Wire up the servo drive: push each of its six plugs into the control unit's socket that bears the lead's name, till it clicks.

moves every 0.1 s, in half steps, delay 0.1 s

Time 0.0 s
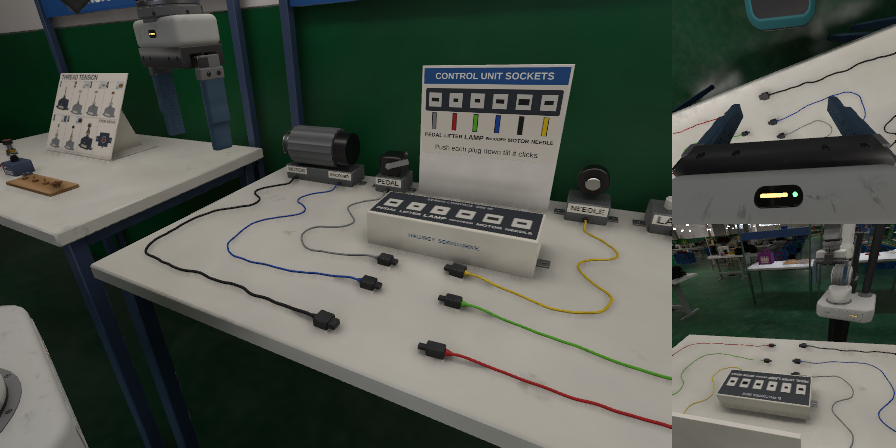C527 R456529368500600501431499572110e393440307

hold
B501500497
B502500489
B504500477
B506500462
R502500500 B508500448
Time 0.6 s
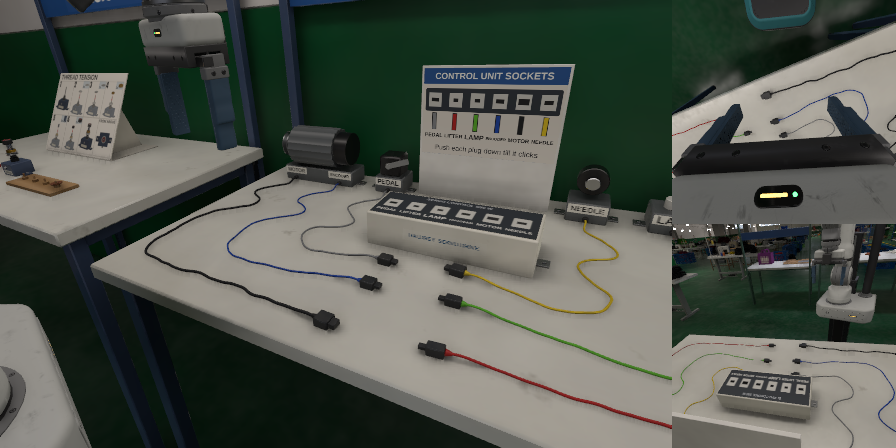C527 R459529367500600501434499575110e395440308

R502500498 B510499435
B512499423
B514499411
B515498401
B515498393
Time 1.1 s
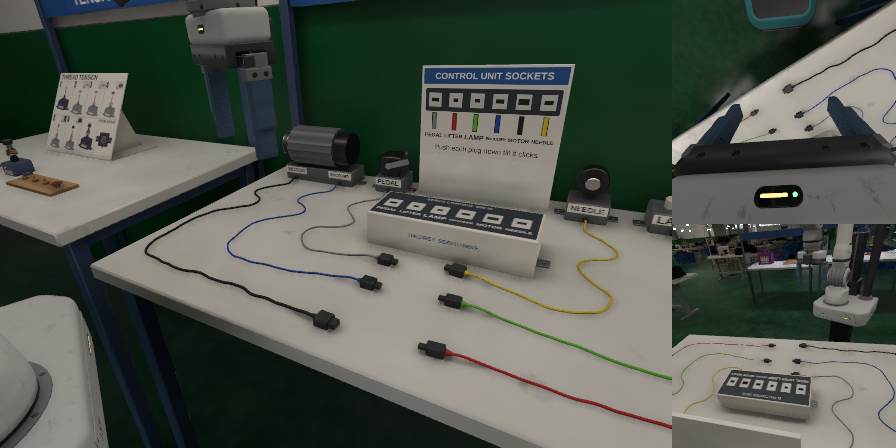C527 R476529356500600501449499586110e402440310

R502500498500502500500 B515498386
B516496386
B516495388
B514497389
B513495392
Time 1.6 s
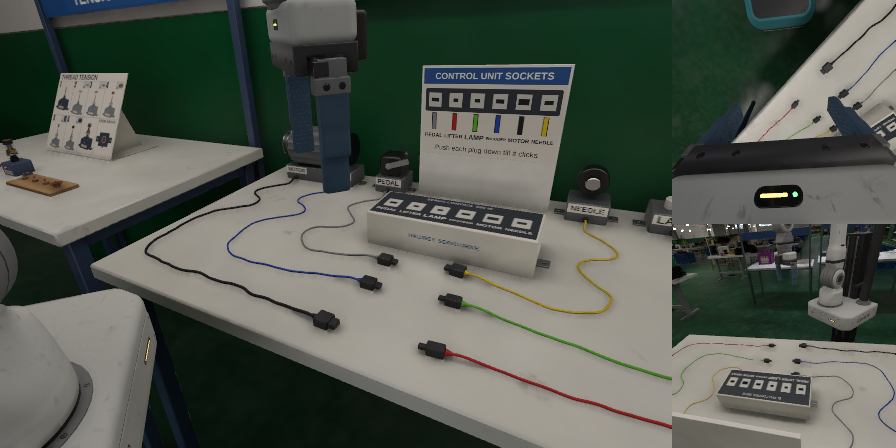C527 R496529331500600501479499598110e410440312

R498500500 B514492405
B512493413
B511492421
R498498504 B511489438
B507491454
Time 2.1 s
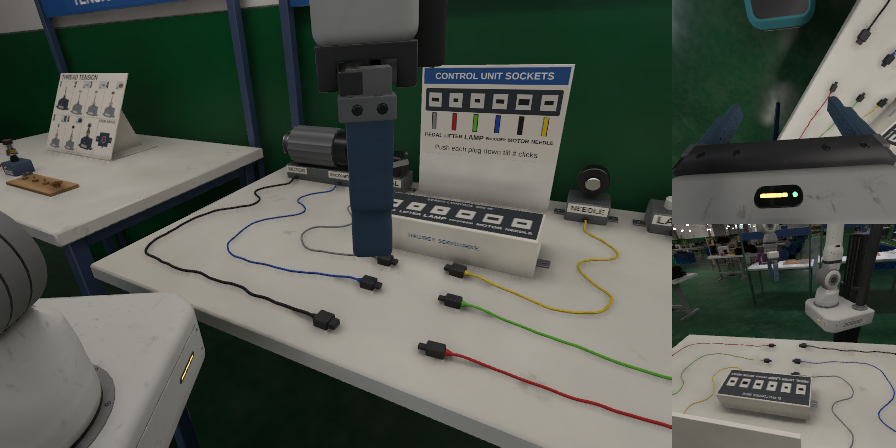C527 R506529307500600501504499600110e418440310

R497500506500498500500 B503492466
B501490480
R502502496
R500500502
hold
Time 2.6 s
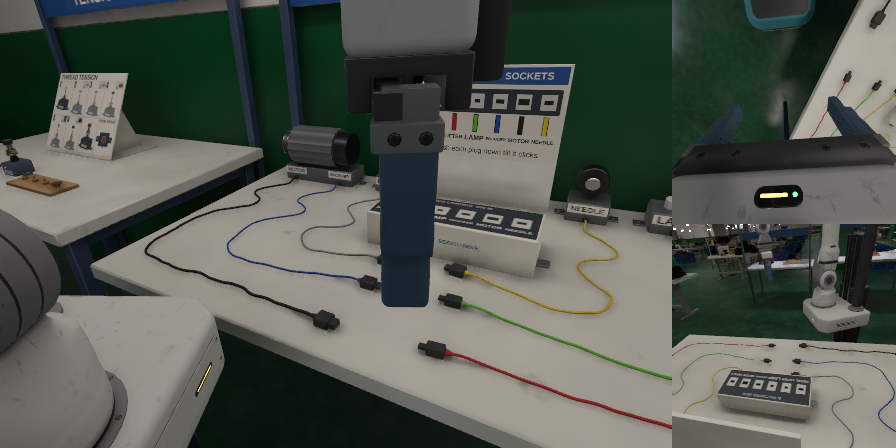C527 R507529303500600501509499600110e420440310

hold
hold
hold
hold
hold
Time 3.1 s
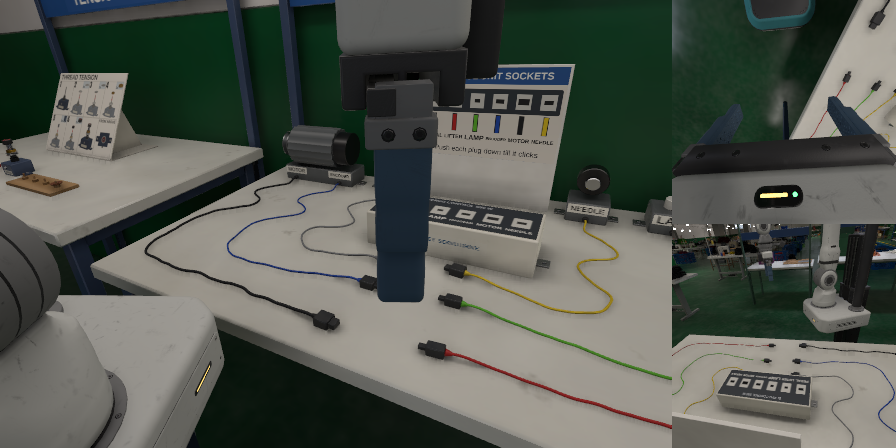C527 R507529302500600501510499600110e420440310

hold
R508500515501504504460 B500500500
R518500532505508509460
R534502555508512515460
R537498573510518517460
R546498588511522522461
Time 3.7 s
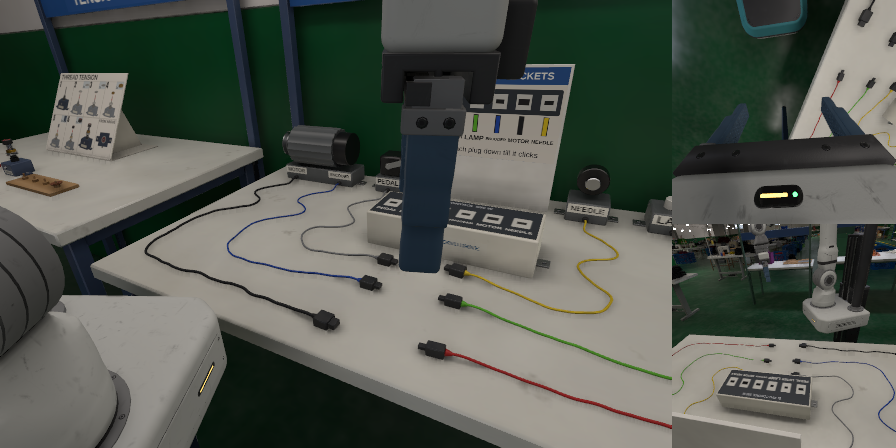C527 R512529311492600505517496598085e432441309

R552502597515524526500
R554502601517524526500
R554498603515524524500
R554498603515524524500
R556500604517524526500
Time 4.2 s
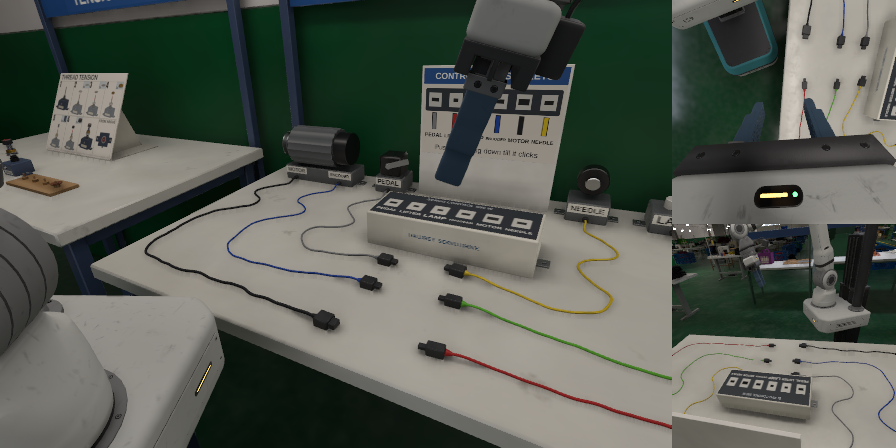C527 R526528338472594521540491591050e457446314

R556500604517526526500
R554500603517526526500
R554500603517526526500
R556500604517526526500
R555500606517526526500
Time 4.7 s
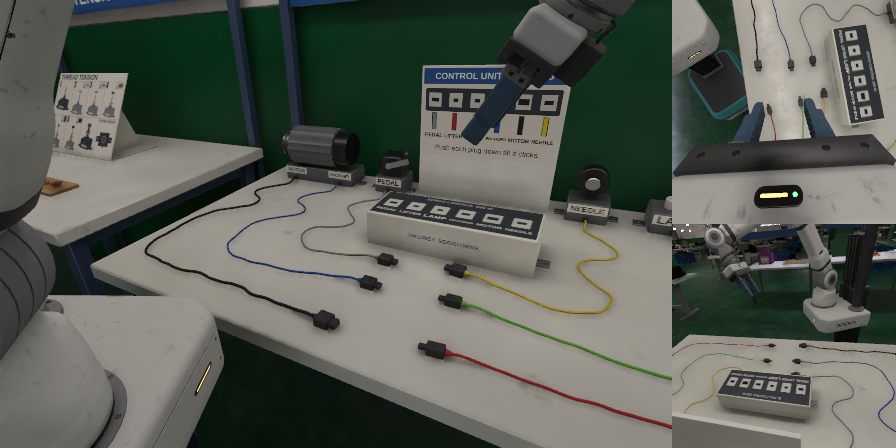C527 R540528366457580542562492578050e481458322

R554500603515526526500
R549498591513524522500
R541498576514520518500
R530498554510514513500
R520498537507510509500
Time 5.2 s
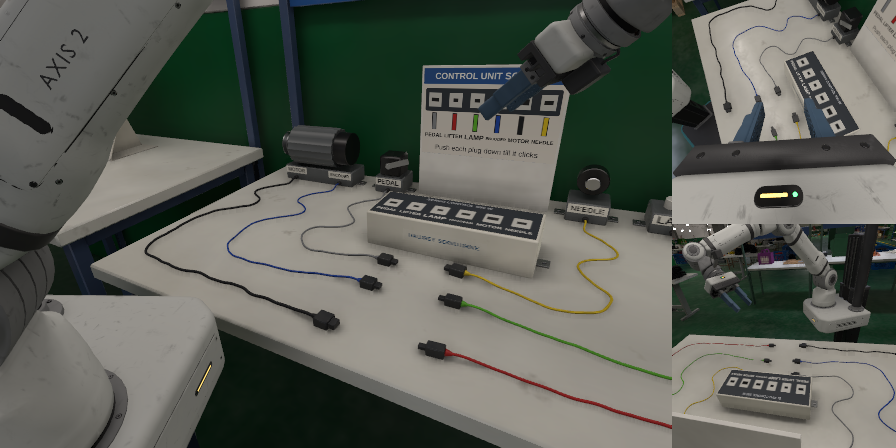C527 R553528390451564559577499564050e495472330

R510498517
hold
hold
R500500500
hold
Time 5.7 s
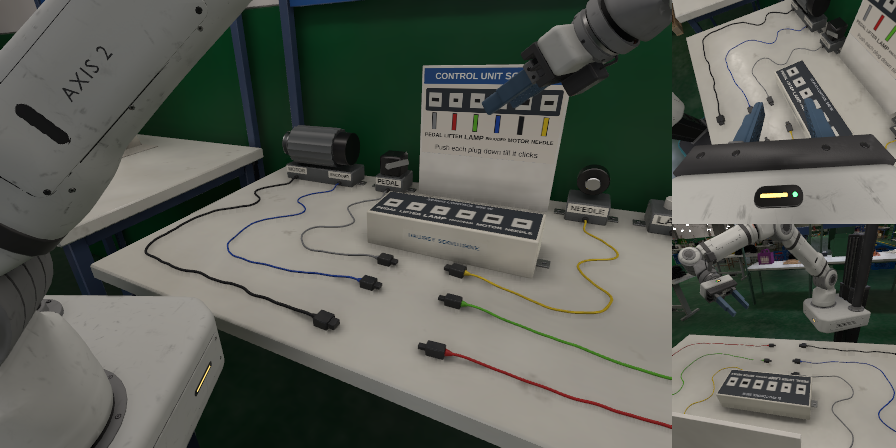C527 R555528394452562562579500562050e496474330

R500504500
R500514500e500516500
R500528500e500530500
R500536500e500540500
R500542500e500542500
R498552500e502544500
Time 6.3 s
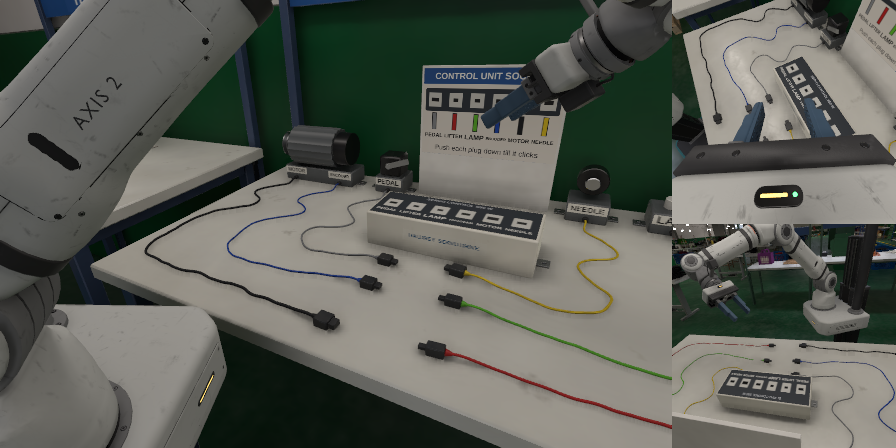C527 R555535394452562562579500562050e496482331

R498552500e502544500
R500544500e502544500
R500540500e500542500
R500540500e500542500
R500542500e500542500
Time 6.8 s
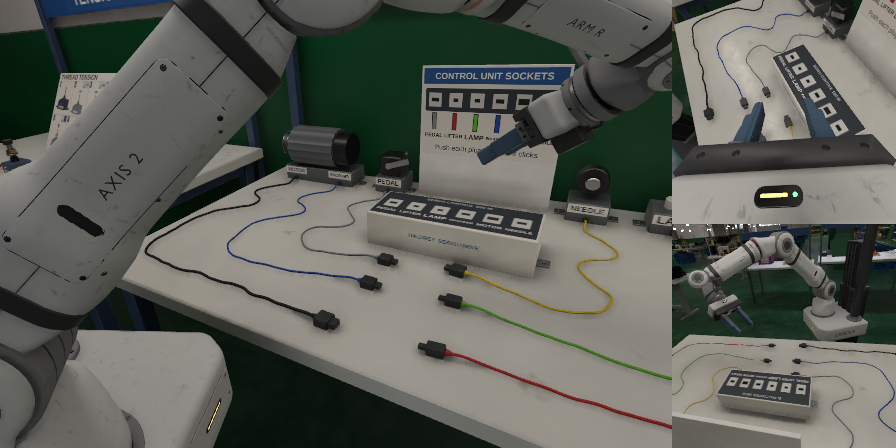C527 R554548394452562562579500562050e497493331

R500542500e502542500
R500540500e500540500
R500540500e500540500
R498536500e500540500
R498540500e500542500
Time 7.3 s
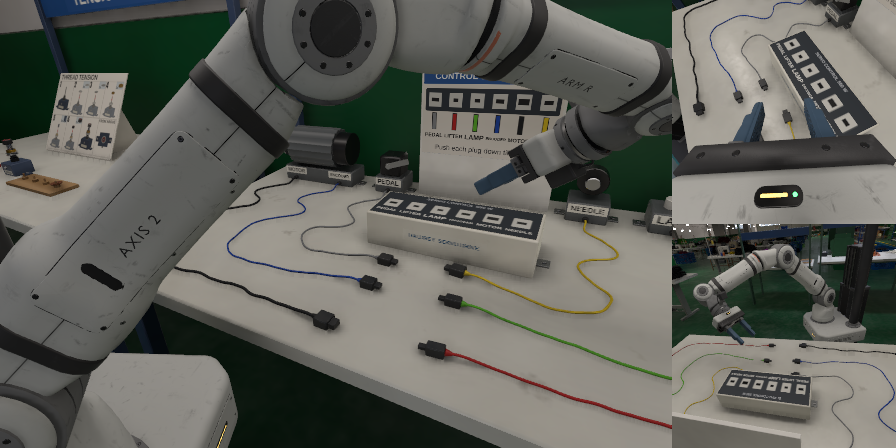C527 R555559394452562562579500562050e497505331

R500540500e500544500
R500544500e502544500
R500544500e502542500
R500540500e500540500
R500538500e500540500
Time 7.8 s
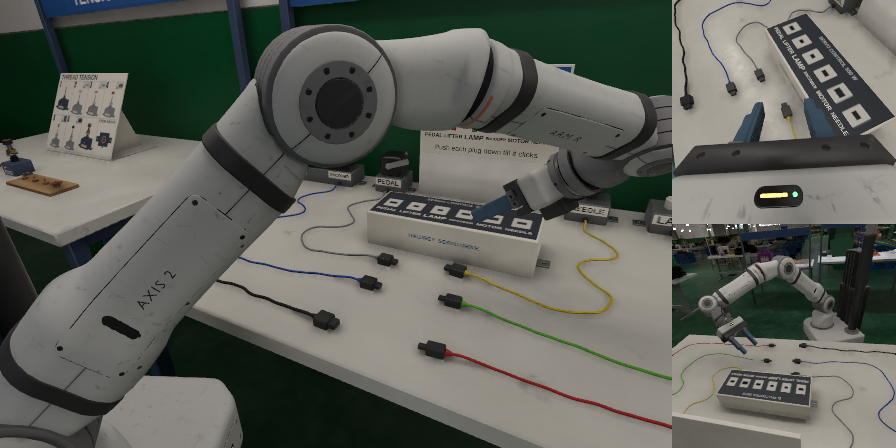C527 R555571394452562562579500562050e497516331

R500536500e500540500
R500528500e498538500
R500518500e498528498
hold
hold
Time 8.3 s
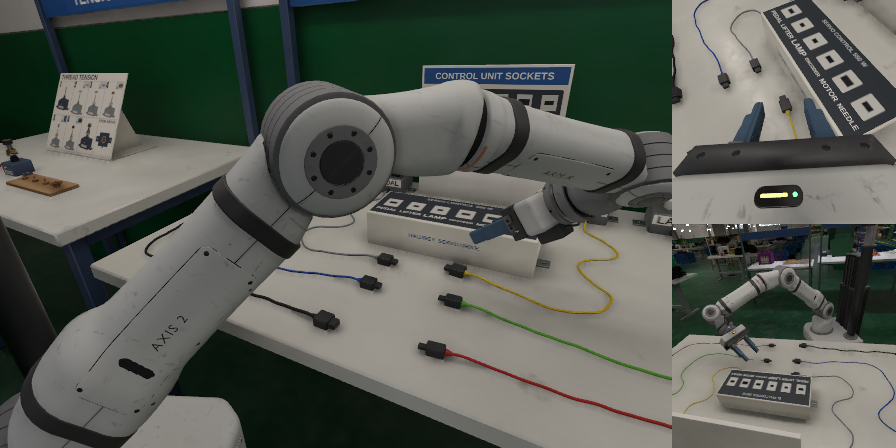C527 R555578394452562562579500562050e496524331

hold
hold
R493516507500500502488
R486532516
R481544522500502500500
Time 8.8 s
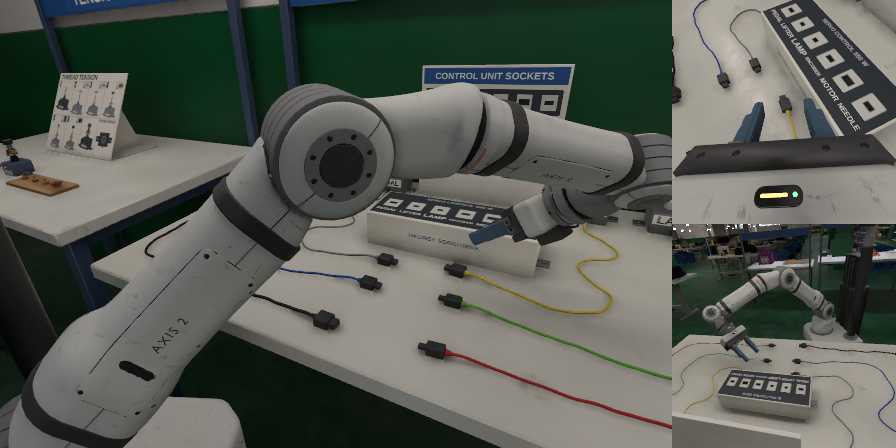C527 R554580395451562562579500562043e496524331

R479546524
R479550524
R481554522
R483554520
R486550518500502500500
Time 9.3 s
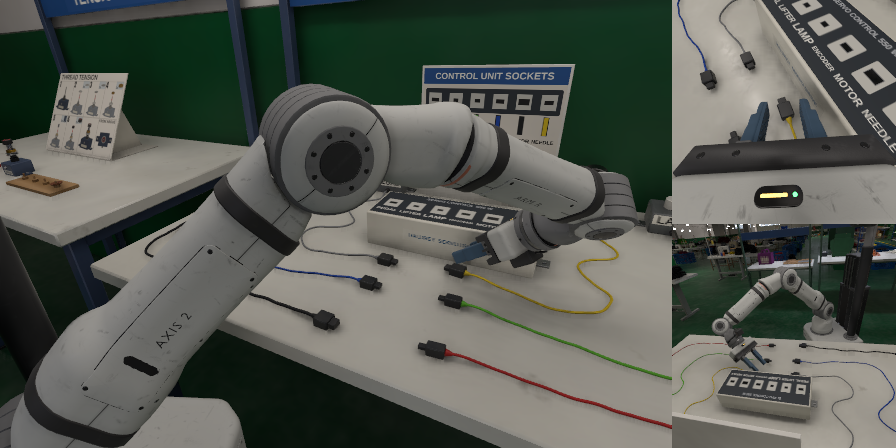C527 R549594401452562562579500561038e496525335

R491540511
R496524503
hold
R500502500
R500500500500500500462
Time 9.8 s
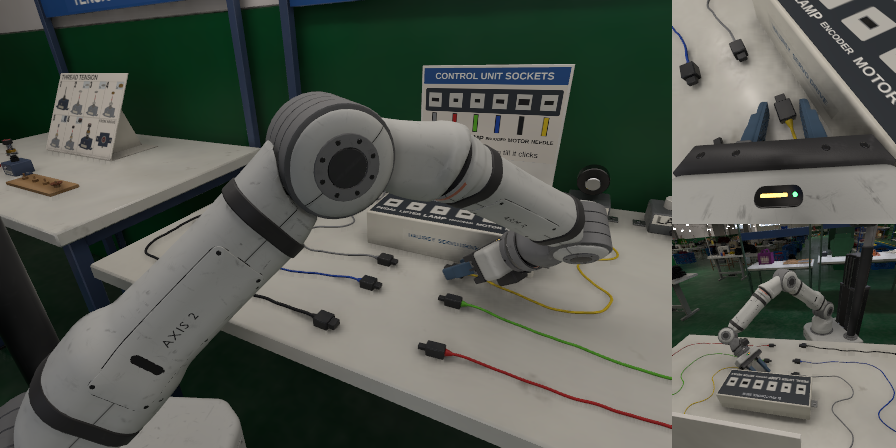C527 R547601403452561563580500560038e497526336

hold
hold
hold
hold
hold
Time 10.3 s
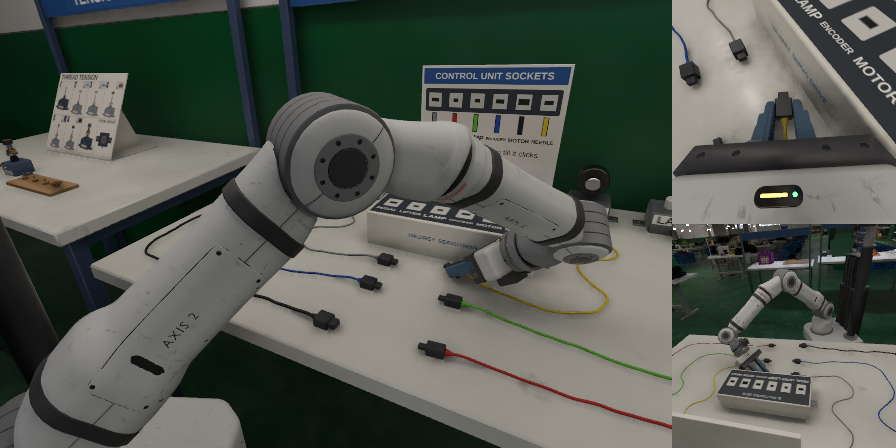C527 R547601403452561563580500560021e497526336

hold
hold
R500484500500496498500
R500470500501492492500
R502460500501482478500
R504456500502470464500
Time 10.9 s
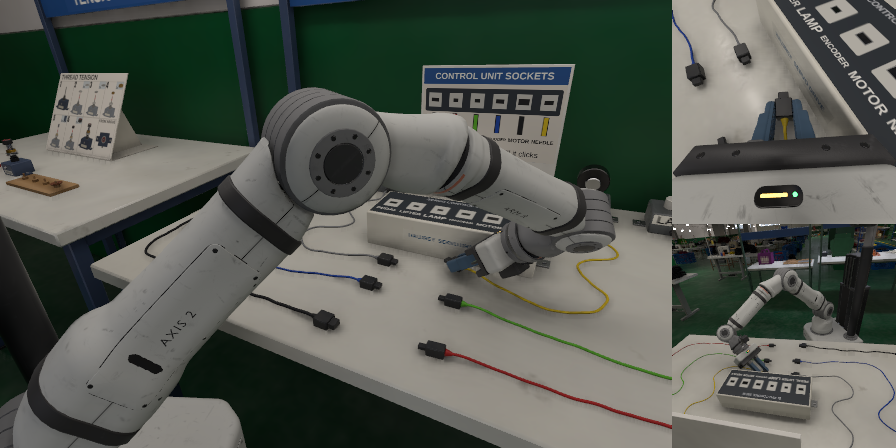C527 R547596403453565560575494566021e495524336

R508450501504462454500
R512446499502458450500
R516446500502456448500
R518448500503454446500
R522448501503456446500
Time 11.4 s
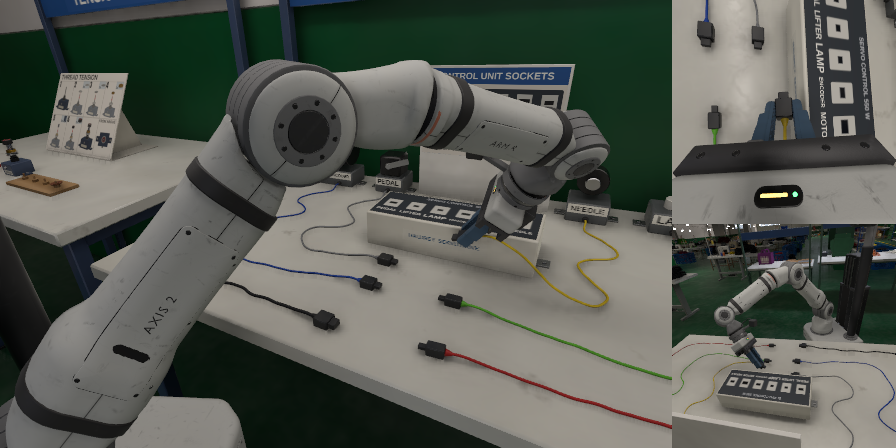C527 R551582403467583546534465587021e487518338

R526450501502456448500
R532454504502456448500
R538458505502456448500
R542462505502456448500
R545468508503456446500
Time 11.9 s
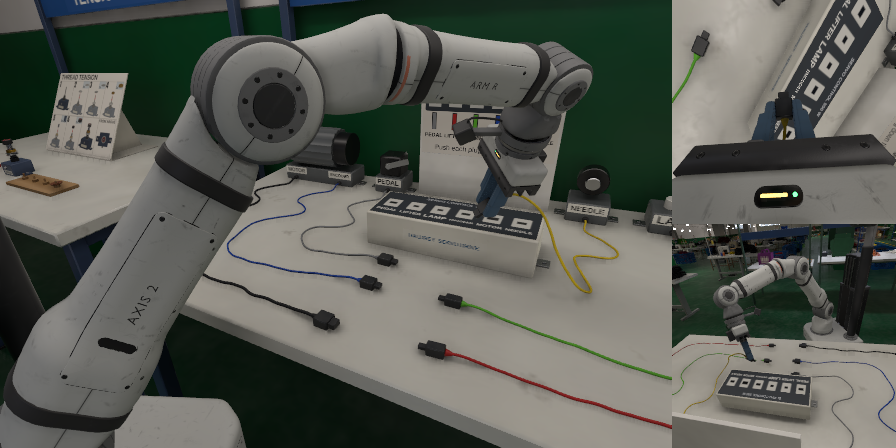C527 R560570404493591540476459588021e482513338

R547474510505456446500
R549480512504456448500
R550490516502456448500
R550496520502456448500
R540502521502462452500
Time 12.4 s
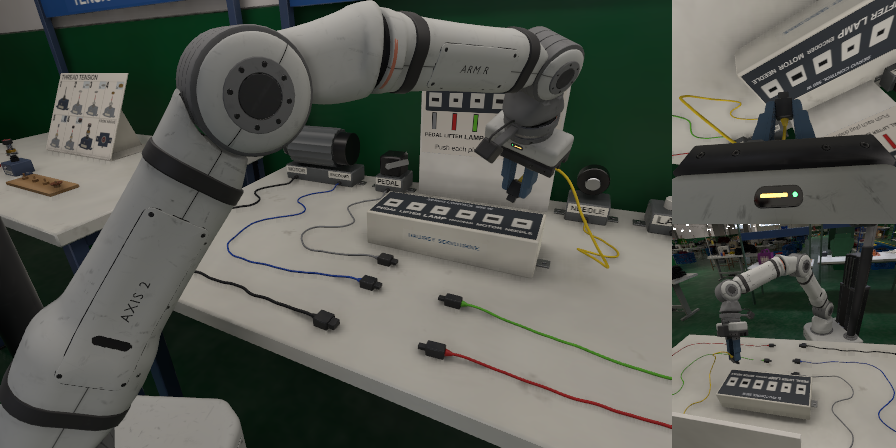C527 R573566408520586547427482566021e480512338

R532508522503468460500
R520508519503476472500
R510508513502486482500
R503504506501494490500
hold
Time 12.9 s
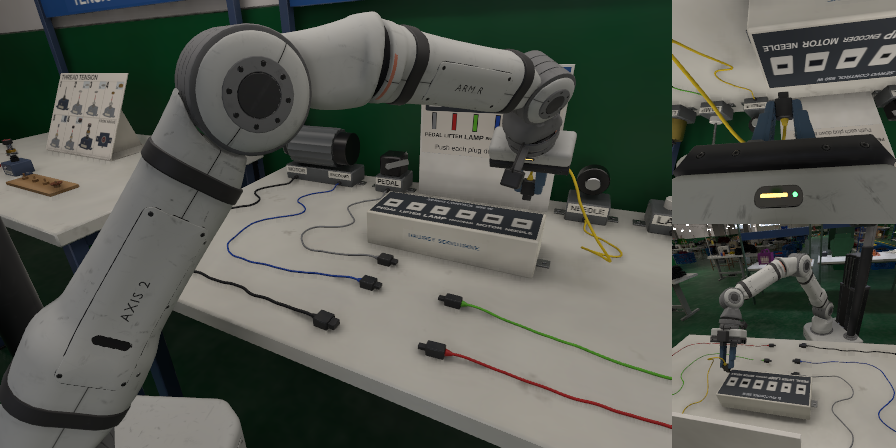C527 R578568413531579553414500550021e479512338

hold
hold
hold
hold
R500522500500498500500
R498542500
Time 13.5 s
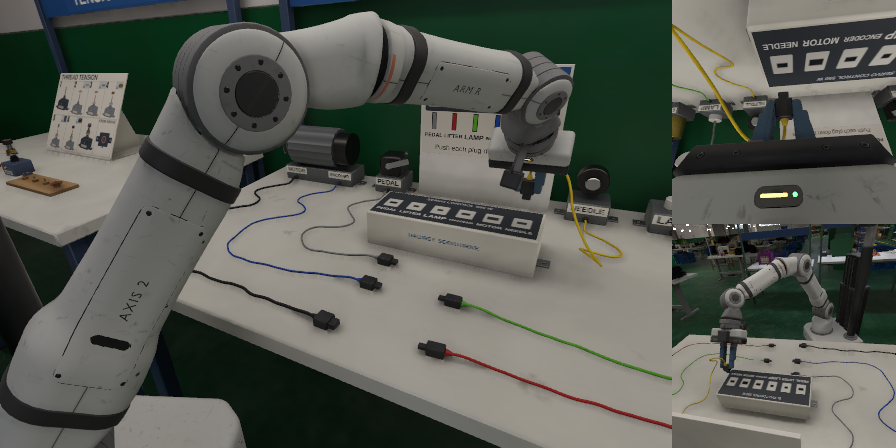C527 R578569413531579554413500550021e479512338

R500548500
R498538500
R498528500
R498520500
R500514500
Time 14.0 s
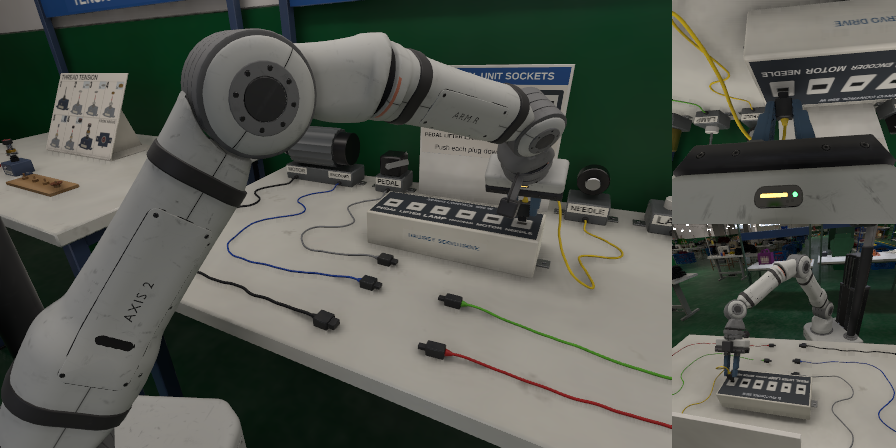C527 R578579413531579554413500550021e480513338

R500514500
R500516500
R498524498
R498530498
R498534500
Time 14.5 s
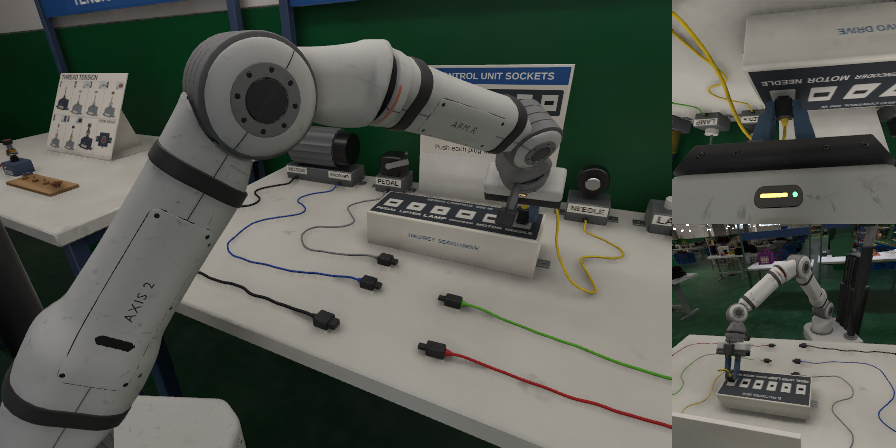C527 R578582413532577555413501550021e481513338

R498532500
R498528500
R498520500
R498510500
R498508500
hold
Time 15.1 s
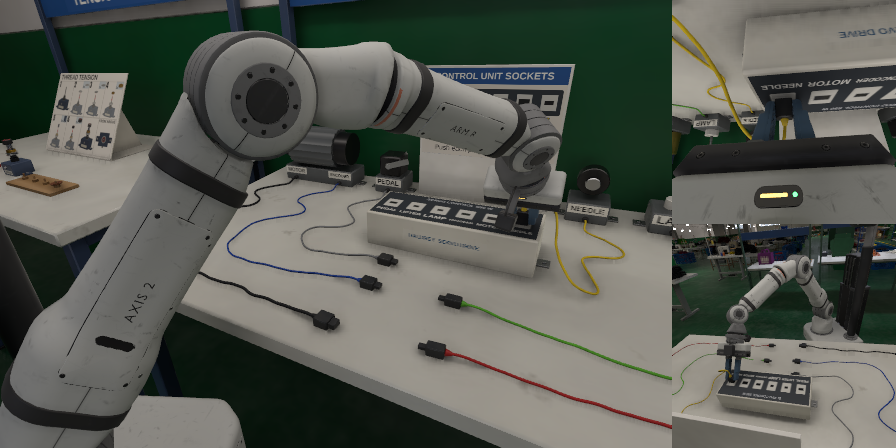C527 R578582413531578554413500550021e481513339

hold
R500500500500500500500
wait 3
R500500500500500500513
hold
hold
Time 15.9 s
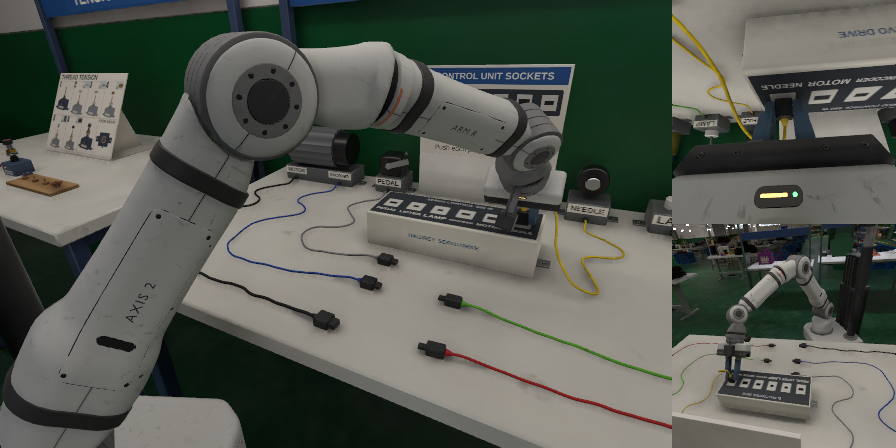C527 R578582413531578555413500550021e481513339

hold
hold
hold
R496496498
R487486488498498502500
R476474481492494501500
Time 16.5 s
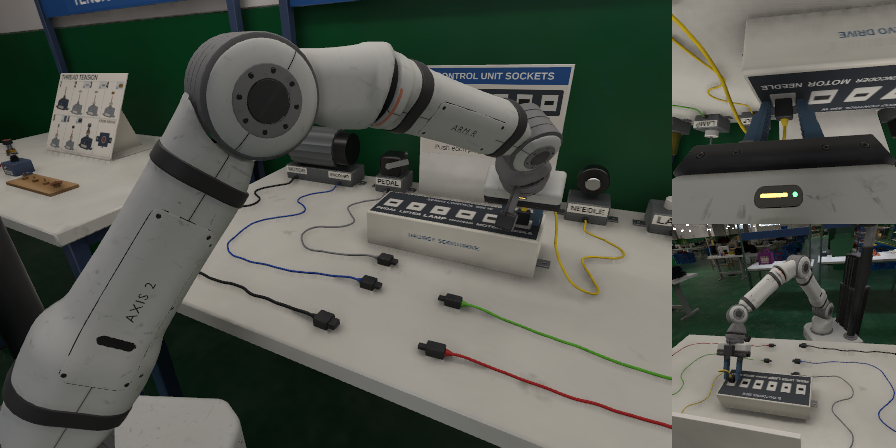C527 R577582412531578554413500550034e480512338

R460462479478484495500
R444456483463472489500
R427458489450462484500
R418466494444458483500
R411474501442456483500
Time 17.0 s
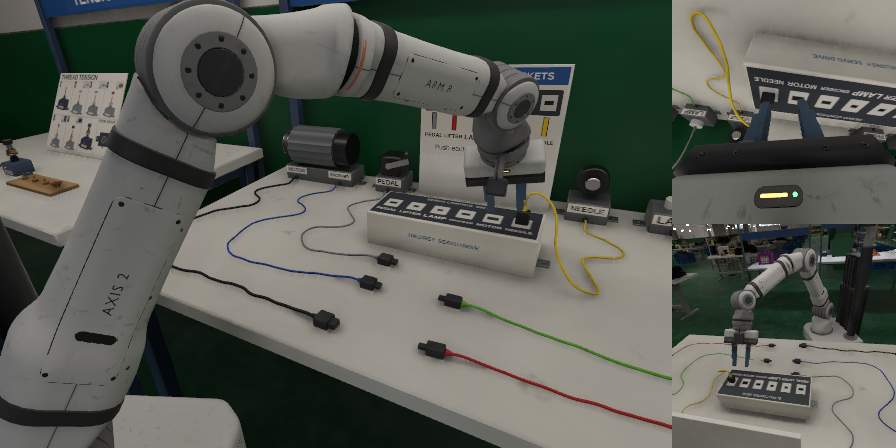C527 R563572408528589535405520525034e468505338

R410484509442456483508
R407492515442456483500
R407500519441458485500
R407506521443458485500
R411514521444456483500
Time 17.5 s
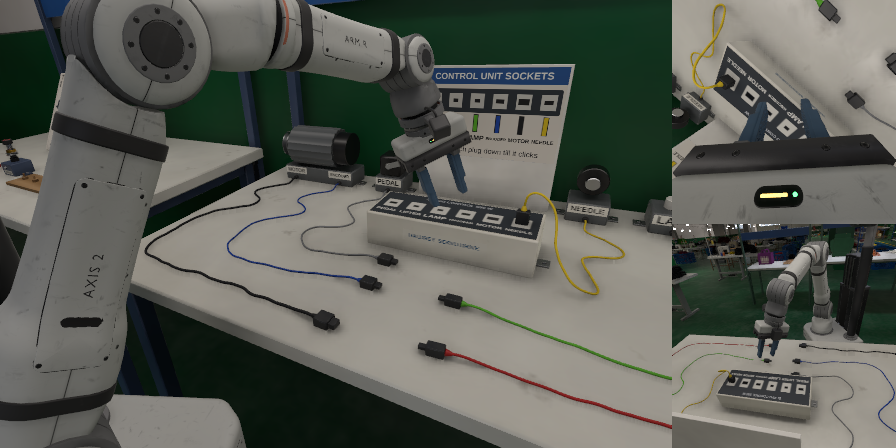C527 R538570410537593498411535471042e454502344

R413522521444456483500
R414530524442458483500
R420542524442458483500
R431550522445460485500
R450554516453464486500
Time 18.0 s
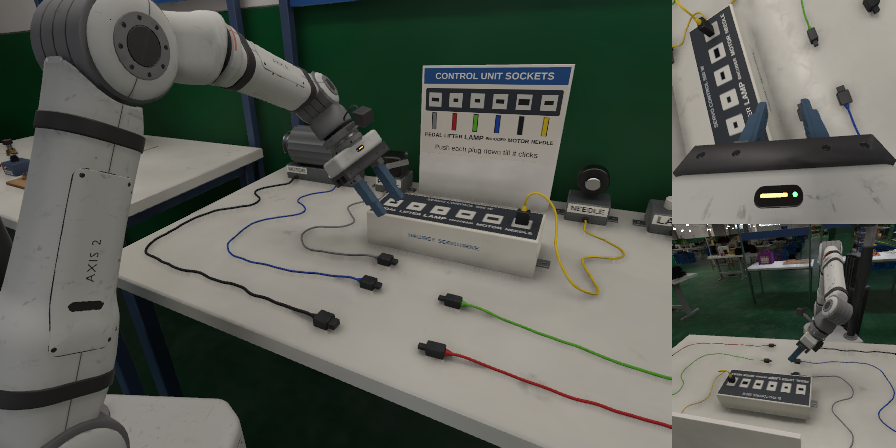C527 R516578416558576471438518423042e445504355

R469552510463470489500
R483540504475480493500
R494526501484488496500
hold
R500504500498500500500
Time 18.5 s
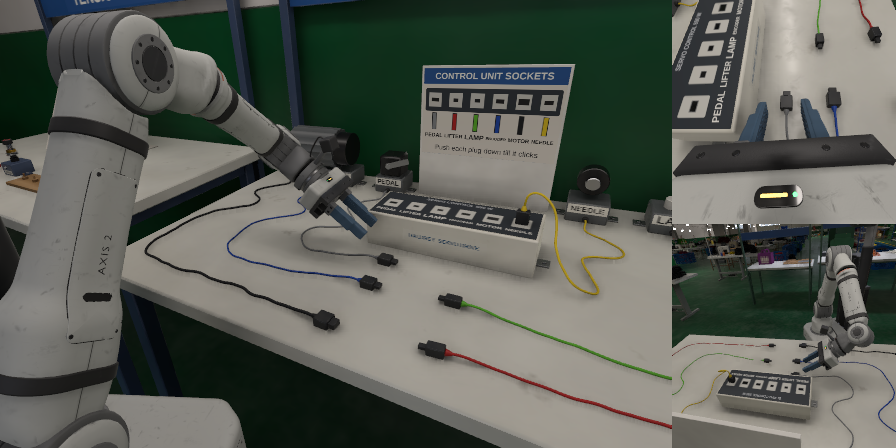C527 R509588418571562466457500410042e443507361

R500500500
hold
R504504497500500500493
R518518488
R528536483500502500500
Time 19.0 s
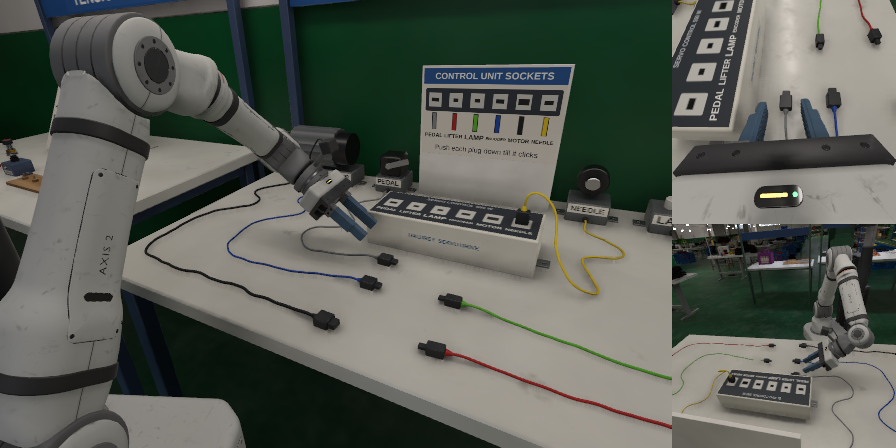C527 R510589417571562465456500410037e444508362

R530550482500504500500
R524552485
R515538490
R506520497
R500510500
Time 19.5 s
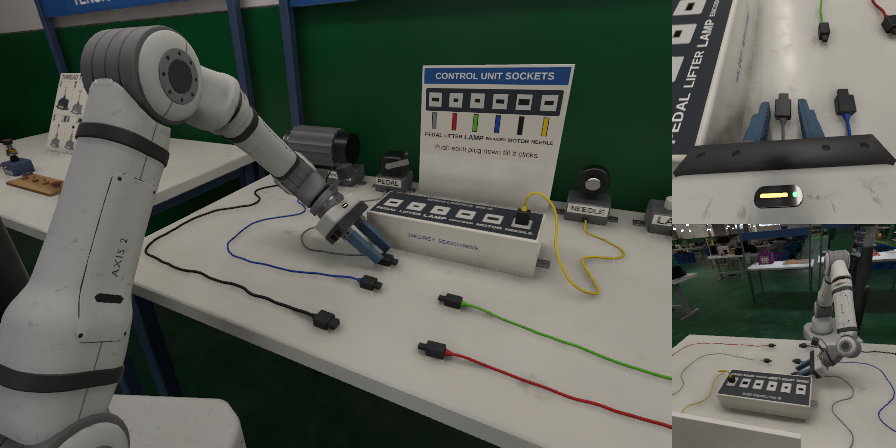C527 R517600413570561464455500411035e448511365

hold
hold
R500498500502500500465
hold
hold
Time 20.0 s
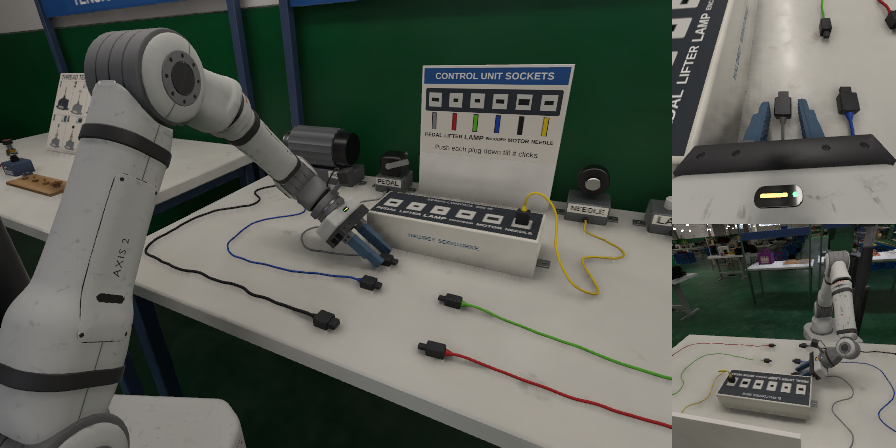C527 R517601414570562465455500411035e448511365

hold
hold
hold
hold
hold
R500486500502504502500
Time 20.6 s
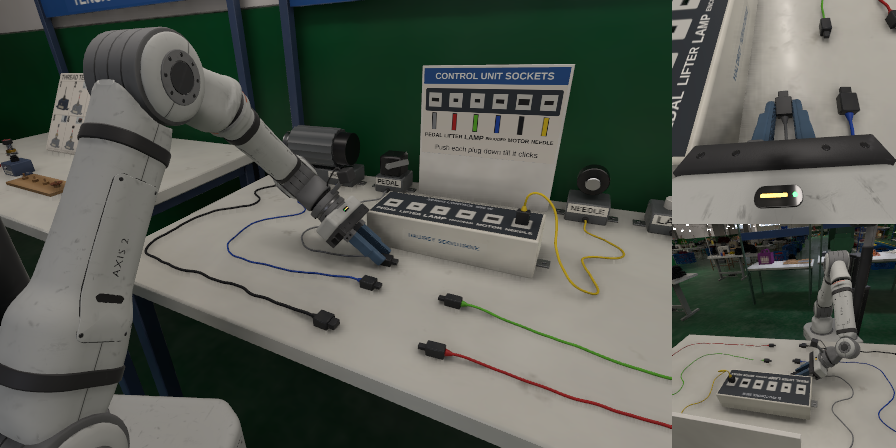C527 R517601413570562465455500411021e448511365

R500470500508508503500
R502456502523518507500
R501450504537528511500
R501446506549536514500
R501442510553540515500
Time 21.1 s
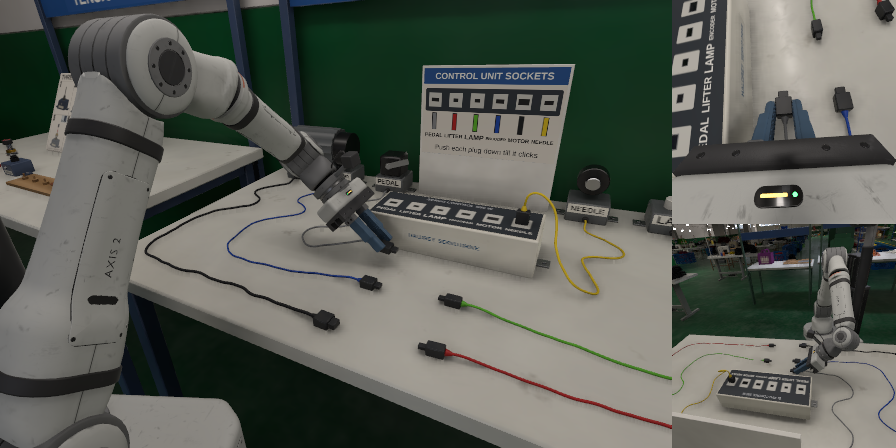C527 R517591414560573468440514421021e448506357

R503440512555542515500
R504442519554542517500
R505442523554540517500
R505446529555540515500
R506450535555542515500
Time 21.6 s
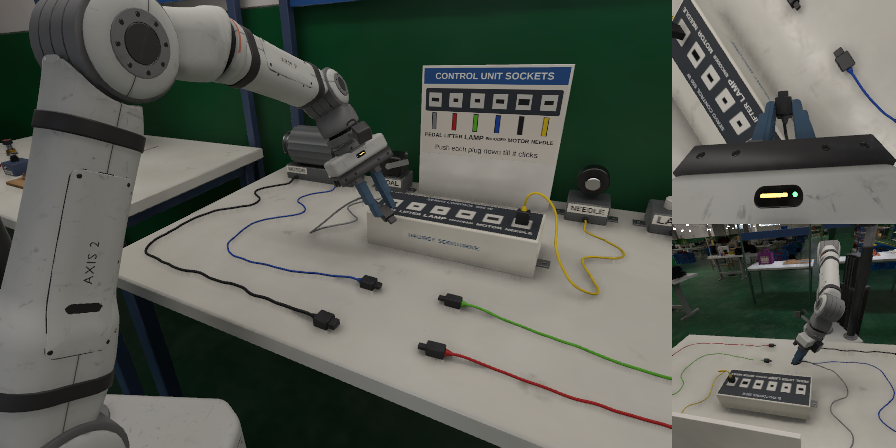C527 R517576419539592492413534464021e448501346

R507456541554542517500
R508464547556540517500
R510470552557540515500
R513482554555540515500
R515494556555540515500
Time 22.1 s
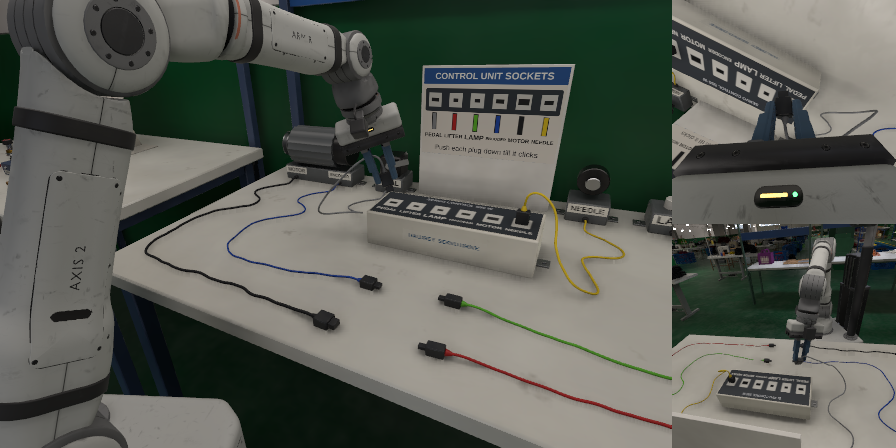C527 R519565432528592528404524517021e449499342

R516502550549536514500
R515506540541530511500
R513510528529522508500
R508510517520514504500
R503504508510506501500
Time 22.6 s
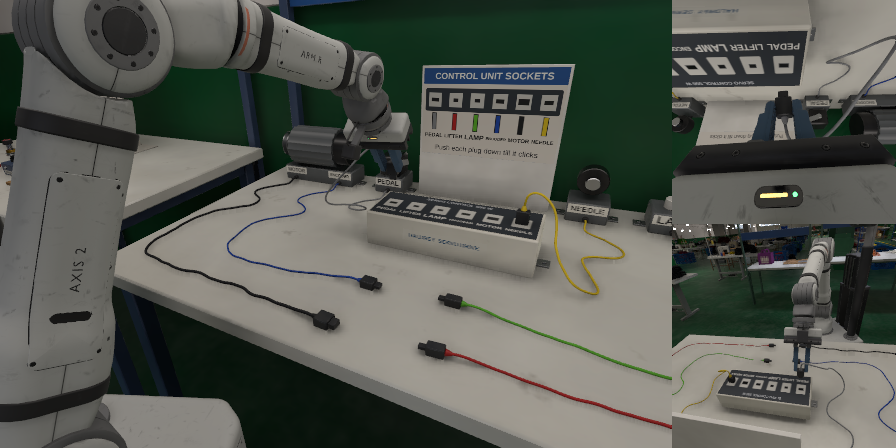C527 R523566443530580552412501548021e450499341

hold
hold
hold
hold
hold
R498522498500500502500
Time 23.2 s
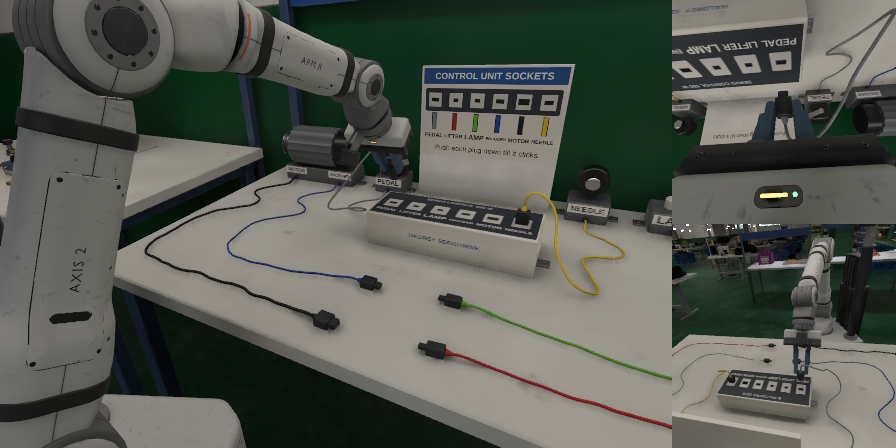C527 R524566443530579553413500550021e450499341

R497544496
R499550496
R499542496
R500528498
R500518500
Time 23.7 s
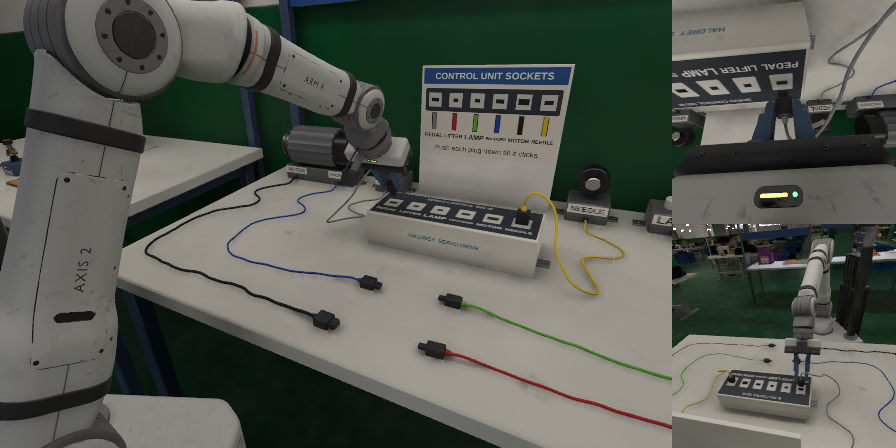C527 R523577443530579553413499550021e452500343

R500514500
R500514500
R500516500
R498522500500500502500
R498528500
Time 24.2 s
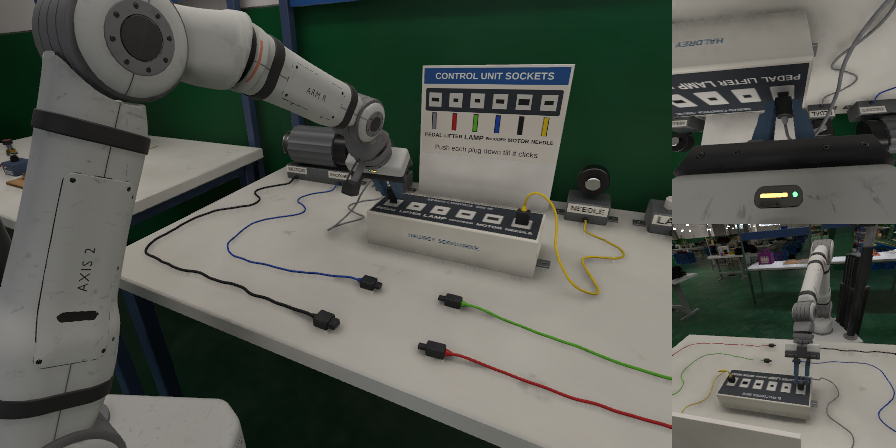C527 R523580443530579554413499550021e453501344

R498532500
R498534500
hold
R498518500496500503500
R498508500
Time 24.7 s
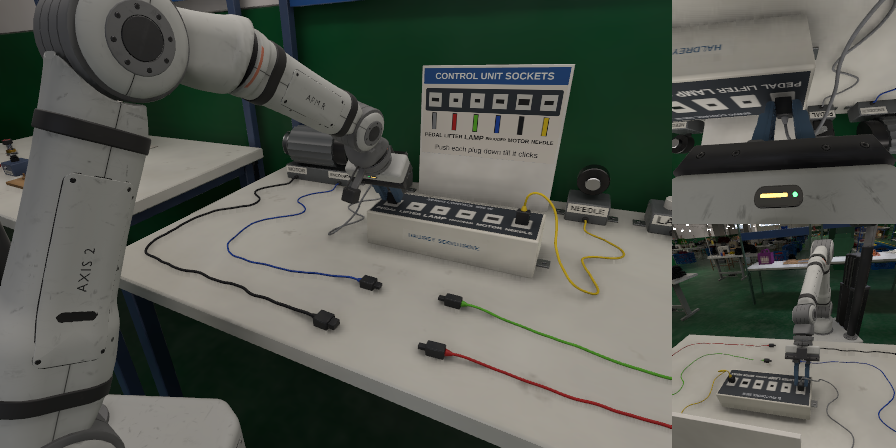C527 R523582443531577555413499550021e453501344

R498506500
hold
hold
R500500500500500500500
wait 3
R500500500500500500513
hold
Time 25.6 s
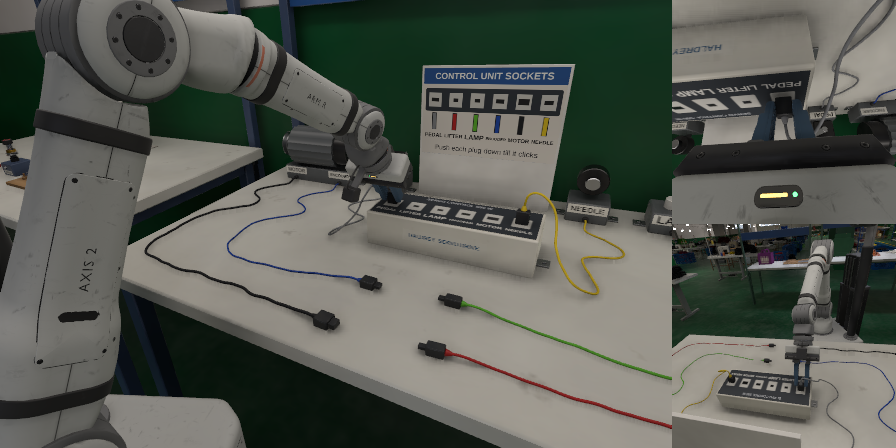C527 R523582443530578555413499550021e453501344

hold
hold
R497496496
R492486487498500502500
R483474474492496501500
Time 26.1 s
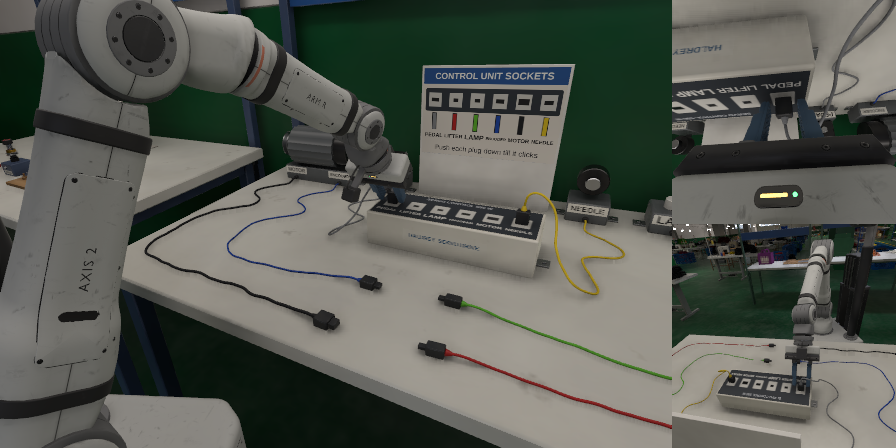C527 R523581442530578554413499550034e452500343

R473464456478486495500
R463458441463474491500
R454460430451466488500
R451466421445460487500
R448474417441460487500
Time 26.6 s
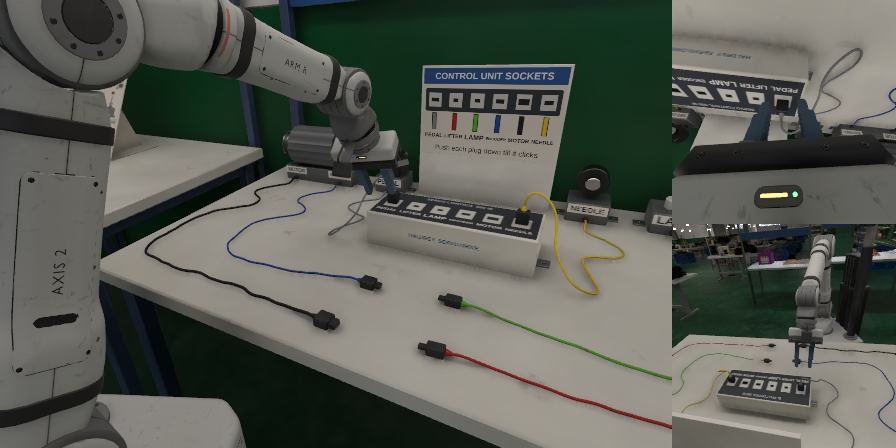C527 R514572427527590535406517528034e443496334

R446484415439460486508
R444492416439458486500
R444498416441458487500
R444506415441460487500
R444512416441460487500
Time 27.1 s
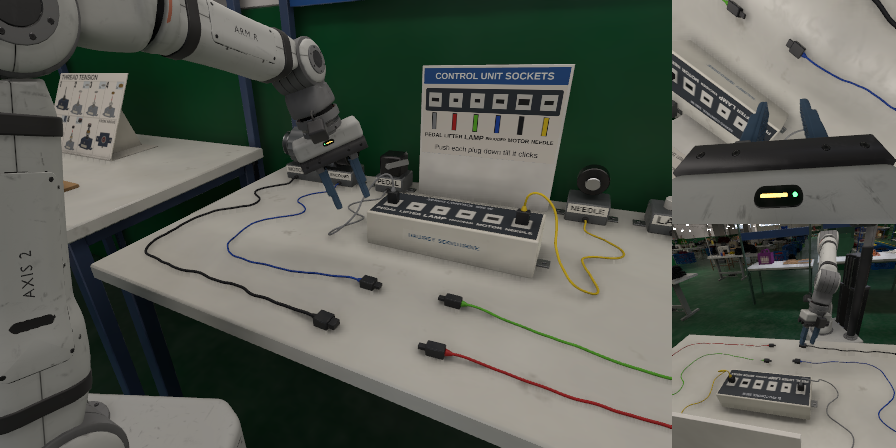C527 R499569404534594496408532477042e435493328

R444520418441458487500
R446530419441458487500
R449542423441460487500
R454550434443462487500
R466556451449466490500
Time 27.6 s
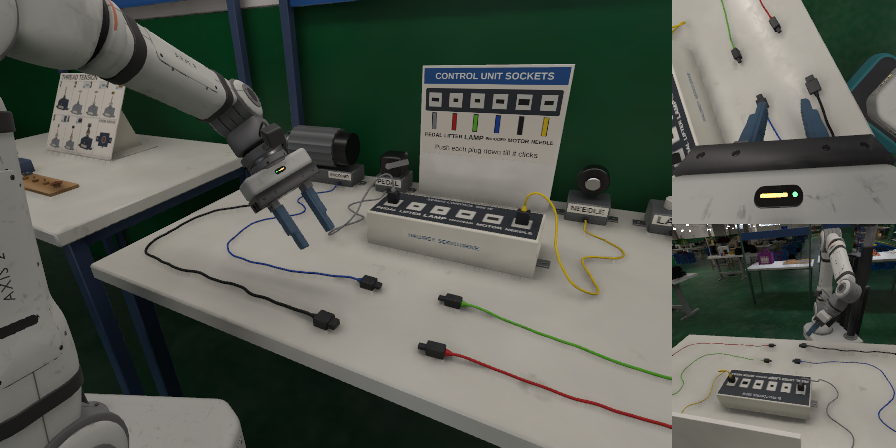C527 R485577382554577465430518431042e429492324

R478554469461472491500
R490544485472480495500
R495528493484488498500
R498512498492496499500
hold
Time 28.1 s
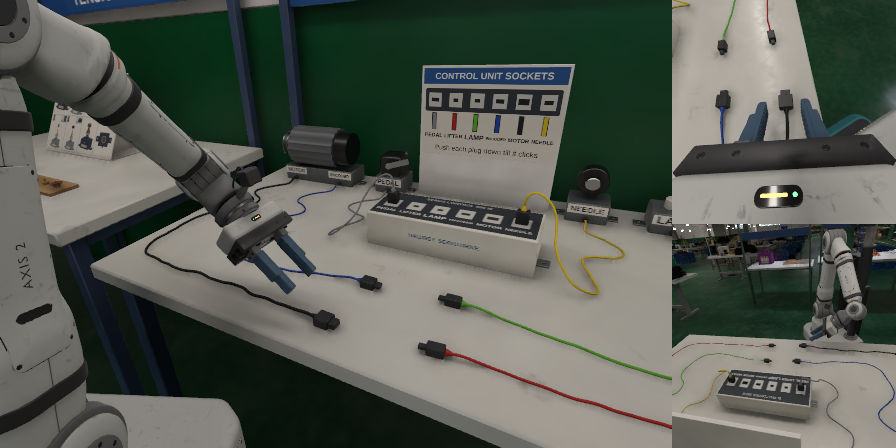C527 R481588376566562458446500416042e429493332

R500500500
hold
R504506497500500500495
R518518488
R528534481
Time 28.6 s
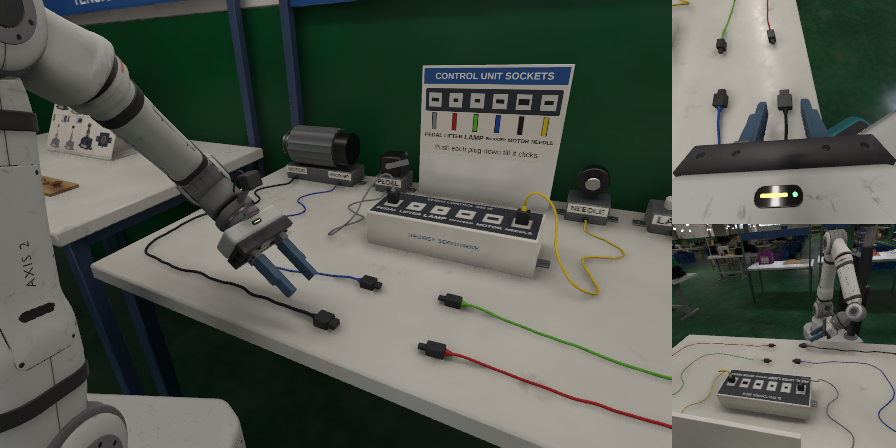C527 R483590375566562457446500416037e430493332

R531550478
R525554481
R515540490502500500500
R506522497
R500508498
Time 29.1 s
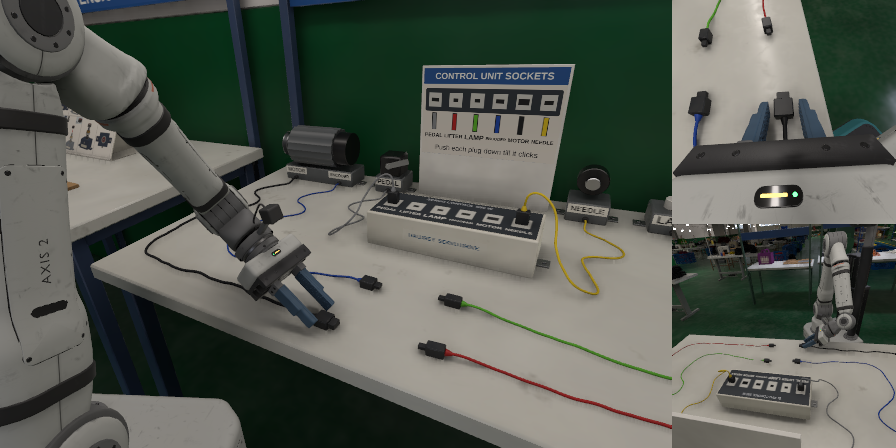C527 R488601372566562457446500416037e433495338

hold
hold
R500500500500500500463
hold
hold
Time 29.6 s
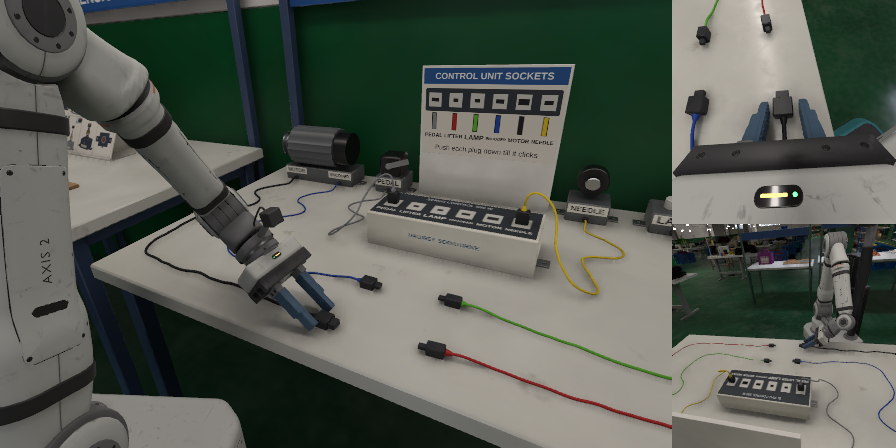C527 R488601371566562458446500416031e433495338

hold
hold
hold
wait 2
R502482500
R506460503502502500500
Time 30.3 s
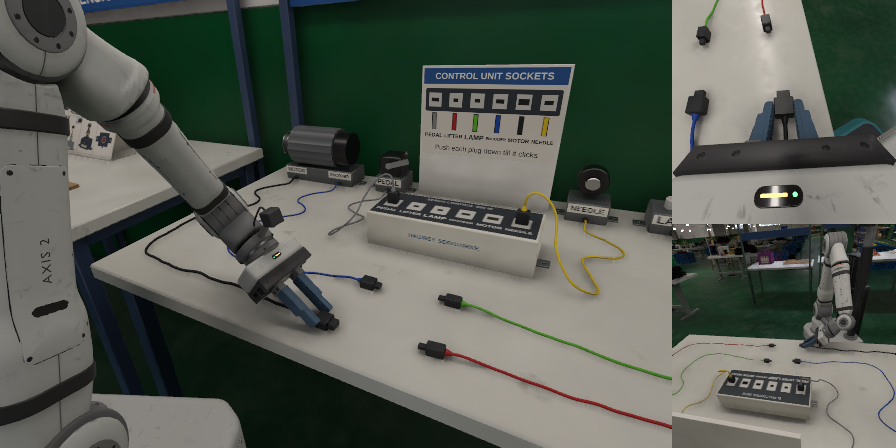C527 R488600372566562458446500416025e433495337

R519440508516512504500
R534426516531524508500
R553422525545532510500
R570424535551536510500
R585434543553538513500
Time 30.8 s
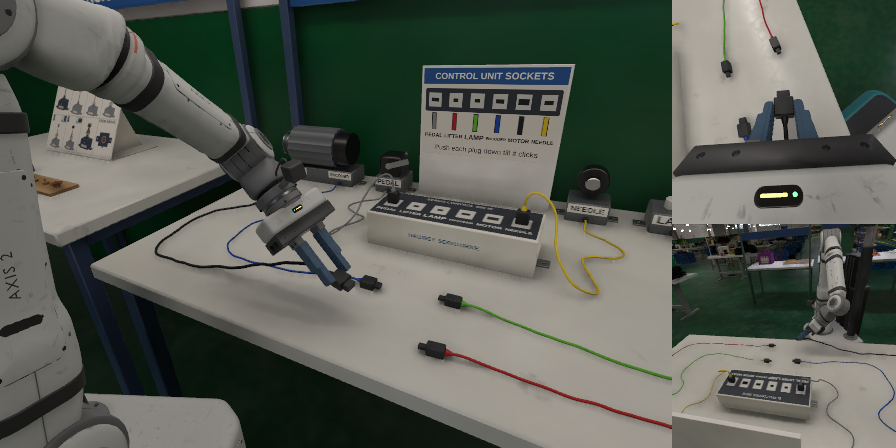C527 R499581377552579466428519434025e432492324

R593444548555538513500
R597456550555538511500
R600462553555538511500
R604470555557540511500
R606476557557540511500
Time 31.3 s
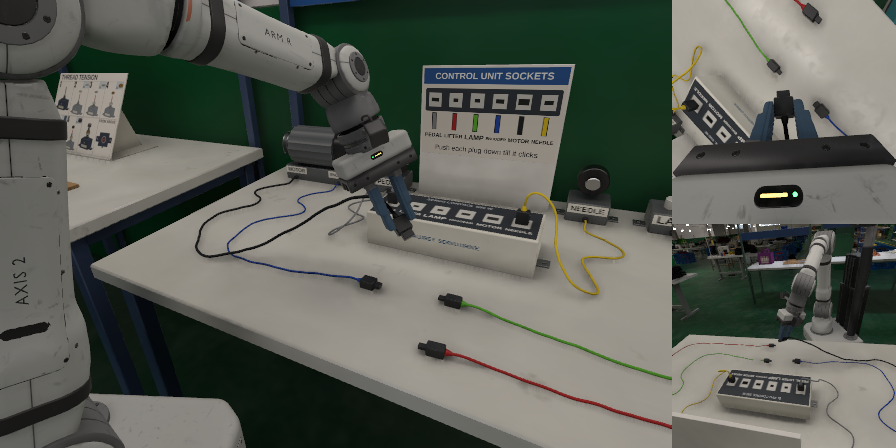C527 R526569391533594497407532479025e444494329

R608482560559540513500
R607486562559542513500
R607492564559542511500
R603498567559540511500
R591504562553536511500
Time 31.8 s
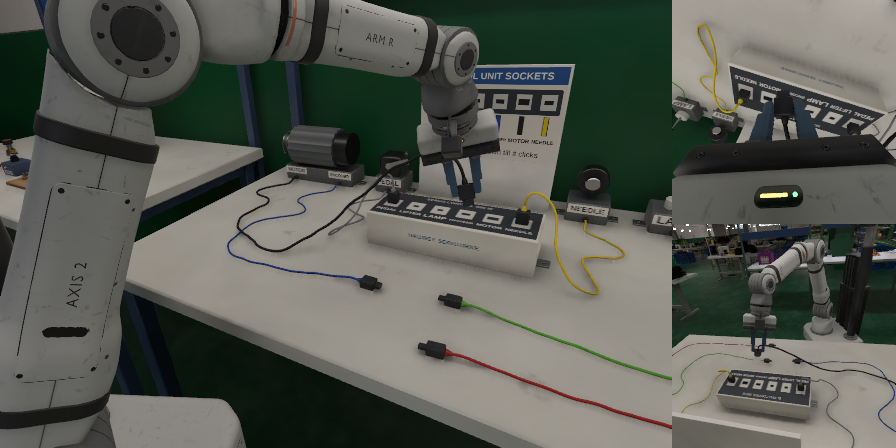C527 R555565409528589536406517530025e463502335

R574508553543530509500
R547512542532522506500
R526514531522514505500
R510508517512508503500
hold
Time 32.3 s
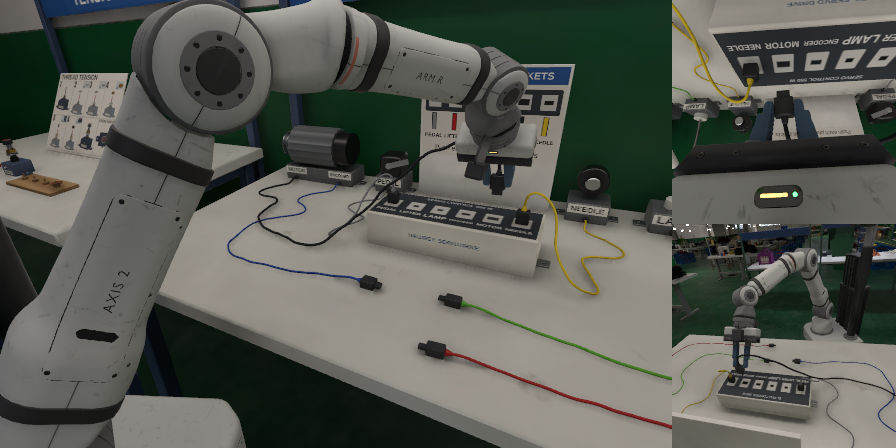C527 R567567419531579553413500550025e472507338

hold
hold
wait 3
R496522500502500500500
R494542497502500502500
R497546496502500502500
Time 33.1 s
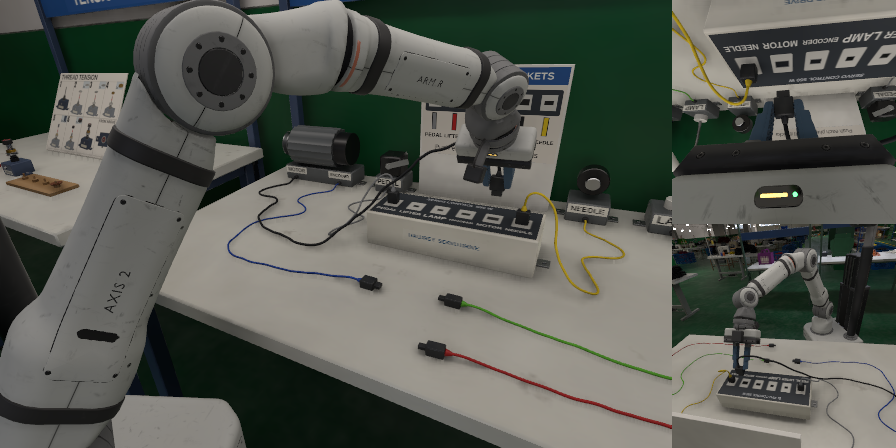C527 R567570418530579554413500550025e472508338

R498538498
R498528500
R498518500
R500514500
R500514500
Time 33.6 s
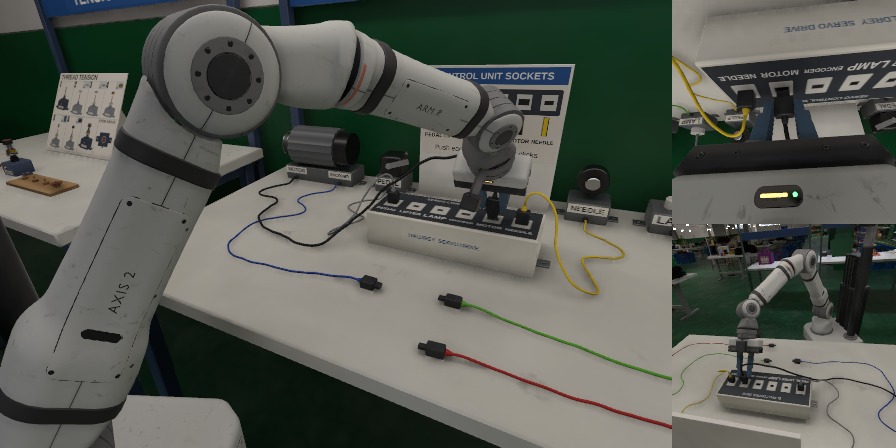C527 R566578418530579554413499550025e473508339

R500516500
R498524500
R498530502
R498532502
R498534502
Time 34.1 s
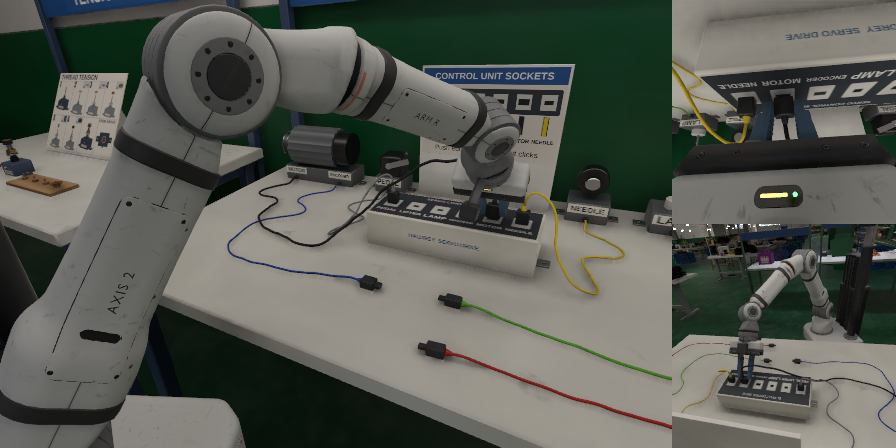C527 R567581418531577555413500550025e474509339

hold
R498518502
R498510502
R498506502
hold
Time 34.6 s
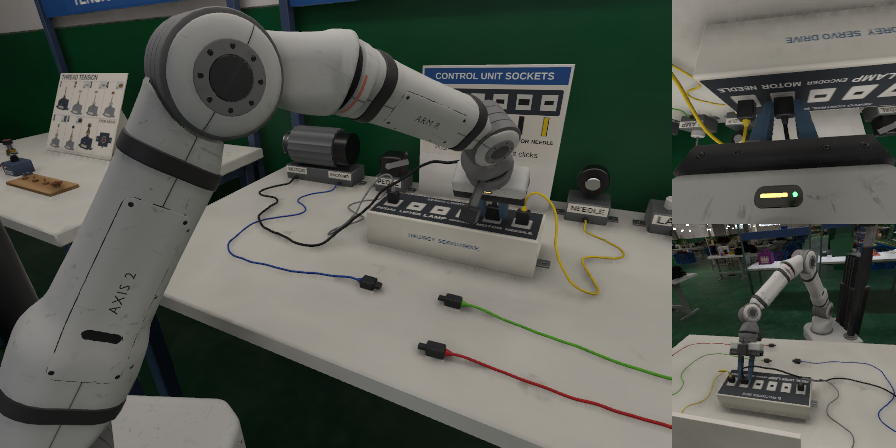C527 R567581418531578555413499550025e474509339

hold
R500500500500500500500
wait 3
R500500500500500500513
hold
hold
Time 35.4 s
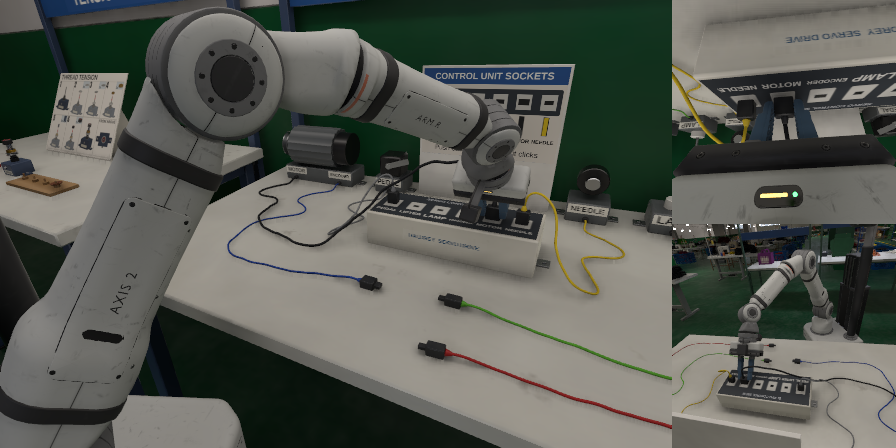C527 R567581418531578555413499550034e474509339

hold
R497496496
R492486487498500502500
R487476478497506510500
R484468470493518525500
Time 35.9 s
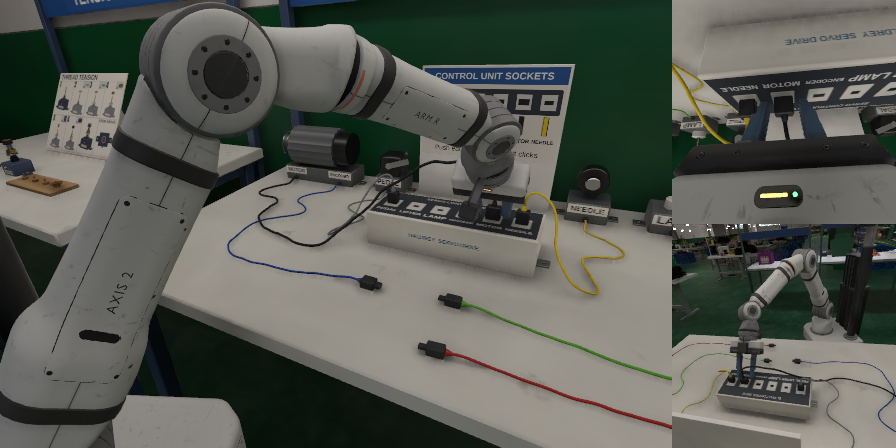C527 R565579415529579553414497551038e472507338

R480466463489530541500
R477466455486538551500
R476468449485540557500
R473474444485542557500
R471482440485542557504
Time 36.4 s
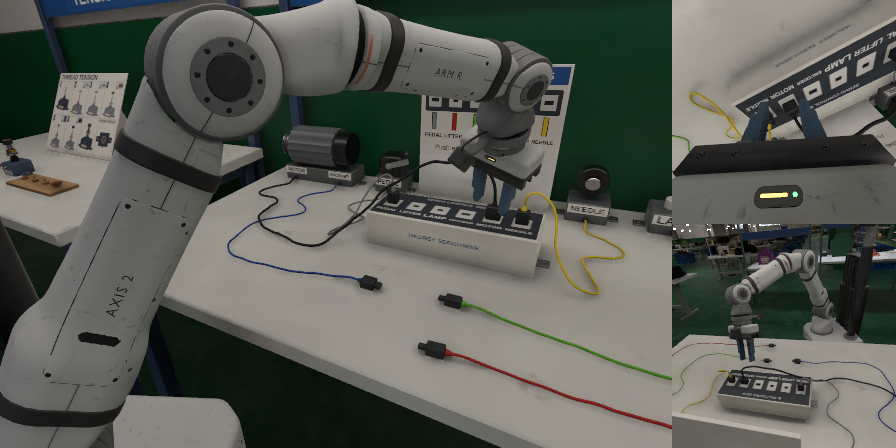C527 R559570403504593537444472578038e476509337

R469490440487542559500
R471500438487542559500
R471512440485542559500
R471520442485542557500
R474532446485540557500
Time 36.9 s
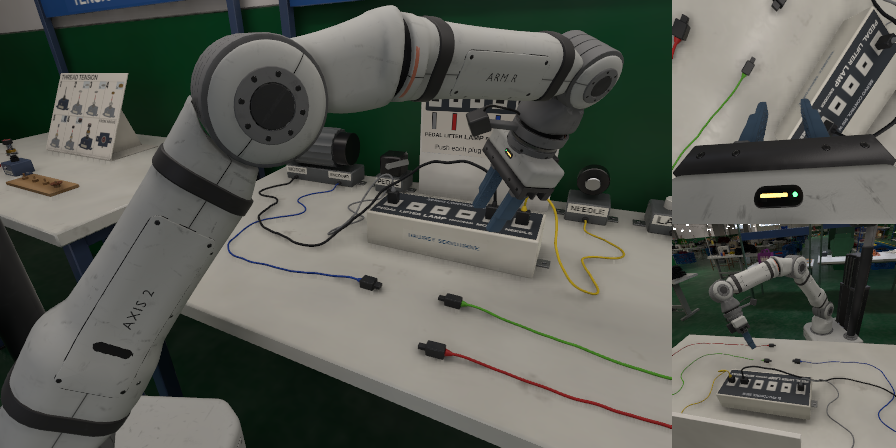C527 R551571387467590530496467594042e485515334

R476540451485540559500
R481552459487542559500
R486556470487540555500
R490552481488534547500
R495544491489526537500
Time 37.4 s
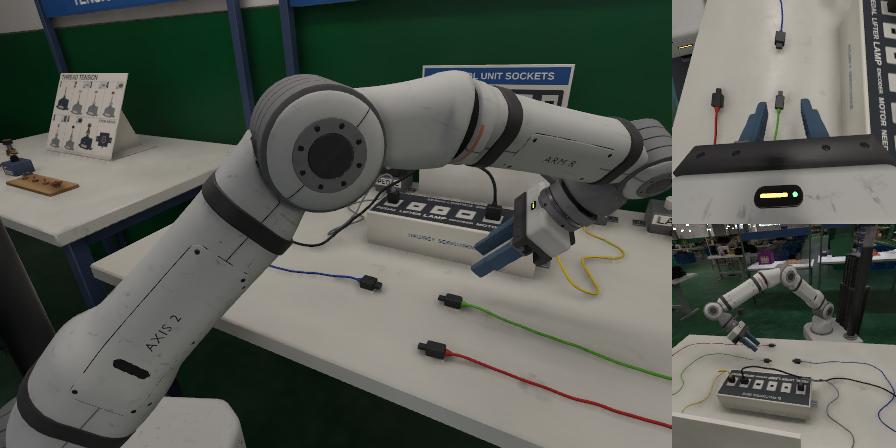C527 R547584377438569537543490590042e497524330

R497530496493518527500
R498518498496512516500
R498508498499506506500
hold
R500500502500500500500
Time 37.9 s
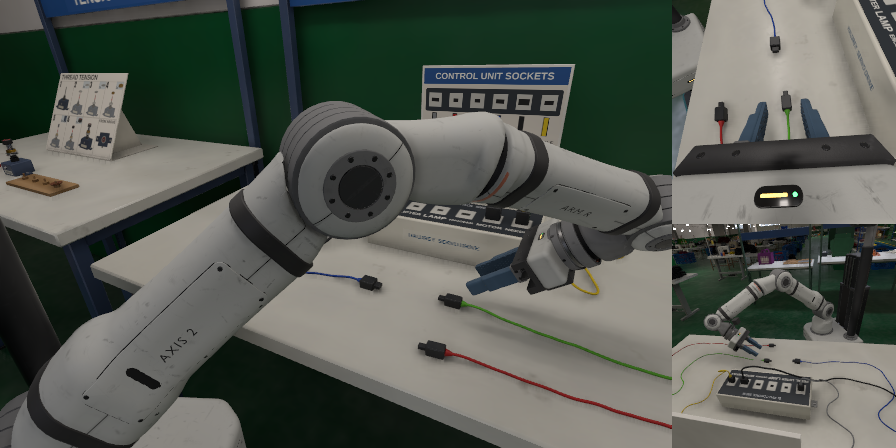C527 R546589376433561541552500585042e500528329

hold
R496504503500500500486
R485516510500498500500
R476532517500496500500
R473546519500496500500
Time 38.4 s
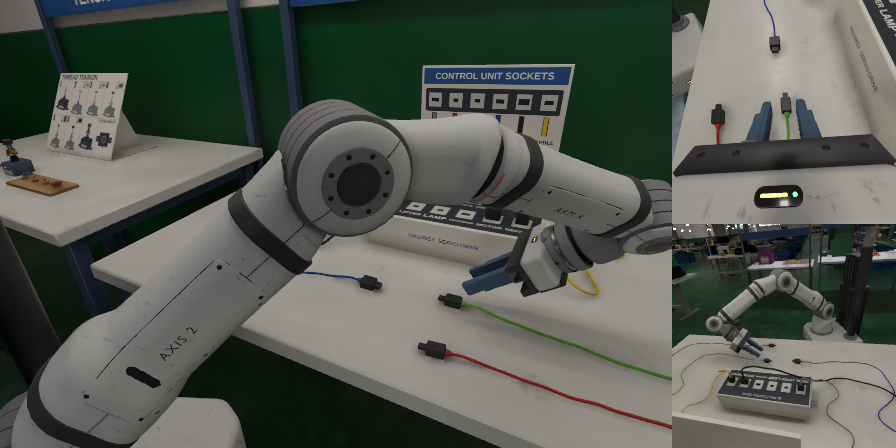C527 R543592378432561540551500586028e499527330

R478548515500496500500
R487536510
R494522503
hold
hold
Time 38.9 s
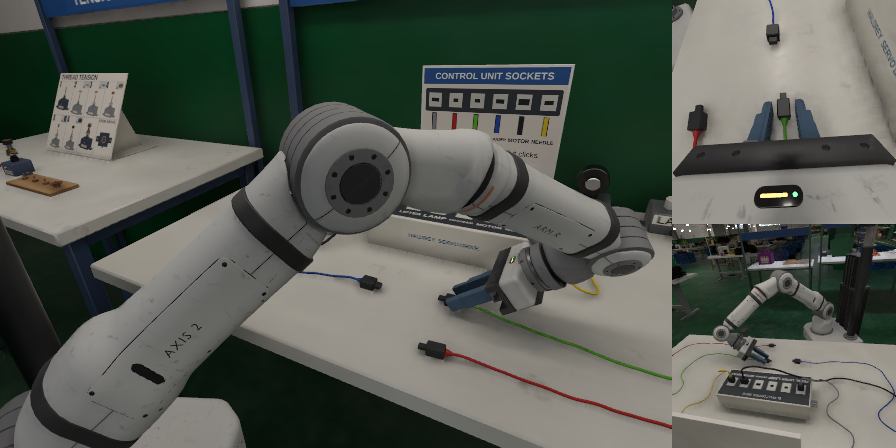C527 R540601381431561539549500587028e500528332

R500500500500500500472
hold
hold
hold
hold
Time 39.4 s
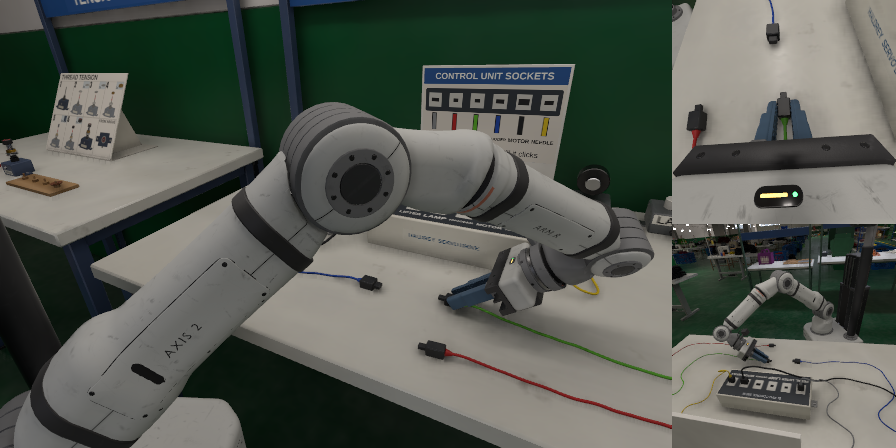C527 R540601381431561539549500587016e500528332

hold
R500484500500498498500
R500466502501496492500
R499450506505484476500
R501442510511472463500
R500436518512464453500
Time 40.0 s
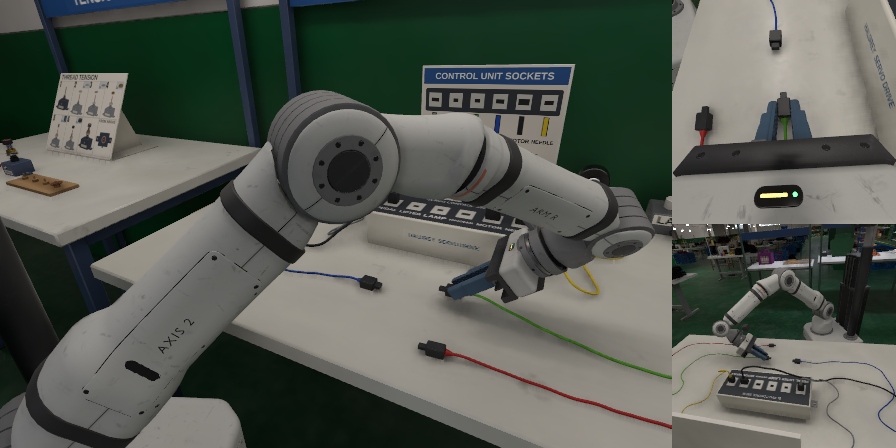C527 R540593382436568535541492591016e494522333

R499432524513460447500
R498432532515460445500
R497438540515460445500
R498444548515460443500
R497450554515460443500
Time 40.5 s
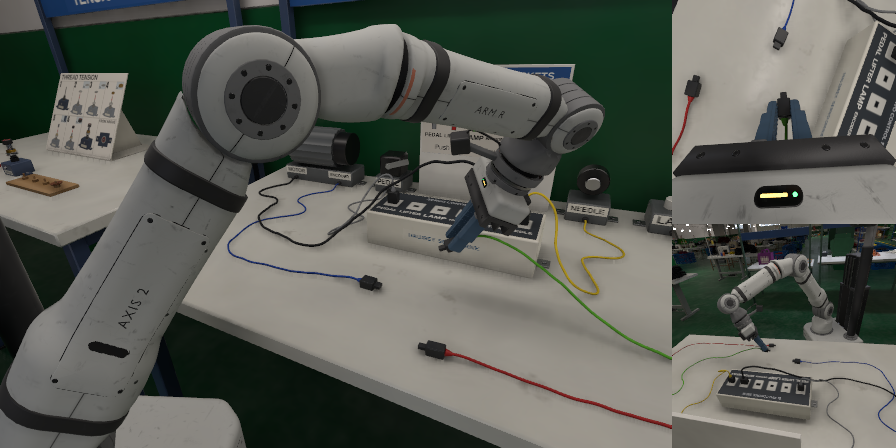C527 R540576390465590527496469595016e476509334

R499456558515460445500
R500464564515460445500
R501472571515460445500
R501478571515460445500
R503486571515460443500
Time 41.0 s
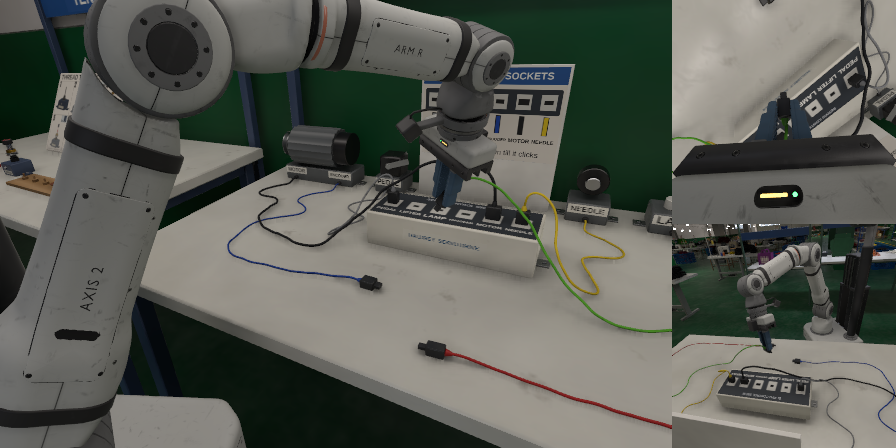C527 R539566407502594535445472579016e461501335

R505492571515460445500
R508502563514464451500
R512508552511470459500
R512510536508480471500
R509508521506486483500
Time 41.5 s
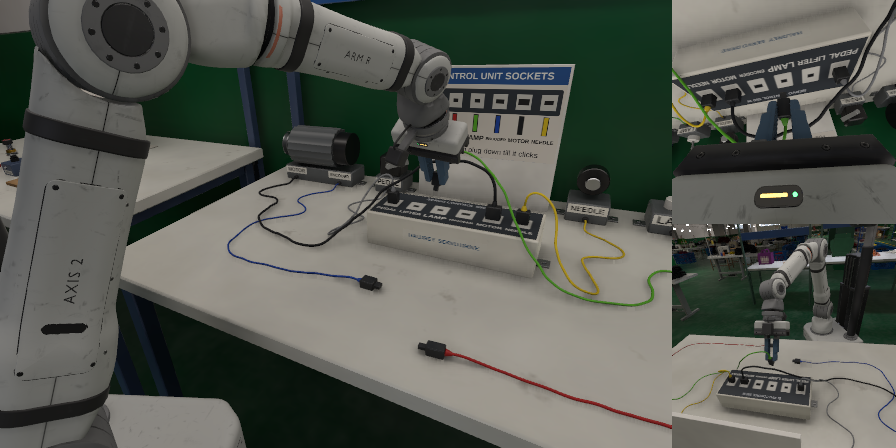C527 R541565424528582550416496553016e456499336

R505506509503494492500
hold
R500500500500500500500
R500500500
hold
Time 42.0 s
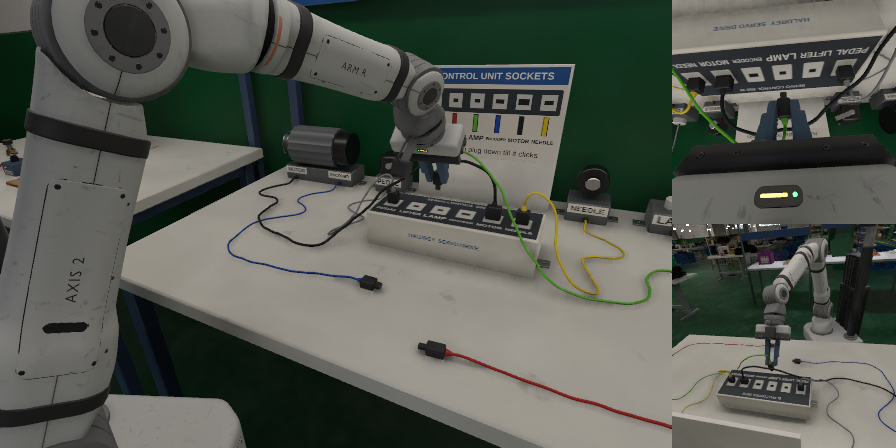C527 R542566426531579553413500550016e456500336

R500504500
R502518502
R503532506502500500500
R508538517
R513534522
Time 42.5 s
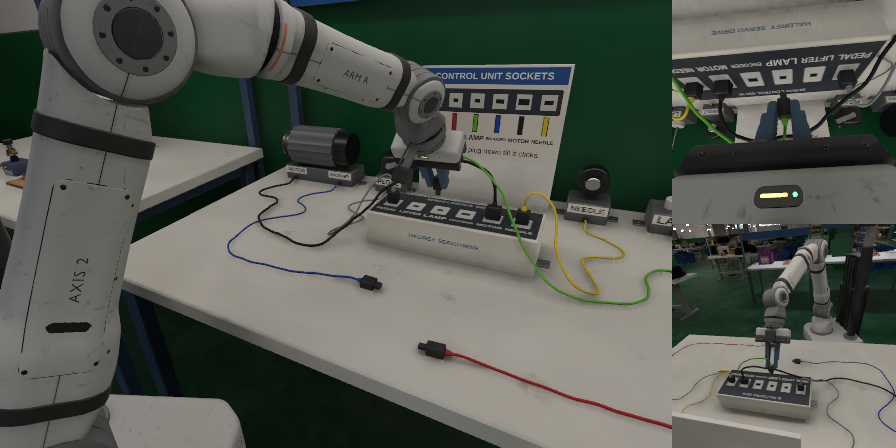C527 R543571427530579554413500550016e458501338

R512530520
R506524513
R501518506
R500514502
R500512500
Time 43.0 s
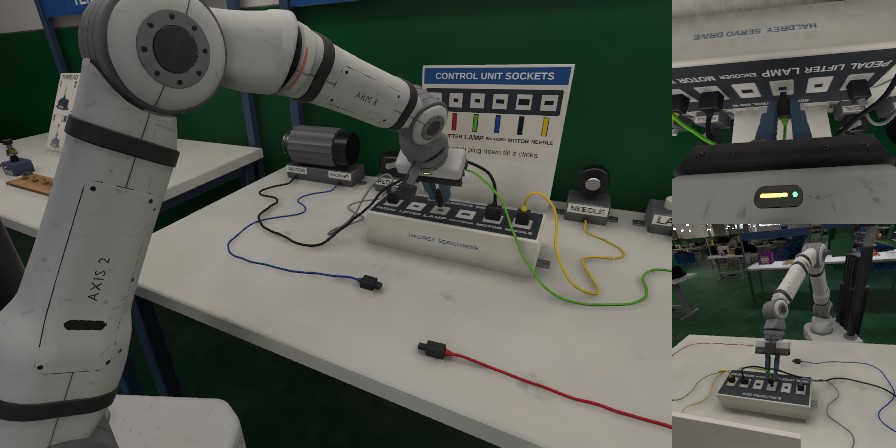C527 R545578431530579554413499550016e462503341

R500514500
R500518500
R500524500
R498530500
R498532502
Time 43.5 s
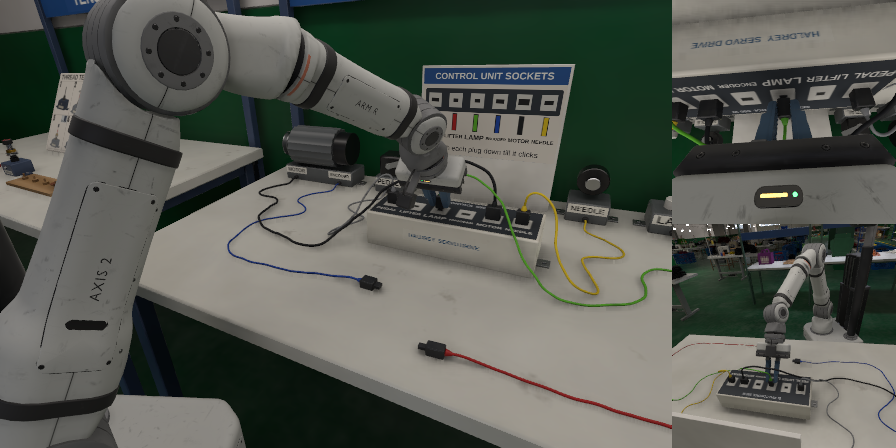C527 R545581431532578555413500550016e462504342

R500532502
hold
R500518502
R500510502
R500508500
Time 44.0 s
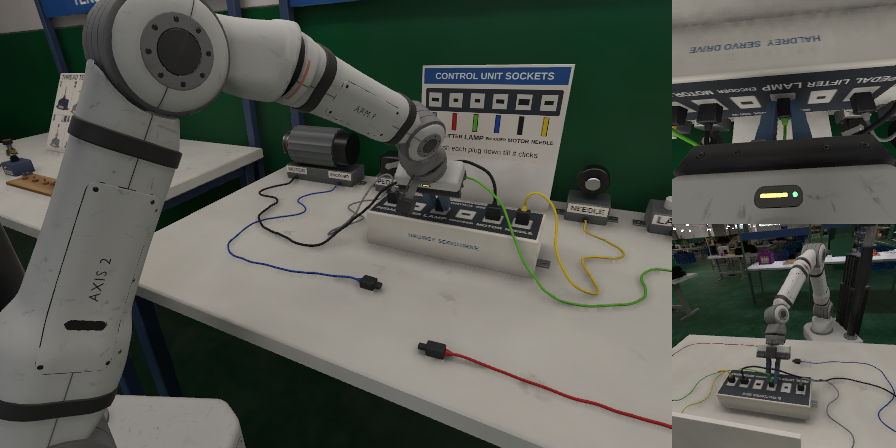C527 R545582431532577555413500550016e462504342

hold
hold
R500500500500500500500
hold
hold
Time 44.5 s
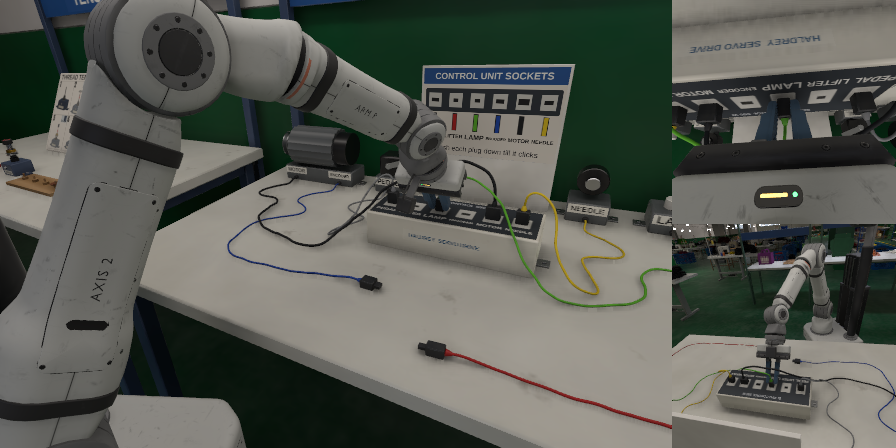C527 R545582431531578555413500550016e462504342

hold
R500500500500500500513
hold
hold
hold
R499496496
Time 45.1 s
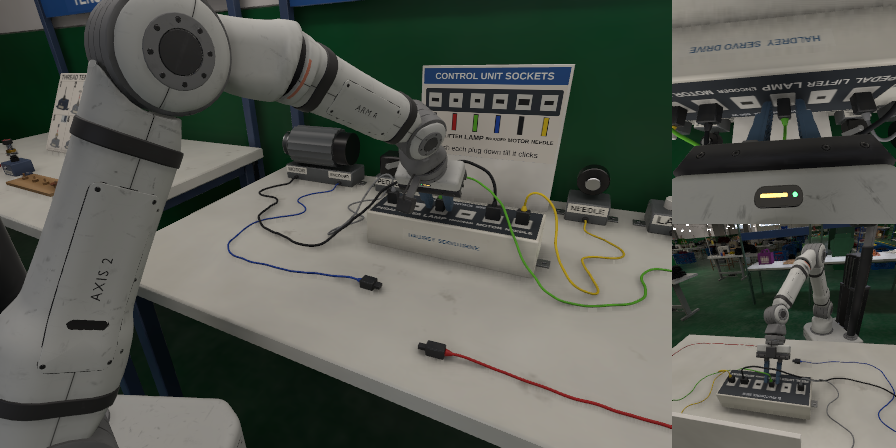C527 R545582431531578555413500550029e462504342

R494488487498500502500
R487476472497504508500
R482464451493514521500
R480458431488524535500
R482460415484532546500
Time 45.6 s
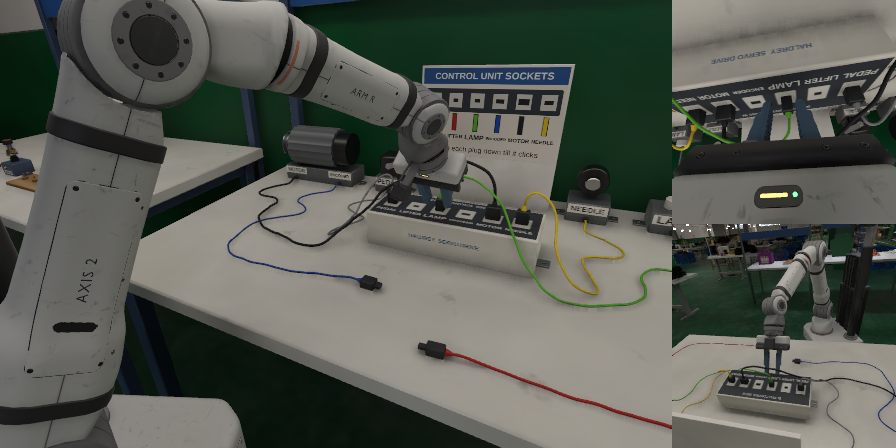C527 R542575420524584548419490558029e459500336

R481468405481538554500
R484476399481540556500
R484484397481540556513
R487494396481540558500
R489500394481540558500
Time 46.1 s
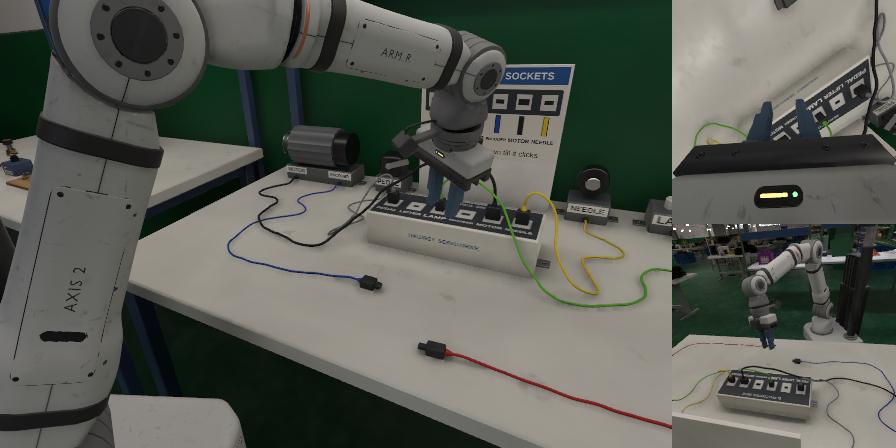C527 R537569394491595529457470585038e463501331

R489506396481538558500
R489512396481538558500
R491522396481540558500
R492530400481540556500
R492542404481538556500
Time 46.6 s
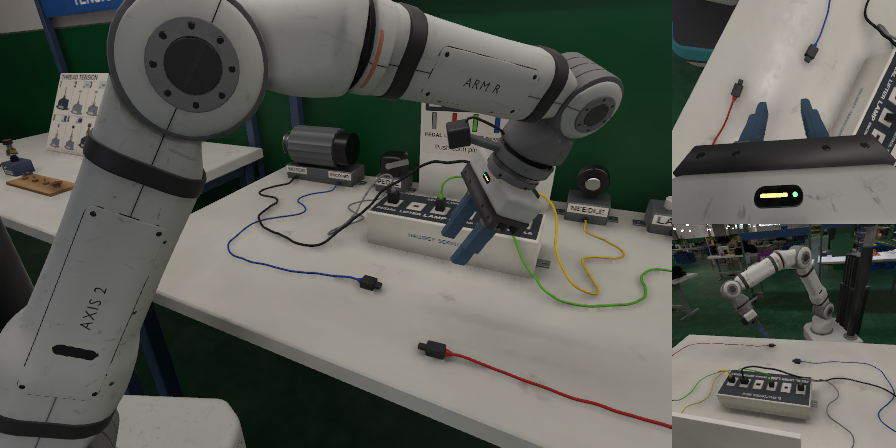C527 R535573366452584524506476597042e477507325

R492552416483536554500
R496558435486534549500
R495554459487526539500
R496542479491518527500
R499528494494510515500
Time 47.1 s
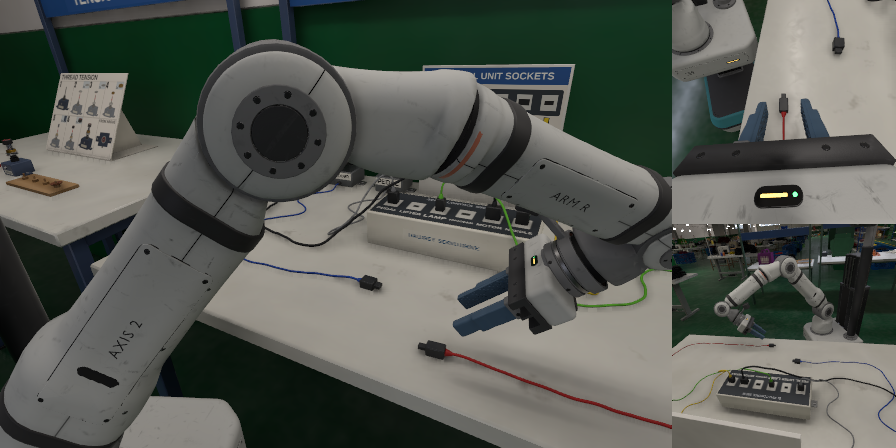C527 R534587351429563531539497592042e491516319

R500512498497504508500
hold
hold
hold
R487514508500500498486
R474528515
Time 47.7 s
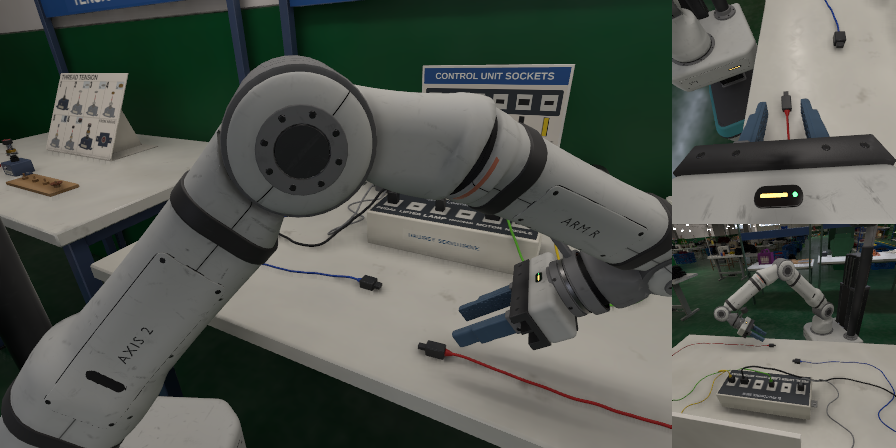C527 R534589351428561532540500592042e492517319

R470542516
R476550513500502500500
R485542508
R492524503
R498510502
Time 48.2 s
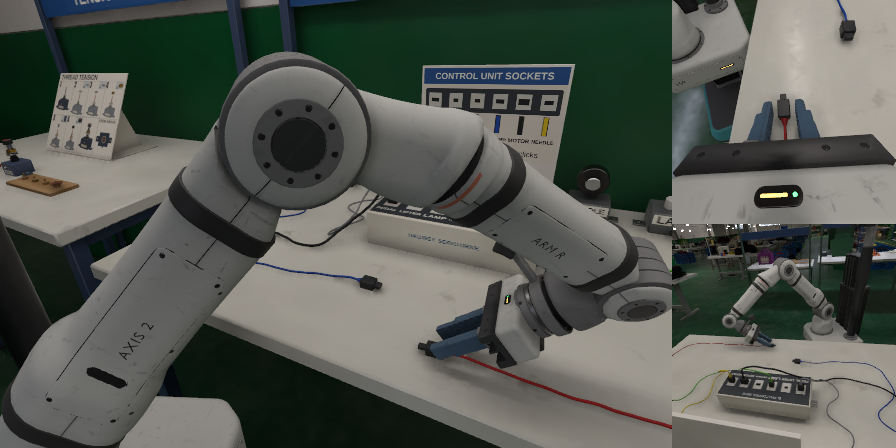C527 R528600354428562533541500591028e492517321

R500504500
R500500500
R500498500500500500472
hold
R500500500
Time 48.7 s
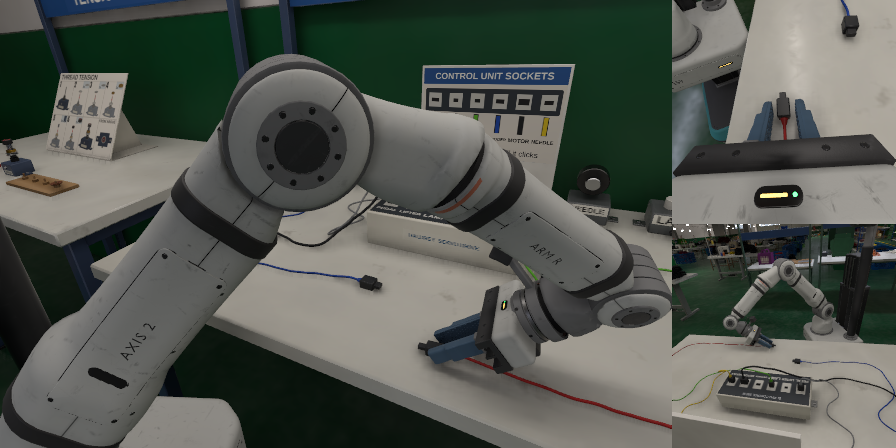C527 R528601355428562533541500591022e492517321

hold
hold
hold
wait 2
R500484502
R500464504500498496500
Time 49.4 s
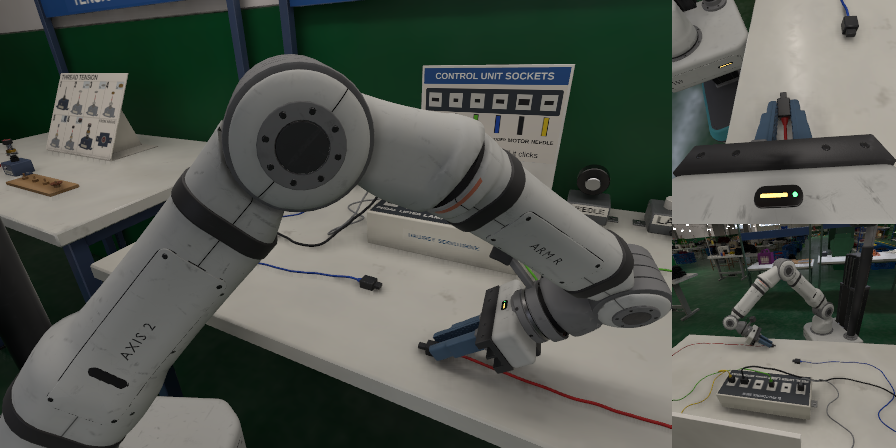C527 R528600355428562533541500591016e491517321

R498440514506486483500
R499426528510474465500
R500422548514468453500
R500422566517464448500
R500432581517462446500
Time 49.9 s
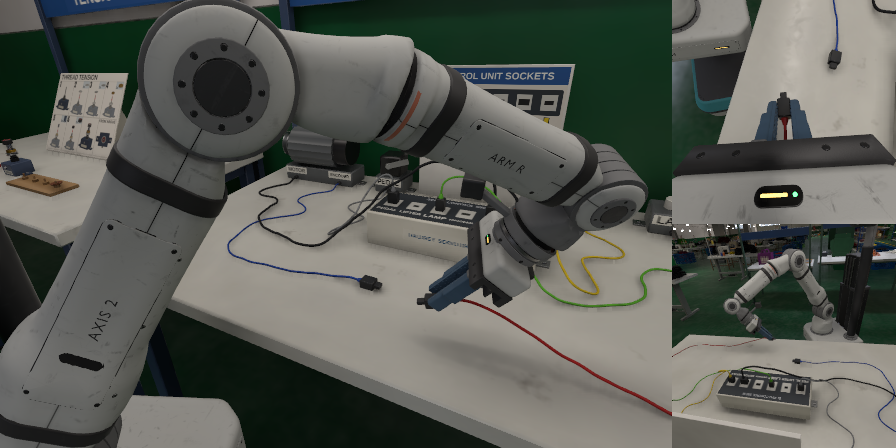C527 R528581365445580525515480597016e476506324

R499440589517460446500
R501452593519460446500
R502460599519462446500
R502466601519462446500
R503472603519462446500
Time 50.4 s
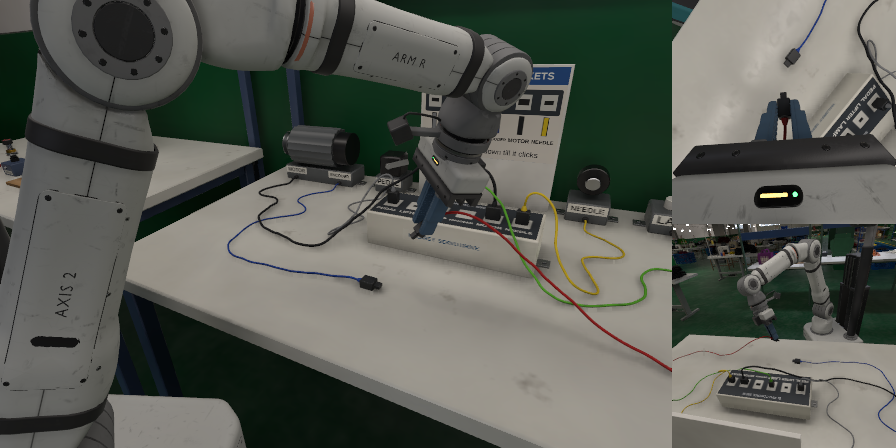C527 R527568391482595526466469589016e459499329

R503480605519462446500
R505486605519462444500
R507490606519462444500
R509494604517462446500
R511502592516466452500
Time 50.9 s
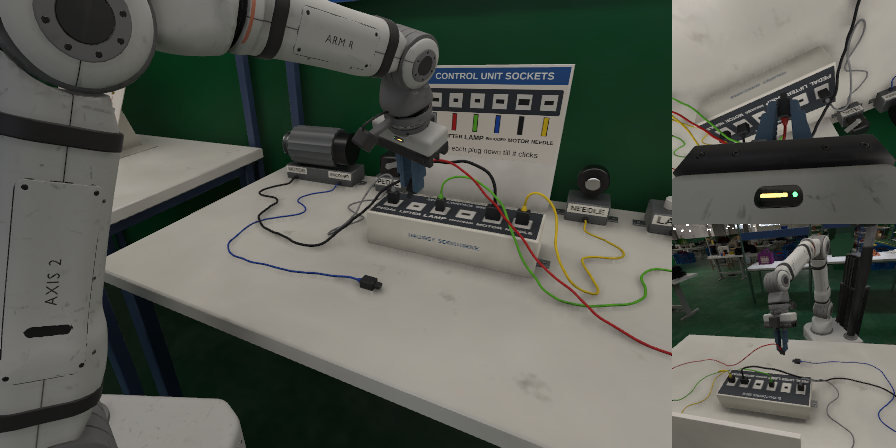C527 R529564419518589542425485564016e451497333

R511510576513472459500
R512510552510480471500
R512512534506486483500
R508508513505494491500
hold
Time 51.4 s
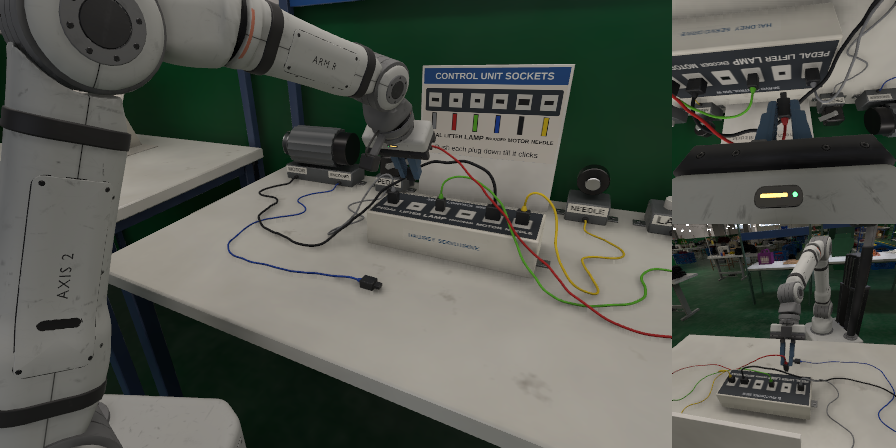C527 R531566432531579553413500550016e451498336

hold
hold
hold
R500500500
R502510502
R501526504
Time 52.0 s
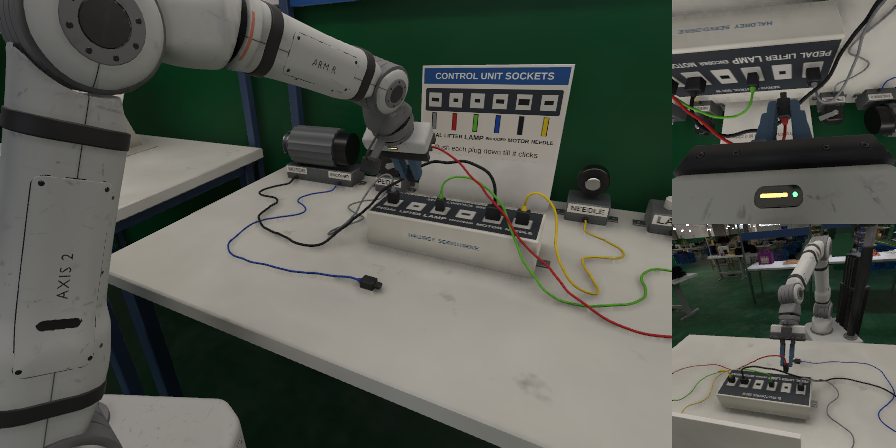C527 R531567432531579554413500550016e451498336

R507538511500500502500
R512538518
R514534520
R508528515
R505520509
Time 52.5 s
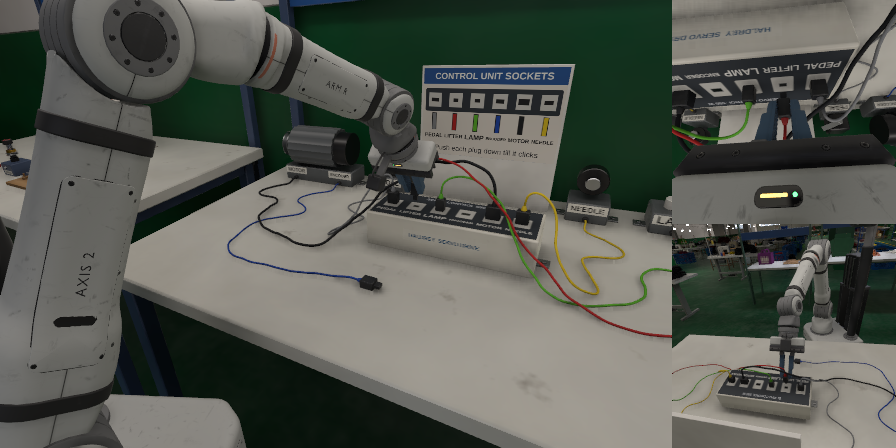C527 R534576436530579553413500550016e456501341

R501516504
R500514500
R498512500
R500514500
R500520500
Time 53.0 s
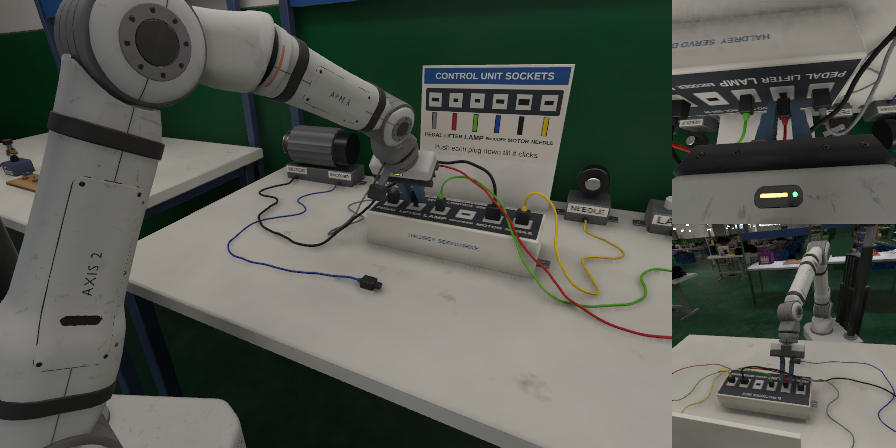C527 R534580437531579554413500550016e457502342

R500528502500500502500
R500532502
R500534502
R498528502
R498524502
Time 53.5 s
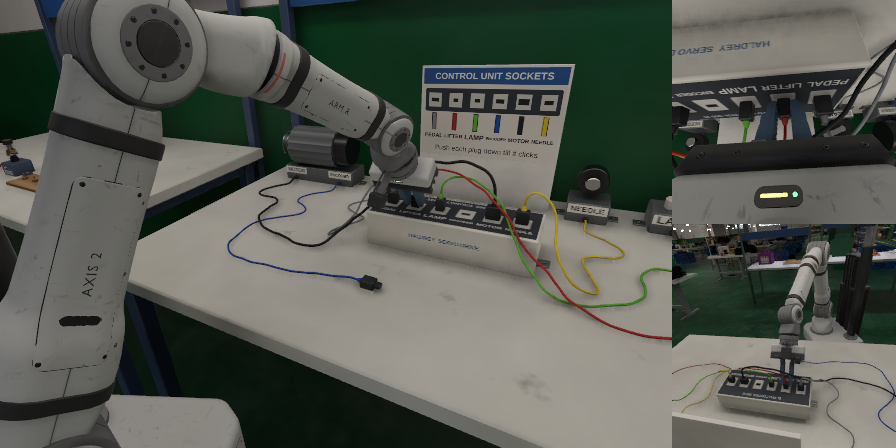C527 R534582437532577555414500550016e457502343

R500514502
R500508502
hold
hold
R500500500500500500500
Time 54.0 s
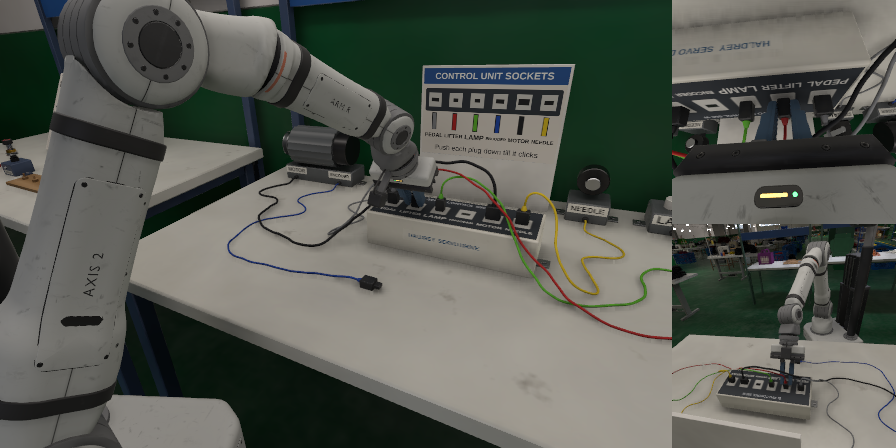C527 R534582437531578554414499550016e457502343

hold
hold
hold
R500500500500500500513
hold
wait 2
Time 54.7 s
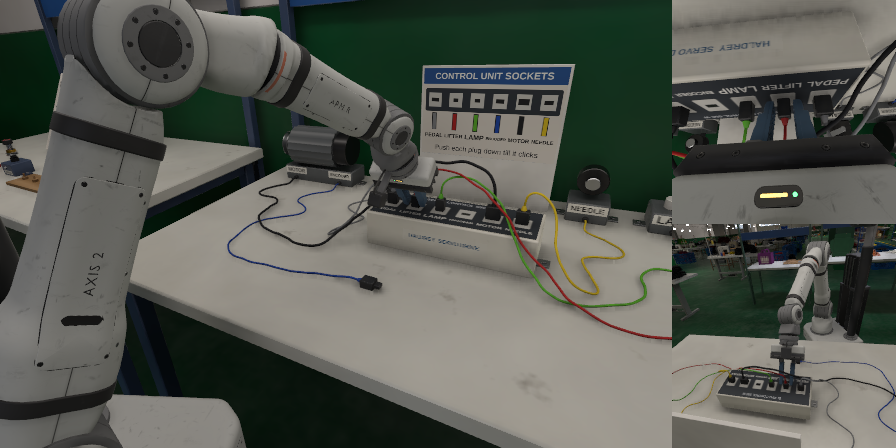C527 R534582437531578554414500550029e457502343

R498496498
R491488489498500502500
R485476478490494501500
R478466469474480495500
R472464464459470489500
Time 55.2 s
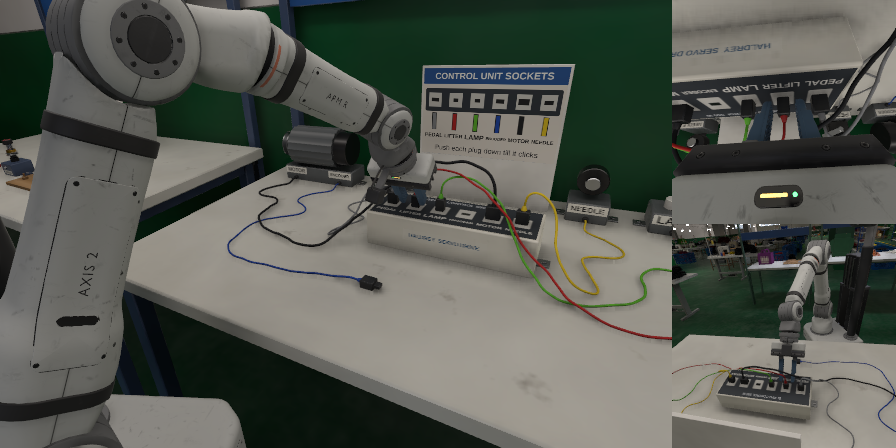C527 R532579433529581551412502547029e454500340

R467464458449464486500
R461466453445460485500
R458472450443458485500
R454480450441458485513
R452488450441460485500
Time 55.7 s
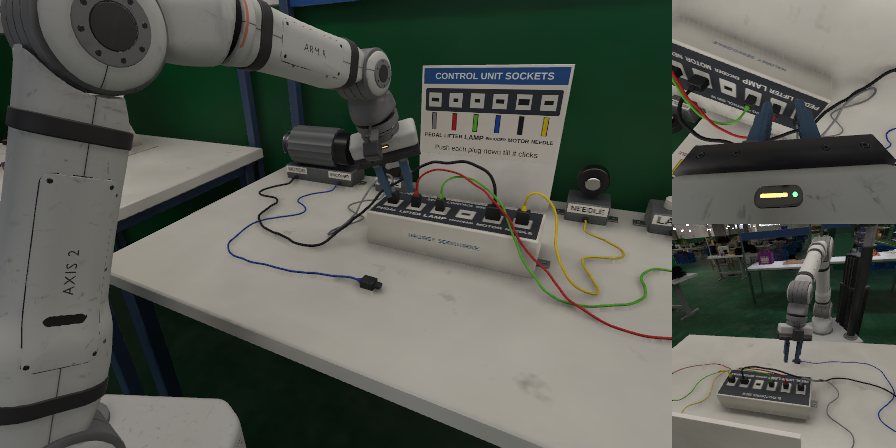C527 R522570421529594519404529505029e448498339

R450496449441460485500
R448506451441458485500
R449516453441458485500
R451528456443458487500
R455536460443460487500
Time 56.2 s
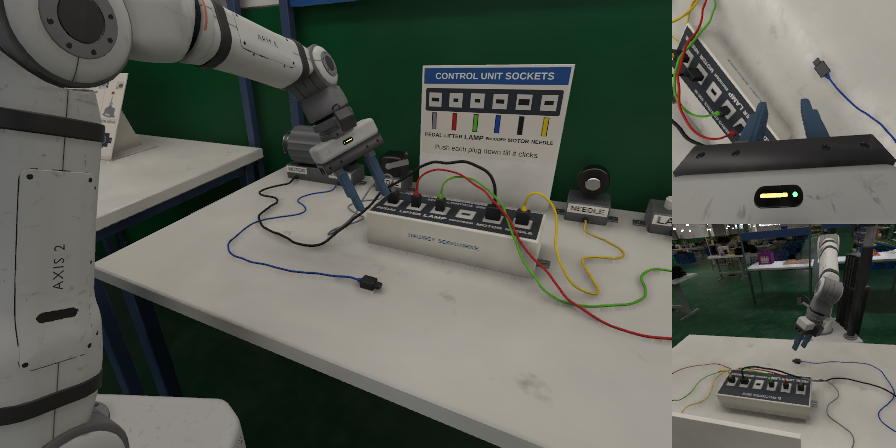C527 R509572407543588482418531452042e440497339

R462548467443460485500
R469554476445460485500
R480552483451466488500
R489546491461472491500
R495534495475480493500
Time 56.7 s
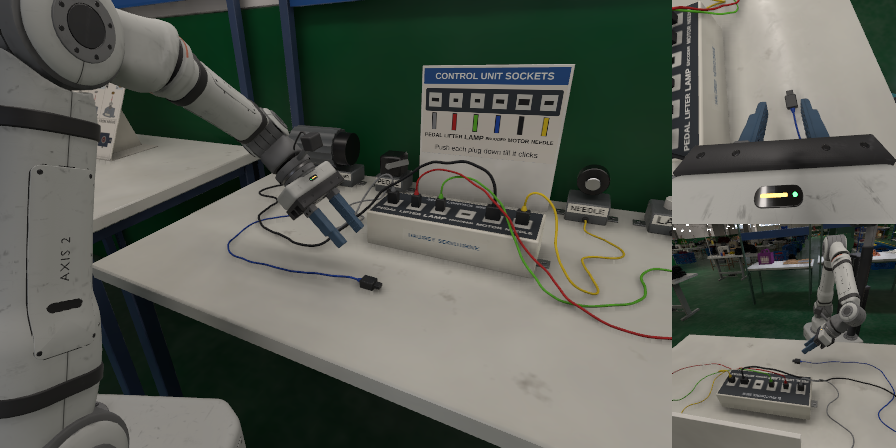C527 R501585400564567462444507418042e438499348

R498520498484488496500
hold
hold
hold
R500500500
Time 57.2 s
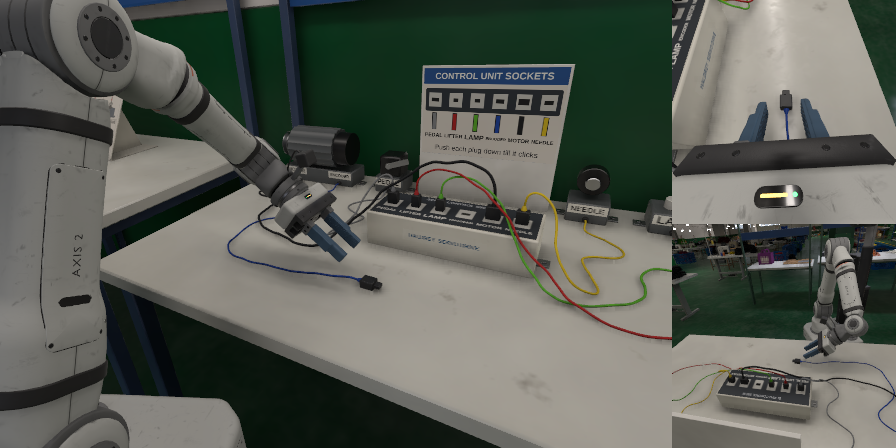C527 R500588400568562461451500413042e438500350

R504506497500500500491
R516518488500502500500
R527534481500504500500
R531550480500504500500
R526554483500504500500
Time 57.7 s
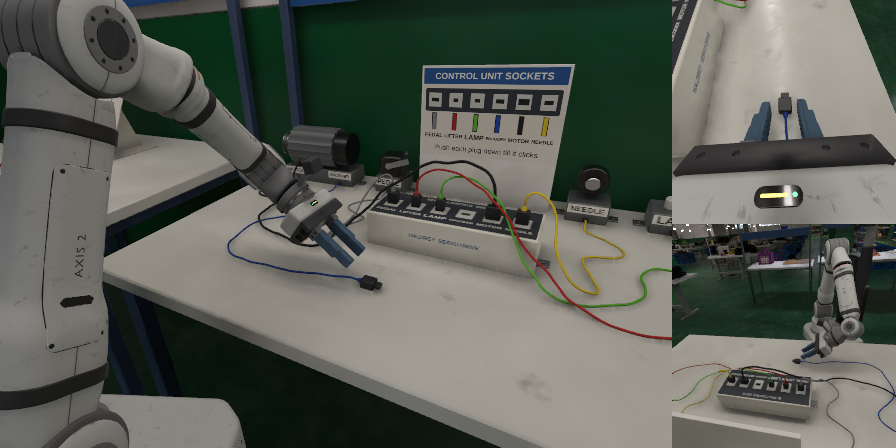C527 R504594397568562460449500414033e441502352

R515540490
R505522495
hold
R500502500
R500500500500500500467
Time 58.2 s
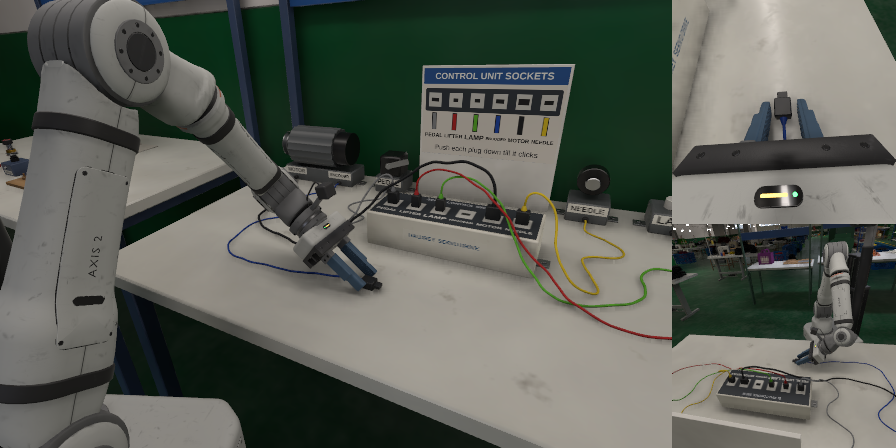C527 R507601395567561459448500415033e443504355

hold
hold
hold
hold
hold
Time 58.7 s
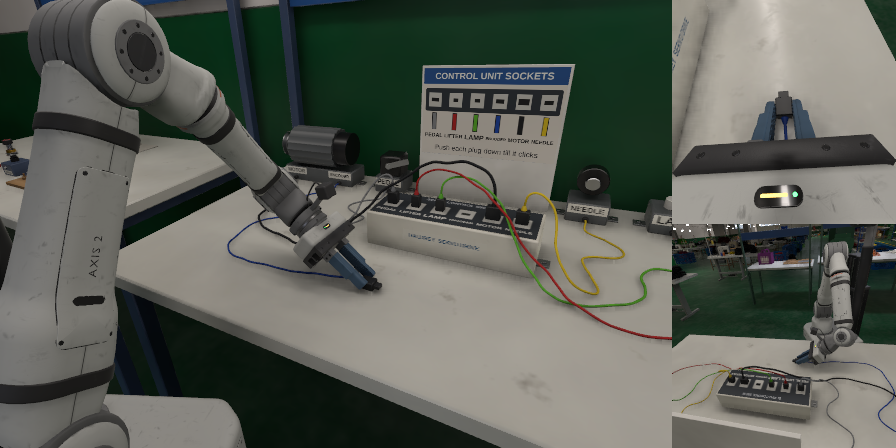C527 R507601395567561459448500415021e443504355

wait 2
R500484500502500500500
R502464502506504501500
R508448503522516505500
R514440504537528509500
R522432505549534512500
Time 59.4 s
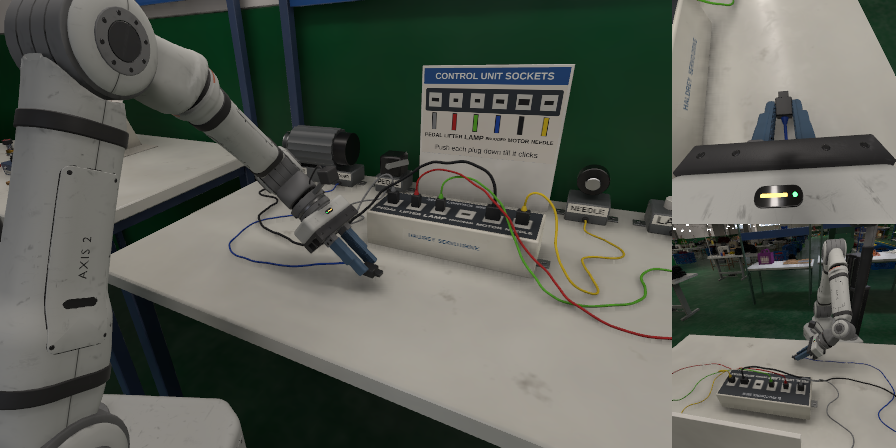C527 R509591396560570462438511422021e442500347

R529430510553538513500
R540432515555540513500
R548438520555540513500
R556444521555538513500
R562452524557538513500
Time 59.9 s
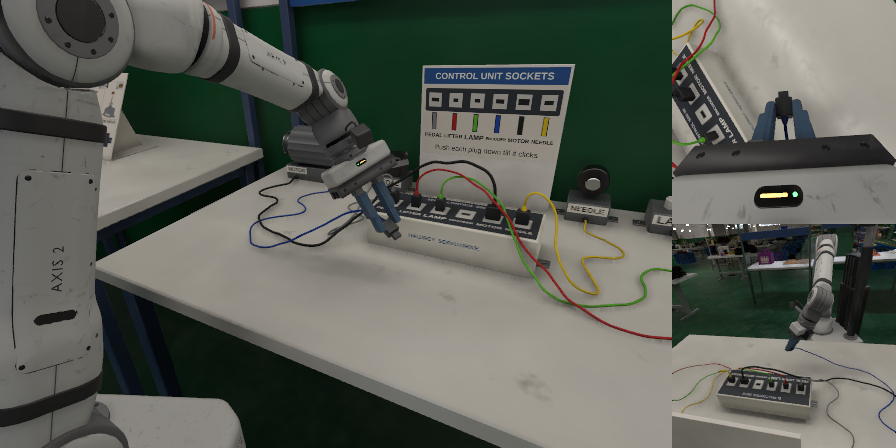C527 R520574400539591485413532462021e445496336

R565460526557540513500
R567466528555540513500
R569474531555538513500
R569480533557538513500
R570488537557540513500
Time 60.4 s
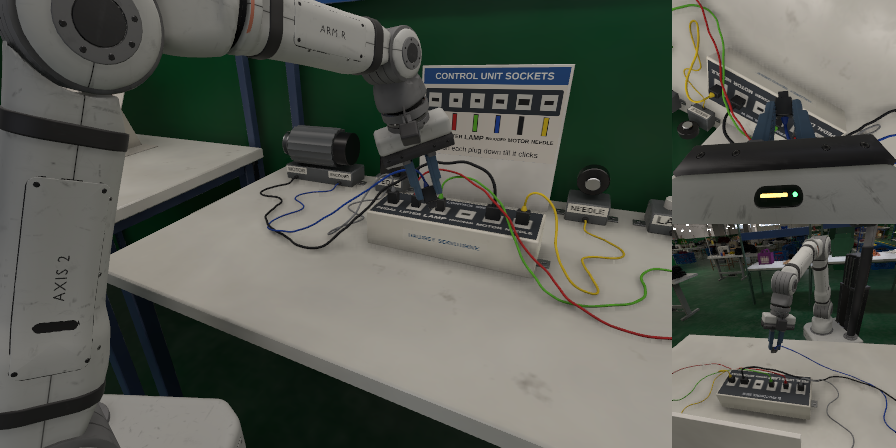C527 R538565409528593523404526513021e453498334

R568494539555540513500
R558502537549534510500
R546506534541528509500
R529510528530520506500
R516510520520514504500
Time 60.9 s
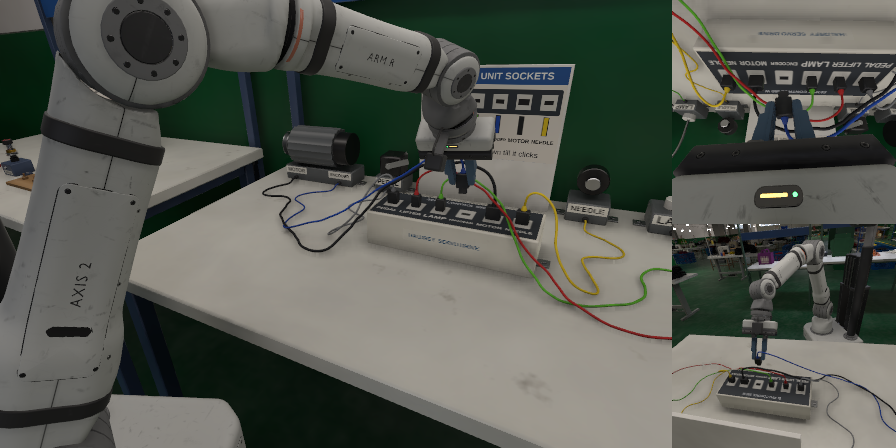C527 R552565418530581551412504547021e461501335

R505506511510508501500
hold
R498500500
hold
hold
hold
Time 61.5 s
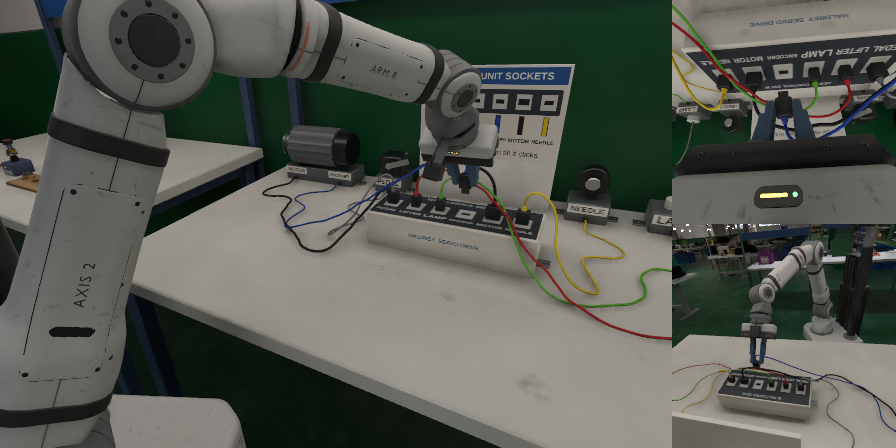C527 R553566419531579553413501550021e461501335

R502518502502500502500
R503534508
R508540517502498502500
R511534522
R512530520
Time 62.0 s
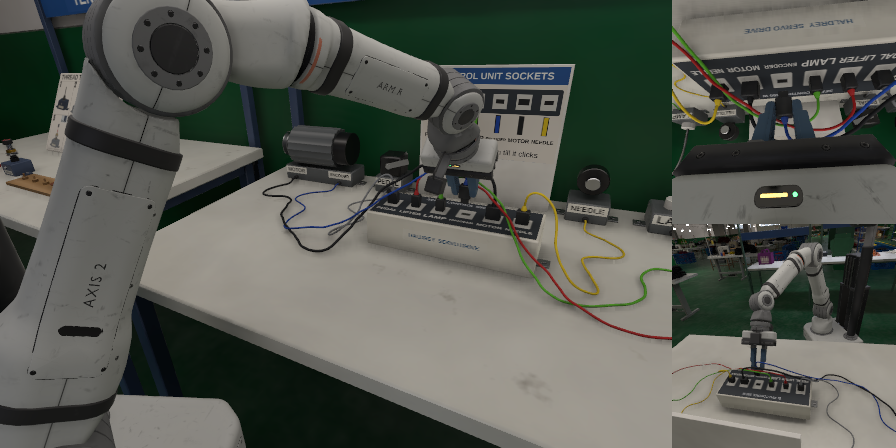C527 R555574423530579554413499549021e465504338

R506524513
R501516506
R500514502
R500514500
R500514498
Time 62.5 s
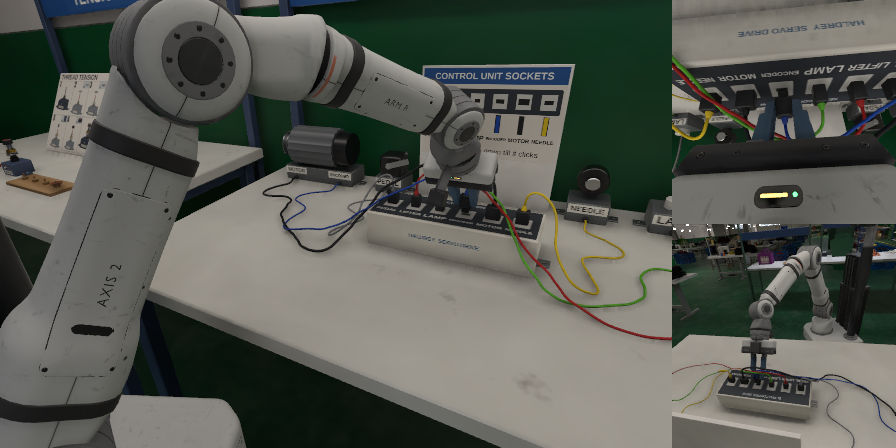C527 R556579424530579554413499549021e467506340

R500518498
R498524500
R498528502
R498532502
R498534502
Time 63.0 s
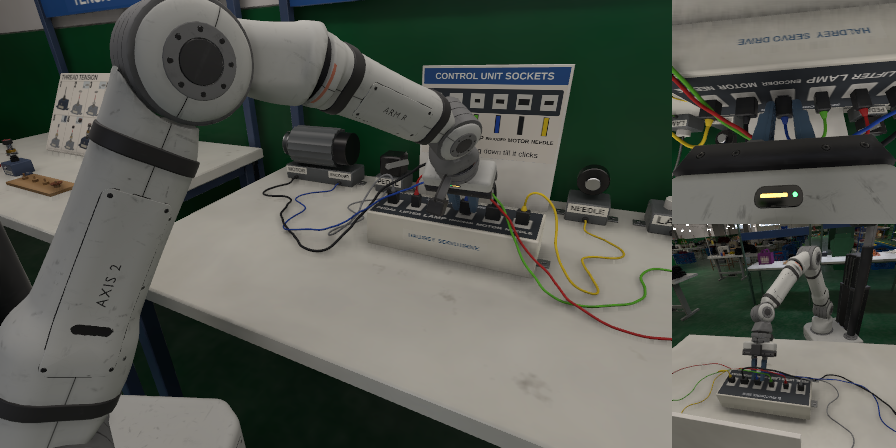C527 R556582424531577555413500550021e468506340

hold
R498516502
R498508502
R498506500
hold
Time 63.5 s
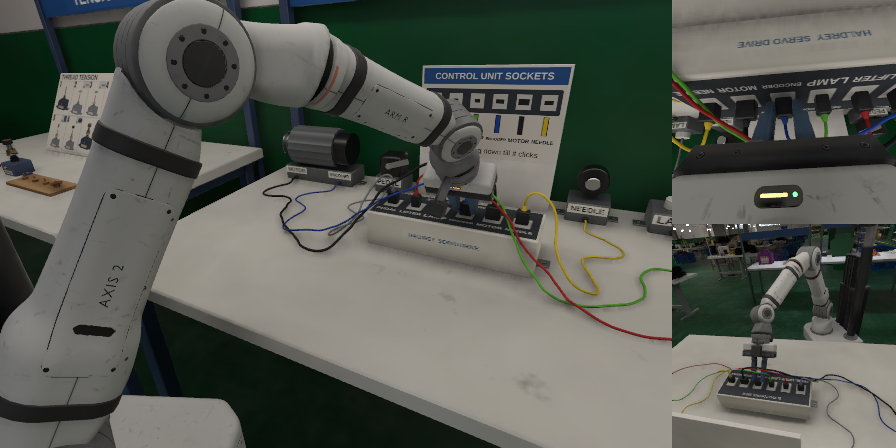C527 R556582424531578555413499550021e468506340

hold
R500500500500500500500
hold
hold
hold
R500500500500500500513
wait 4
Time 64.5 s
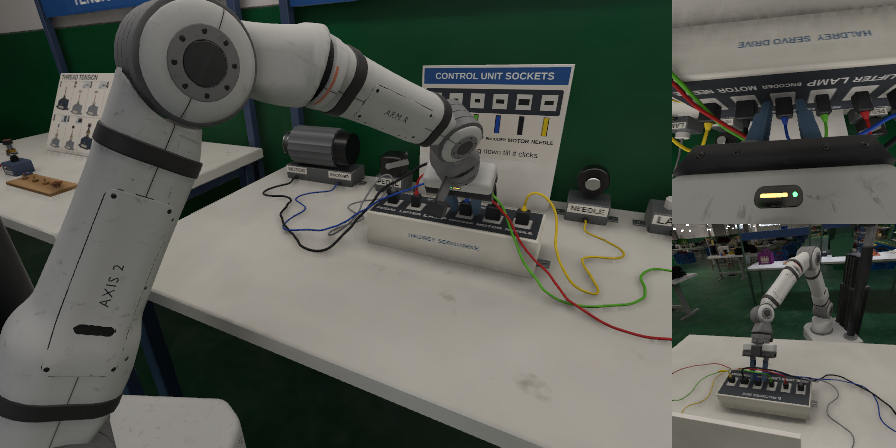C527 R556582424531578555413499550034e468506340

hold
R497494496
R490478485498500502500
R483458472
R479436461
R475420457500500500536
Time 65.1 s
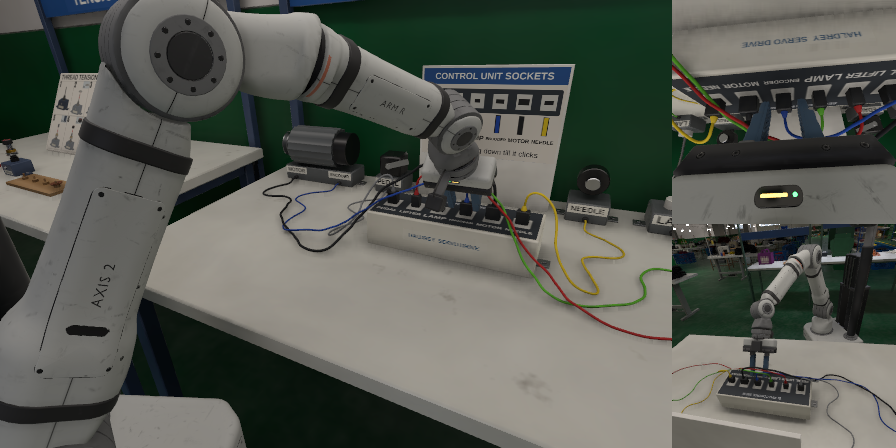C527 R553575420530578554413499550034e463502336

R475414455
R479422461
R483440472
R490460483500500502500
R497482492
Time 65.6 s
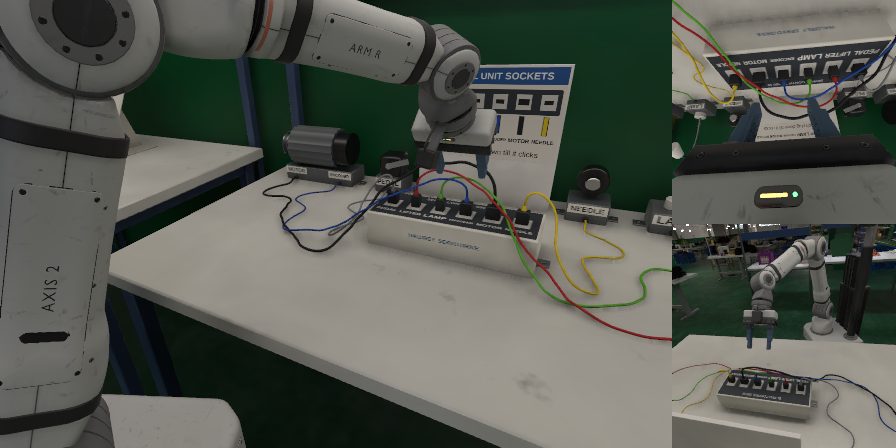C527 R548556410530578554413499549068e454497328

hold
hold
hold
hold
hold
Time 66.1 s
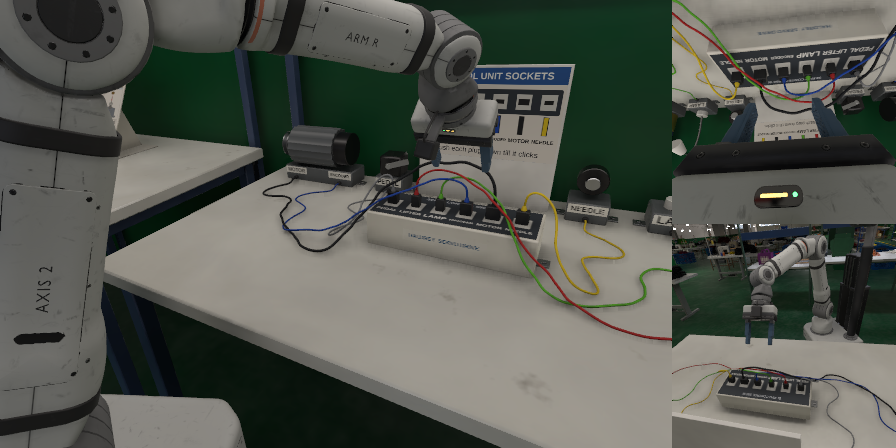C527 R547555409530579554413499550070e453497328

hold
hold
hold
hold
hold
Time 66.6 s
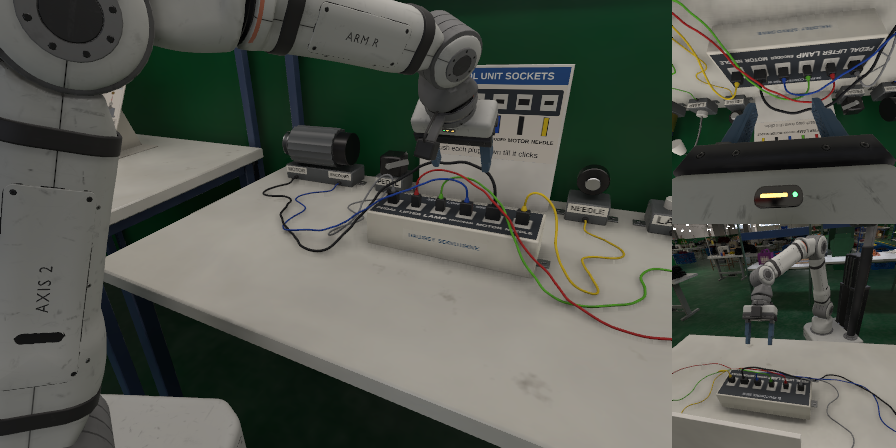C527 R547555409530579554413499550070e453497328

done
